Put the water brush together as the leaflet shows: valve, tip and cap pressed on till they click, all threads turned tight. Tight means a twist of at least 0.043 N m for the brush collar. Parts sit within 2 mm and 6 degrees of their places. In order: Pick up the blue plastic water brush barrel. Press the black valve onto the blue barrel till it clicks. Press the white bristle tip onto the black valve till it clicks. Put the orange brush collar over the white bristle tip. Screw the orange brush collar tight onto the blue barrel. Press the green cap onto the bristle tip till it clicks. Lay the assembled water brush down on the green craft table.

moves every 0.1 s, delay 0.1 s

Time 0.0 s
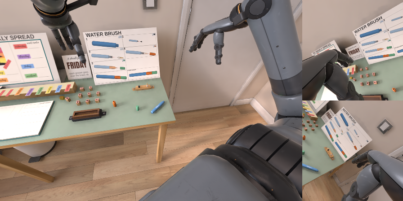C548 R550561363499600500443500582096t517487622i529606624m506607625r482607621e602579295 L435554353500600500557500418096t517513622i529394623m506393625r482393621e403521257

hold
R500497500 L500497500
R500491500e500491500 L500491500e500491500
R500483499e500483499 L500483500e500482500
R500477499e500477500 L500477499e500477500
R500473499e500475503 L500473499e501477500
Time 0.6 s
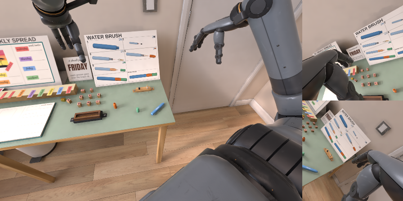C548 R550561363499600500443500582096t517487622i529606624m506607625r482607621e602579296 L435554353500600500557500418096t517513622i529394623m506393625r482393621e404521257

R500476500e500477502 L500476500e501479500
R500480500e500480500 L500480500e500480500
R500480500e500480500 L500480500e500480500
R500480500e500480500 L500480500e500480500
R500484500e500483498 L500485499e499482500
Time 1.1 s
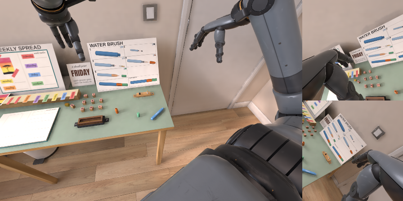C548 R550560363499600500443500582096t517487622i529606624m506607625r482607621e602579296 L435552353500600500557500418096t517513622i529394623m506393625r482393621e404522257

Re500490497 L500493499e498489500
hold
hold
hold
hold
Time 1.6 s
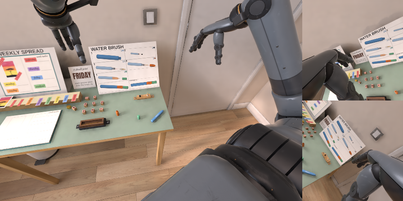C548 R550562363499600500443500582096t517487622i529606623m506607625r482607621e602579295 L435554353500600500557500418096t517513622i529394623m506393625r482393621e403521257

hold
B502500493
B505500479
R500500500 B508500462
B511499448
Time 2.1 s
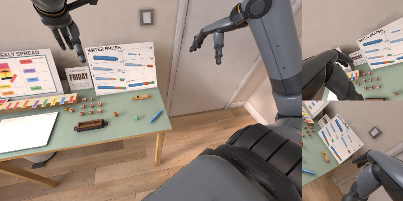C548 R550561363499600500443500582096t517487622i529606623m506607625r482607621e601579297 L435554353500600500557500418096t517513622i529394623m506393625r482393621e403521256

R503501501 L503500502 B514499438
B516499432
R501500500 B516499430
B516499431
B515499436
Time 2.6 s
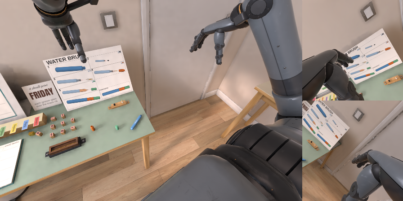C548 R551561363499600500443500582096t517487622i529606623m506607625r482607621e600579297 L436554353500600500557500418096t517513622i529394623m506393625r482393621e403521254

B513499444
B510499456
R499499499 B507500472
L498499498 B503500488
R497499499
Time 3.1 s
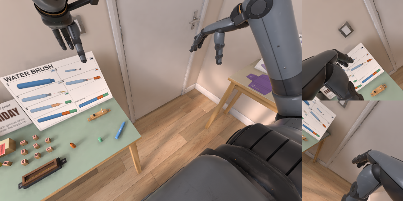C548 R550562363499600500443500582096t517487622i529606623m506607625r482607621e601579295 L436554353500600500557500418096t517513622i529394623m506393625r482393621e403521256

hold
hold
L500500500
hold
hold
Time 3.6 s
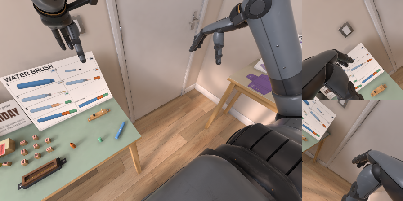C548 R550561363499600500443500582096t517487622i529606623m506607625r482607621e602579295 L435554353500600500557500418096t517513622i529394623m506393625r482393621e403521257

hold
hold
L503501501500500498500
L508504502501499494500
L513508504502498490500
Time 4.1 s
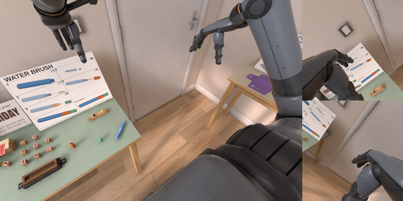C548 R550561363499600500443500582096t517487622i529606623m506607625r482607621e602579295 L437555354504600501558498418096t517513622i529394623m506393625r482393621e403522257

L519510505503497486500e498508502
L525512506503496480500e498510503
L531512507503495475500e497514503
L535511507502492470500e496518503
L538509508501489465500e496520504
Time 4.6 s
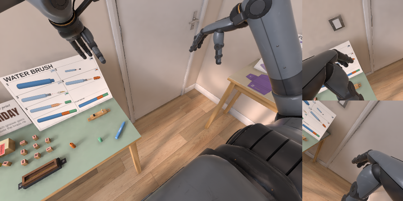C548 R550561363499600500443500582096t517487622i529606623m506607625r482607621e602579296 L451560357537593507560482422096t517513622i529394623m506393625r482393621e402527259

L540505509499487460500e496524504
L540499509497484455500e495526502
L536493511494481451500e495529501
L529487513490478447500e496532501
L520483516485475443500e496534500
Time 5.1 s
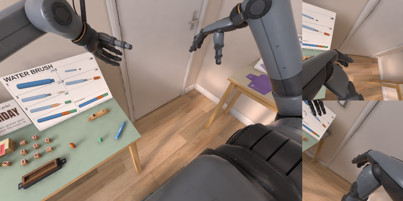C548 R550561363499600500443500582096t517487622i529606623m506607625r482607621e602579295 L473558363589539523545432442096t517513622i529394623m506393625r482393621e400540261

L508481520481474439500e498535500
L495480524477473436500e499537497
L485478525473473432500e501537497
L481468523471475428500e504532499
L482459520472479426500e507525501
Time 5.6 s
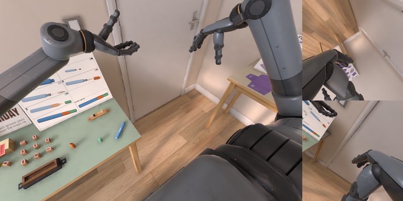C548 R550562363499600500443500582096t517487622i529606623m506607625r482607621e602579295 L472544377560459569458411483096t517513622i529394623m506393625r482393621e400558260

L481461517471483425500e509519503
L478475515468486425500
L476493513464488426500
L479511511462489427500
L486527507460490429500
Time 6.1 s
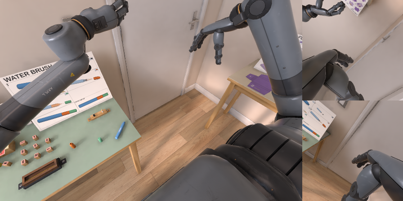C548 R550561363499600500443500582096t517487622i529606623m506607625r482607621e602579295 L458533386482490598403518484096t517513622i529394623m506393625r482393621e404568262

L494539502459491432500
L495547498459490437500e511517501
L489552493461486446500e507516498
L475551487465482460500e503517494
L461548481471480476500e498516490
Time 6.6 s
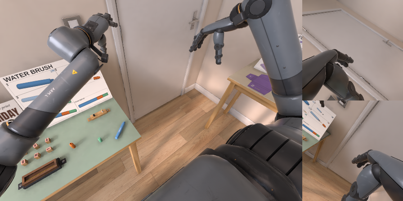C548 R550561363499600500443500582096t517487622i529606623m506607625r482607621e602579295 L451562384502577564481563425096t517513622i529394623m506393625r482393621e410579261

L452543475475480488500e493514487
L450539471478480494500
L452535469479481496500
L457531468481482497500
L463527467483484498500e494509488
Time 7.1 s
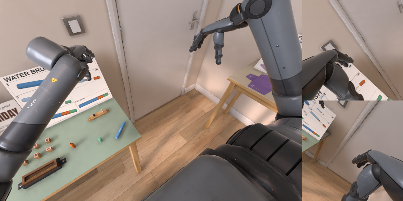C548 R550561363499600500443500582096t517487622i529606623m506607625r482607621e602579295 L426584367500596529521528406096t517513622i529394623m506393625r482393621e406586253

L468523468485485498500
L473519471486487499500
L478515474488489499500
L483511478490492500500
L486509482492494500500
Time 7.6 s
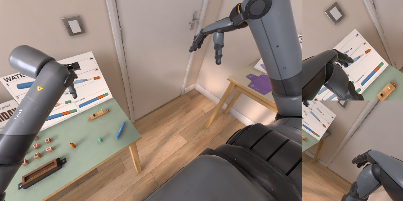C548 R550561363499600500443500582096t517487622i529606623m506607625r482607621e602579295 L413595351500600505543505410096t517513622i529394623m506393625r482393621e403590248

L490506487495495500500
L494503493497497500500
L498501497
hold
hold
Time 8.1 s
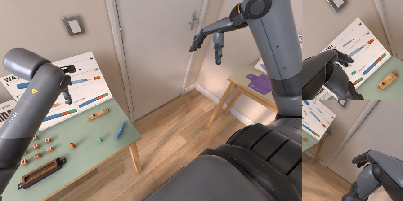C548 R550561363499600500443500582096t517487622i529606623m506607625r482607621e602579295 L410596346500600500547500412096t517513622i529394623m506393625r482393621e402590247

hold
Rm500496500
Rm500476498r501485501
Rm500449481r504457493
Ri500499500m500444457r505438466
Rm500464457r503450449
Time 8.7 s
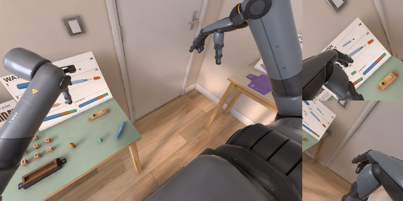C548 R550561363499600500443500582078t517487622i529606624m506558607r486564613e602579295 L410596347500600500547500412096t517513622i529394623m506393625r482393621e402590247

Rm500486472r501476457
hold
Rm500498494r500499493
Rr500500495
Rm500500497 Lm500504500
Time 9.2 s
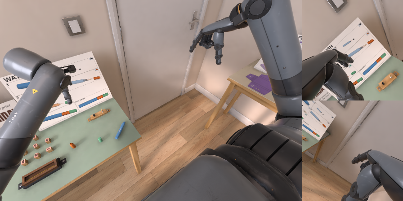C548 R550561363499600500443500582071t517487622i529605624m506544576r487540569e602579295 L410596347500600500547500412096t517513622i529394623m506393625r482393621e402590247

Lm500524498r501516502
Lm500551481r504543493
Li500501500m500556457r505562466
Lm500536457r503549447
Lm500514472r501524454
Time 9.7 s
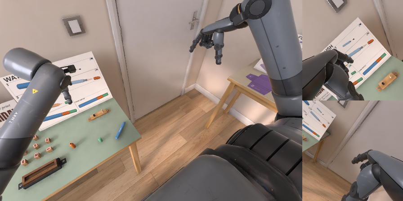C548 R550561363499600500443500582071t517487622i529605624m506544575r487540567e602579295 L410596347500600500547500412072t517513622i529395624m506453588r487456591e402590247

hold
Lm500502494
Rt500502500i499496501 Lt500499500i500504501r500500498
R497502499500497500500t500507502i499488502 L499502500t500493502i499512502m500500497
R494505498500494500500t500512502i498484499e503499496 L497504499t500488502i499516499
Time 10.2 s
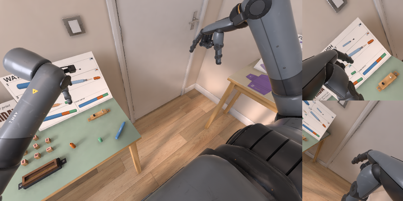C548 R550562363499600500443500582069t517487622i529603624m506544575r487540567e602579295 L410596347500600500547500412070t517513622i529397624m506456575r487460567e402590247

R490508497500489500500t500514501i499486496e506495493 L496507499t500486501i499514496
R487510497500485500500i499489490e504496496 L495508498i499511490
R485512496500482500500t500506500i499489486 L494511498t500494500i499511486
R483513496500481500500i499489489 L493512499i499511489
R483514496500482500500t500501496i499491493 L492514498t500499496i499510493
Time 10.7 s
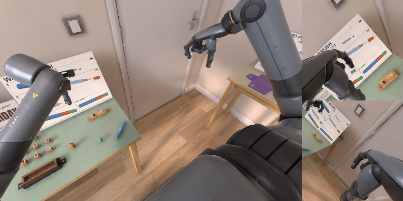C548 R542567361500600500421500562041t517504624i527577611m506544575r487540567e603578295 L407601346500600500547500412041t517497624i527423611m506456575r487460567e402592244

R484514496500482500500t500506492i500497498 L491516497t500494492i499510498
R483514495499481501500t500512484i500497499 L491517497t500488484i499505499
R483513495499481501500t500510486 L492517498t500489486i500505500
R484514496500482500500t500509491 L492518498t500491491i500504500
R484514496500482500500t500498502i500498500 L491517498500499500500t500491497
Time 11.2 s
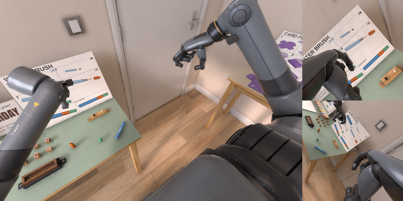C548 R533575359500600500405500531025t517516608i526572609m506544575r487540567e600580297 L403611345500600500547500412023t517484608i526433609m506456575r487460567e401596240

R484513496500481500500t500506500i499492498m500500498r500500498 L490517497t500489499
R483513496500481500500t500503499i500500501m500501500r500500501 L491516497t500496499i500504499m500500499r500500499
R483514495500482500500t501505498i500496499m500500499r500500499 L492515498t500502500i500501500m500499500
R484513495500482500500t500500498i500505501m500500501r500500501 L493513499t500499500m500500501
R484513496500481500500t500500499 L494511498t500497500m500500501
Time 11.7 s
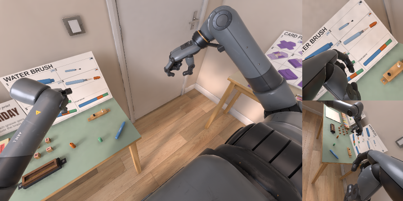C548 R525582357500600500400500500019t518520608i526568608m506544574r487540566e598579302 L398618344500600500548500412015t517477607i525436608m506456575r487460566e401598236

R484514496499481500500 L495510498i500499500r500500501
R484514496499482500500 L496508499t501496498i500504498m500500499r500499500
R484513496500482501500 L497505499t500499500i500499500
R483513496500482501500 L499503499
R483513496500482500500 L500501500
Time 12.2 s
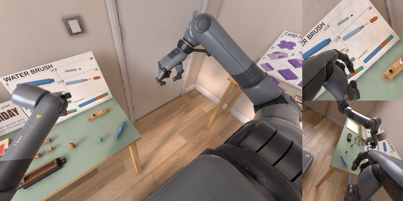C548 R515590355500600499408500462021t517520608i526572609m506544575r487540566e592578310 L396623343500600500548500412010t518473607i526436608m506456575r487459566e401599234

R484513495500481500500 Lr500501501
R484514495500481500500
R483514496500482500500e485499514
R483514496500482500500e488492514
R484514496500482500500e487493514
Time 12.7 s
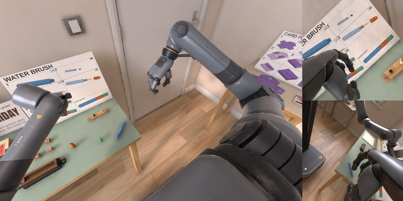C548 R507597353500600499425500434021t517520608i526572609m506544575r487540566e586579316 L396623343500600500548500412011t518473607i526435609m506456574r487460567e401599234

R484514496500482501500e485496514
R484514496500481501500e484495514
R484515496500481500500e484493514
R484515495500482500500e482493514
R484515495500482500500e481496513
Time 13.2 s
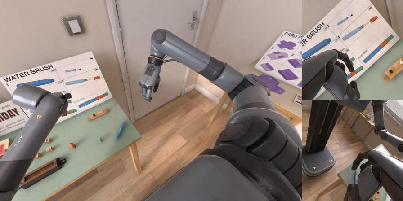C548 R497606350501600499455500411021t517520608i526572609m506544575r487540566e575574326 L396623343500600500548500412011t518473607i526435609m506456574r487460567e401599234

R483515496500482501500e480494513
R483515496500481501500e480491513
R484515496500481500500e479489513
R484515496500482500500e478494511
R483514496500482500500e477498509
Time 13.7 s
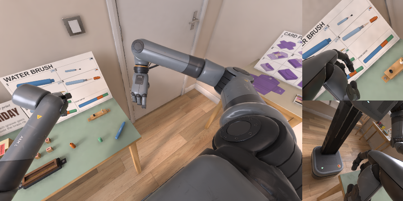C548 R488614348500600499489499401021t517520608i526572609m506544575r487540566e564570332 L396623343500600500548500412011t518473607i526435609m506456574r487460567e401599234

R483515496501482500500e475494510
R484515496501482501500e477491509
R484515495500481501500e476491508
R483515495500481500500e472494507
R483515496500482500500e472494506
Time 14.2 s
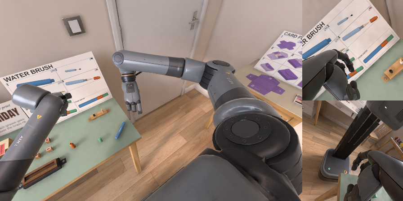C548 R478623345500600499525499403021t517520608i526572609m506544575r487540566e550567337 L396623343500600500548500412011t518473607i526435609m506456574r487460567e401599234

R483515496500482500500e472491505
R484515496500481500500e472493503
R484514496501481500500e471493502
R484514496501482501500e471496501
R483515496500482501500e473495499
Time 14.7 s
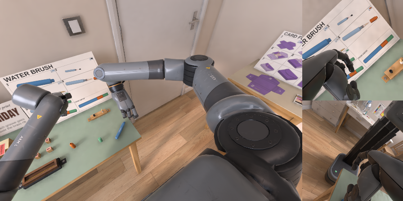C548 R470630344501600500554500416021t517520608i526572609m506544575r487540566e537564339 L396623343500600500548500412011t518473607i526435609m506456574r487460567e401599234

R483516496500481500500e472497497
R484517496500482500500e474504495
R485519496500483500500e475507494
R489523497501487500500
R494525498501493501500
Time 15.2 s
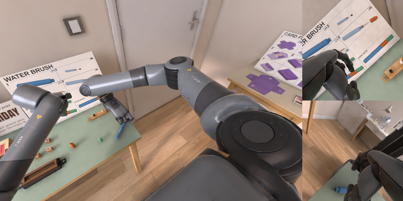C548 R461641342501600500579499439021t517520608i526572609m506544575r487540566e520566336 L396623343500600500548500412011t518473607i526435609m506456574r487460567e401599235

R498524499
R500521500
R500513499
hold
hold
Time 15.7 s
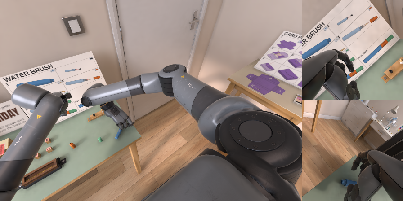C548 R460650341500600500580500441021t517520608i526572609m506544575r487540566e518570334 L396623343500600500548500412011t518473607i526435609m506456574r487460567e401599234

hold
R500500500
R499502499500499500500
R497504498
R497504497500499500500
R497504497
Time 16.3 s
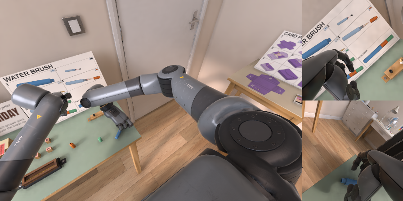C548 R460651340500600500581500442021t517520608i526572609m506544575r487540566e516571334 L396623343500600500548500412011t518473607i526435609m506456574r487460567e401599234

R497504498500499500500
R497504498
R499504499
R500505500
R500505500
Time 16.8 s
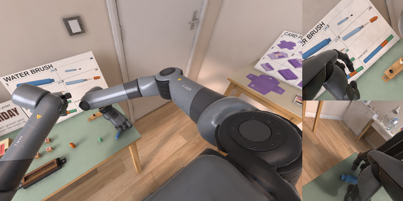C548 R459654340500600500582500442021t517520608i526572609m506544575r487540566e515572333 L396623343500600500548500412011t518473607i526435609m506456574r487460567e401599234

R500505500
R500505500
R500505499
R500505499
R500500500
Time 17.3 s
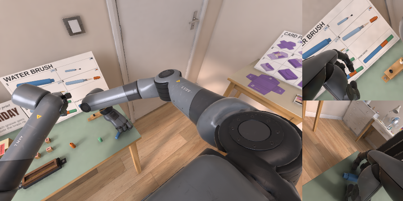C548 R459656340500600500582500442021t517520607i526572608m506544575r487540566e514574332 L396623343500600500548500412011t518473607i526435609m506456574r487460567e401599235

hold
hold
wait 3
Rt500503500i500498500
Rt500505500i500495500
hold
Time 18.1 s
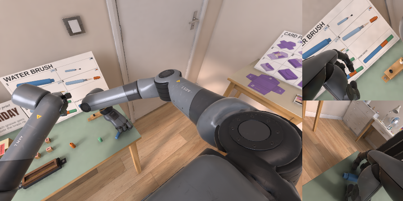C548 R459656340500600500582500442020t517521607i526571609m506544575r487540566e514574332 L396623343500600500548500412011t518473607i526435609m506456574r487460567e401599234

R500500499i500496500
Ri500496500
Rt500501500i500496500
Rt500502500i500496500
Rt500503500i500496500
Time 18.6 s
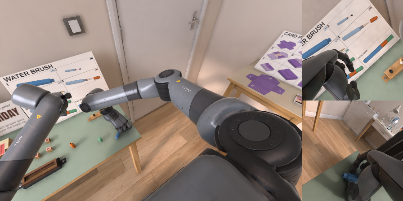C548 R458656340500600500582500442013t518525607i526565609m506544575r487540566e514574332 L396623343500600500548500412011t518473607i526435609m506456574r487460567e401599234

Rt500504500i500496500
Rt500504500i500496500
Ri500496500
Rt500503500i500496500
Rt500500499i500498499
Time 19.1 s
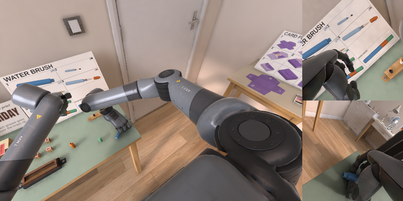C548 R458656340500600500582500442006t518530607i525560609m506544575r487540566e514574332 L396623343500600500548500412011t518473607i526435609m506456574r487460567e401599234

Rt501506497i500494496m500500498r500501498
Rt501512495i499489493m500500497r500500497
Rt502514494i499488493
Rt502514494i499487493m500500497r500500497
Rm500500497r500500497
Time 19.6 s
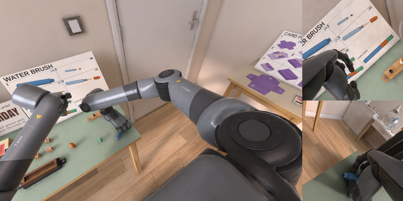C548 R459656340500600500582500442002t516532606i525557607m506544572r487540564e514574332 L396623343500600500548500412011t518473607i526435609m506456574r487460567e401599234

Rm500500497
Rm500500497r500500497
hold
R500498500m500500497r500501497
R500492500500501499500
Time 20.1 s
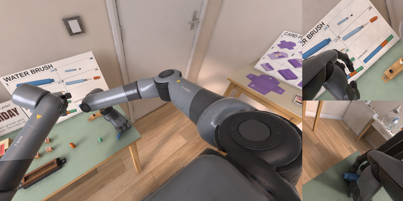C548 R459656340500600500582500442002t516532606i525557608m506544568r487540560e514574332 L396623343500600500548500412011t518473607i526435609m506456574r487460567e401599234

R500486500501503499500i499487493m500500497r500501498
R499485499502508497500
R499487499503513495500
R499489498504516494500t504513494m500501498r500501499
R499490497504517494500
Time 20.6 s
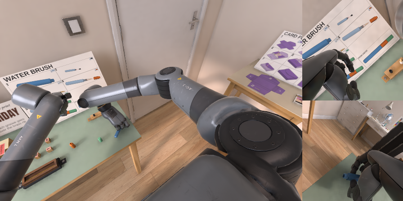C548 R458650339504600502574498433002t516532606i525557608m506544564r487542557e514572333 L396623343500600500548500412011t518473607i526435609m506456574r487460567e401599235

R499491497503517493500
R499492497503517493500
R499493497504517494500
R499494498504517494500e499495501
R499494498504517494500
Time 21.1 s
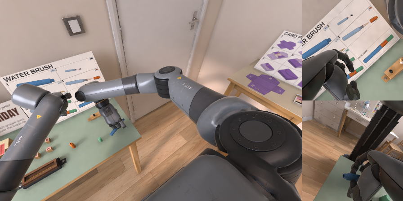C548 R458645338518598506549496413002t516532606i525557608m506545563r486542557e514571333 L396623343500600500548500412011t518473607i526435609m506456574r487460567e401599234

R499493498504517494500
R499493498504517494500
R499493498504517494500
R499493498503517494500
R499493498503517494500
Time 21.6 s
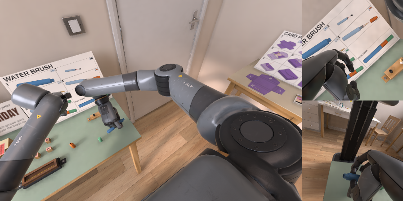C548 R458641337533594505515500401002t516532606i525557608m506545563r486542556e514569334 L396623343500600500548500412011t518473607i526435609m506456574r487460567e401599234

R499494498504517494500
R499494498504517494500e503494503
R499495499504517493500
R499496499504517493500t505513495i499487492
R499497499503517494500
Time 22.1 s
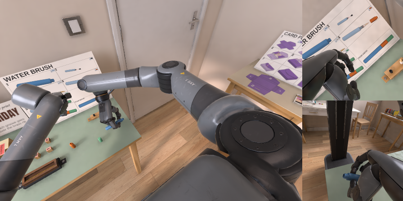C548 R458638336544590500486506401002t516532606i525557608m506545563r486542556e516567335 L396623343500600500548500412011t518473607i526435609m506456574r487460567e401599234

R500497499502517495500
R500497499499517494500
R500497500497517494500
R499497500496517494500
R500497500495517495500
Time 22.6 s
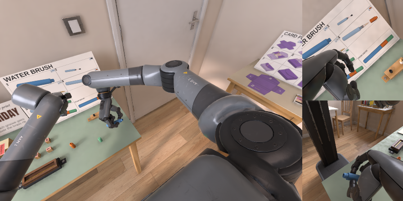C548 R458636335552584485457510410003t517532607i525557608m506545563r486542556e518567335 L396623343500600500548500412011t518473607i526435609m506456574r487460567e401599234

R500498499495517495500e506500502
R501498499495517494500
R501498499495517494500
R500498499495517495500
R501498499496517495500
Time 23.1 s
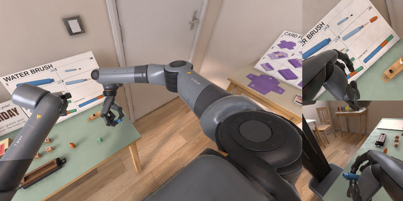C548 R458634334552576460432509428003t517532607i525557608m506545563r486542556e522568336 L396623343500600500548500412011t518473607i526435609m506456574r487460567e401599234

R501498499496517494500
R501499499495517494500
R501499499495517495500e514498503
R501499499495518495500
R501499499495518494500
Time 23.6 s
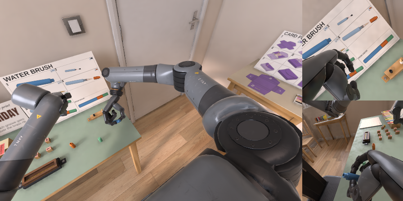C548 R458633332542565437412513455003t517532607i525557608m506545563r486542556e532568338 L396623343500600500548500412011t518473607i526435609m506456574r487460567e401599234

R502500499495517494500
R502500499496517495500
R501500499496517495500
R501499499495517494500
R502499498495517494500
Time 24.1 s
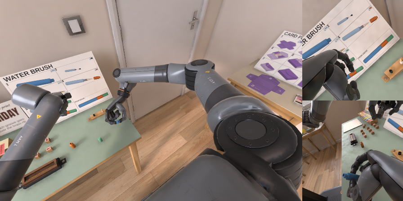C548 R458633331525555420403520484003t517532607i525557608m506545563r486542556e542567338 L396623343500600500548500412011t518473607i526435609m506456574r487460567e401599234

R502500498495517495500e521493499
R502500498494517498500
R503501498494517500500
R503501498493517502500e530511491
R502500498493518503500e532516488
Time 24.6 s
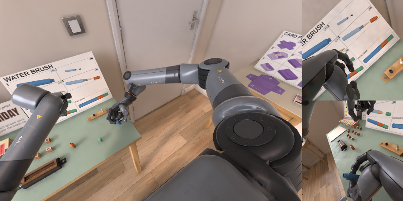C548 R458632330501545411404525512003t517532607i525557608m506545563r486542556e555568336 L396623343500600500548500412011t518473607i526435609m506456574r487460567e401599234

R503501497493518503500e529514488
R503501497493517503500e527513487 L501501501
R502501497493517503500e527516484 L507507505
R502501497493517503500e527516482 L515514510
R503502497493517502500e524513483 L524522517
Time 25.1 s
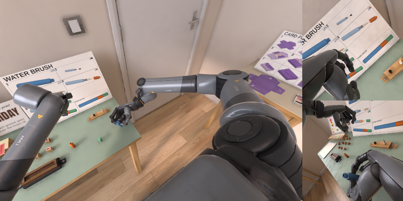C548 R458632329472533410410524537003t517532607i525557608m506545563r486542556e567574330 L397624344500600500548500412011t517473607i526435609m506456574r487460567e402599235

R502502496493517502500e523510483 L530528522
R502501496493517503500e522512481 L532531522
R502501496493517503500e521514479 L529531520
R502502495493518503500e519513479 L521528514
R501501495492518503500e518512479 L512525508
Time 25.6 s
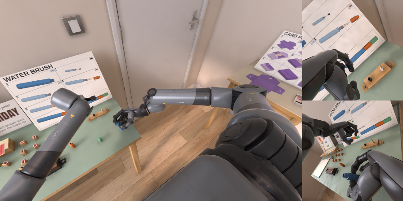C548 R458633328440519422427527562003t517532607i525557608m506545563r486542556e582582318 L413640355500600499548500412011t517473607i526435609m506456574r487460567e413602245

R501502494493517503500 L504523503
R501502494493517503500 L500520500
R501503495493517503500 L500512499
R501503495493517503500
R501503495493516503500 L500500500
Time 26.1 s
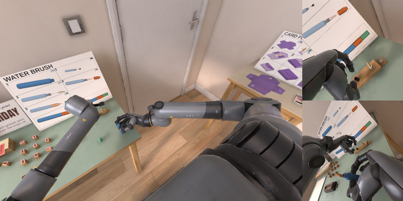C548 R459634326418506444448533579003t517532607i525557608m506545563r486542556e588587309 L415650356500600500548500412011t517473607i526435609m506456574r487460567e416603245

R501504496494514502500
R500506498496510501500
R499506499498505501500
R500505499
hold
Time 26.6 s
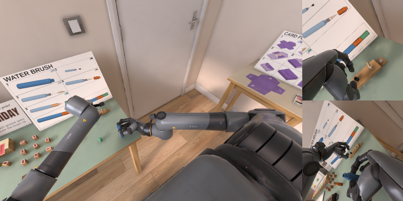C548 R458637326408500460463538585003t517532607i525557608m506545563r486542556e590591303 L415650356500600500548500412011t517473607i526435609m506456574r487460567e416603245

hold
hold
R500500500
R500502500
R500503500t505514494
R500503500
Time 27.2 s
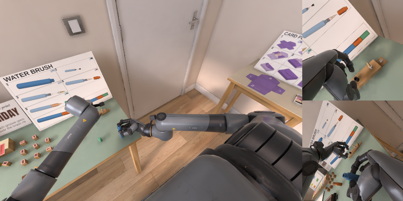C548 R458637325409500460463538584003t517532607i525557608m506545563r486542556e590592303 L415650356500600500548500412011t517473607i526435609m506456574r487460567e416603245

R500503500
R500504500
hold
R501504500
hold
hold
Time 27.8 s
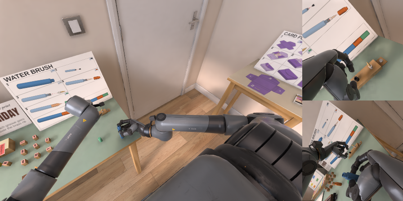C548 R458638326409499459462538585003t518532607i525557608m506545563r486542556e589593302 L415650356500600500548500412011t517473607i526435609m506456574r487460567e415603245

L501501501
R501504500 L502503501
L501505502500501500500
L500505501
L500505500
L500505500
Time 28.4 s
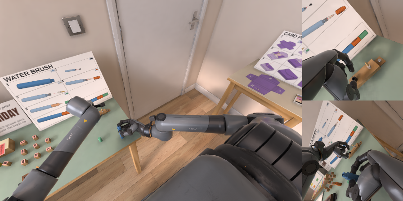C548 R458638326409500459462538585003t519532607i525557608m506545563r486542556e589593302 L416652357500600500547500412011t517473607i526435609m506456574r487460567e416604245

L500505500
L500505501
L500505501
L500505501e497497501
L500505500e494496501
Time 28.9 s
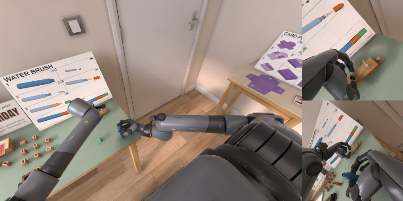C548 R458638326409500459462537585003t519532607i525557608m506545563r486542556e589593302 L416654357500600500547500412011t517473607i526435609m506456574r487460567e417604245

L499505500e494496501
L499500500e502502500
Lt500500501
hold
hold
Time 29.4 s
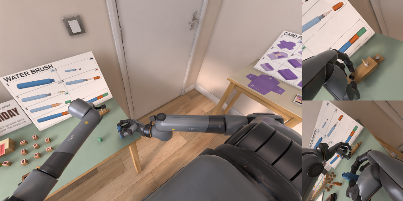C548 R458638326409500459462537585003t519532607i525557608m506545563r486542556e589593302 L416655357500600500547500412011t517473607i526435609m506456574r487460567e416603245

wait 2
Lt500495500i500504500
hold
Li500505500
Li500505500
Li500505500
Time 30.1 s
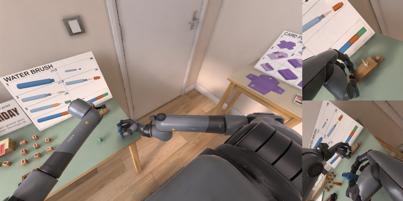C548 R458638326409500459462537585003t519532607i525557608m506545563r486542556e589593302 L416655357500600500547500412004t518468608i525439609m506456574r487460567e416603245

Rt502514494 Lt500499500i500505500
Lt500498500i500505500
Lt500497500i500505500
Lt500499499i500501499
Lt501493496i500506495m500500498r500500498
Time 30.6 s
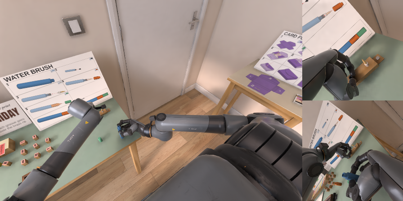C548 R458638326409500459462538585003t518532607i525557608m506545563r486542556e589593302 L416654357500600500547500412000t518467608i525445609m506456574r487460567e416603245

Lt502488494i499511492m500500497r500500497
Lt502486493i499513491m500500497
Li499515491m500500497r500500497
R501503500 Lt503487494m500500497r500500497
Lt504487494m500500497r500500497
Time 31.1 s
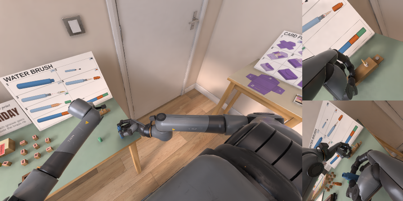C548 R458638326409500459462538585003t518532607i525557608m506545563r486542556e589593302 L416655357500600500547500412000t516465606i525445609m506456571r487460564e416603245

Lt502491497i499508496m500500497r500500497
R500504501 Lt502493498i499507497m500500497r500500497
Lt502492497m500500497
Lt502491496i499508495m500500497r500499498
L499498501t503490495i499509494m500499498
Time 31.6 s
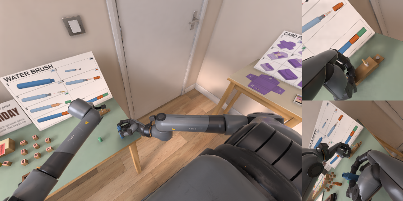C548 R458638326409500459462538585003t518532607i525557608m506545563r486542556e589593302 L416654357500600500547500412000t516460605i524451607m506456566r487460559e416603245

L499495501t503489495i499510494m500499498r500499498
L500493500t503491496i499508495r500499498
L500492500t503492496r500499499
L500491501t502498499i500500498m500501503r500500503
L500493501t502508502i501489501m500500506r500501507
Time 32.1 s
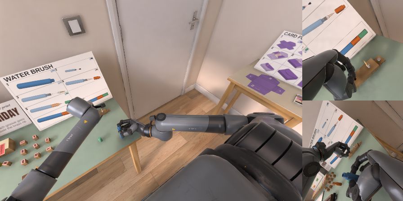C548 R458638326409500459462538585003t518532607i525557608m506545563r486542556e589593302 L415651357500600500547500412000t516459606i524452607m506455564r487458557e415603245

Lt501513502i501483502m500501510r500501508
L500499500t501513502m500501508r500501506
Lt500508501m500500505r500500504
Lt500503500m500500502
Lr500500501
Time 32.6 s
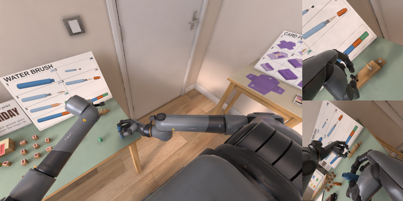C548 R458638326409500459462538585003t518532607i525557608m506545563r486542556e589593302 L416649357500600500547500412010t517472608i526435609m506456574r487460566e415603245

L500501501
L500501501500501500500t500501500i500499500
L499500501500504500500
L498500502500508500500
L497500502500512500500
L497501502500515500500
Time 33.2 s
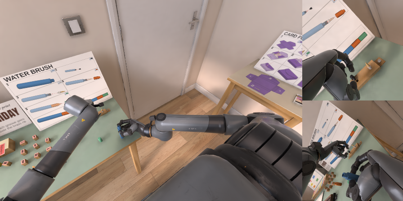C548 R458638326409500459462538585003t518532607i525557608m506545563r486542556e589593302 L415650357500600500541500409012t517473608i526434609m506456575r487460567e414602245

L497501503500516499500
L497500503500517500500
L497500503500517500500
L497500503500517500500
L496500503500517500500
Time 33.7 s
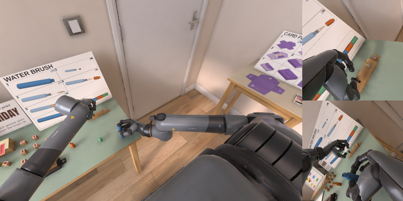C548 R458638326409500459462538585003t518532607i525557608m506545563r486542556e589593302 L414650358500600500512500401012t517474608i526434609m506456575r487460567e409599245

L497500503500518500500
L497501503499517499500
L497500503500515499500
L498500502500511500500
L498500501500507500500
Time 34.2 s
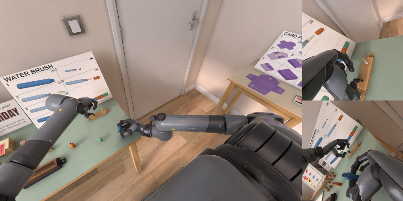C548 R458638326409500459462538585003t518532607i525557608m506545563r486542556e589593302 L412650360500600500478500402012t517474608i526434609m506456575r487460567e406593248

hold
L500500501500501500500
L500500501
hold
hold
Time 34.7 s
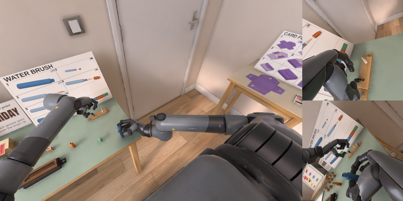C548 R458638326409500459462538585003t518532607i525557608m506545563r486542556e589593302 L412650360500600500474500403012t517474608i526434609m506456575r487460567e406592249

hold
L499501500
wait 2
L500501501
L500503500
L500504499
L500505499
L499506499
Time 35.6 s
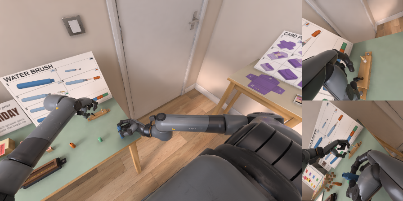C548 R458638326409500459462538585003t518532607i525557608m506545563r486542556e589593302 L412651360500600500474500403012t517474608i526434609m506456575r487460567e406593249

L500506500
L500506500
L500506501
L499506500
L499505501
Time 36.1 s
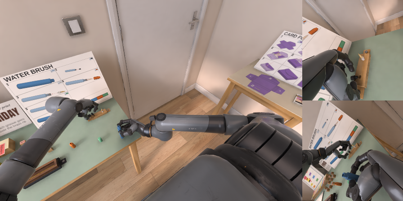C548 R458638326409500459462538585003t518532607i525557608m506545563r486542556e589593302 L412654359500600500474500403012t517474608i526434609m506456575r487460567e407593249

L500506501
hold
L500500500
hold
hold
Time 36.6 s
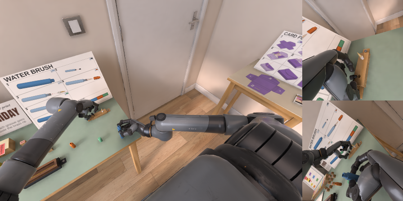C548 R458638326409500459462538585003t518532607i525557608m506545563r486542556e589593302 L412655359500600500474500403012t517474607i526434609m506456575r487460567e407593249

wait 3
Lt500497500i500503500
Lt500495500i499505500
Li499505500
Li500500499
hold
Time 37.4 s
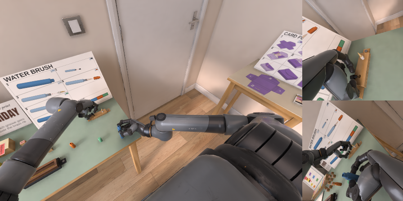C548 R458638326409500459462538585003t518532607i525557608m506545563r486542556e589593302 L412655359500600500474500403006t517469607i526436609m506456575r487460567e407593249

Lt500499500i500499499
Lt500499500
Lt500498500
Lt500497500
hold
Lt500498500
Lt500498500
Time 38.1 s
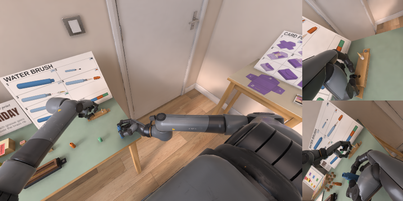C548 R458638326409500459462538585003t518532607i525557608m506545563r486542556e589593302 L412655359500600500474500403004t517466608i526436609m506456575r487460567e407593249

Lt500498500
Lt500498500
Rt501514494 Lt500498500
Lt500498500
Lt500498500
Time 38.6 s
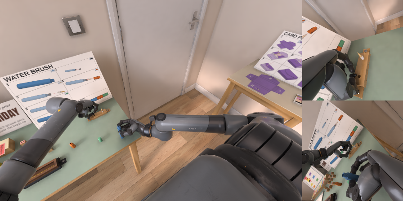C548 R458638326409500459462538585003t518532607i525557608m506545563r486542556e589593302 L412655359500600500474500403001t517463608i526436609m506456575r487460567e407593249

Lt500498500
Lt500498500
Lt500498500
Lt500498500
Lt500497500
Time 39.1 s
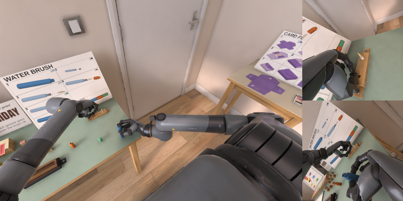C548 R458638326409500459462538585003t517532607i525557608m506545563r486542556e589593302 L412655359500600500474500403000t517461608i526436609m506456575r487460567e407593249

Lt500502500
R501503501 Lt501499498i500504499m500500499r500500499
Lt501496497i500506498m500500497r500500497
Lt501493496i499508497
R500504500 Lm500500497r500500497
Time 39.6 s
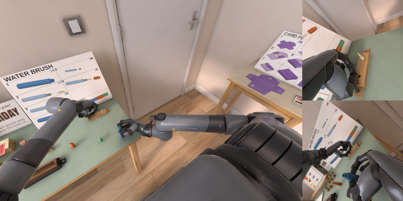C548 R458638326409500459462538585003t517532607i525557608m506545563r486542556e589592302 L412655359500600500474500403000t518459606i525438608m506456573r487460565e407593249

Lm500500497r500500497
Lt501495498m500500497r500500497
Lm500500497r500500497
Lm500500497r500500497
L500499500
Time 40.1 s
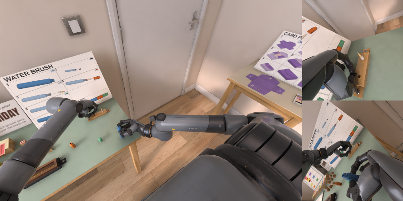C548 R458638325409500459462538585003t517532607i525557608m506545563r486542556e589593302 L412655359500600500474500403000t517459606i525439608m506456569r487460561e407593249

L500492500500501500500m500500497r500499497
L500484498500503500500
L501482493500508500500
L502486487500513500500m500499498r500499499
L503489484500517500500
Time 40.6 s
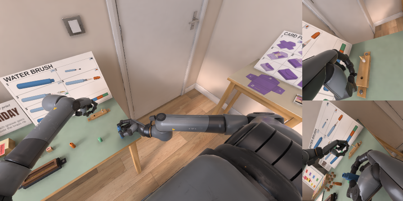C548 R458638325409500459462538585003t517532607i525557608m506545563r486542556e589593302 L412649358500600500468500405000t517459606i525439608m506456565r487459557e404592247

L504490483499519500500
L504491482499519500500
L504492482500519500500
L504494481500519499500
L503495481499519499500
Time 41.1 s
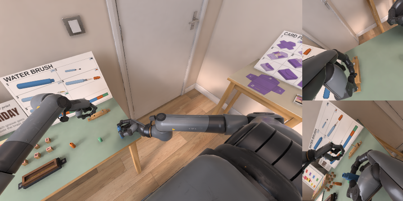C548 R458638325409500459462538585003t517532607i525557608m506545563r486542556e589593302 L414643348499600500439500421000t517459606i525439608m506455564r487458557e399590242

L504498481499519500500
L504499480499519500500
L505500480499519500500
L504501480500519500500
L504502480500519500500
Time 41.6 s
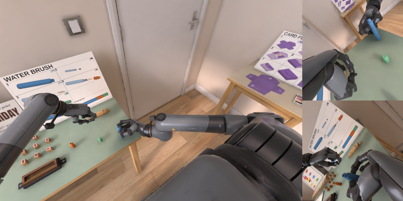C548 R458638326409500459462538585003t517532607i525557608m506545563r486542556e589593303 L417642336499600500413500450000t517459606i525439608m506455564r487458557e395589239

L504502480499519500500
L504501480499519500500
L504501480499519500500
L504502479499518500500
L504502480499518500500
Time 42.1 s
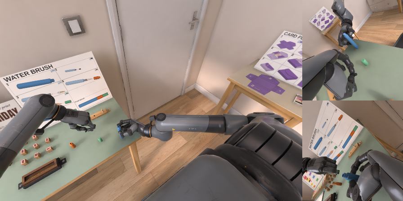C548 R458638325409500459462538585003t517532607i525557608m506545563r486542556e589593302 L419642326499600501402499481000t517459606i525439608m506455564r487458557e394589237

L504503481499519500500
L504505481499519500500
L504508482500519500500e498498499
L504509482500519500500
L504510483499518500500
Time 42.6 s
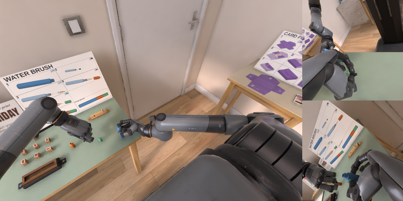C548 R458638325409500459462538585003t517532607i525557608m506545563r486542556e589593302 L422644315500600501401499516000t517459606i525439608m506455564r487458557e393589236

L504512483499518500500t502495498i500507497r500499500
L503514486499516500500
L502515490500512500500
L501517495500506500500
L500517499
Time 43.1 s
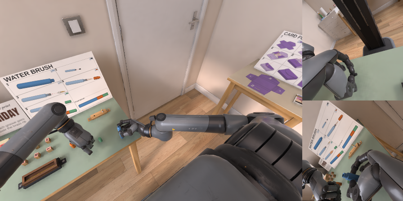C548 R458638325409500459462538585003t517532607i525557608m506545563r486542556e589593302 L423651307500600500411500545000t517459607i525439609m506455564r486457557e394590235

L500512500
hold
Rt503514494
hold
hold
L499502501
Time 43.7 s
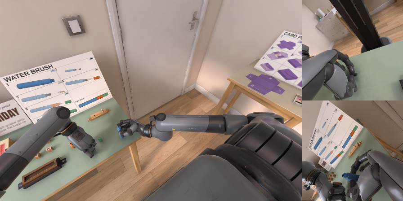C548 R458638326409500459462538585003t517532607i525557608m506545563r486542556e589593303 L424656306500600500411500546000t517459607i525439609m506455564r486457557e395592236

R501503501 L500503501
L500504501
L500504500
R500504500 L500504500
L500504500
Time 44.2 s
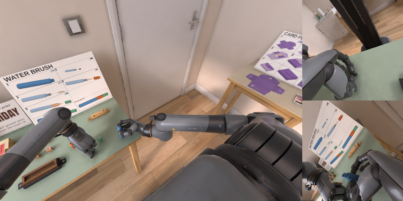C548 R458638326409500459462538585003t517532607i525557608m506545563r486542556e589593302 L424657306500600500411500546000t517459607i525439609m506455564r486457557e395592236

L500500500
hold
hold
hold
hold
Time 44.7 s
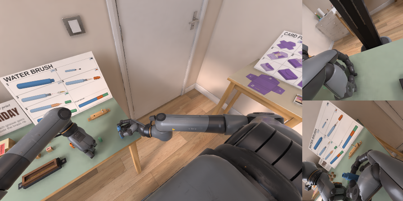C548 R458638326409500459462538585003t517532607i525557608m506545563r486542556e589593302 L424657306500600500411500546000t517459607i525439609m506455564r486457557e395592236

R501504501
L499500501t501497499i500504498
Lt500499500i500501500
Lt500501500i500499500
Lt500502500i500498500
Lt500503500i500497500
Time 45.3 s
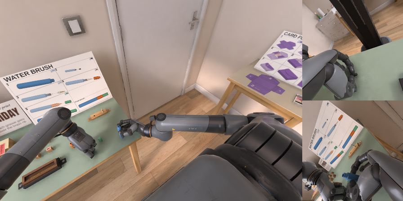C548 R458638326409500459462538585003t517532607i525557608m506545563r486542556e589593302 L423657306500600500411500546000t517460607i525438609m506455564r486457557e395592236

Lt500503500i500497500
Lt500512501i501492500m500501504r500501503
Lt500512502i501495500m500501507r500501505
Li500498500m500502507r500501505
Lt500505500m500500506r500501505
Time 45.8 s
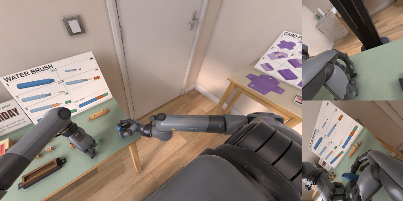C548 R458638326409500459462538585003t517532607i525557608m506545563r486542556e589593302 L423657306500600500411500546011t517471608i526431609m506456568r487458560e395592236

L500499501m500500505r500501505
L500496500t500502499i500501500r500501504
L500493500r500501503
L499491500
L499492501500490500500
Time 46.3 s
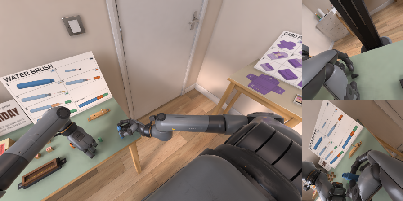C548 R458638326409500459462538585003t517532607i525557608m506545563r486542556e589593302 L424655306500600500411500546014t517475608i526433609m506457574r487460566e395591235

L500496501500470500500
L499500500500454499500
L499500500500448499500
L499500500500447499500
L500500500500447499500
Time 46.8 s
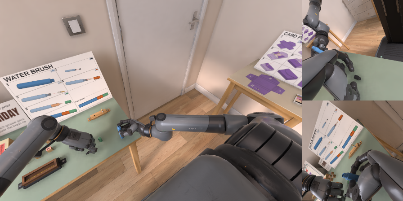C548 R458638326409500459462538585003t517532607i525557608m506545563r486542556e589593303 L424653306499600500402499479014t517475608i526433609m506457575r487460567e391597216

L500500500501447499500
L500500500501448499500
L501501500501448499500e526526466
L501501501501447500500
L500500502501447500500
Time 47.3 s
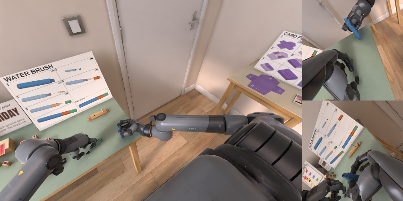C548 R458638326409500459462538585003t517532607i525557608m506545563r486542556e589593302 L423653306500600499454499411014t517475608i526433609m506457575r487460567e397604198

L500500501501447500500
L500501501501447500500
L500501501500447501500
L500501501499447501500
L501502501499447500500e537512532
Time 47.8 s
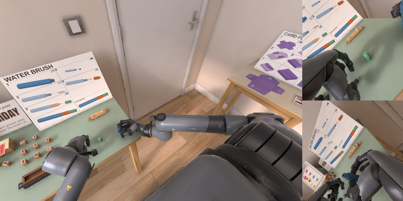C548 R458638326409500459462538585003t517532607i525557608m506545563r486542556e589593302 L423653306501600501557500418014t517475608i526433609m506457575r487460567e430624200

L501501501500457501500e513503530
L500500501500477501500
hold
hold
R501503500
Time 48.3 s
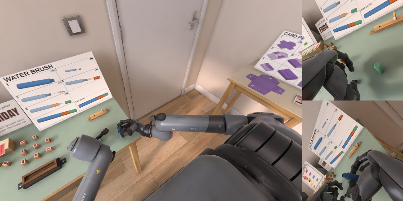C548 R458638326409500459462538585003t517532607i525557608m506545563r486542556e589593302 L423653306500600501590500456014t517475608i526433609m506457575r487460567e434624207

L500501500
L500502499499501501500
R500504501 L500503497499502501500
L500503497499502500500
L500503497
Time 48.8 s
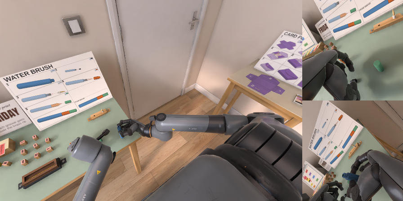C548 R458638326409500459462538585003t517532607i525557608m506545563r486542556e589593302 L423654305499600500589501454014t517475608i526433609m506457575r487460567e433624206

L500503497499501500500
L500504498
L500505499500501500500
L499506500
L499506500
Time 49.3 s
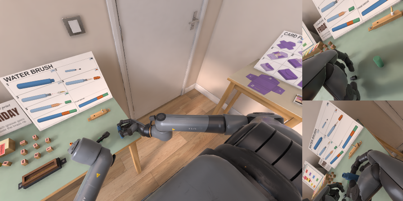C548 R458638326409500459462538585003t517532607i525557608m506545563r486542556e589593302 L424656304499600499588501452014t517475608i526433609m506457575r487460567e433624205

L500506501
L500505501
L500500500
hold
L499500501
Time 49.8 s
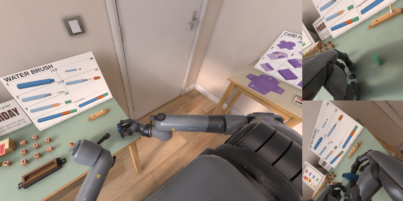C548 R458638326409500459462538585003t517532607i525557608m506545563r486542556e589593303 L424657304499600500588501452014t517475607i526433609m506457575r487460567e433625204

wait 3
Lt500499500i500501500
Lt500495500i499505500
hold
Li499505500
Lt500498500i499505500
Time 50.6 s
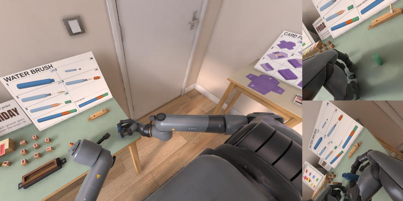C548 R458638326409500459462538585003t517532607i525557608m506545563r486542556e589593303 L424657304499600500588501452009t517472608i525437609m506457575r487460567e433625204

Li499505500
Lt500498500i499505500
Lt500498500i499505500
Lt500496500i499505500
Lt500496500i499505500
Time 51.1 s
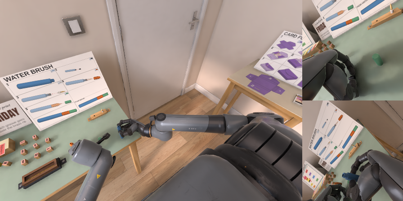C548 R458638326409500459462538585003t517532607i525557608m506545563r486542556e589593303 L424657304499600500588501452002t517469608i525444609m506457575r487460567e433625204

Lt500499499i500501499
Lt501494497i499506496m500500498r500500498
Lt502488494i499511492m500500497r500500497
Lt503485493i499513491
Lt503487494m500500497r500500497
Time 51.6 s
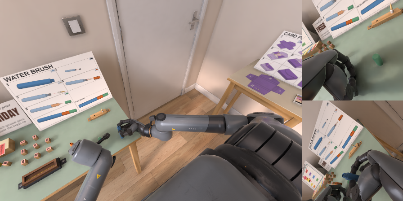C548 R458638326409500459462538585003t517532607i525557608m506545563r486542556e589593302 L424657304499600500588501452000t517466607i525447609m506456573r487460565e433625204

Lt503486494i499514490m500500497r500500497
Li499515490m500500497
Lm500500497r500500497
hold
Lm500500497r500500497
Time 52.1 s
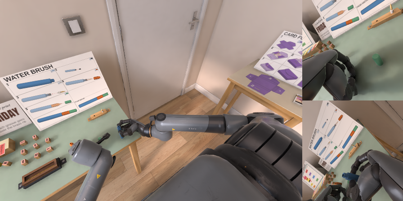C548 R458638326409500459462538585003t517532607i525557608m506545563r486542556e589593303 L424657304499600500588501452000t516465607i524447609m506456568r487460561e433625204

L500499500
L500496500t504486494m500500497r500499498
L500494501
L499492501
L499494501i499515489m500499499r500499499
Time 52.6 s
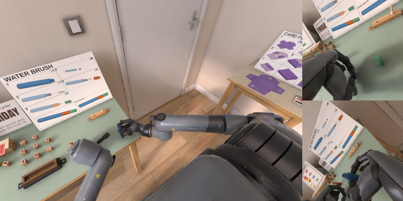C548 R458638326409500459462538585003t517532607i525557608m506545563r486542556e589593302 L424655304499600500588501452000t516465607i524447610m506456564r487459558e433625205

hold
hold
L501490501500500499500
L501481501501500497500
L503477502505501493500
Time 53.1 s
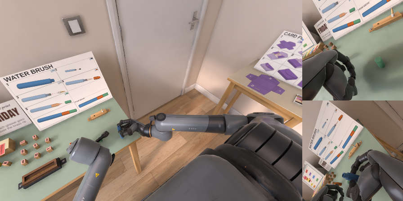C548 R458638326409500459462538585003t517532607i525557608m506545563r486542556e589593302 L424652304500600500588500452000t515465607i524447610m506455564r487458557e433625205

L505477503508502488500
R501503500 L506477504510502485500
L506478505511502485500e499500493
L506479505511502485500e492499492
L506479505511502485500e495499492
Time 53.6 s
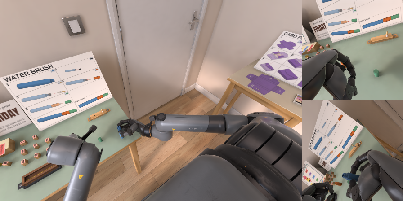C548 R458638326409500459462538585003t517532607i525557608m506545563r486542556e589593302 L428639307524596516585488448000t515465607i524447610m506455564r487458557e434625202

L508481505511502485500e504501493
R501504500 L509483505511502485500e509502494
L510485507511502485500e506501494
L511487508511502485500t505487494i499516488r500499500e497499492
R500504501 L512491509510502484500e499499492
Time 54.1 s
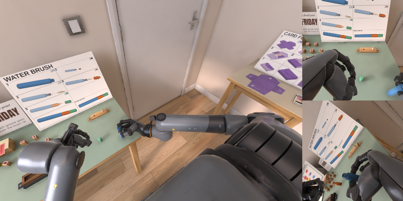C548 R458638325409500459462538585003t517532607i525557608m506545563r486542556e589593302 L433629310548582532578477442000t515465607i524447610m506455564r487458557e436625200

L514493510510502484500
L516495511511502485500e509501493
L518497512511502485500e500500490
L518499512511502484500e501500491
L518500512511501484500e510501494
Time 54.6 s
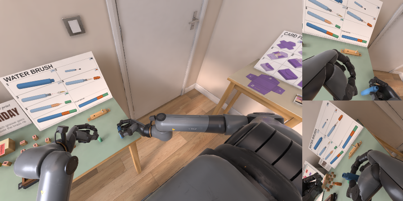C548 R458638326409500459462538585003t517532607i525557608m506545563r486542556e589593302 L442624316570557543568468434000t516465607i524447610m506455564r486457557e437625196

L518501513511501485500e509500495
L519501514511502485500e498499495
L519502513511502485500e497499497
L519503513511502485500
L519503513510502485500
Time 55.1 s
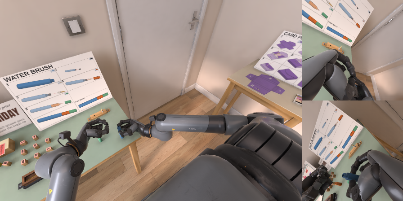C548 R458638326409500459462538585003t517532607i525557608m506545563r486542556e589593302 L453623323583525549555465425000t516465607i524447610m506455564r486457557e439625193

L517504512509502486500
L512508508506501491500
L505512504503500495500
L501508502
L500503501
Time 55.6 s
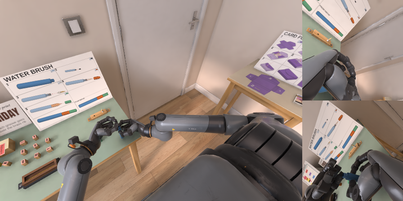C548 R458638326409500459462538585003t517532607i525557608m506545563r486542556e589593302 L461626328587500549546465418000t516465607i524447610m506455564r486457557e439625195

hold
hold
L503501497498500499500
L506501494496500498500t506487495i499516487
hold
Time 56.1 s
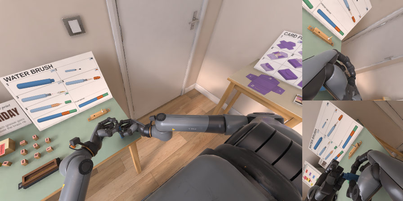C548 R458638326409500459462538585003t517532607i525557608m506545563r486542556e589593302 L462627327587501549545463419000t516465607i524447610m506455564r486457557e440625194

L501500499499500500500
hold
hold
L500502501502500501500
L499503501504500502500
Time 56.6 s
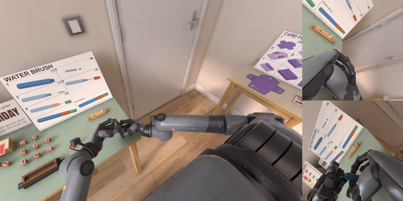C548 R458638326409500459462538585003t517532607i525557608m506545563r486542556e589593302 L463627326587501549546463419000t518466608i524447610m506455564r486457557e442625193

L499503501506500504500
L499503501507500504500
L499503501506500503500
L499503501504500503500
hold
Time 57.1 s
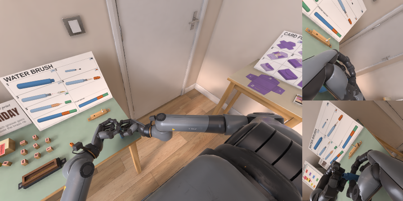C548 R458638326409500459462538585003t517532607i525557608m506545563r486542556e589593302 L462628326587501549547474416000t518466608i524447609m506455564r486457557e438625192

L499501500
hold
hold
hold
L500501501501500500500
L501502501
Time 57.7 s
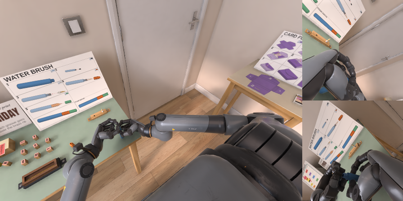C548 R458638326409500459462538585003t517532607i525557608m506545563r486542556e589593302 L462628326587501549548475416000t518466608i524447609m506455564r486457557e437625192

L501503501
L500503501
L499504500t503487494
L499505500
L500505501
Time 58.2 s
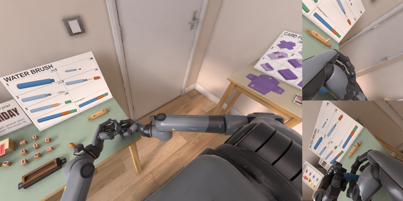C548 R458638326409500459462538585003t517532607i525557608m506545563r486542556e589593302 L462630326587501549548476416000t518466608i524447609m506455564r486457557e436625192

L500505501
L500506500
L500507500
L500508501
L499509501
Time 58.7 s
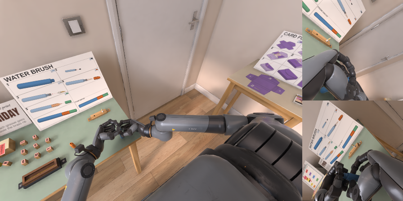C548 R458638326409500459462538585003t517532607i525557608m506545563r486542556e589593303 L462631327587501549548476415000t519466608i524447609m506455564r486457557e436625193

L499510500
L499501502500500500500
L499501501499500500500t501485492i499513490
hold
hold
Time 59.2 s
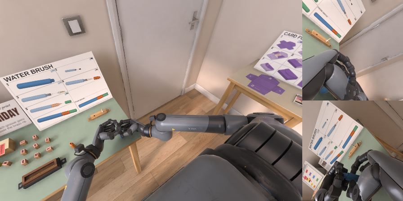C548 R458638326409500459462538585003t517532607i525557608m506545563r486542556e589593302 L462630327587501549548476416000t518466607i524447609m506455564r486457557e436625193

L500502500
hold
hold
L500501500
L500499500
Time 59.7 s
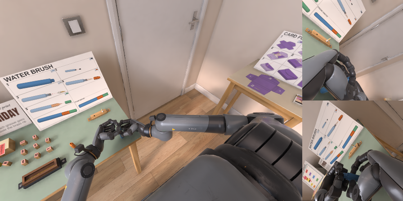C548 R458638326409500459462538585003t517532607i525557608m506545563r486542556e589593302 L462630326587501549548476416000t517466607i524447609m506455564r486457557e436625192

L500498500
hold
L500499501
hold
hold
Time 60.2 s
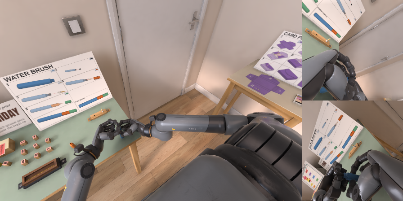C548 R458638326409500460462538585003t517532607i525557608m506545563r486542556e589593302 L462629326587501549548476416000t516465607i524447609m506455564r486457557e437625192

hold
Rt503515493i499488493 L500503501
L500506501
L500507501
L499507501t505486494i499514490
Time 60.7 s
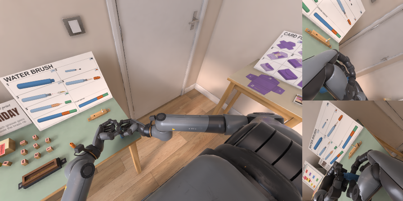C548 R458638326409500460462538585003t517532607i525557608m506545563r486542556e589593303 L462630327587501549548476415000t516465607i524447609m506455564r486457557e436625193

L499508501
L500508501
hold
L499508500
hold
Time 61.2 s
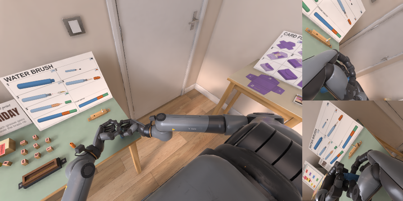C548 R458638326409500460462538585003t517532607i525557608m506545563r486542556e589593303 L462631327587501549548477415000t518465607i524447609m506455564r486457557e436625193

L499509501
L500506501
L500507500
L500508500
hold
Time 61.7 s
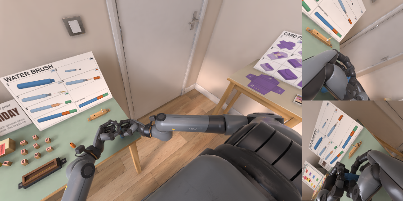C548 R458638326409500460462538585003t517532607i525557608m506545563r486542556e589593303 L462632327587500549548477415000t518466607i524447609m506455564r486457557e435624193

hold
L499502501
hold
L500503501
hold
L500503500
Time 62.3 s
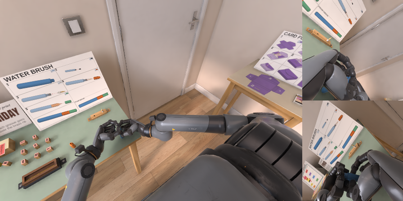C548 R458638326409500460462538585003t517532607i525557608m506545563r486542556e589593302 L462631327587501549548476416000t518465607i524447609m506455564r486457557e435624192

hold
hold
L500502501
L500500501
hold
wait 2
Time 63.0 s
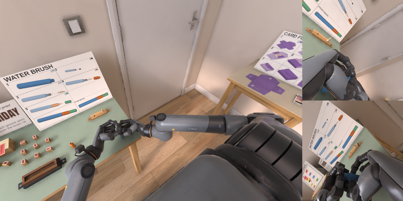C548 R458638326409500460462538585003t517532607i525557608m506545563r486542556e589593302 L462631326587501549548476416000t518465607i524447609m506455564r486457557e436624192

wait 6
L501499501t504486493i499515488
hold
L500498501
hold
hold
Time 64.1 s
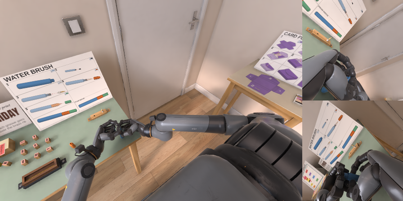C548 R458638326409500460462538585003t517532607i525557608m506545563r486542556e589593302 L462631326587501549548476416000t518465607i524447609m506455564r486457557e436624192

R501503500
hold
hold
L500499500
hold
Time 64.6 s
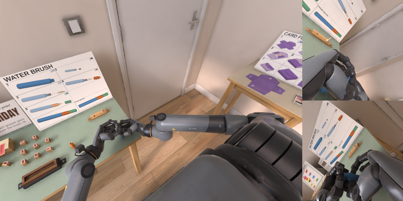C548 R458638326409500460462538585003t517532607i525557608m506545563r486542556e589593302 L463631326587501549548476416000t517465607i524447609m506455564r486457557e436624192

L500500500
hold
hold
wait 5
Li499514490
Lt503493497i500507495
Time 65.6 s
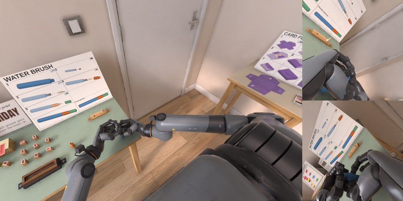C548 R458638326409500459462538585003t517532607i525557608m506545563r486542556e589593302 L463631326587501549548476416000t517465607i524447609m506455564r486457557e436624192

R500504500 Lt500501500i500501500
Li500499500
Lt500502500i500498500
Lt500502500i500498500
L499500500t500504500i500497500
L492497496t500510500i501488499m500501505r500502504
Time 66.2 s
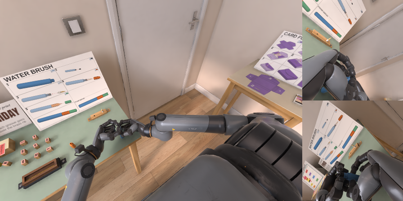C548 R458638326409500460462538585003t517532607i525557608m506545563r486542556e589593302 L462631326587501549548476416002t517468607i525445609m506455564r486457557e436624192

L484494492500500501500i501488499m500500506r500502506
L479493494499501505500t501504501i501491500m500500506r500502507
L478493500498503509500t500499500m500500506r500501505
L479493508498505513500m500500505r500500504
L480494514498506516500m500500504
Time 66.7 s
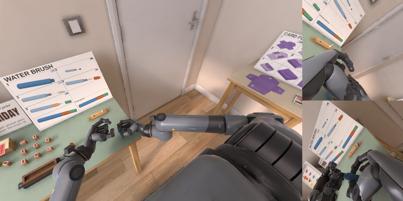C548 R458638326409500459462538585003t517532607i525557608m506545563r486542556e589593302 L453628325588510546547479415014t517475608i526433609m506456572r487460564e427622193

L481494516497506517500r500500502
L482494515497506518500i500501500
L482494515497506518500
L483495516497506518500
L484496516497507518500
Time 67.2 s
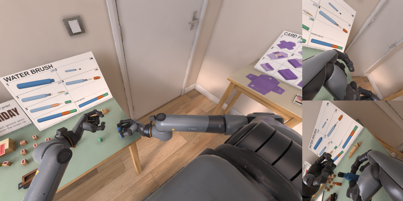C548 R458638326409500459462538585003t517532607i525557608m506545563r486542556e589593302 L443626332585540535542489410013t517474607i526434609m506456574r487460567e412616205

L485498516497507518500
L487500517497506517500
L489502518498506517500
L490505518498506518500
L491507518497506518500
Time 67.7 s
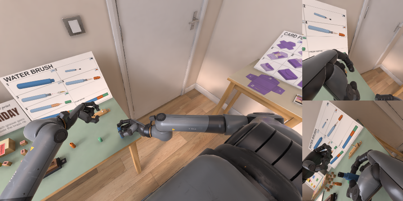C548 R458638326409500460462538585003t517532607i525557608m506545563r486542556e589593302 L435626341570568522532497405013t517474607i526434609m506456574r487460567e403608219

L493509519497506518500
L494510519497506518500
L494511519497506518500
L494511519498506518500
L495511519498506518500
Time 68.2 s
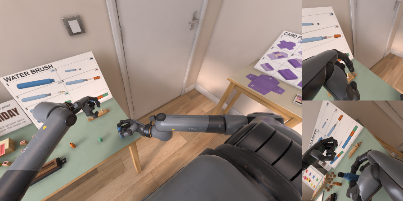C548 R458638326409500460462538585003t517532607i525557608m506545563r486542556e589593302 L431632349548587512522501403013t517474607i526434609m506456574r487460567e401602231

L495512519498506518500
L495512519497506517500
L495513519497506517500
L496514519498506517500
L496516517498505516500
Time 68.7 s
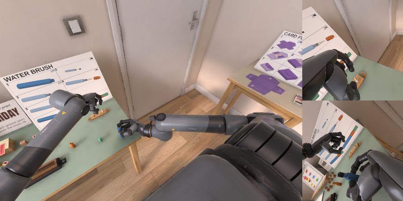C548 R458638326409500460462538585003t517532607i525557608m506545563r486542556e589593302 L427638359518598503510501400013t517474607i526434609m506456574r487460567e404595245

L497517512499503512500
L498518507500502507500
L499520503500501503500
L499518501
L500512500
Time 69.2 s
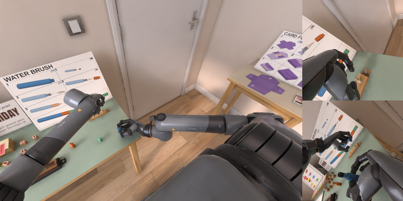C548 R458638326409500459462538585003t517532607i525557608m506545563r486542556e589593302 L425648365500600500503500400013t517474607i526434609m506456574r487460567e410593252

hold
R501503500
hold
hold
L500502501
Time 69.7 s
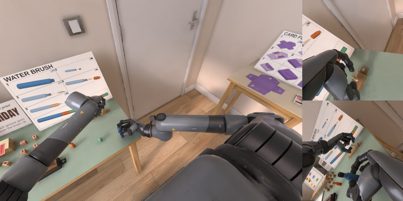C548 R458638326409500459462538585003t517532607i525557608m506545563r486542556e589593302 L425651364500600500503500400013t517474607i526434609m506456574r487460567e411594252

L501505501
L501506501
R501504501 L500506500
L500506500
L500506501
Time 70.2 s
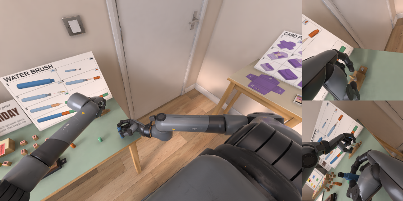C548 R458638326409500459462538585003t517532607i525557608m506545563r486542556e589593302 L425653364500600500503500400013t517474607i526434609m506456574r487460567e412594252

L500506501
L500506501
hold
L500500500
Lt500500501i500499500
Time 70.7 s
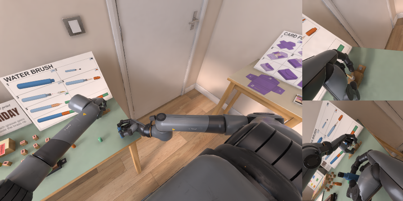C548 R458638326409500459462538585003t517532607i525557608m506545563r486542556e589593302 L425655365500600501503501400013t517474607i526434609m506456574r487460567e413595253

Li500499500
hold
hold
hold
L498501500
Lt501500500
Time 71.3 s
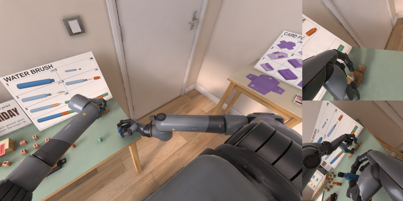C548 R458638326409500459462538585003t517532607i525557608m506545563r486542556e589593302 L425655365500600500503500400013t517474608i526433609m506456574r487460567e413595252

hold
hold
hold
Lt500501500
L501501501
hold
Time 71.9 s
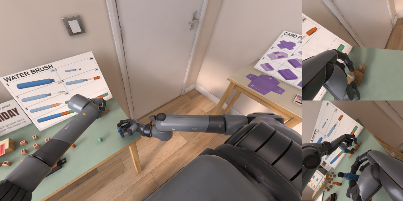C548 R458638326409500459462538585003t517532607i525557608m506545563r486542556e589593302 L425655365500600500503500400013t518474607i526433609m506456574r487460567e412595252

hold
hold
Lt500496500i500505500
hold
hold
Lt500497500i500505500
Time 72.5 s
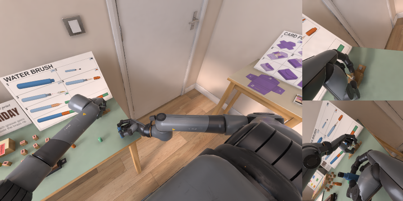C548 R458638326409500459462538585003t517532607i525557608m506545563r486542556e589593302 L425655365500600500503500400008t518471607i525437609m506456574r487460567e413595252

Li500505500
hold
Lt500498500i500505500
Lt500497500i500505500
Li500505500
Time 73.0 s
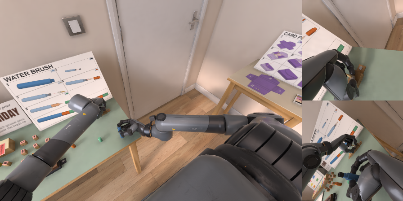C548 R458638326409500459462538585003t517532607i525557608m506545563r486542556e589593302 L425655365500600500503500400002t518468607i525444609m506456574r487460567e413595252

Lt500496500i500505500
Lt500498499i500502498
Lt501492496i500507495m500500498r500500497
Lt502487493i499512491m500500497
Lt502486493i499513491r500500497
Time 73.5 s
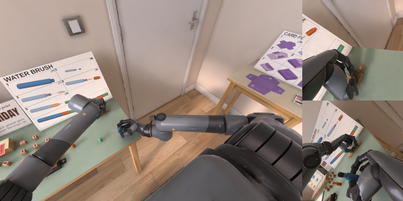C548 R458638326409500459462538585003t517532607i525557608m506545563r486542556e589593302 L425655365500600500503500400000t517466607i525446609m506456573r487460565e413595252

Lt502486494i499514491m500500497r500500497
Lm500500497r500500497
Lm500500497r500500497
Lm500500497r500500497
hold
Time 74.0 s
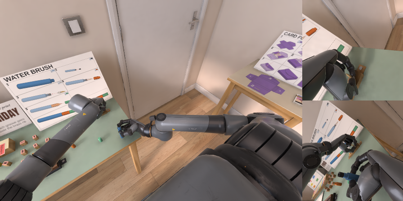C548 R458638326409500459462538585003t517532607i525557608m506545563r486542556e589593302 L425655365500600500503500400000t517465607i525446609m506456568r487460560e413595252

L500495500i499515490m500500497r500499497
L500485499
L503473496m500500497
L509463490501500499500t503486493r500499499
L514458485501499500500
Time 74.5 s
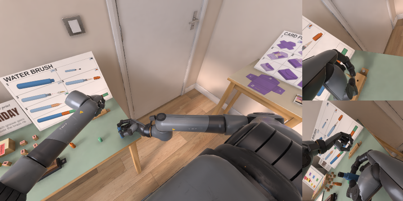C548 R458638326409500459462538585003t517532607i525557608m506545563r486542556e589593302 L426646363500600501504501400000t516465607i524446610m506456565r487459557e410594251

L516456483501499500500
L520462479501499500500
L525470473502499500500e490503486
L530480468
L533489465501499500500
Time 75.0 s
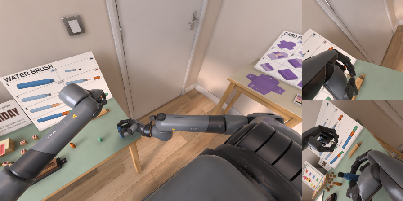C548 R458638326409500459462538585003t517532607i525557608m506545563r486542556e589593302 L439626349500600505506505400000t516465607i525446610m506456564r487458557e403595242

L535494464501499500500
L534496463501499500500
L533498464501499500500
L532499466e504511490
L526503474500499500500e504508492
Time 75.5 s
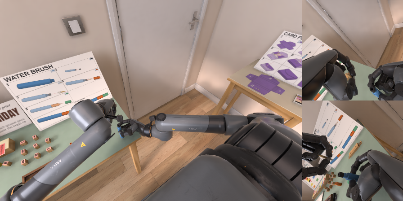C548 R458638326409500459462538585003t517532607i525557608m506545563r486542556e589593302 L457623330499600508508508401000t516465607i525446610m506456564r487458557e405603234

L515510485
L507511494
hold
L501502500
hold
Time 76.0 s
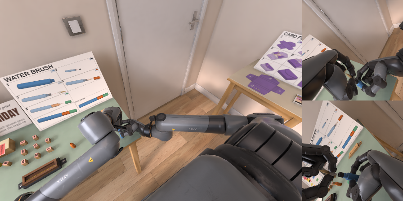C548 R458638326409500459462538585003t517532607i525557608m506545563r486542556e589593302 L461626326499600508508508401000t516465607i525446610m506456564r487458557e406605232

hold
L499500501
L498501501
L497502501500500501500
L498503501
L498503501
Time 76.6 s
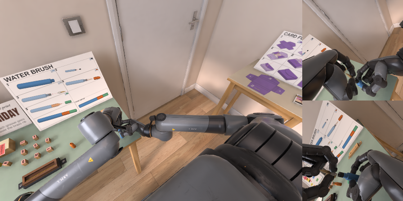C548 R458638326409500459462538585003t517532607i525557608m506545563r486542556e589593302 L460627326498600508508508401000t516465607i525446610m506456564r487458557e406605232

L499503501
hold
L500503501
Rt504515493 L500504501
L500505500t505486493i499515488m500499499r500499499
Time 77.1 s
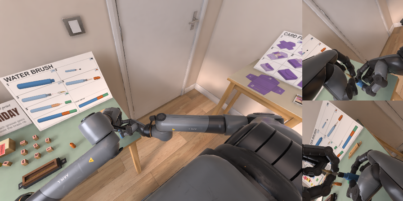C548 R458638326409500460462538585003t517532607i525557608m506545563r486542556e589593302 L460628326498600508508508401000t516465607i525446610m506456564r487458557e406605232

L499505500
L499506500
L499507501
L500508501
L500508501
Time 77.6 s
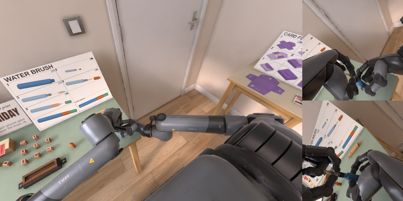C548 R458638326409500460462538585003t517532607i525557608m506545563r486542556e589593302 L460629326498600509508509401000t518466607i525446609m506455563r486457556e406605231

R500503500 L499509500
L499511500
R500504500 L499512500
L499501501500500500500
L499496501500500500500t502488496i499511494
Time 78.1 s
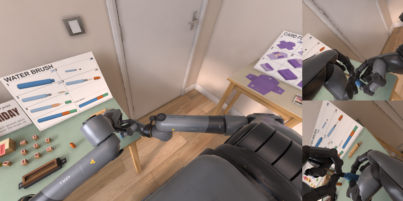C548 R458638326408500460462537585003t518532607i525557608m506545563r486542556e589593302 L461630326498600509508509401000t518462604i524451605m506455563r486457556e406606231

Li499510495
Lt501489496i499510494
Lt502488495i499511493
R501504500 Lt502487494i499512492
hold
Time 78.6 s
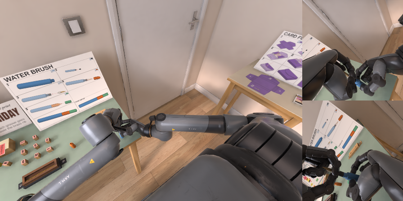C548 R458638326409500460462538585003t518532607i525557608m506545563r486542556e589593302 L461629326498600509508509401000t517460606i524453607m506455563r486457556e406606231

L499500500t503486494i499512491
L499498500i499512491
Lt503493498i500504497m500500501r500500501
R501504500 Lt503498500i500500499m500501503r500501502
Li500500499m500501504r500502504
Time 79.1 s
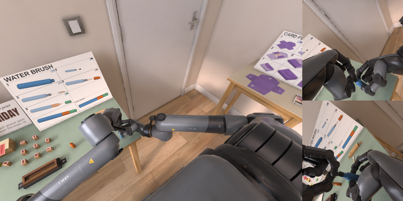C548 R458638326409500460462538585003t518532607i525557608m506545563r486542556e589593302 L460628326498600509508509401000t515458606i524452608m506455564r486457557e406606231

Lt504494497i500505496m500501504
Lt504489494i499510493m500500501
Lm500500499r500499499
Lt504494497i500506496m500500497r500499497
Lt503501500i500499500m500500497
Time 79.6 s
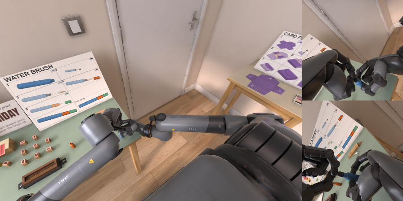C548 R458638326409500460462538585003t518532607i525557608m506545563r486542556e589593302 L460628326498600509508509401000t514457606i524452607m506456566r487458559e406606231

Lt502503501i500497501m500500499r500500499
Lm500500503r500501503
hold
L498495502m500500503
L496487504499501500500
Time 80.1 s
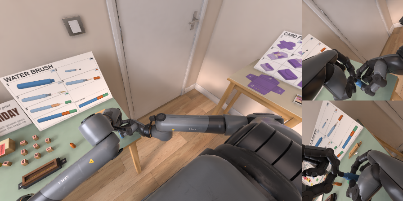C548 R458638326409500460462538585003t518532607i525557608m506545563r486542556e589593302 L460627326498600509508509401000t515460607i524449609m506456568r487459560e406605231

L487486513499506501500i500501499m500500501r500500501
L475493525498511501500
L466499533498514500500
L463500536498515500500t501499500
L463503536498516500500
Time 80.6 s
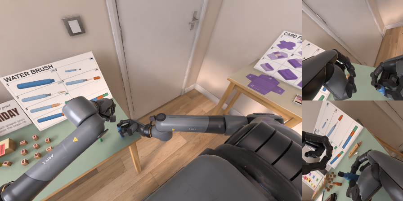C548 R458638326409500460462538585003t518532607i525557608m506545563r486542556e589593302 L449624337499600506491506401000t516460607i524450608m506456569r487459561e401599235

Rt503514494i499487492 L464507535498516500500
L467517532498516500500
L472529528498516500500
L476537523499516500500
L481540519499515500500
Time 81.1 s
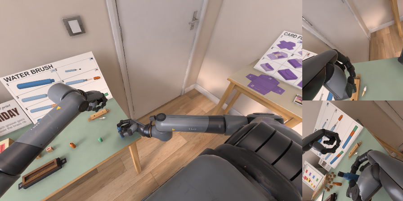C548 R458638326409500460462538585003t518532607i525557608m506545563r486542556e589593302 L431635355500600501459501409000t516460607i524450608m506456569r487459561e400588246

L487536513499511500500
L493529507
L497518503500502501500
R501503500
L499501500
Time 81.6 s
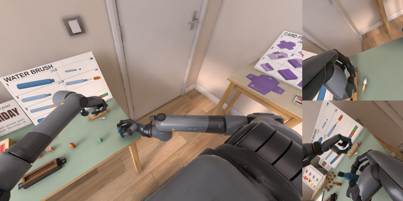C548 R458638326409500460462538585003t518532607i525557608m506545563r486542556e589593302 L427647358499600500449499414000t516460607i524450608m506456569r487459561e405588251

hold
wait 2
Lt502499500i500500501
Lt513493501i501492507m500501508r500501502
Lt533481499i504456513m500493534r501503518
Lt543466489i507429503m500451555r499479550
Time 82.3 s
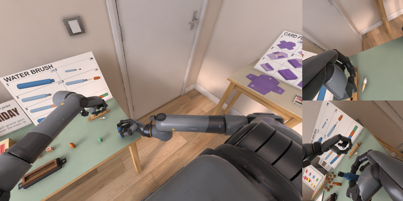C548 R458638326409500460462538585003t518532607i525557608m506545563r486542556e589593302 L427647358499600500449499414000t522458608i525444613m506457573r487460562e405588251

Lt536456476i508423483m500398530r495427552
Lt512454468i505451478m500403503r491396518
Lt495467475i502480485r492415488
Lt494484488i501495496m500485490
Lt497500501i499511510m500506505r499495495
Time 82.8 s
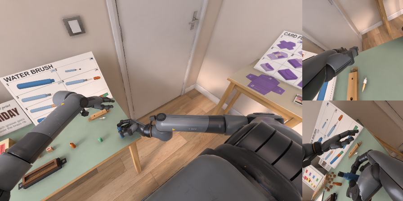C548 R458638326409500460462538585003t518532607i525557608m506545563r486542556e589593302 L427648358499600500449499414028t564404578i533362602m506356610r479366608e405588251

Lt498516510i495541525m500547518r503527516
Lt488530512i492573525m500589497r507577513
Lt476541507i493574513m500589467r508595475
Lt467542497m500555451r505571450
Lt476529495r502529458
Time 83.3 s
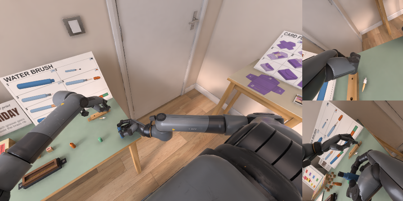C548 R458638326409500460462538585003t518532607i525557608m506545563r486542556e589593302 L427647358499600500449499414000t549425587i526426629m506439610r485432614e405588251

Lt487515496r500504483
Lt490506494i500499500m500501496r500500494
L500501501m500500498
R501504500 L500503501t497501497i500501500r500500496
L501504501t498501498i500501500
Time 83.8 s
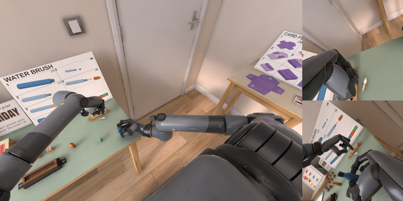C548 R458638326409500460462538585003t518532607i525557608m506545563r486542556e589593302 L427648358499600500449499414000t525455582i524452624m506456575r487460568e405588251

L501505501
L501505501i500502499
L501506501
L500506501
L500506501i500501500
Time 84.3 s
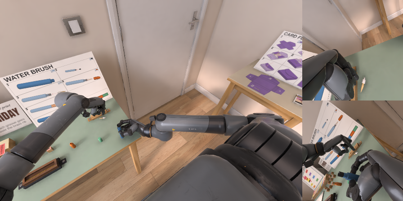C548 R458638326409500460462538585003t518532607i525557608m506545563r486542556e589593302 L428650358499600500449499414000t524456580i523453624m506456575r487460567e406589251

L500506500i500500501
L500506500
L499506500
L499506500
L500505500
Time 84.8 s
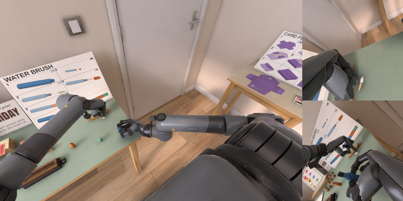C548 R458638326409500460462538585003t518532607i525557608m506545563r486542556e589593302 L427653358499600500449499414000t523456580i524452624m506456575r487460567e407590252

L501503498
L501502496
L501502495
L500501501
Li500501500
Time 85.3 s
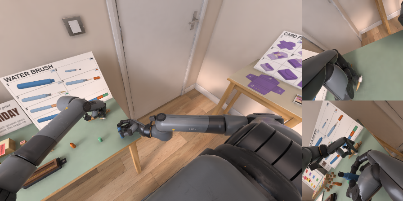C548 R458638326409500460462538585003t518532607i525557608m506545563r486542556e589593302 L428654357499600500449500414000t523456581i524453624m506456575r487460567e406591250

hold
L499501501
R500504500
hold
L499502500
L500501498
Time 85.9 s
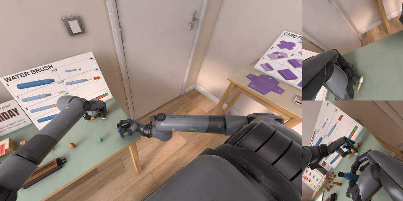C548 R458638326409500460462538585003t518532607i525557608m506545563r486542556e589593302 L428654358499600500449499414000t523456580i523453624m506456575r487460567e407591251

L500501496
L501501495
L501501495
L501501495
L501501495
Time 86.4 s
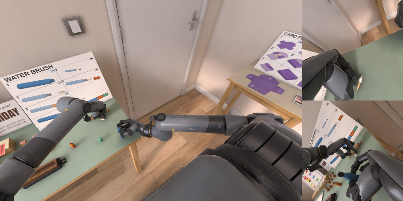C548 R458638326409500460462538585003t518532607i525557608m506545563r486542556e589593302 L428654356499600500449499414000t524456580i523453624m506456575r487460567e406592249

L501501495
L501501495
L501501495
L501501495
L501501494
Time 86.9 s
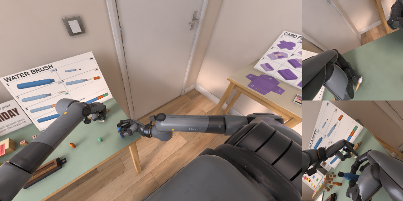C548 R458638326409500460462538585003t518532607i525557608m506545563r486542556e589593302 L429654353499600500449499414000t524456580i523453624m506456575r487460567e404593246

L501501495
L501501495
L501501495
L501501495
L501501495
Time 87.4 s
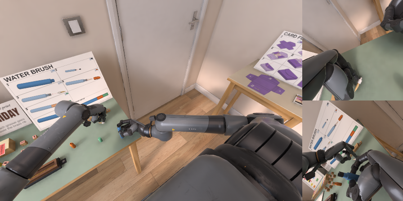C548 R458638326409500460462538585003t518532607i525557608m506545563r486542556e589593302 L430654349499600500449499414000t524456580i523453624m506456575r487460567e402594243

L501501495
L501501495
hold
hold
hold
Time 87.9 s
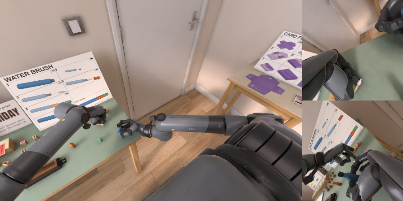C548 R458638326409500460462538585003t518532607i525557608m506545563r486542556e589593302 L430654347499600500449499414000t524456580i523453624m506456575r487460567e401595241

hold
L499496502
L499490503
L499483502
L499481501
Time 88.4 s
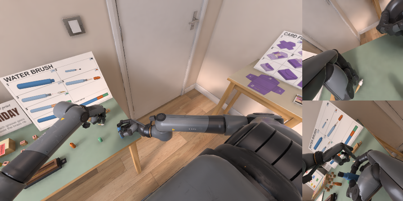C548 R458638326409500460462538585003t518532607i525557608m506545563r486542556e589593302 L430652348499600500449499414000t524456580i523453624m506456575r487460567e401594241

L500487501
hold
hold
hold
Lt500500502i500497501
Lt499502517i501485504
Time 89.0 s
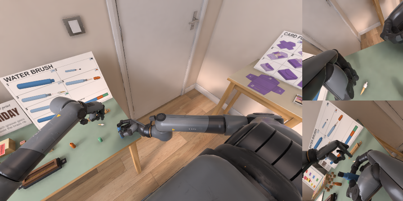C548 R458638326409500460462538585003t518532607i525557608m506545563r486542556e589593302 L430647348499600500449499414000t524456580i523453624m506456575r487460567e399592241

Lt496519538i503465505
Lt494542540i504455501
Lt495553525i504460497
Lt497541507
Lt499520499i502483496
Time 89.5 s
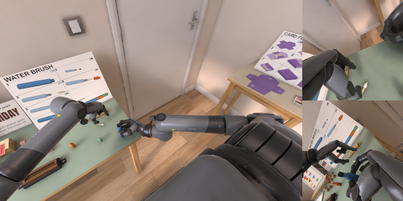C548 R458638326409500460462538585003t518532607i525557608m506545563r486542556e589593302 L430647348499600500449499414051t518500625i528408627m506456575r487460567e399592241

Lt500508498
hold
L499500500500499500500t500492501i500504500
L499500500500498500500t500489502i499512501
L500501500500496499500t500489501
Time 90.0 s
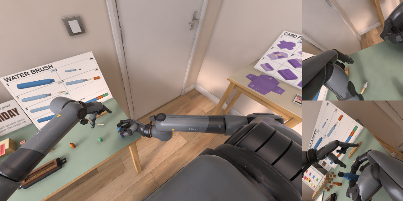C548 R458638326409500460462538585003t518532607i525557608m506545563r486542556e589593302 L430646348499600500450499413064t517508623i528400625m506456575r487460567e399593241

L500501499500494499500t499491499i499508499
L499501499500493500500t500490493i500507493
L499501499500491500500t500488487i499510488
L500502498500490500500t500488486i499511485
L500502498500490500500t500490489i499510489
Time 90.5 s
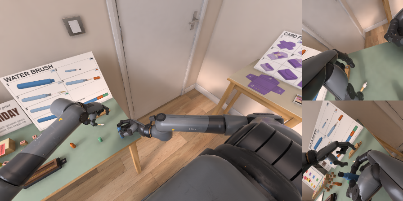C548 R458638326409500459462538585003t518532607i525557608m506545563r486542556e589593302 L430647347500600500460500408039t517492618i527416620m506456575r487460567e400595239

L499501499500490500500t500490495i499510495
L499501499500489500500t500490498i499510498
L499501499500489500500t500495500i499505500
L500502498500489500500t500498500i499505500
L500502498500489500500
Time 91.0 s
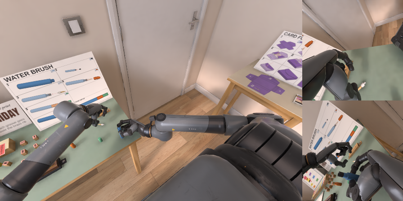C548 R458638326409500460462538585003t518532607i525557608m506545563r486542556e589593302 L430647346500600500479500402017t517477608i526431609m506456575r487460567e401599236

L499502498500490500500t500499500
L499502498500490500500t500498500
L500502498500489500500t500497500
L500503497500489500500t500499499i500503499
L499503498500489500500i500501500
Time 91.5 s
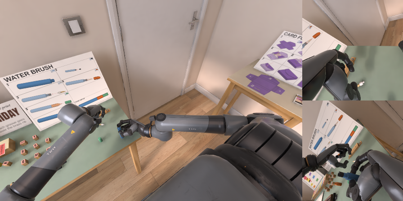C548 R458638326409500460462538585003t518532607i525557608m506545563r486542556e589593302 L430648345500600500500500400014t517475608i526434609m506456575r487460567e404603234

L499503498500489500500t500499499i500502499
L500504499500490500500t500498500i500499500e504504500
L500504499500490500500
L499503499500490500500
L499503499500491500500
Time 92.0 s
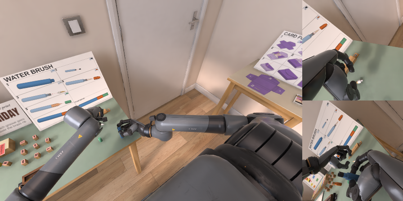C548 R458638326409500459462538585003t518532607i525557608m506545563r486542556e589593302 L429649344500600501520501402011t517473607i526435609m506456575r487460567e407606233

L500503500500492500500
L500504500500494500500
L500505500500497500500
L500506500499499500500
L500507501
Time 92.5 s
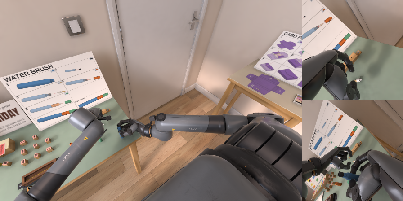C548 R458638326409500459462538585003t518532607i525557608m506545563r486542556e589593302 L429651343500600501532501405011t517473607i526435609m506456575r487460567e410608233

L500506501
hold
hold
L499501501
hold
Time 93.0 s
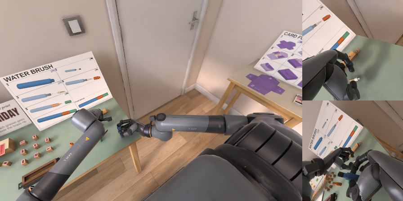C548 R458638326409500459462538585003t518532607i525557608m506545563r486542556e589593302 L429653343500600500532500405011t517473607i526435609m506456575r487460567e411608233

hold
L499503501
L499505501500499500500
L499506501
L500506501
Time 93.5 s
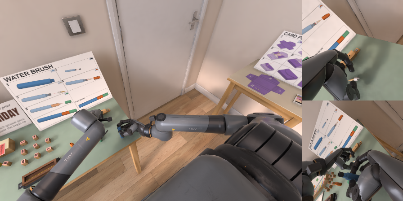C548 R458638326409500459462538585003t518532607i525557608m506545563r486542556e589593302 L429655344500600500533500406011t517473607i526435609m506456575r487460567e412608234

L500506500
L500506500
L499506500
L499506500
L500506501
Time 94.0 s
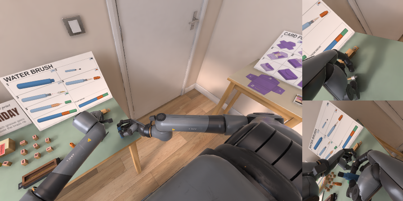C548 R458638326409500459462538585003t518532607i525557608m506545563r486542556e589593302 L429657344500600500533500406011t517473607i526435609m506456575r487460567e412609233

L500505501
L500500500t500500501
Li500499501
hold
hold
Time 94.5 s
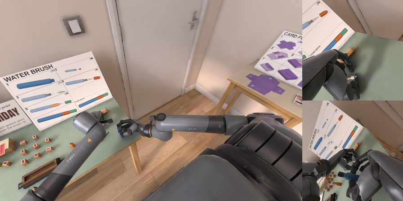C548 R458638326409500459462538585003t518532607i525557608m506545563r486542556e589593302 L429658343500600500533500406011t517473607i526434609m506456575r487460567e412609233

hold
Lt500501500
Lt500496500i499505500
hold
Li499505500
Lt500498500i499505500
Rt502514494i499486491 Li499505500
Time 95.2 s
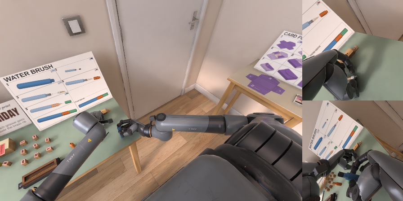C548 R458638326409500459462538585003t518532607i525557608m506545563r486542556e589593302 L429658344500600500533500406004t517469608i525440609m506456575r487460567e412609233

Lt500499500i499505500
Lt500497500i500505500
Lt500496500i500505500
Lt500496500i500505500
Lt500500499i500501499
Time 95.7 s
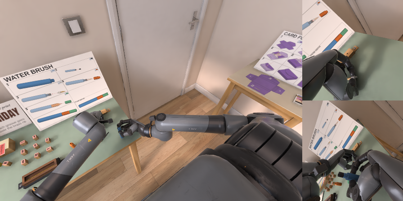C548 R458638326409500459462538585003t517532607i525557608m506545563r486542556e589593302 L429657344500600500533500406000t517466608i524447610m506456575r487460567e412609233

Lt501497498i500503497m500500498r500499499
Lt501494496i499506495m500500497r500500497
Lt501493497
Lt501492497i499507496m500500497r500500497
Lm500500497r500500497
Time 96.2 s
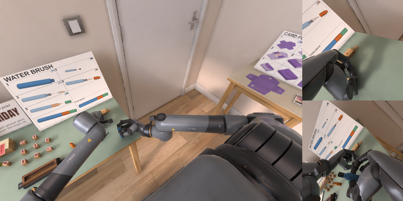C548 R458638326409500459462538585003t517532607i525557608m506545563r486542556e589593302 L429658343500600500533500406000t517465606i524447608m506456572r487460564e412609233

R501503500 Lm500500497r500500497
Lt502496499i500505497m500500497r500500497
Lt502498500i500504498m500500497r500499498
R501504501 L500496501
L500488500500501500500
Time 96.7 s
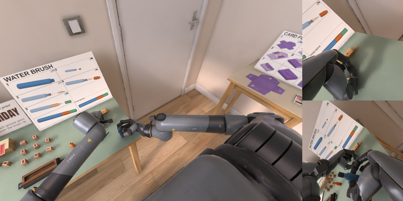C548 R458638326409500459462538585003t517532607i525557608m506545563r486542556e589593302 L429658343500600500533500406000t517465607i524447609m506456567r487459560e412609233

L499482498500505500500
L497483496500511500500t501495498i500505497m500500501
R500504500 L495487494500516500500
L495489493500519500500t501494498i500506497m500500499r500499499
L495490492500519500500t501493497i499507496
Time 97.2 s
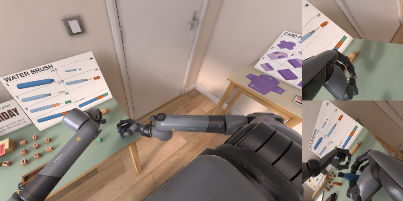C548 R458638326409500459462538585003t517532607i525557608m506545563r486542556e589593302 L428650341500600500515500401000t517465607i524447609m506456568r487459560e407606231

L495491492500519500500
L496493492500519500500t501492497i499508495m500499498r500499498
L496494492500519500500
L496494492499519500500
L496495491499519500500
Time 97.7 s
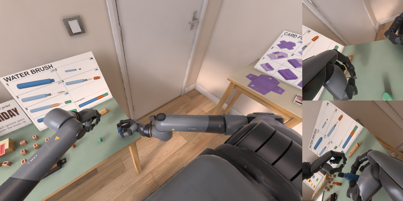C548 R458638326409500459462538585003t517532607i525557608m506545563r486542556e589593302 L426645337499600501479501402000t516464607i524447609m506455565r486457557e397600227

L496497490500518500500
L497497490500518499500
L497498489499519499500
L498499489499519500500
L498500489500519500500
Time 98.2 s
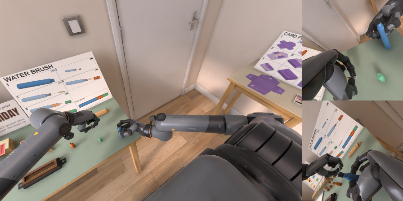C548 R458638326409500459462538585003t517532607i525557608m506545563r486542556e589593302 L424643331500600500446500416000t516464607i524448609m506455565r486457557e391593225

L498500488500519500500
L497500488499519500500
L498500489499519500500
L498501489500519500500t503493497m500500499
L498501488500519500500
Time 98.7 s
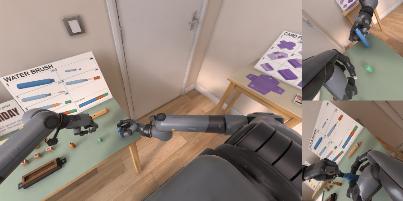C548 R458638326409500459462538585003t517532607i525557608m506545563r486542556e589593302 L423643323500600501418500443000t516464607i524447609m506455564r486457557e388588225

L497500488499519500500
L497501489499518500500
L499501489500518500500
L499502488500519500500
L499502489499519500500
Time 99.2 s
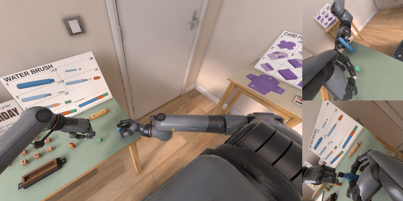C548 R458638326409500459462538585003t517532607i525557608m506545563r486542556e589593302 L422643317500600501404500472000t516464607i524447609m506455564r486457557e387587226

L500503490499519500500
L501505490500519501500e501496509
R501503500 L501506489500519501500e501496508
L501505489499519500500e502497508
L501506490499519500500
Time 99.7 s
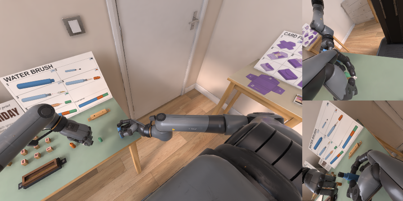C548 R458638326409500460462538585003t517532607i525557608m506545563r486542556e589593302 L423645311500600501400500508000t516464607i524447609m506455564r486457557e388585230

L502508490500518500500
L503509489500518500500
L502510490499517501500
L501511493499515501500
R501504501 L501514496500510500500
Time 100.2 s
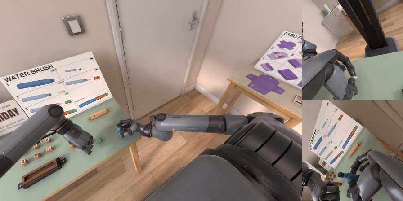C548 R458638326409500460462538585003t517532607i525557608m506545563r486542556e589593302 L424650306500600500409500540000t516464607i524447609m506455564r486457557e390585234

L500517499500504500500
L499514500
L500507500
L500502500500500500500
Lt504493497i499509494
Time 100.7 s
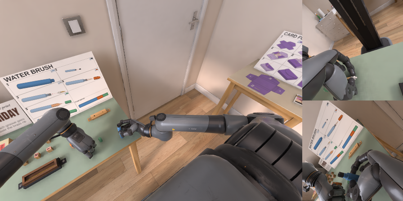C548 R458638326409500459462538585003t517532607i525556608m506545563r486542556e589593302 L424656305500600500411500546000t516464607i524447609m506455564r486457557e392588236

hold
L500501501
L500502501
L500504501
L500504501
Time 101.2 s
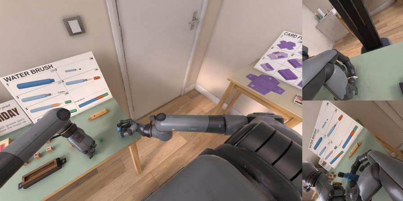C548 R458638326409500459462538585003t517532607i525556608m506545563r486542556e589593302 L424656305500600500411500546000t517465607i524447609m506455564r486457557e392588236

L500504500
L500504500
L500500500
Lt502494498i499507495
L499500501t502495498i499506496m500500501
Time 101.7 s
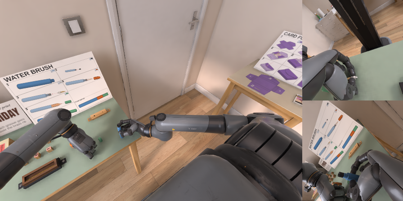C548 R458638326409500459462538585003t517532607i525556608m506545563r486542556e589593302 L424657305500600500411500546000t517465607i524448609m506455564r486457557e393588236

hold
Lm500501502r500501501
hold
hold
Lt501498500i500502499m500499499r500499500
Lt500501500i500499500r500499499
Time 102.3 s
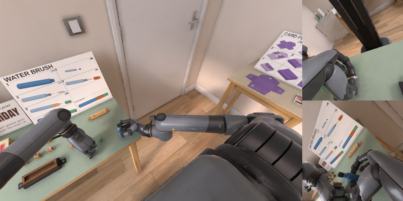C548 R458638326409500459462538585003t517532607i525556608m506545563r486542556e589593302 L424657305500600500411500546000t517465607i524448609m506456566r487458558e393588236

Rt504514494i499487492 Li500499500
Lt500502500i500498500
Lt500503500i500498500
Lt500506500i500494500m500501501r500501501
Lt500510502i501488500m500501505r500501505
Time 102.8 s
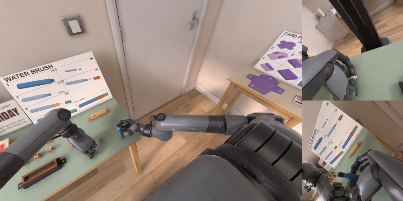C548 R458638326409500459462538585003t517532607i525557608m506545563r486542556e589593302 L424657305500600500411500546002t517468607i525445609m506455564r486457557e393588236

Lt500507501m500500506
Lt501502500m500500506r500501505
Lm500500505r500501505
Lt500499499m500501504
Lr500501503
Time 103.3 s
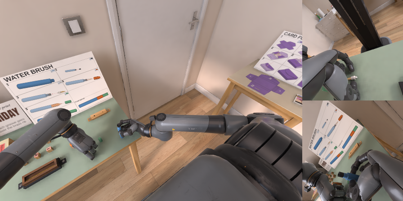C548 R458638326409500459462538585003t517532607i525557608m506545563r486542556e589593302 L424657305500600500411500546013t518474608i526433609m506456573r487459565e393588236

L500497500m500500502
L500494500
L500492500
L500492500500498500500
L499495501500481500500
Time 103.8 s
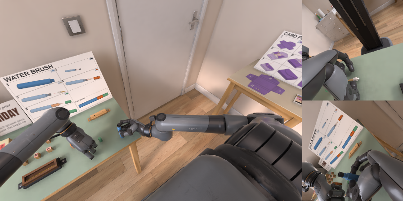C548 R458638326409500459462538585003t517532607i525557608m506545563r486542556e589593302 L424655305500600500411500546013t517474607i526433609m506456575r487460566e392587235

L500498501500460500500
L499500500500450499500
L499500499500448499500
L499500500500448499500
L500500500501448499500
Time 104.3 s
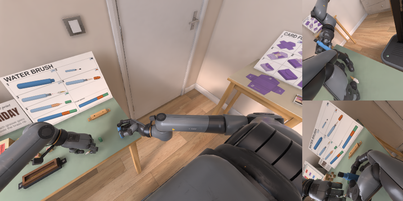C548 R458638326409500459462538585003t518532607i525557608m506545563r486542556e589593302 L424654305499600499408499462013t517474607i526433609m506456575r487460566e387591213

L500501500501448499500
L501500500501448499500
L501500500501448500500
L501500501501448500500
L500500501501447500500
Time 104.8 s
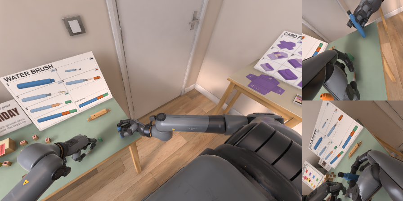C548 R458638326409500459462538585003t517532607i525557608m506545563r486542556e589593302 L424654305500600499480499402013t517474607i526433609m506456575r487460566e396603195

L500501501500447500500
L500501501500447501500
L499501501500447501500
L500501500500448501500
L501501500500450501500
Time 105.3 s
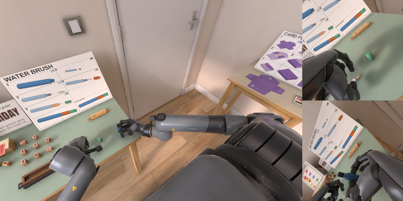C548 R458638326409500459462538585003t517532607i525557608m506545563r486542556e589593302 L423654305501600500570499429013t517474607i526433609m506456575r487460566e423621200

L501501500500467501500
L501500501499487501500
hold
hold
L500501500
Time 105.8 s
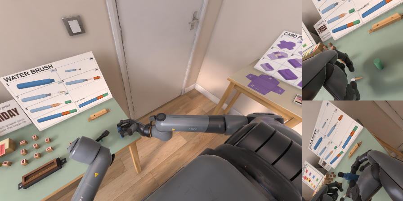C548 R458638326409500459462538585003t517532607i525557608m506545563r486542556e589593302 L424653305500600500588500452013t517474607i526433609m506456575r487460566e431624206

L499502500
L497504499
L496504498
L496504498
L498505499
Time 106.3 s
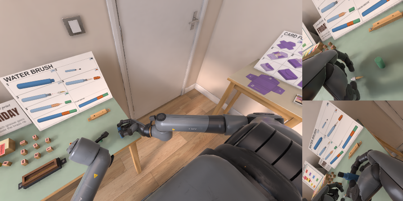C548 R458638326409500459462538585003t517532607i525557608m506545563r486542556e589593302 L423655304500600500588500452013t517474607i526433609m506456575r487460566e430624205

L499506500
L500506500
L500505500
L500506500e497499499
L500506500
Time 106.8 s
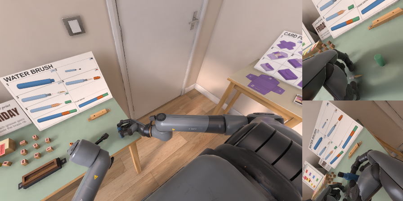C548 R458638326409500460462538585003t517532607i525557608m506545563r486542556e589593302 L422657304499600500588500452013t517474607i526433609m506456575r487460566e430624204

L500500500
Lt500500501
hold
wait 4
Lt500498500i500503500
Lt500495500i499505500
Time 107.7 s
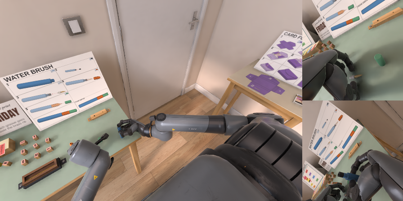C548 R458638326409500460462538585003t517532607i525557608m506545563r486542556e589593302 L422657304500600500588500452012t517473608i526434609m506456575r487460566e430624204

hold
Li499505500
Li499505500
Lt500499500i499505500
Lt500499500i499505500
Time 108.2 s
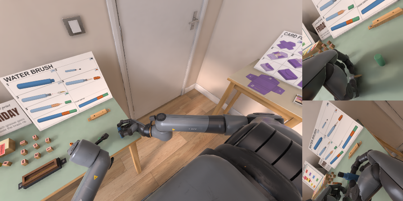C548 R458638326409500460462538585003t517532607i525557608m506545563r486542556e589593302 L422657304500600500588500452004t517469608i525441609m506456575r487460566e430624204

Lt500497500i499505500
Lt500496500i499505500
Lt500496500i500505500
Lt501499499i500502498
Lt501493496i499507495m500500498r500500498
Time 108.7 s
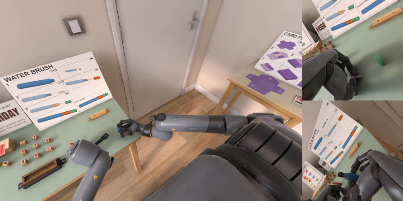C548 R458638326409500460462538585003t517532607i525557608m506545563r486542556e589593302 L422657304500600500588500452000t517466608i524447610m506456575r487460566e429624204

Lt502488493i499511491m500500497r500500497
Lt502486493i499513491
Lt503486494i499514491m500500497r500500497
Lm500500497r500500497
Lm500500497
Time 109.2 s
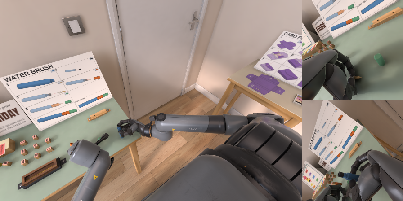C548 R458638326409500460462538585003t517532607i525557608m506545563r486542556e589593302 L422658304500600500588500452000t516464606i524448609m506456571r487460562e430624204

Lt504486493i499514490m500500497r500500497
hold
L500500501i499515490m500500497r500499497
L500497501
L500494500t505486494m500500497
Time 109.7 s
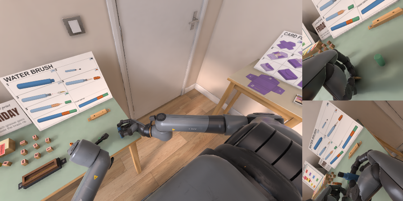C548 R458638326409500460462538585003t517532607i525557608m506545563r486542556e589593302 L422657304500600500588500452000t515464606i524449609m506456567r487459558e430624204

L500492500m500500497r500499499
L500492501
L500495501
hold
hold
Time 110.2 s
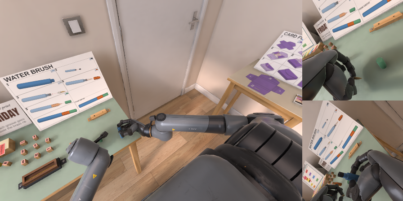C548 R458638326409500460462538585003t517532607i525557608m506545563r486542556e589593302 L423654304500600500588500452000t515464607i524449609m506456564r487458557e430624205

L500490500500500499500
L500479501501500498500
L502471502504500493500
L504469503507500487500
L505467503508500484500
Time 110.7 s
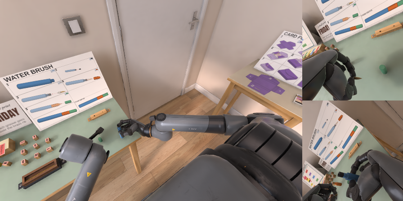C548 R458638326409500459462538585003t518532607i525557608m506545563r486542556e589593302 L424644304507600504588495452000t515464607i524449609m506456564r487458557e430624206

L506467503508500483500e502500503
L506467504509499483500e495499503
L506467504509499484500e497500505
L506468503508500484500e495499505
L506468504509500483500e495498505
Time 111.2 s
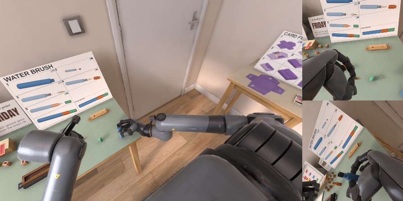C548 R458638326409500460462538585003t517532607i525557608m506545563r486542556e589593302 L429624307540589521583475450000t515464607i524449609m506456564r487458557e431624208

L507470505509500483500e493497503
L510473506509500483500e496498503
L514478509509500483500e496499501
L518484511508500483500e500500499
L522489513508500483500t506486493i499515488m500499500r500499499e501500496
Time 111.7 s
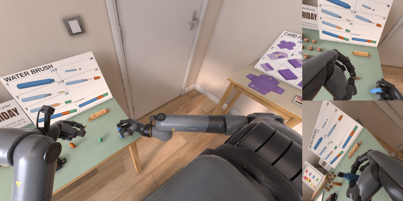C548 R458638326409500460462538585003t517532607i525557608m506545563r486542556e589593302 L435611311563570534574460445000t515464607i524449609m506456564r487458557e429623209

L526493515509500483500e506502495
L527497515509500483500e511504493
L527501515509499483500e509504490
L525507515509499483500e507503486
L523513513509500483500e505502483
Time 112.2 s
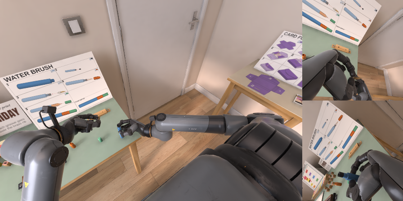C548 R458638326409500460462538585003t517532607i525557608m506545563r486542556e589593302 L450608319581540543559448438000t515464607i524449609m506455564r486457556e432624206

L521520512509500483500e512503481
L518526511509499484500e517503482
L516528510508499485500e513502484
L514528509507499487500e509501488
L509525506505499491500e506501492
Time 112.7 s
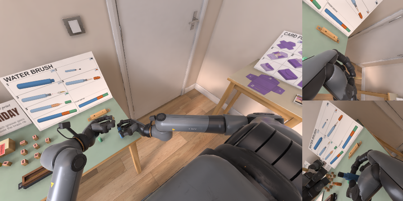C548 R458638326409500460462538585003t517532607i525557608m506545563r486542556e589593302 L462620326588505548542443429000t515464607i524449609m506455564r486457556e438625197

L503520502e504500495
L501512500501500499500e502500497
L500505500
hold
Lt507486493
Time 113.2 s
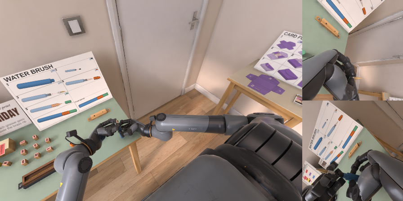C548 R458638326409500460462538585003t517532607i525557608m506545563r486542556e589593302 L463625326588500548540444428000t515464607i524449609m506455564r486457556e439625196

hold
L499502501501500501500
L498503501502500502500
L498504501
L499505501
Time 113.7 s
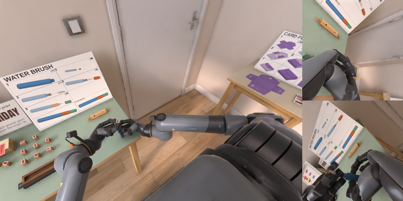C548 R458638326409500460462538585003t517532607i525557608m506545563r486542556e589593302 L462626326588501548541446427000t516464607i524449609m506455564r486457556e438625195

L500504501
L500503500
L500503500
hold
L500503501
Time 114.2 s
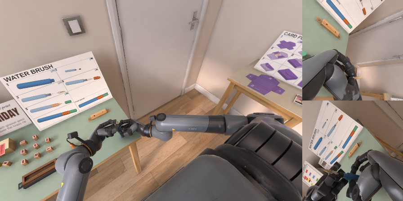C548 R458638326409500459462538585003t517532607i525557608m506545563r486542556e589593302 L462627326588501548541446427000t516464607i524449609m506455564r486457556e438625195

L500503501
L500500500
hold
hold
hold
Lt506486494i499516487
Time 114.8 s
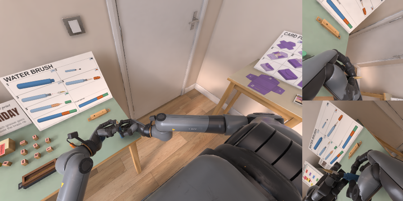C548 R458638326409500459462538585003t517531607i525557608m506545563r486542556e589593302 L462627326588501548541446427000t516464607i524448609m506455564r486457556e438625195

hold
hold
L500503501503500502500
L500505500506500504500
L500506500507500504500
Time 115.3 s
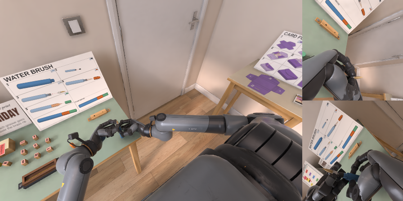C548 R458638326409500459462538585003t517531607i525557608m506545563r486542556e589593302 L462628326588501548542450424000t517465608i524449609m506455564r486457556e438625195

L499506500507500504500
L499506500504500503500
L499506500501500501500
L500506500
L500507500
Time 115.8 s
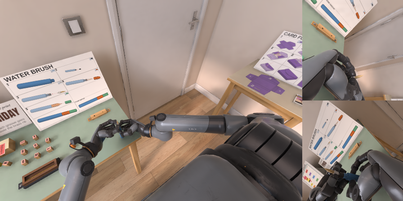C548 R458638326409500460462538585003t517532607i525557608m506545563r486542556e589593302 L462629326588501548544458421000t519465608i524449609m506455564r486457556e436625194

Rt503515493i499488493
L499507500
R500504501 L499508500
hold
hold
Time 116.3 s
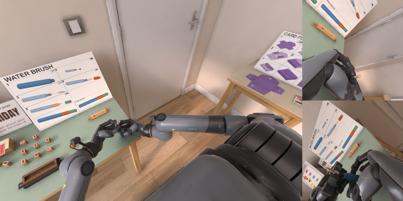C548 R458638326409500460462538585003t517532607i525557608m506545563r486542556e589593302 L462629327588501548544458421000t520465608i524448609m506455564r486457556e436625194

hold
hold
L500507500501500501500
L500508500504501503500
L500508499506501504500
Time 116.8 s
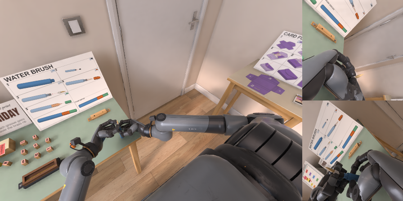C548 R458638326409500460462538585003t517532607i525557608m506545563r486542556e589593302 L462629327588501548544460420000t520465608i524448609m506455564r486457556e436625194

R500504501 L500507499506500504500
L500507499507500505500t501485493
L500508500507500505500
L500508500505500503500
hold
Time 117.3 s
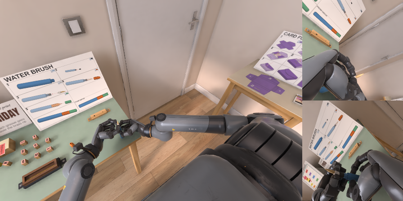C548 R458638326409500460462538585003t517532607i525557608m506545563r486542556e589593302 L462629327588501548547476415000t520465608i524448610m506455564r486457556e432624193

hold
L500507500
hold
L499508500
Lt499485493
hold
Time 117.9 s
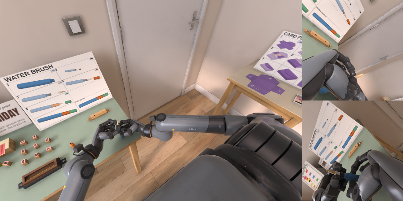C548 R458638326409500460462538585003t517532607i525557608m506545563r486542556e589593302 L462630327588501548547477415000t521466608i524448610m506455564r486457556e430623193

hold
L500503501496500498500
L500504500493500497500
L501503499492500496500
L500503499491500496500
L500501500491500496500
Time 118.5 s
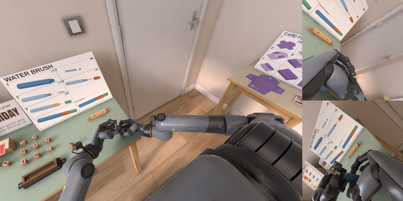C548 R458638325409500459462538585003t517532607i525556608m506545563r486542556e589593302 L462629326588501548546467417000t520465608i524448610m506455564r486457556e435624193

L500500500492500496500
L500500500495500497500
hold
hold
Lt502488495i499514489
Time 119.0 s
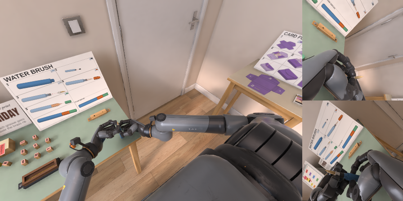C548 R458638325409500460462538585003t517532607i525557608m506545563r486542556e589593302 L462629326588501548544457421000t517465608i524448610m506455564r486457556e437625193

Lt502491496i499511491m500500501r500500501
Lt502494498i499509493m500501502r500501502
Lt502497499i500505496m500501503r500501503
Lm500501504r500501504
hold
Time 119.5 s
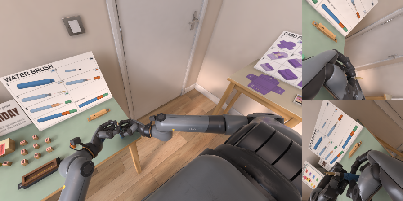C548 R458638326409500459462538585003t517532607i525557608m506545563r486542556e589593302 L462629326588501548544457421000t516465608i524448610m506456566r487458558e437625193

L500500500m500500503r500501503
L500499500m500500502
L500498501m500500502
Lr500500501
hold
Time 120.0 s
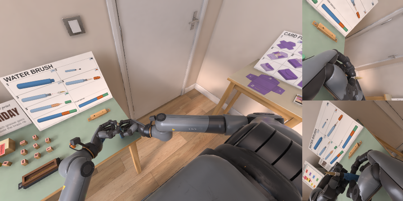C548 R458638325409500459462538585003t517532607i525556608m506545563r486542556e589593302 L462629326588502548544457421000t516465608i524448610m506456570r487459562e437625193

L500499500
hold
hold
Lt501498500i500503498
Lt500501500i500501500
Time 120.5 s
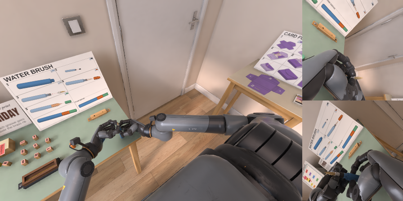C548 R458638325409500459462538585003t517532607i525556608m506545563r486542556e589593302 L462629326588501548544457421000t516465608i524448610m506456570r487459563e437625193

Li500499500
Lt500502500i500498500
Lt500503500i500497500
L499501500t500503500i500497500
L493499497t501508500i501490499m500500502r500500502
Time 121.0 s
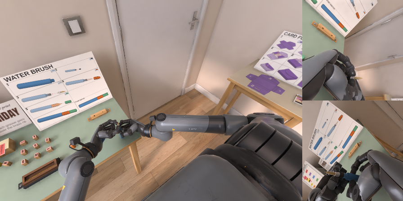C548 R458638326409500460462538585003t517532607i525557608m506545563r486542556e589593302 L462628326588501548544457421000t516467608i525445610m506456570r487459563e437625193

L486497493t501508500i501489499m500500503r500501503
L481494490t501505499m500500503
L479492489t500501500m500500503r500500502
L481492491t500499500
L486493493r500500501
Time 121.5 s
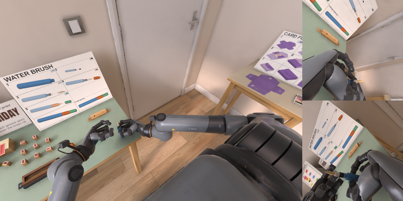C548 R458638326409500459462538585003t517532607i525557608m506545563r486542556e589593302 L455626322588501548544457421013t517475607i526434609m506456574r487460566e432623189

L492496496
L497499499
hold
hold
hold
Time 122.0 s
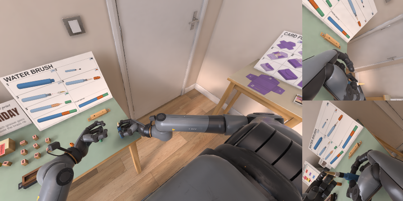C548 R458638326409500459462538585003t517532607i525557608m506545563r486542556e589593302 L451624320588501548544457421013t517474608i526433609m506456575r487460566e429622187

Lt500503503i500496505m500500504
Lt500512512i501484514m500495522
Lt500527515i502470515m500472542
Lt500534511i503469509m500448544
Li502477500m500444527
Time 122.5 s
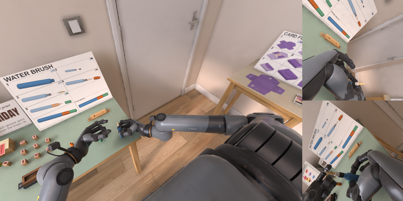C548 R458638326409500459462538585003t517532607i525557608m506545563r486542556e589593302 L451624320588501548544457421063t517498623i528404625m506433616r487460566e429622187

Lm500462509
Lt500505499m500481500
hold
Lt500494501i500499500m500501499
L496500500500501503500t500487502i500505500m500509500
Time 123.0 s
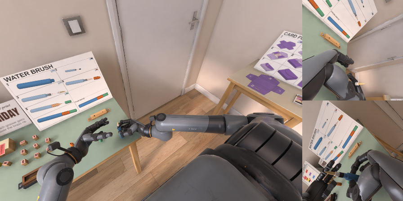C548 R458638326409500459462538585003t517532607i525557608m506545563r486542556e589593302 L451624320588501548544457421096t517512622i529398625m506393625r487460566e429622187

L492500500499502506500t500484501i499510500m500512500
L487500499498504510500t500487500i499511500m500512500
L483500499498505514500t500490500i499510500m500512500
L480500499498506516500t500489500i499510500m500512500
L480499499498506517500t500489500i499510500m500512500
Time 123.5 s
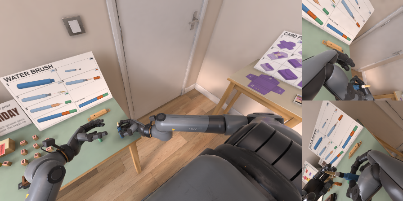C548 R458638326409500459462538585003t517532607i525557608m506545563r486542556e589593302 L444624319589521541546464419062t517491624i527413625m506412625r487460566e419619189

L480499499498506517500t500493500i499510500m500512500
L480500499498506517500i499511500m500511500
L480501499498506517500t500498500i500505500m500505500
L481500498497506517500t500498500i500505500m500504500
L481500498497506516500t500497500
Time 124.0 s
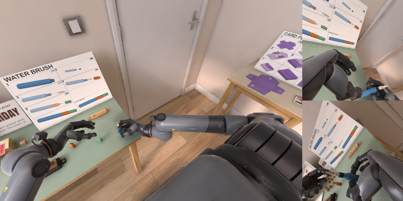C548 R458638326409500459462538585003t517532607i525557608m506545563r486542556e589593302 L432625317581550530546476415042t517483624i526425625m506426625r487460566e407612192

L481500499498507516500t500501500m500501500
L482502499498507517500t500494499i500504499m500503499r500500499
L482503499498506517500t500497500i500500499m500500499r500500501
L483504499498506517500i500499500m500499500
L483505499497506517500r500500501
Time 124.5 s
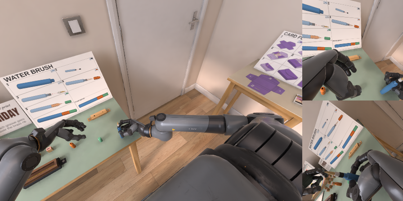C548 R458638326409500459462538585003t517532607i525557608m506545563r486542556e589593302 L423627316567572519542485410035t517479623i526429624m506428624r487460567e399606195

L483506499497506517500m500499501
L483507499498506517500
L485509499498506516500
L485509499498506516500
L486510499498506517500
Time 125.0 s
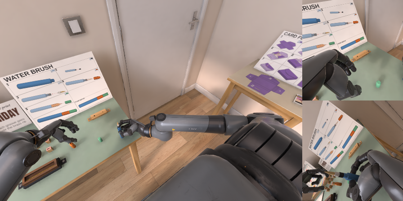C548 R458638326409500460462538585003t517532607i525557608m506545563r486542556e589593302 L413631315543590509534494406036t517479624i526427625m506426625r487460567e393600197

L485511499498506517500
L485512498498506517500
L486511499498506517500
L486512499498506516500
L487513499498505515500
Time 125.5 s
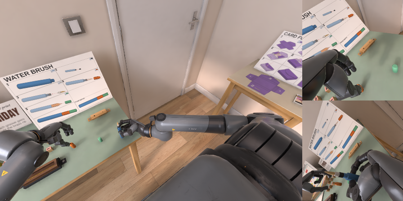C548 R458638326409500459462538585003t517532607i525557608m506545563r486542556e589593302 L404637313513599502524499403036t517479624i526427625m506426625r487460567e390597199

L491515499498503510500
L496516500499502505500
L499511500
hold
hold
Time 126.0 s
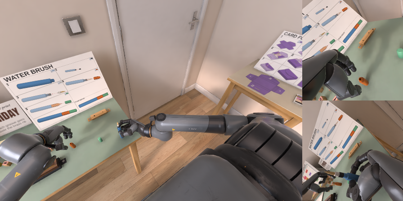C548 R458638326409500459462538585003t517532607i525557608m506545563r486542556e589593302 L401644312500600500520500402036t517479624i526427625m506426625r487460567e391598200

hold
L505502500
L509504499
L509508499
L506512500t500497500i500504500m500503500
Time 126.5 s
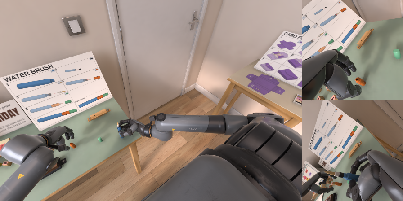C548 R458638326409500459462538585003t517532607i525557608m506545563r486542556e589593302 L403645312500600500520500402036t517479624i526427625m506426625r487460567e391598199

L503515500t500494500i499506500m500506500
L500514500i499506500
L499509500t500499500i500502500m500501500
Lt500495499i500504499m500503499r500500499
Lt500499500i500501500m500502500
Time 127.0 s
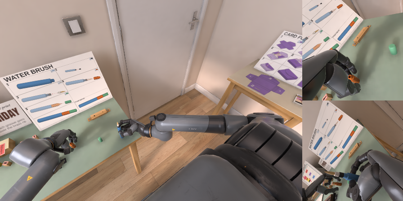C548 R458638326409500459462538585003t517532607i525557608m506545563r486542556e589593302 L404651312500600500520500402026t517474624i525433625m506431625r487460567e394601199

Lt500496499i500503499m500503499
Lt500500501i500502500m500502500
Lt500496500i500505500m500505500
hold
Lt500495500i500504500m500505500
Lt500496500i500505500m500505500
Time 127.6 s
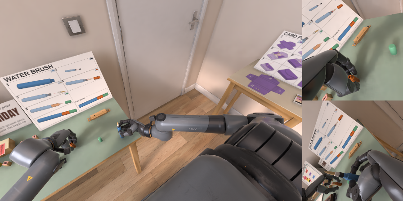C548 R458638326409500459462538585003t517532607i525557608m506545563r486542556e589593302 L404651312500600500520500402015t517469624i525439625m506438625r487460566e394601199

Lt500496500i500505500m500505500
Li500505500m500505500
Lt500496499i500501499m500501499
Lt501490497i500503498m500503498r500500498
Lt501484494i500506497m500505496r500500497
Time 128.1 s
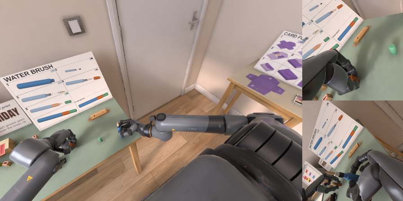C548 R458638326409500459462538585003t517532607i525557608m506545563r486542556e589593302 L404650312500600500520500402009t517468624i524443625m506442625r487460566e393601199

Lt501484495m500507497
Li499508498m500508497r500500497
Lr500500497
hold
Lm500508496r500500497
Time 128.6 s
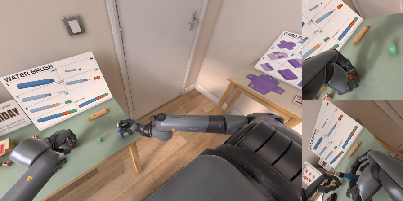C548 R458638326409500459462538585003t517532607i525557608m506545563r486542556e589593302 L404651312500600500520500402006t517465623i524443625m506441625r487460562e393601199

hold
L500498501
L501490501r500499498
L502479501
L507467502
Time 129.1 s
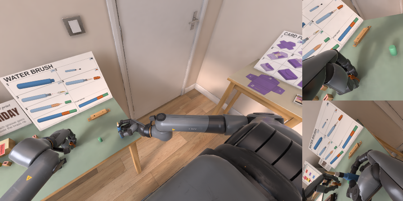C548 R458638326409500459462538585003t517532607i525557608m506545563r486542556e589593302 L404649312500600500520500402006t517465623i524443625m506442624r487460559e393600199

L514459503r500499499e491490509
L517455504500501501500e491489512
L519455504501501501500e493491515
L525459506501501501500
L532464507
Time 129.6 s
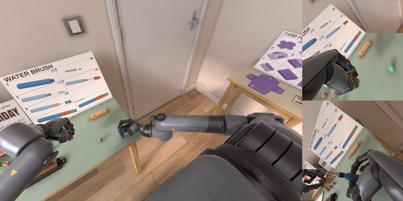C548 R458638326409500459462538585003t517532607i525557608m506545563r486542556e589593302 L411627314499600502519502402006t517465623i524443625m506442624r487458557e389596204

L539473509500501501500
L544483510500501501500
L547488511501501501500
L548490511
L548490512500501501500
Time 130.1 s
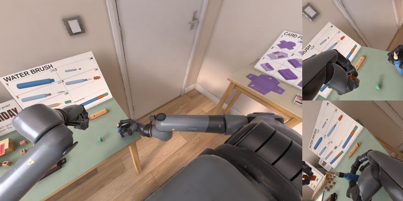C548 R458638326409500459462538585003t517532607i525557608m506545563r486542556e589593302 L433613318497600503517504402006t517465623i524443625m506442624r487458557e393597221

L547492511500501501500
L545495511501501500500
L541499510501501500500
L528505506
L514510503
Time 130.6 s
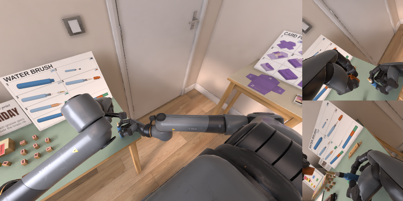C548 R458638326409500460462538585003t517532607i525557608m506545563r486542556e589593302 L459610324495600504516505401006t517465623i524443625m506442624r487458557e405598241

L504508501
L500503501
hold
hold
L500503500501501499500e496499496
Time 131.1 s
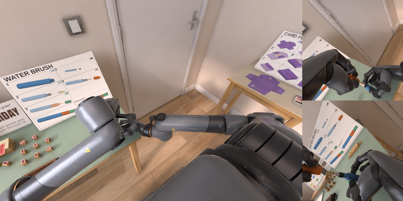C548 R458638326409500459462538585003t517532607i525557608m506545563r486542556e589593302 L462612325495600504516505401006t517465623i524443625m506442624r487458557e406599241

L500506500502500497500
L499511500502500498500
L499515501501500499500
L499516501
L499514501
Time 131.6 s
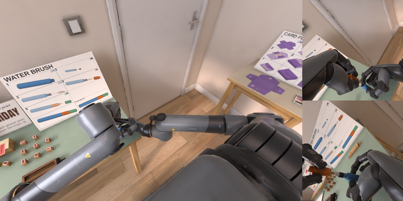C548 R458638326409500459462538585003t517532607i525557608m506545563r486542556e589593302 L462618325498600507516507401006t517465623i524443625m506442624r487458557e404601238

L499509501
hold
hold
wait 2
L500501501499500499500
L500503501
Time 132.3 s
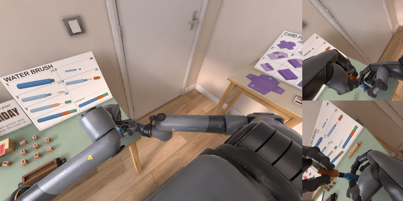C548 R458638326409500459462538585003t517532607i525557608m506545563r486542556e589593302 L461621325498600507516507401006t517465623i524443625m506442624r487458557e405602236

L500504501500500499500
L500505500
L499505500
L500500501
L500500501
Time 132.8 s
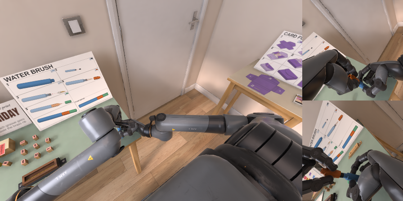C548 R458638326409500460462538585003t517532607i525557608m506545563r486542556e589593302 L462622325499600506516506401006t517465623i524443625m506442624r487458557e405602236

hold
hold
hold
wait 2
L499500500
L498500500
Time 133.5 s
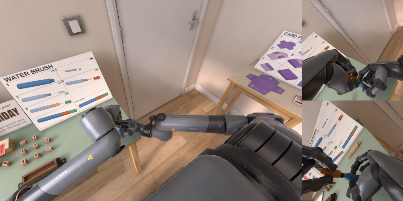C548 R458638326409500459462538585003t517532607i525557608m506545563r486542556e589593302 L462622325499600506516506401006t517465623i524443625m506442624r487458557e405602236

L498501500
L499503500
L500505500
L500505501
L500505501
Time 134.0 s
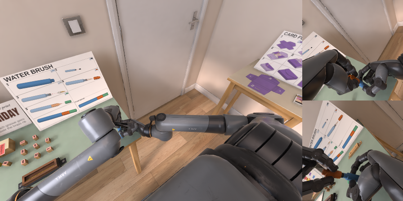C548 R458638326409500459462538585003t517532607i525557608m506545563r486542556e589593302 L461623325499600506516506401006t517465623i524443625m506442624r487458557e405603235

L500505500
L500505500
L499506501
L499506501
L500505500
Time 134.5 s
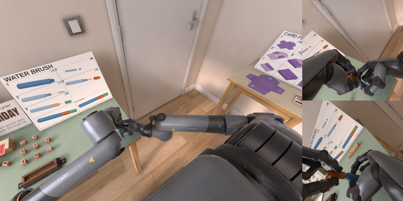C548 R458638326409500459462538585003t517532607i525557608m506545563r486542556e589593302 L461626325499600506516506401006t517465623i524443625m506442624r487458557e405603234

L500500500
hold
hold
hold
hold
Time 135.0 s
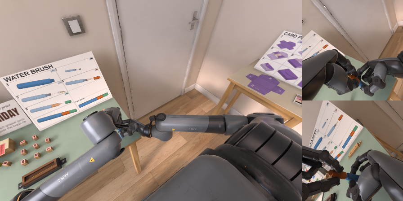C548 R458638326409500459462538585003t517532607i525557608m506545563r486542556e589593302 L461626325499600506516506401006t517465623i524443625m506441624r487458557e405603234

hold
Rt504515492 L500501501497500500500
L500501501494504500500
L500501501495522500500
L499501500498541501500
L498501499500551501500
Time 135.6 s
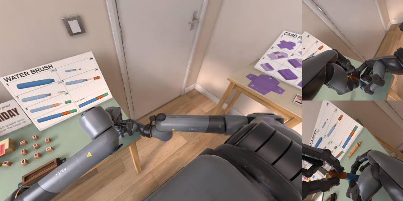C548 R458638326409499459462538585003t517532607i525557608m506545563r486542556e589593302 L461626325500600500502500400006t517465623i524443625m506441624r487458557e403601235

L498501499500553500500
L499501500499553500500
L499501501499553500500
L499501501500552499500
L499501501500552499500e512486530
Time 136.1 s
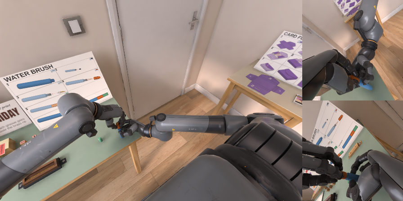C548 R458638326409500460462538585003t517532607i525557608m506545563r486542556e589593302 L460626324498600500413499450006t517465623i524443625m506442624r487458557e392583241

L500501501499553500500
L500501502499553500500t502486495i499507497m500507497r500499499
L501501502499553500500
L501502501500553501500
L501502501500554501500e538480536
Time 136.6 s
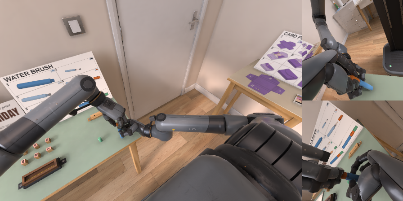C548 R458638326409500460462538585003t517531607i525556608m506545563r486542556e589593302 L460626325500600501406499535006t517465623i524444624m506442624r486457556e403577257

L501502500499554501500e537467535
L502502501499553501500e536456531
L501502501500549501500t501488497i500505499m500504499e534457526
L500502501500531501500t500496499i500502500m500501500
L500502500500507501500t500501500i500499500m500499500
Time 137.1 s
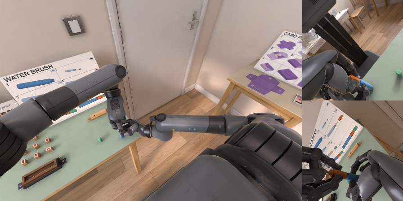C548 R458638326409499460462538585003t517531606i525556608m506545563r486542556e589593302 L460626325500600501476499597006t518466623i524444624m506443624r486457556e421559273

L499502500500479501500t500501500m500499500e490499497
L499502500500457500500t500501500i500498500m500498500
L499502499500447499500t500501500i500497500m500497500e460502481
L499501499500446499500t500505500i501493500m500494500r500501502
L499500499500445499500t500506499i501491500m500493500r500501505e456498471
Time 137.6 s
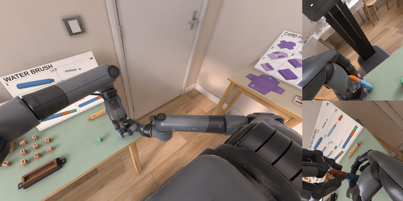C548 R458638325409499459462538585003t517531606i525556608m506545563r486542556e589593302 L460626325499600501438498578012t518469624i525441625m506441624r486457556e413558269

L500500500500445499500t499505499i501493500m500494500r500501505
L500500500500445499500t499502499r500501505e462488466
R501503500 L500500499500447498500t499500500r500501505
L501499499501456498500r500501505e479472478
R501504500 L501500500501465499500
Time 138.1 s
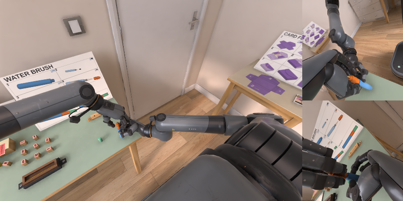C548 R458638326409500460462538585003t517531606i525556608m506545563r486542556e589593302 L460627325498600500401498488025t517475623i525433624m506433624r487459563e392553253

L500500501501469500500e497468494
L500501500500470500500e497477493
L501500499500471499500e493500490
L501500499500471499500
L501501500501471499500
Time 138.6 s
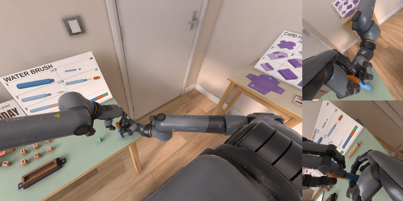C548 R458638326409499459462538585003t517531606i525556608m506545563r486542556e589593302 L461626325499600499425499433025t517474623i525433624m506433624r487459566e388542248

L501501500501464500500
L501500501500453500500
L501500502501447500500
L500501503501445500500e519530520
L500501502500445500500
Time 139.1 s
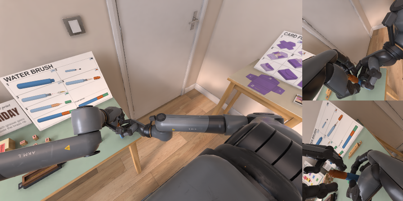C548 R458638326409500459462538585003t517531606i525556608m506545563r486542556e589593302 L461626325500600500502500400025t516474623i525433624m506433624r487459566e390563248

L501500502500445500500t500499500
L501501501500446501500e538522530
L500501501499447501500t501495499i500502500m500502500r500500499e540512530
L500500501499462501500t500497500r500500501e529499523
Rt504515494 L501500500499483501500t500496500i500504500m500504500e513491513
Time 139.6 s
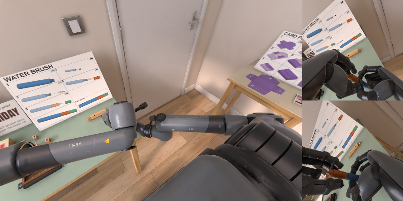C548 R458638325409499459462538585003t517531606i525556608m506545563r486542556e589593302 L461626325501600501585500447022t517472623i525433624m506434624r487459566e407572262

Li500504500m500504500r500500501
L499501500499501500500t500497500i500504500m500504500e499490503
L499501500499517500500t500497500i500504500m500504500e488483497
L500500500500538501500t500497500i500504500m500504500
L500500499500551500500t500497500i500502500m500499500
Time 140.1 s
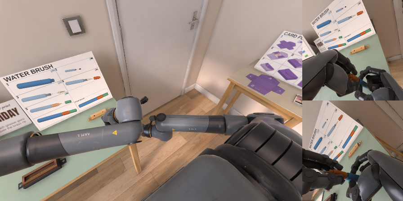C548 R458638325409499459462538585003t518531607i525556608m506545563r486542556e589593302 L461626325500600500579500439012t517468623i525438625m506439624r487459567e402564261

L500500498500555500500t500497500i500499500
L500500499500555500500t500501500i500501500m500500501
L500500500500555500500t500496499i500504499m500504499r500500499e474481471
L500500500500555499500t501490497i499507498m500508498r500500497
Re500502498 L500500499500555499500t501486495i499508497m500508496e490464488
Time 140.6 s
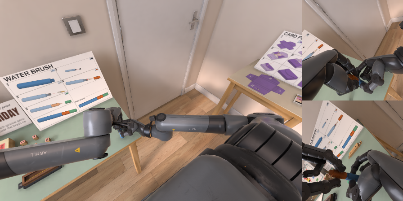C548 R458638326409500459462538585003t518531607i525556608m506545563r486542556e589593302 L461627325498600500490500400009t517465623i525440625m506440625r487459567e387554247

L500500499500545499500r500500497
L500499500500533499500m500508497r500500497
L501499501500526499500r500500497
L500499501500523499500r500500497e516469513
L499499502500523500500t502487496i500505499r500500497e510487509
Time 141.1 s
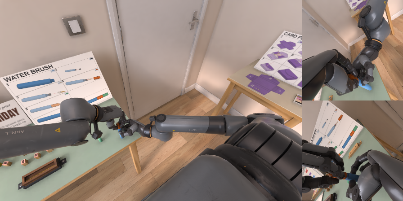C548 R458638325409500460462538585003t518531607i525556608m506545563r486542556e589593302 L461627324499600500431500428006t517464623i524442624m506440624r487459562e390538249

R500503501 L499499501500524501500
L500499500499526501500r500499497
L500499500499528500500
L500500500500531500500
L500500500500540500500r500499499e512527516
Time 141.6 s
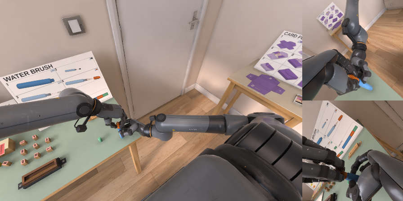C548 R458638326409500460463538585003t518531607i525556608m506545563r486542556e590593302 L460626325499600501404499472006t517464623i524442624m506441625r487458558e392546253

L500500500499549501500
L501500501499554501500
L501500501499555501500e541513533
L501500500499555501500
L500500500499555501500e546502527
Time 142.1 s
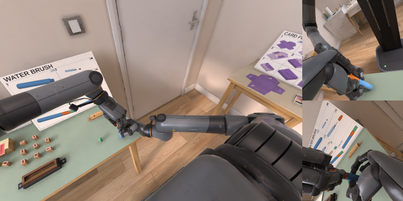C548 R458638326409500460462538585003t518531607i525556608m506545563r486542556e590593302 L460626325500600501420499560006t518465623i524443624m506442624r486458557e409556268

L500500500500555502500
L500500500500550502500t499486495m500506497
L501500500499530502500
hold
hold
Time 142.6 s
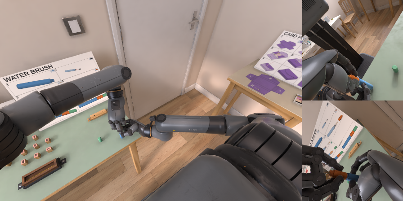C548 R458638325409499460462538585003t517531607i525556608m506545563r486542556e589593302 L460627325501600501484500599006t518465623i524443624m506442624r486458557e423557274

L499500500500500500500
hold
hold
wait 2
Lt500492498i500503499m500503499
L500500499500496501500t500499500i500501500m500501500
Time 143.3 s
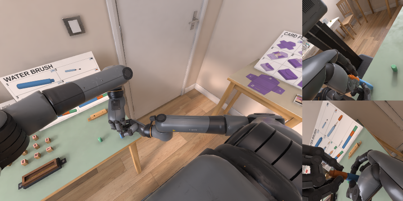C548 R459638325409500460462538585003t517531607i525556608m506545563r486542556e589593302 L460627325501600500486500599006t517465623i524443624m506442624r486458557e424557274

L500500499500477501500t500501500i500499500m500499500
L499500499500457501500t500501500i500498500m500498500e469501486
L498500499500447500500t500501500i500497500m500497500
L498500499500445499500t500501499i500497500m500497500e456498476
L499500499500445499500t500505499i501493500m500493500r500501503
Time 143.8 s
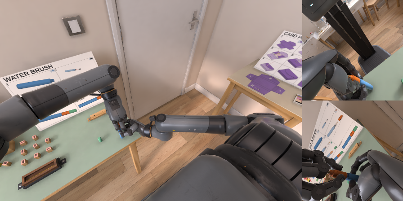C548 R458638325409500459462538585003t517531607i525556608m506545563r486542556e589593302 L461627325499600501430499571014t517470624i525440624m506439625r486458557e408557267

L499500499499445499500t500505499i501493500r500502506e459491469
L499501499499445499500t500506500r500502507
L499501500500447499500t500502500r500501506e470477471
L500501499501457499500r500500504e483469481
L500500499501467500500t500499500
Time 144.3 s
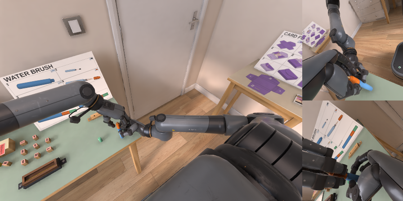C548 R458638326409500459462538585003t518531607i525556608m506545563r486542556e589593302 L461627325499600500401499488026t517475623i525433624m506433625r487460564e393550254

L500500500500471500500e500466495
R501504500 L499501501500473499500r500500501
L499501500500475499500e501481496
L501501498500477500500e490511490
L501501499500477500500e483535485
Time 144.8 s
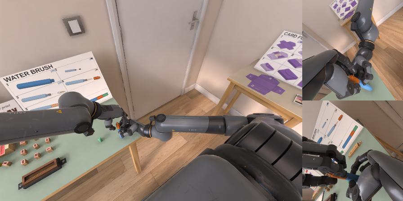C548 R458638326409500459462538585003t518531607i525556608m506545563r486542556e589593302 L461626325499600500425499434026t517475623i525433624m506433625r487460567e390536250

L499500501501476499500e485543485
L499501501501469500500
L500500501500457500500
R501503500 L501500502500448500500
L501500503501446500500e517531518
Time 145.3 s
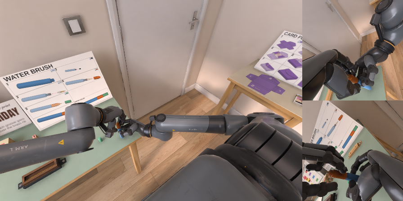C548 R458638326409500460462538585003t518531607i525556608m506545563r486542556e589593303 L461626324500600499479499402026t517475623i525433624m506433625r487460567e387558246

L501501502501446500500
L500501501500445500500e532521531
L500501501499445500500t500496500i500503500m500503500e537515533
L500501501499446501500i500501500m500502499e540511532
L501501501499458501500t500499500m500502500e532499526
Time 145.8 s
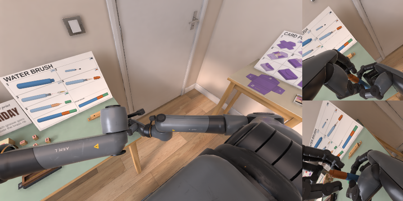C548 R458638326409500460462538585003t518531607i525556608m506545563r486542556e589593302 L461626325501600501565500424025t517474623i525433624m506433625r487460567e399568258

R501504500 L501501500499479501500t500497500i500504500m500505500e517490516
Lt500497500
L499501499499500501500m500505500e502490504
L499501500499513501500t500497500i500504500m500501500e493484499
L500500501500535500500t500497500i500504500
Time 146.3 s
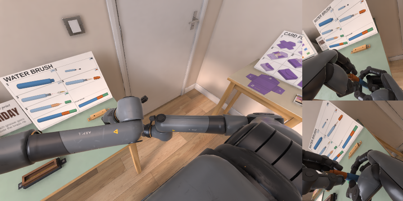C548 R458638326409500459462538585003t518531607i525556608m506545563r486542556e589593302 L461627325500600501589500454015t517469623i525438624m506439625r487460567e408565265

L501500500500549500500t500497500i500504500m500499500
L500500498500554500500t500497500i500499500
L499500498500555500500t500497501
R501503501 L500500499500555500500t499500500i500502499m500502499
L500500500500555500500t500495498i500506499m500504498r500500499e480475476
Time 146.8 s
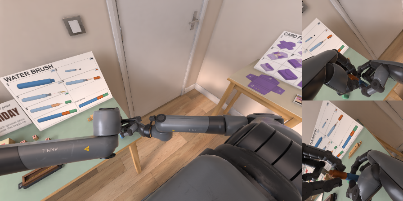C548 R458638326409500459462537585003t518531607i525556608m506545563r486542556e589593302 L461627325499600500525500403011t517466624i525439625m506438625r487460567e393556254

L500500499500555499500t501489496i499508498m500507497r500500497
L500499500500547499500t502486495i499508498m500508497
R501504501 L500499501500532499500r500500497
L500499501500521499500r500500497e511468508
L501499500500518499500r500500497
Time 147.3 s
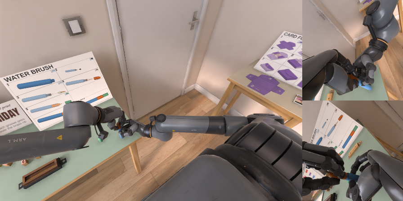C548 R458639326409500460462538585003t518531607i525556608m506545563r486542556e589593302 L461627324499600500442499418006t517464623i524443624m506440624r487460564e389541248

R500503500 L500499500499517500500r500500497e521465514
L499499501500516500500t501489496r500500497e520473513
R500503501 L499500502501518500500t501487496
L500499501500523501500r500499497e487534497
L500499499499527501500e481556494
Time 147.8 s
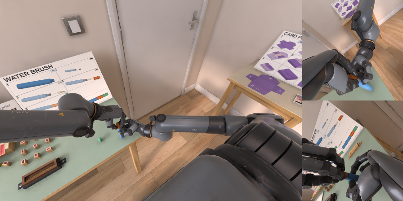C548 R458638326409500460462538585003t518531607i525556608m506545563r486542556e589593302 L460627325499600501416500445006t517464623i524443624m506440624r487460559e393533253

L498499499499528500500e488554496
L499499500499533500500r500499499
L500500501499544501500
L500500501499552501500e528524528
L500499501499554500500
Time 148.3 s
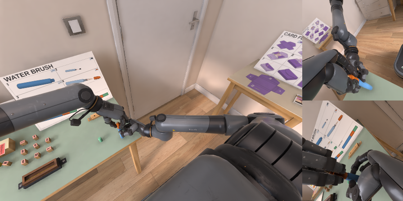C548 R458638326408500460463538585003t518531607i525556608m506545563r486542556e589593302 L460627325499600501400499510006t517465623i524443624m506440624r487458557e397554259

L500500501499555500500e542510532
L500500500499555501500e546502531
L501500499500555502500e545496526
L501500500500555502500
L500500500499545501500t500492498i500503499m500503499
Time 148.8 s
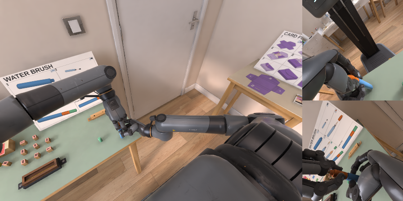C548 R459638326409500460462538585003t517531607i525556608m506545563r486542556e589593302 L460627325500600502447499585006t517465623i524443624m506441624r487458557e415556271

L500500499499523501500t500499500i500501500m500501500e517499508
L499500499499496501500t500501500i500499500m500499500
L499500499499469501500t500501500i500498500m500498500
L499501499500452500500t500501500i500497500m500497500e465500484
L498500499500446500500t500501499i500497500m500496500
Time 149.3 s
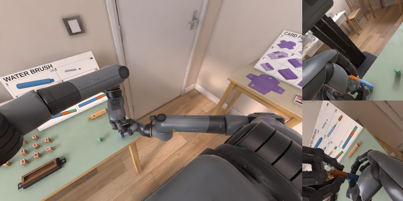C548 R458638326408500460462538585003t517531607i525556608m506545563r486542556e589593302 L460626325500600501465499594011t517468624i524442624m506440624r487458557e420556273

L498500498499445500500t500505499i501491500m500493500r500501503e455495473
L499500499499445499500t500506499m500495500r500502506
L499500499500446499500r500502507e459486467
L498500499500446499500t500502500i500498500m500499500r500501506
L499500499500450499500r500500504e476471474
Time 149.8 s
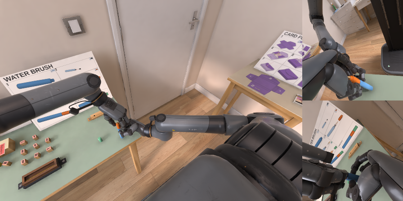C548 R458638326409500460462538585003t518531607i525556608m506545563r486542556e589593302 L461627325498600500402498519025t517475623i525433624m506433624r487460562e398552259

R501504500 L500501499500462499500t500499500r500500503
L500501500501470499500e500462494
L500501501501473500500
L499500501500475500500
L499500499500480500500e515468504
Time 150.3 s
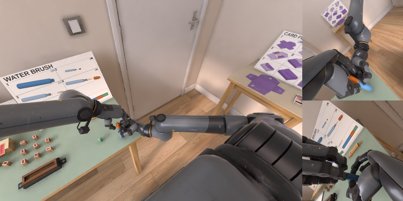C548 R458638326409500459462538585003t518531607i525556608m506545563r486542556e589593302 L461627325499600500416499446025t517474623i525432624m506433624r487460567e396528254

L500500498500484499500
L501501499500485499500
L499501500500484499500
L498500501500484500500
L500500502500484500500
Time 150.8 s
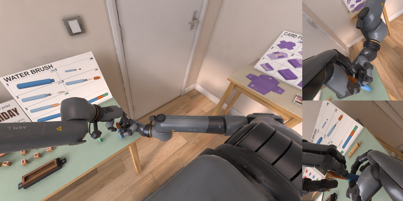C548 R458638326409500459462538585003t518531607i525556608m506545563r486542556e589593302 L461627324500600500434500425025t517474623i525432624m506433624r487460567e392533250

L501501502500477500500
L500501501500462500500
L499500501501450500500
L500500501501446500500e513532516
L501501502500446500500
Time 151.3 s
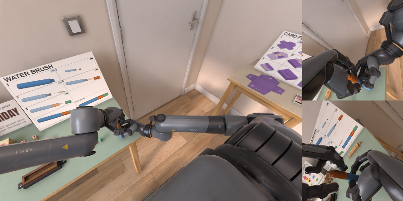C548 R458638326409500459462538585003t518531607i525556608m506545563r486542556e589593302 L461627325500600500487500401025t517474623i525432624m506433624r487460567e388552248

L502501502500446500500e530520531
L501501501500446500500t500496500i500504500m500503500
L500501501499446501500t500497500i500501500m500501500e539522529
L500501500499456501500t500500501e533512523
R501503500 L501501500499477501500t500497500i500504500m500504500
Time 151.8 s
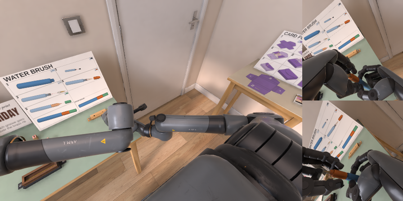C548 R458638326409500460462538585003t518531607i525556608m506545563r486542556e589593302 L461627325501600501578500438021t517472623i525434624m506434624r487460567e403564262

Rt502516493 Lt500496500
Lt500495500m500505500
R500504500 Lt500496500i500505500m500505500
Lt500496500i500505500m500505500
Lt500496500i500501500m500505500
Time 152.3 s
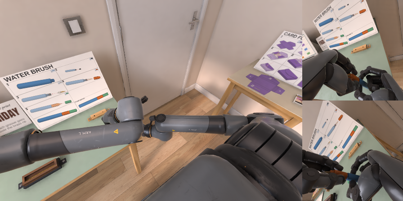C548 R458638326409500459462538585003t517531607i525556608m506545563r486542556e589593302 L461627325500600501589500455013t517468624i525438625m506439625r487460567e408566265

R501503501 Lt500496500i500499500m500499500
Lt500495499i500504499m500502499
L500501500500511500500t501490496i499508497m500505497r500500497
L500501500500532500500m500507497e478482488
L500500500500548500500t501490496i499509497m500507497r500500497
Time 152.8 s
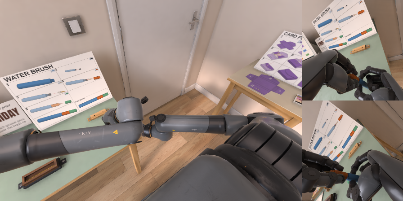C548 R458638326409500460462538585003t517531607i525556608m506545563r486542556e589593302 L461627325500600501586501449008t517465624i525439625m506441625r487460566e407565264

L500500499500553500500t501488496i499509498r500500497
L500500499500554500500t501486496m500507498r500500497e468480470
L500500499500555500500t501485495i499510497m500507497r500500497
Re499502498 L501500499500555499500t502485495r500500497e479475475
L501500499499555499500
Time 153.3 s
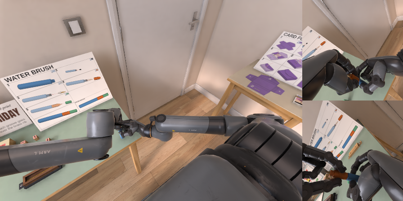C548 R458639326409500459462538585003t516531607i525556608m506545563r486542556e589594302 L461628325499600500508500400007t517464623i525441625m506442625r487460561e391554251

L500500500500547499500r500499497
L500500500501530499500
L501499500500517499500e508475505
L501500500499513499500r500499499
L501500500499513499500
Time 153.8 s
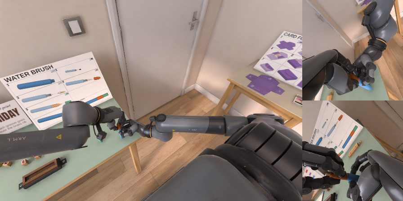C548 R458638325409500460462538585003t516531607i525556608m506545563r486542556e590592302 L461627325499600501439500421007t516465623i525441625m506442624r487459557e391535250

L501500500500513500500
R500503501 L501500500500513500500e521471513
L499500501500512501500e522474513
L500500502500512501500
Rt505516493i499489494 L501500501500518501500e489524499
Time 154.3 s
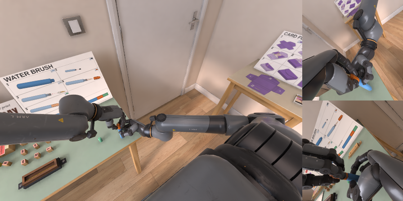C548 R458638325409500460463538585003t516531607i525556608m506545563r486542556e589593302 L461627325500600501423500436006t517465623i525441625m506443624r487458557e399524254

L501500499499526500500e478549495
R498503500 L498500499499529500500
L499500500499533500500
L501500500499543501500e510538515
L501500500500551501500e523531524
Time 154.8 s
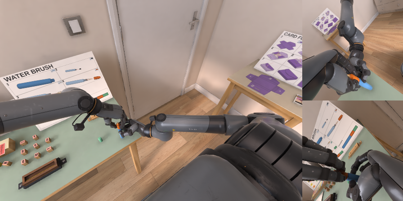C548 R459638326409500460463538585003t517531607i525556608m506545563r486542556e590593302 L460627325499600501401499486007t517465623i525441625m506443624r487458557e395547256

L501500500500554500500
L500500500499555501500e540515531
L500500500499555501500
L501500500499555502500e547505528
R501503501 L501501500500555502500
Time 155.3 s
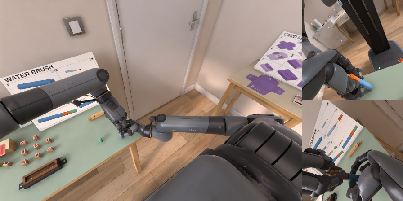C548 R458639325409500460462538585003t517531607i525556608m506545563r486542556e589594302 L460628325501600501435500576006t517465623i525441625m506444624r487458557e415556271

L501500500500548502500
L500500500499528502500
Lt503484495m500505498r500499500e506509500
Lt502489497i500506498m500503499
Lt500498500i500501500m500501500r500500499
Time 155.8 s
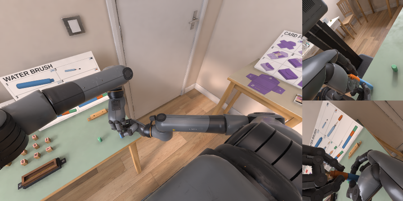C548 R458638325409500460462538585003t517531607i525556608m506545563r486542556e589593302 L460627325500600500485500599006t517465623i525441625m506444624r487458557e423557274

L499500500500493501500t499500500i500499500m500499500r500501500
R500504501 L500500500500473501500t499501500i500498500m500498500
L499501500500454500500t500501500i500498500m500497500e467503485
L498500500500446499500t500501499i500497500m500497500
R500503501 L498500499500445500500t500505499i501493500m500492500r500500503
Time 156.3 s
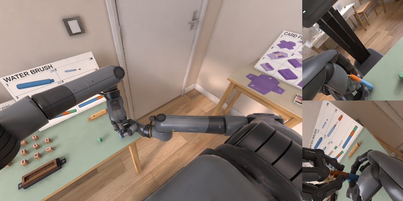C548 R458638325409500459462538585003t517531607i525556608m506545563r486542556e589593302 L461627325499600501442499581013t517469624i525439625m506441624r487458557e411559268

L499500499500445500500t500506499m500492500r500501505
L499500500500445499500t501506499r500501507
R501503500 L499500500500446499500t500502500r500501506
L499500499500448499500t500499500r500500505e469483468
L500500499501455499500r500500503
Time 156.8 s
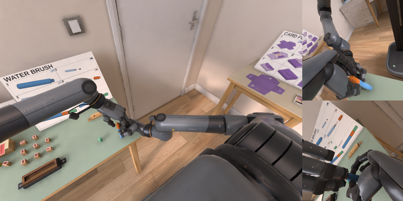C548 R458638326409500459462538585003t517531607i525556608m506545563r486542556e589593302 L461627325498600500400498493027t517476623i525433625m506433624r487460564e391556252

L500500500501463499500
R501504500 L500501500501466499500e493478491
L500501500500467499500
L501500499500468499500
L501501500501467500500
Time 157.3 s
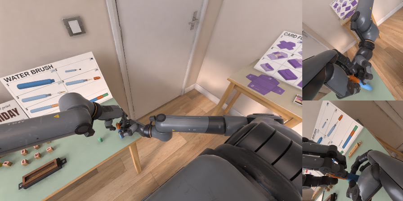C548 R458639326409500459462538585003t517531607i525556608m506545563r486542556e589594302 L461628324499600499428499431025t517474623i525433625m506433624r487460566e386550245

L501501501501461500500
L501501501500452500500
L500500502501447500500e513536510
L500500502501446500500
L500500503500445500500e528527526
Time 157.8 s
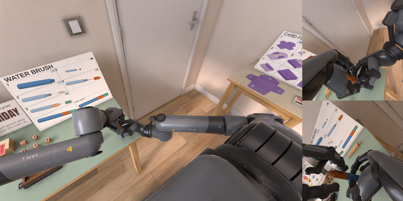C548 R458638326409500460462537585003t517531607i525556608m506545563r486542556e589593302 L461627325501600500504500400025t517474623i525433625m506433624r487460566e390568247

L500501502500445501500i500502500
L500501502500446501500i500501500e541523530
L500501501499446501500t500495499i500503499m500502499r500500499e541514529
L500500500499461501500t500498500i500504499m500503500r500500501e529500523
L500500500499483502500t500497501i500505500m500504501e512492513
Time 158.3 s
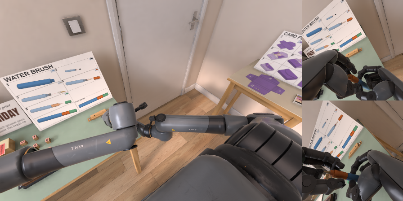C548 R458638326409500459462538585003t517531607i525556608m506545563r486542556e589593302 L461627325501600501582500442023t517473623i525434625m506433624r487460566e406578259

Lt500498501m500503501r500500501e503490507
L499500500499501500500t500497500i500503500m500504500e499490504
L500500500500517500500t500495500i500505500m500506500e486485496
L500500500500539501500t500495500i500501500
L500500499500551500500t500496500m500499500
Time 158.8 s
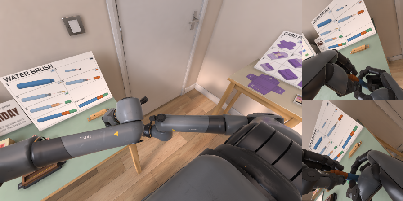C548 R458638325409500459462538585003t517531607i525556608m506545563r486542556e589593302 L461627325500600501585501447013t517469624i525439625m506439625r487460567e406572262

L500500498500554500500t500499500i500501500m500501500
L500500499500555500500t500494498i500506498m500504498r500500499
L501500500500555500500t501489496i499509497m500509496r500500497
L501500499500555500500t502485495i499509497m500509496e479474477
L500500499499555499500r500500497
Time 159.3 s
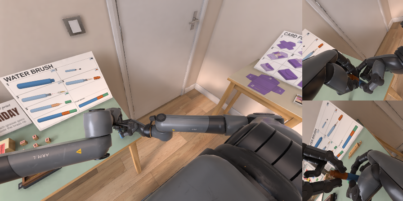C548 R458638325409500459462538585003t517531607i525556608m506545563r486542556e589593302 L461628325498600500492500400007t517465623i525442624m506441624r487460565e387558246

L500499500500547499500r500500497
L500499501500534499500r500500497
L500499501500528499500t502486495r500500497e511461512
L500500501500526499500i500506498r500500497
R500503501 L499499501500526500500
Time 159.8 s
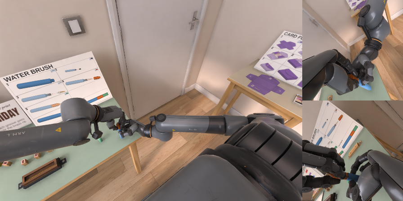C548 R458638325409500460462538585003t517531607i525556608m506545563r486542556e589593302 L461627324499600500430499428007t517465623i524443624m506441624r487460561e388542248

L500499501500526501500r500499497e505504508
L500499500500526500500
R500503500 L500499500499527500500
L500500500499533500500r500499499e508528512
L501500500499544501500
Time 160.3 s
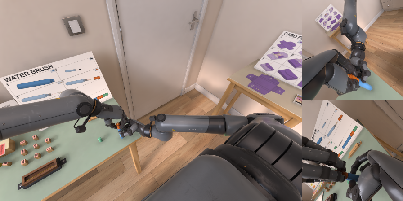C548 R458638326409500460462538585003t517531607i525556608m506545563r486542556e590593302 L460628325499600501403499475006t517465623i524442624m506442624r487459557e392548254

L501499500500552501500e527524527
L500500501499555500500
L500500500499555501500e542511532
L501500500499555501500
L501500500499555501500e546501525
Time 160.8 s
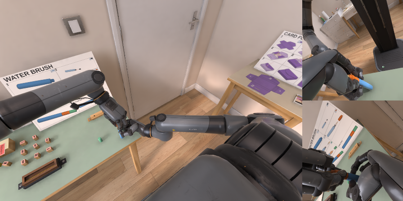C548 R458638325409500460462538585003t517531607i525556608m506545563r486542556e589593302 L460628325500600501419499558007t517465623i524443624m506442624r487458557e406556265

L501500500500555502500
L500500500500542502500t500492498i500503499m500503499
L500500500499520502500t499500500i500501500m500499500
L499500499500494501500t500501500i500499500e498499501
L499500499500468501500t500501500i500498500m500498500
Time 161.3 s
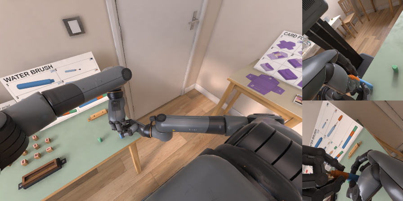C548 R458638326409500460462538585003t517531607i525556608m506545563r486542556e589593302 L460628325500600500482500598009t517467624i524442624m506442625r487458557e422557274

L499500499500452500500t500501500i500497500m500497500e465500485
L498500499500447500500t500501499i500497500m500497500
L498500499500446500500t500505499i501493500m500492500r500501504e456496474
L499500499499446499500t500506499r500502506
L499500499500446499500t500501500i500498500m500498500r500501505e461486469
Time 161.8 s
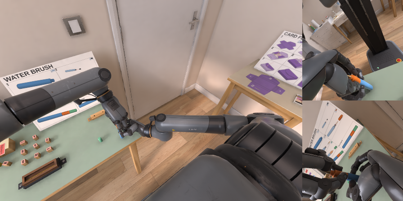C548 R458638326409500460462538585003t517531607i525556608m506545563r486542556e589593302 L461627325498600501412498547020t517472623i525436624m506436624r487459559e402555262

L499501499500447499500t500498500r500501504
L499500499500459498500t500496500r500500504
L500500500500480498500
hold
R501504501 Lr500500501
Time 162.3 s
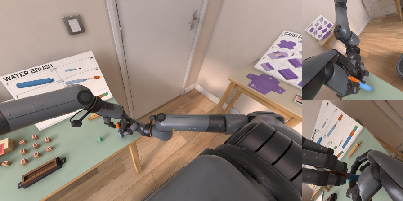C548 R458637326409500460462538585003t517531607i525556608m506545563r486542556e589592303 L461626325500600500402500481019t517471623i525436624m506436624r487460566e392548253

L499501500
Lt500497500i500504500m500505500r500500501
hold
Lt500497500i500504500m500505500
R501503500 Lt500501500i500504500m500505500
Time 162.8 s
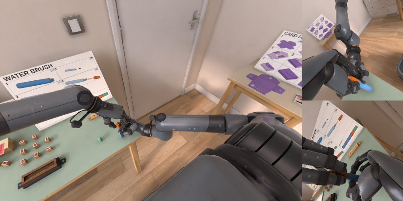C548 R458637326409500460462538585003t517531607i525556608m506545563r486542556e589592303 L461626324500600500402500482014t517469623i525438624m506439624r487460567e392548253

Li500504500m500505500
Li500504500m500499500
Li500505500m500499499
Li500505500
hold
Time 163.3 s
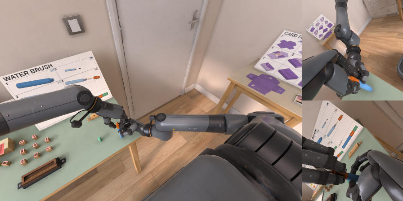C548 R458637326409500460462538585003t517531607i525556608m506545563r486542556e589592303 L461626324500600500402500482011t517470623i524444625m506441625r487460567e392548253

Lt500492498i500503498m500504498r500500499
Lt501487496i500505497m500507497r500500497
Lt501490498i500503498m500505499
L500500501500504501500t501490497i500504498m500506498r500500497
L500500501501513501500t501488497i500505498m500507498r500500497
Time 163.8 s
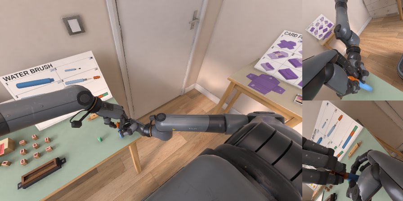C548 R458637326409500460462538585003t517531607i525556608m506545563r486542556e589592303 L461627324500600500402500482007t517467623i524447624m506442624r487460564e392548253

L500500501501519500500t501487496i500506498m500507497r500500497e508508509
L499500501500521500500t501486496m500508497r500500497
L499500501500521500500t500484494i499507497m500509495r500500497
L500500501500521500500t500482494i499508497m500510495
L500500501500522500500t500481493r500499497
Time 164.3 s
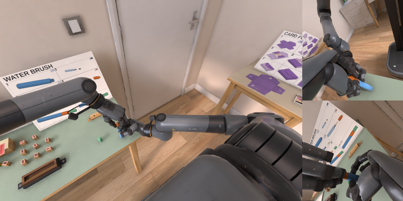C548 R458638326409500460462538585003t518532607i525557609m506545563r486542556e589593302 L460627325500600501402500518005t518466623i524448623m506443624r487459560e396553257

L500500501500522500500m500510495e517504515
R500504499 L500500501500521500500
L500500501500521501500r500499499
R500503499 L501500501500521501500
L501500501500521500500
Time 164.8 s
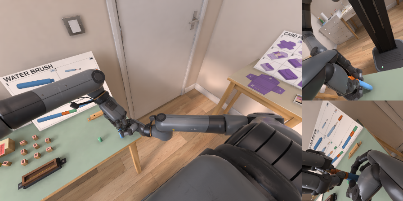C548 R458638326409500460462538585003t518531607i525556608m506545563r486542556e589593302 L460627325500600501419499558004t518466623i524448624m506443624r487458557e406556266

L500501501500522500500e519500512
L500501501500522500500
L501500501500521501500
L501500501500521501500
L501501501500522500500
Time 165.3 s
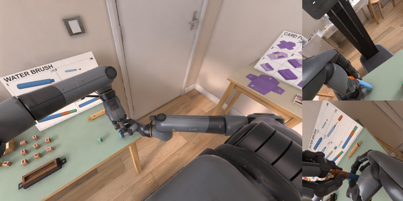C548 R459638326409500460462538585003t517531607i525556608m506545563r486542556e589593302 L460627325501600501447500585004t518466623i524448624m506443624r486458557e415557271

L501501501500522500500e517498507
L501501500500521501500
L502501500501521501500
L502501501500522500500
L501501501500522500500
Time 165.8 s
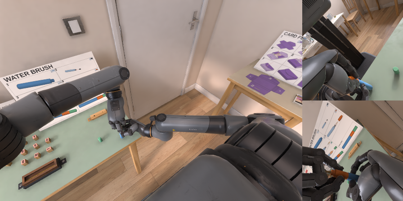C548 R459638326408500460462538585003t517531607i525556608m506545563r486542556e589593302 L460627325501600500485500599004t519466623i524448624m506443624r486458557e423557274

L501501500500522500500t498482493i500506497m500511494r500499500e511496504
L502501500500521500500
L502501500500517500500
hold
hold
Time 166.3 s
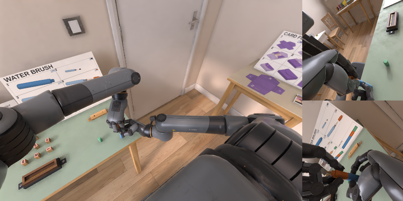C548 R459638326408500460463538585003t517531607i525556608m506545563r486542556e589593302 L460627325501600500515500599004t519466623i524447623m506443624r486457557e427556276

hold
L500500500
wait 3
L502501500t498489497i500504499m500507497
Lt500498500i500501500m500501500
L503501500t500501500i500499500m500499500
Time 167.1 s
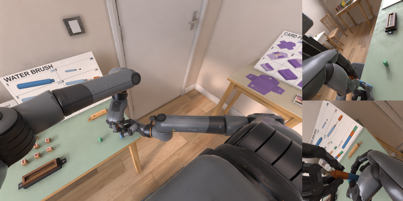C548 R458638326408500460463538585003t517531607i525556608m506545563r486542556e589593302 L460627325501600500515500599005t519466623i524447624m506443624r486457557e427556276

L502501500500499500500t500501500i500499500m500498500
L502501500500489500500t499502499i500498499m500498499
L501501500500478500500i500498500m500497500
L501501500500473500500t498508500i501488500m500492500r500501503
L500499501500473500500t498505501m500496501r500502504
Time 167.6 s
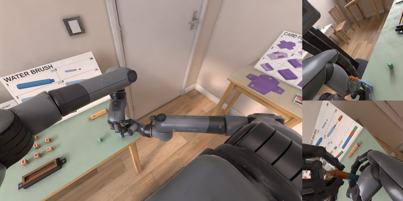C548 R458638326408500460462538585003t517531607i525556608m506545563r486542556e589593302 L460627325500600500494500600012t520469623i524443624m506440624r486457557e426557275

L500490501500483499500t497510501i502484500m500492501r500501505e489494497
L499481500500493499500t499507501m500492501r500501505
L498475499500496500500t499505500i501494501m500492500r500501505
L494476499500493500500t500501500r500501504
R501504500 L488484499499488500500r500501503
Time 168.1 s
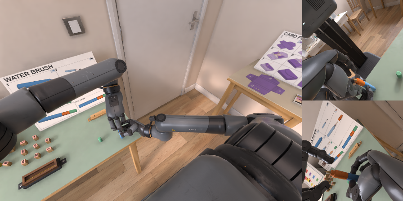C548 R458638326409500460462538585003t517531607i525556608m506545563r486542556e589593302 L459618325501600501469499595036t517480624i526426625m506428624r487459565e418553273

L484494498499484500500
L483499497500483500500e478497488
Re500502499 L484500497500483500500e479496488
L485502498499482499500e480498487
L485503498499482499500
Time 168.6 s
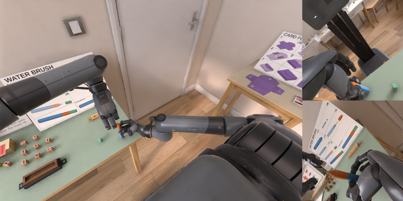C548 R458639326409500460462538585003t517531607i525556608m506545563r486542556e589593302 L451617323500600500440500580036t517479624i526427625m506427624r487460567e407552267

L484504499500482500500
L485507498500482500500
L487508498500482500500
L488509498500483500500
L490511499500483500500e486501487
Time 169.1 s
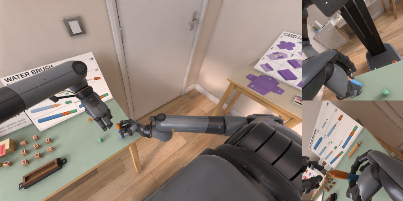C548 R458639326409500460462538585003t517531607i525556608m506545563r486542556e589594302 L444620322500600500419500558036t517479624i526427625m506427624r487460567e399553260

L491513499500482500500e487501487
R501503500 L492514500500482500500e488503487
L493514499500482499500e488504486
L493515498500482499500e489504487
L493514499500482500500
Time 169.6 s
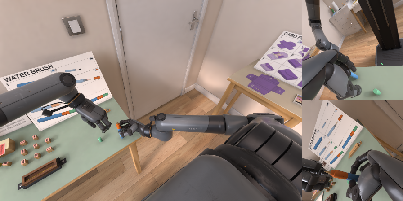C548 R458638326409500460462538585003t517531607i525556608m506545563r486542556e589593302 L440628321500600500403500525036t517479624i526427625m506427624r487460567e391554251

L493514500500483500500
R501504500 L493515499500483500500
L493515499500482500500
L493514499500482500500
L492514499500482500500
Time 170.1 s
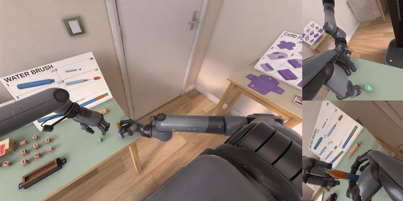C548 R458639326409500460462538585003t517531607i525556608m506545563r486542556e589593302 L436635321500600500400500495036t517479624i526427625m506427624r487460567e387556246

L493514499500482499500e493497489
L493515499500483500500e494497490
L494515500500485500500e496500493
L496516500500490500500
L497515500500495500500
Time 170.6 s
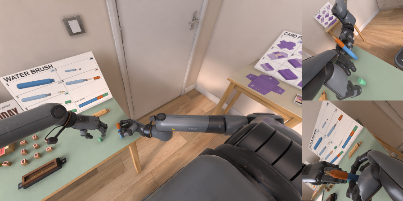C548 R458638326409500459462538585003t517531607i525556608m506545563r486542556e589593302 L433642320500600499406500465036t517479624i526427625m506427624r487460567e383555240

L499509500501498500500
L500504500
hold
hold
L503505500
L506510499499499500500t500497500i500503500m500502500
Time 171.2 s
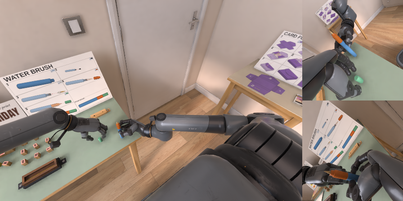C548 R458638326409500459462538585003t517531607i525556608m506545563r486542556e589593302 L433646320500600500408500462036t517479624i526427625m506427624r487460567e383557239

L504513500t500495500i499506500m500505500
L502513501t500495500
L500509500t500496500i500505500m500505500
Li500502500m500501500
Lt500492498i500505499m500503499r500500498
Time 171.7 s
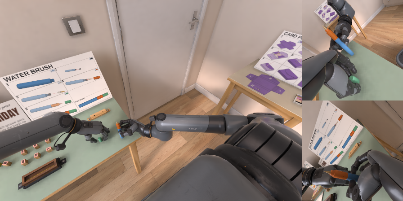C548 R458638326409500459462538585003t517531607i525556608m506545563r486542556e589593302 L434651320500600499408500461026t517474624i525433625m506432624r487460567e384560241

Lt500496500i500503500m500504500r500500501
L500500501t500497500i500505500r500500501
Lt500499501i500504500m500504501r500500501
Lt500497500i500505500m500504500
Lt500496500i500505500m500505500
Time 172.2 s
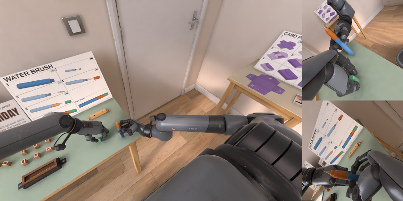C548 R458638326409500459462538585003t517531607i525556608m506545563r486542556e589593302 L434651320500600499408499461015t517469623i525438625m506437624r487460567e384560241

Lt500496500i500505500m500505500
Lt500501500i500502500m500505500
Lt500499500m500501500
Lt501491497i500504498m500502498r500500499
Lt501484495i499507497m500504497r500500497
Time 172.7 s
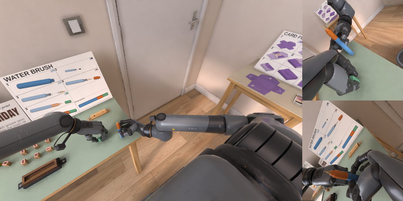C548 R458638326409500459462538585003t517531607i525556608m506545563r486542556e589593302 L434651320500600499408500461010t517469624i524442625m506442625r487460567e384560241

hold
Lt501488496m500505498r500500497
Lm500506498r500500497
Lt502488496r500500497
Li499507498m500507497r500500497
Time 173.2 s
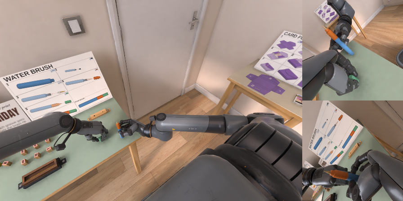C548 R458638326409500459462538585003t517531607i525556608m506545563r486542556e589593302 L434651320500600499408499461006t516465623i524443624m506441624r487460563e384560241

L500499500t502487496r500500497
L500490500
L501479501501498500500t503487496i499508497r500499497
L505473502501492500500e495474495
L509471502500486500500t503486495m500508496
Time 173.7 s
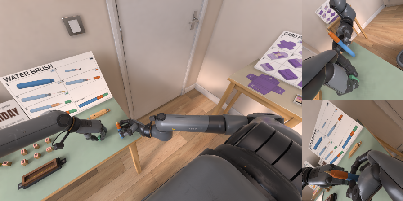C548 R458638326409500459462538585003t517531607i525556608m506545563r486542556e589593302 L435645320500600500409500458006t517465623i524444625m506442624r487459558e383554239

L511470502500482500500t502485495r500499499
L512470502501481500500t502483494i499509497r500498499
L513470501501481500500
L513471501501481499500
L513471501501481499500
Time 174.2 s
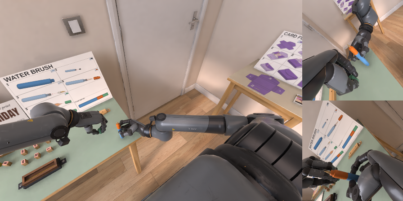C548 R458638326409500459462538585003t517531607i525556608m506545563r486542556e589593302 L440630321498600502425500433005t516465623i524444625m506442624r486457556e383538238

L513471502501482500500
L514472503501481500500
L517474504501481499500
L520479504501481500500
L524486505501481500500
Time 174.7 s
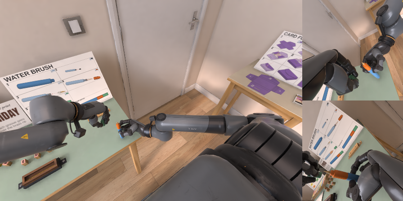C548 R458638326409500460462538585003t517531607i525556608m506545563r486542556e589593302 L448615322498600503453502412005t516465623i524444625m506442624r486457556e382538235

L527493506501482500500
L526499505501484500500
L519506504500489500500
L510511502500494500500
L503508501
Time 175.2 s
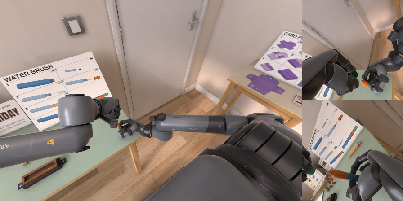C548 R458638326409500460462538585003t517531607i525556608m506545563r486542556e589593302 L461612324496600504482503402005t516465623i524444625m506442624r486457556e387545246

hold
Lt504484495
L500501500
hold
L498503502497500500500e504494504
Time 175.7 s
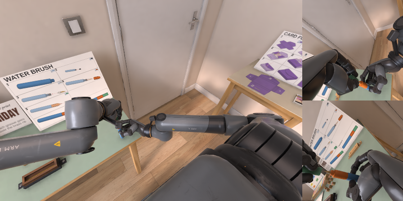C548 R458638326409500460462538585003t517531607i525556608m506545563r486542556e589593302 L462614324496600504483504401005t517465623i524444625m506442624r486457556e387546246

L497504504494500500500
L499506506490500500500
L500508507488500500500
L501507506490500501500
L500504504493500501500
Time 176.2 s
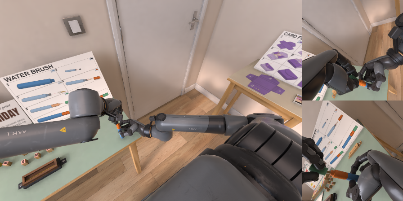C548 R458638326409500460462538585003t517531607i525556608m506545563r486542556e589593302 L461617326496599491484490402005t518465623i524444625m506442624r486457556e390542250

L500502502496500500500
hold
hold
L500502501
L500504500t502484494i499509496
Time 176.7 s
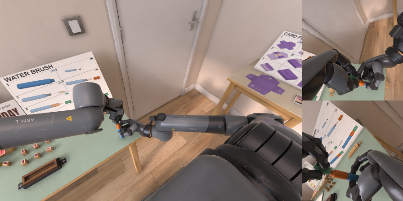C548 R458638326409500460462538585003t517531607i525556608m506545563r486542556e589593302 L461618327496599484484483403005t518465623i524444625m506442624r486457556e392541253

L499503498
L498502496501500500500
L498501496506500499500
L499501496511500498500
L499502497513500498500
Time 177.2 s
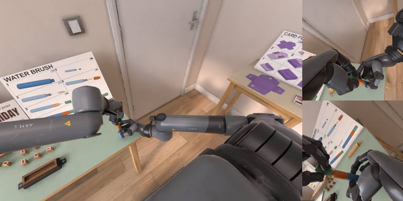C548 R458638325409500459462538585003t517531607i525556608m506545563r486542556e589593302 L461619325497599490484490402005t517464623i524444624m506442624r486457556e389544249

L499502498513500498500
L500502499508500499500
hold
hold
hold
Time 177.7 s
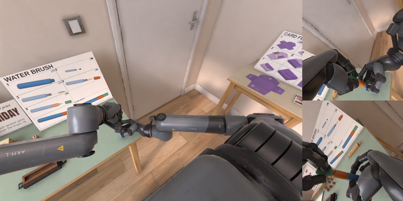C548 R458638326409500460462538585003t517531607i525556608m506545563r486542556e589593302 L461619325498600505483505401005t517465623i524444624m506442624r486457556e386549246

hold
L499501501
L499503501
L500504500
L500504500
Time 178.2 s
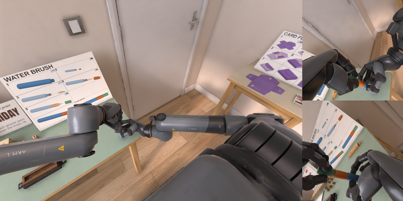C548 R458638326409500460462538585003t517531607i525556608m506545563r486542556e589593302 L461620325498600505483505402005t517464623i524444624m506442624r486457556e386550246

L500505500
L499506501
L499508501e501501501
L499508500
L499509500
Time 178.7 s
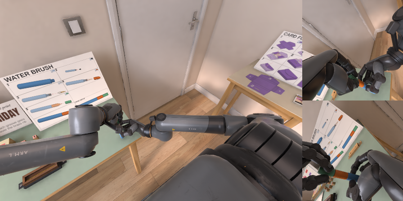C548 R458639326409500460462537585003t517531607i525556608m506545563r486542556e589593302 L461621326498600506483505402005t518465623i524444624m506443623r486457556e387550246

L499510500
L498511500t501484495
L498512500
L498512500
L499500501500500500500t500483494i500506498m500506498
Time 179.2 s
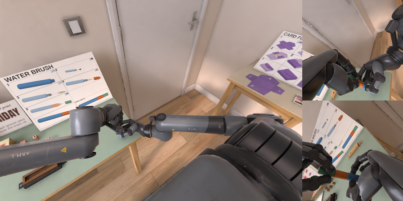C548 R458639326409500460462537585003t517531607i525557608m506545563r486542556e589594302 L461622326498600506483506402004t518465623i524446623m506443623r486457556e387551247

hold
hold
hold
hold
hold
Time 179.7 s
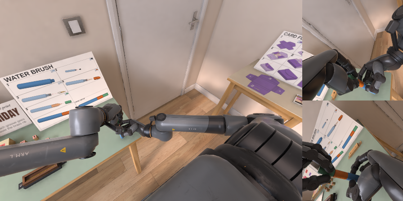C548 R458638326409500460462538585003t518531607i525557608m506545563r486542556e589593302 L461621326498600506483506402005t517465623i524445624m506442624r486457556e387551246

L499500499499500499500
L499498499
L499498500
hold
hold
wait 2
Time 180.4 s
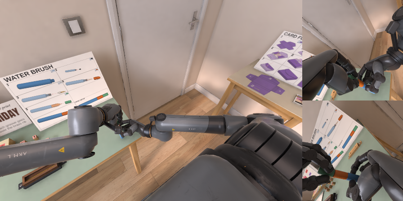C548 R458638325409500460462538585003t518531607i525556608m506545563r486542556e589593302 L461621325499600505483505402005t517465623i524445624m506442624r486457556e386550245

Lt500492498i500503499m500504499
Lt500501500i500501500m500501500
Li500499500m500499500
L500497500t500501500i500498500m500498500
L500489500t500501500i500498500m500497500
L498479500t500502500i500497500m500497500
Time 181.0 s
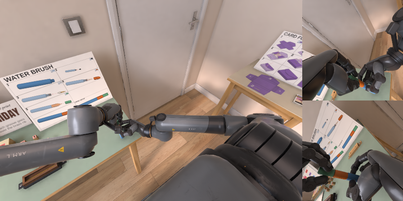C548 R458639326409500460462538585003t518531607i525556608m506545563r486542556e589593302 L461620325499600505483505402010t517467624i524443624m506440625r486457556e386550245

L487471502t500508500i501490500m500492500r500501504
L478470503t500509500i501488500m500492500r500503506
L483481503r500502507
Lm500497500r500501506
Li500499500r500500504
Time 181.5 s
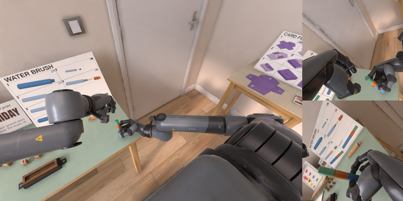C548 R458639326409500460462537585003t517531607i525556608m506545563r486542556e589593302 L454608326499600505483505402029t517476624i526431624m506431625r487460563e384541240

Lr500500503
Re500498502
R500503500e500496504 L498500500
R499500500499497500500e500500499 L483495503e498490490
R499498502499493501500e502510486 L463488507
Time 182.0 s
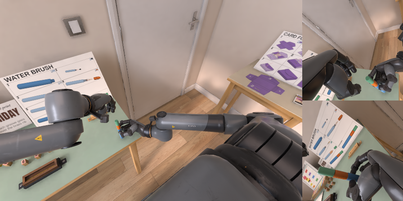C548 R458639325409500458462538584003t518531607i525556608m506545563r486542556e589593303 L452607326499600505483505402030t517477624i526430624m506430625r487459566e383540238

R498493502500488500500e499524473 L453485508
R498489503500484499500e494529471 L452485507
R499491504501485498500e491516490 L461487505
R498493503503486497500e491501510 L472490505
R496496502507490493500e496487523 L485495503
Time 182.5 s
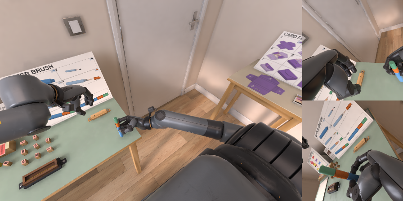C548 R458635326423503437442538572003t517532607i525557609m506545563r486542556e586601297 L430600330500600505483505402030t517477624i526430624m506430625r487459566e380532227

R495499501510496489500e501474531 L494498501500500501500
R494500500513499487500e501471530
R494500499514499487500e498484518
R494501499513498487500
R494503500513499487500
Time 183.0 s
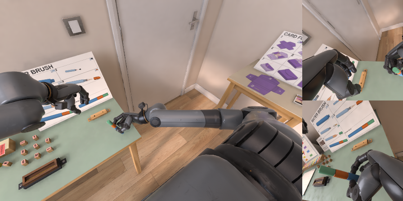C548 R455636326431535437447534577003t517532607i525557609m506545563r486542556e585592307 L428599330499600505483505402030t517477624i526430624m506430625r487459566e380532227

R494504501514499487500
R494505500514499487500
R494504500514499487500
R495505499514499487500
R495506499513499487500
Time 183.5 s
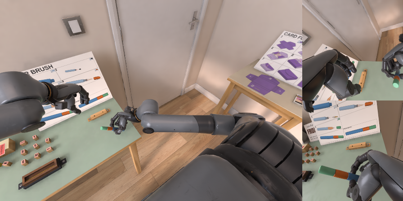C548 R453639326443563447452527584003t517532607i525557609m506545563r486542556e581598306 L429599330499600505483505402030t517477624i526430624m506430625r487459566e380532227

R495506499513499487500
R495506499513499487500
R495506499513498487500
R495506499514498487500
R495506498514499487500e478503510
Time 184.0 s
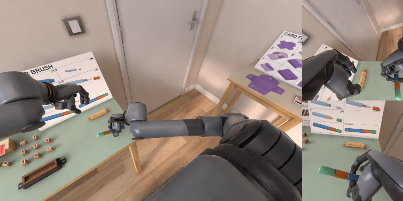C548 R451644326463586464456517588003t517532607i525557609m506545563r486542556e572602309 L429599330499600505483505402030t517477624i526430624m506430625r487459566e380532227

R494506498513499487500
R494507499513498487500
R494509498513498486500
R494510498513499487500
R495511499512499488500 L500500500
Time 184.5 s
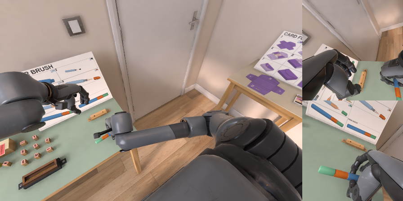C548 R449648326487598487456506590003t517532607i525557609m506545563r486542556e559604313 L429599330499600505483505402030t517477624i526430624m506430625r487459566e380532227

R496511499511499489500
R498513499507499493500
R500516499e495501500
R500512499t503514493i499487492
R500504500500500500500
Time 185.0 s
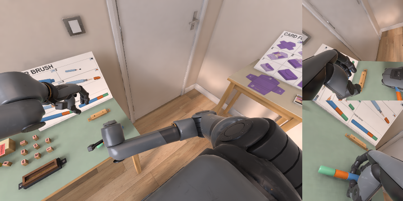C548 R448656326500600500456500590003t517532607i525557609m506545563r486542556e550606314 L429599330499600505483505402030t517477624i526430624m506430625r487459566e380532227

hold
hold
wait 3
L500500499
hold
hold
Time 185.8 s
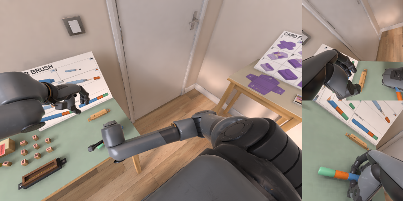C548 R448656326500600500456500590002t516532607i525557609m506545563r486542556e550606314 L429599330499600505483505402030t517477624i526430624m506430625r487459566e380532227

hold
R501501500
R500503500
R500504500
R500504500
R500504500
R500500500
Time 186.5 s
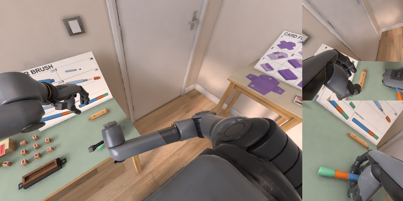C548 R448657327500600500456500590002t516532607i525556608m506545563r486542556e550607314 L428599330499600505483505402030t517477624i526430624m506430625r487459566e380532227

hold
hold
hold
hold
Rt505514494
Rt503509497i499492496
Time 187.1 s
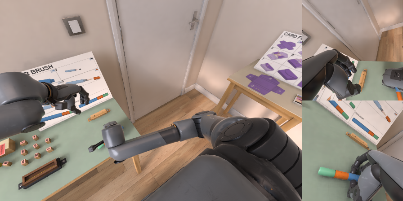C548 R448657327500600500456500590002t516532607i525556608m506545563r486542556e550607314 L429599330499600505483505402030t517477624i526430624m506430625r487459566e380532227

Rt501502499i500498499
Rt500499500i500501500
Rt500499500i500501500
R500500500t500498500i500502500
Rt500497500i500502500
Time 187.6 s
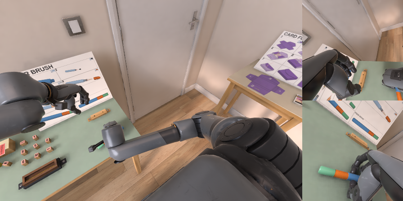C548 R448657326500600500456500590005t516530607i525558609m506545563r486542556e550607314 L429599330499600505483505402030t517477624i526430624m506430625r487459566e380532227

Rt500492501i501510500m500499503r500499503
Rt500490501i501514500m500498507r500498506
Rt501493501i501514500m500499508r500498507
Rt501496500i500506500m500499507r500499506
Rt501499500i500499500m500501506r500500505
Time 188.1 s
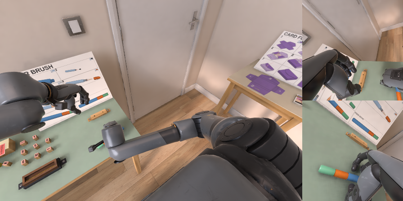C548 R448657326500600500456500590020t516521608i526571609m506543569r487541562e550607314 L429599330499600505483505402030t517477624i526430624m506430625r487459566e380532227

Rt501504499i500496499r500500503
Rt501510498i499491497m500501499r500500499
Rt501515496i499487495m500500497r500500497
hold
R500496500t499494502i500506503m500500503r500500502
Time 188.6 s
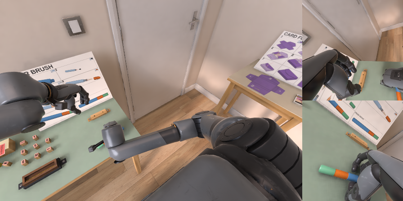C548 R448657326500600500456500590006t518531605i525562605m506544572r487540564e550607314 L429599330499600505483505402030t517477624i526430624m506430625r487459566e380532227

R500488500t500489503i501510505
R501479500t500487503i501511504m500500503
R504474500t500495501i500504501
R510471500t500499500i500500499
R520470499t500502500i500498500
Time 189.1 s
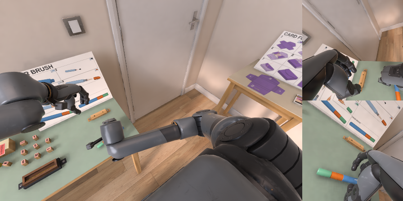C548 R449649326500600500456500590021t518521608i526572609m506544575r487540566e551605315 L429599330499600505483505402030t517477624i526430624m506430625r487459566e380532227

R530471499e526487505
R535471499
R536472499
R535473499
R532476499
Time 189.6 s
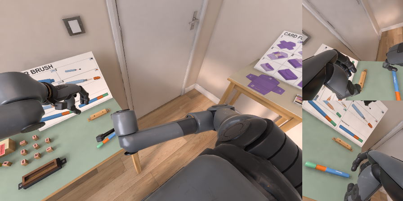C548 R466631326499600500455500590018t518523608i526570609m506544575r487540566e569597316 L428599330499600505483505402030t517477624i526430624m506430625r487459566e380532226

R523481498e520499488
R515487499e508523472
R508494501e501523476
hold
hold
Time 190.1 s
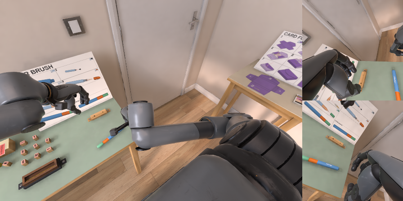C548 R475624326500600500455500590018t518523608i526570609m506544575r487540566e574602308 L428599330499600505483505402030t517477624i526430624m506430625r487459566e380532227

hold
hold
hold
hold
hold
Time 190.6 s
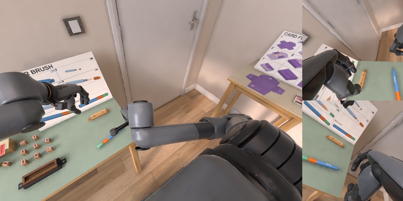C548 R475624326500600500456500590018t518523608i526570609m506544575r487540566e574602308 L428599330499600505483505402030t517477624i526430624m506430625r487459566e380532227

hold
hold
hold
hold
hold
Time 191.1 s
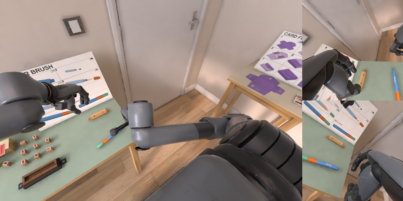C548 R475624326500600500456500590018t518523608i526570609m506544575r487540566e574602308 L429599330499600505483505402030t517477624i526430624m506430625r487459566e380532226

done
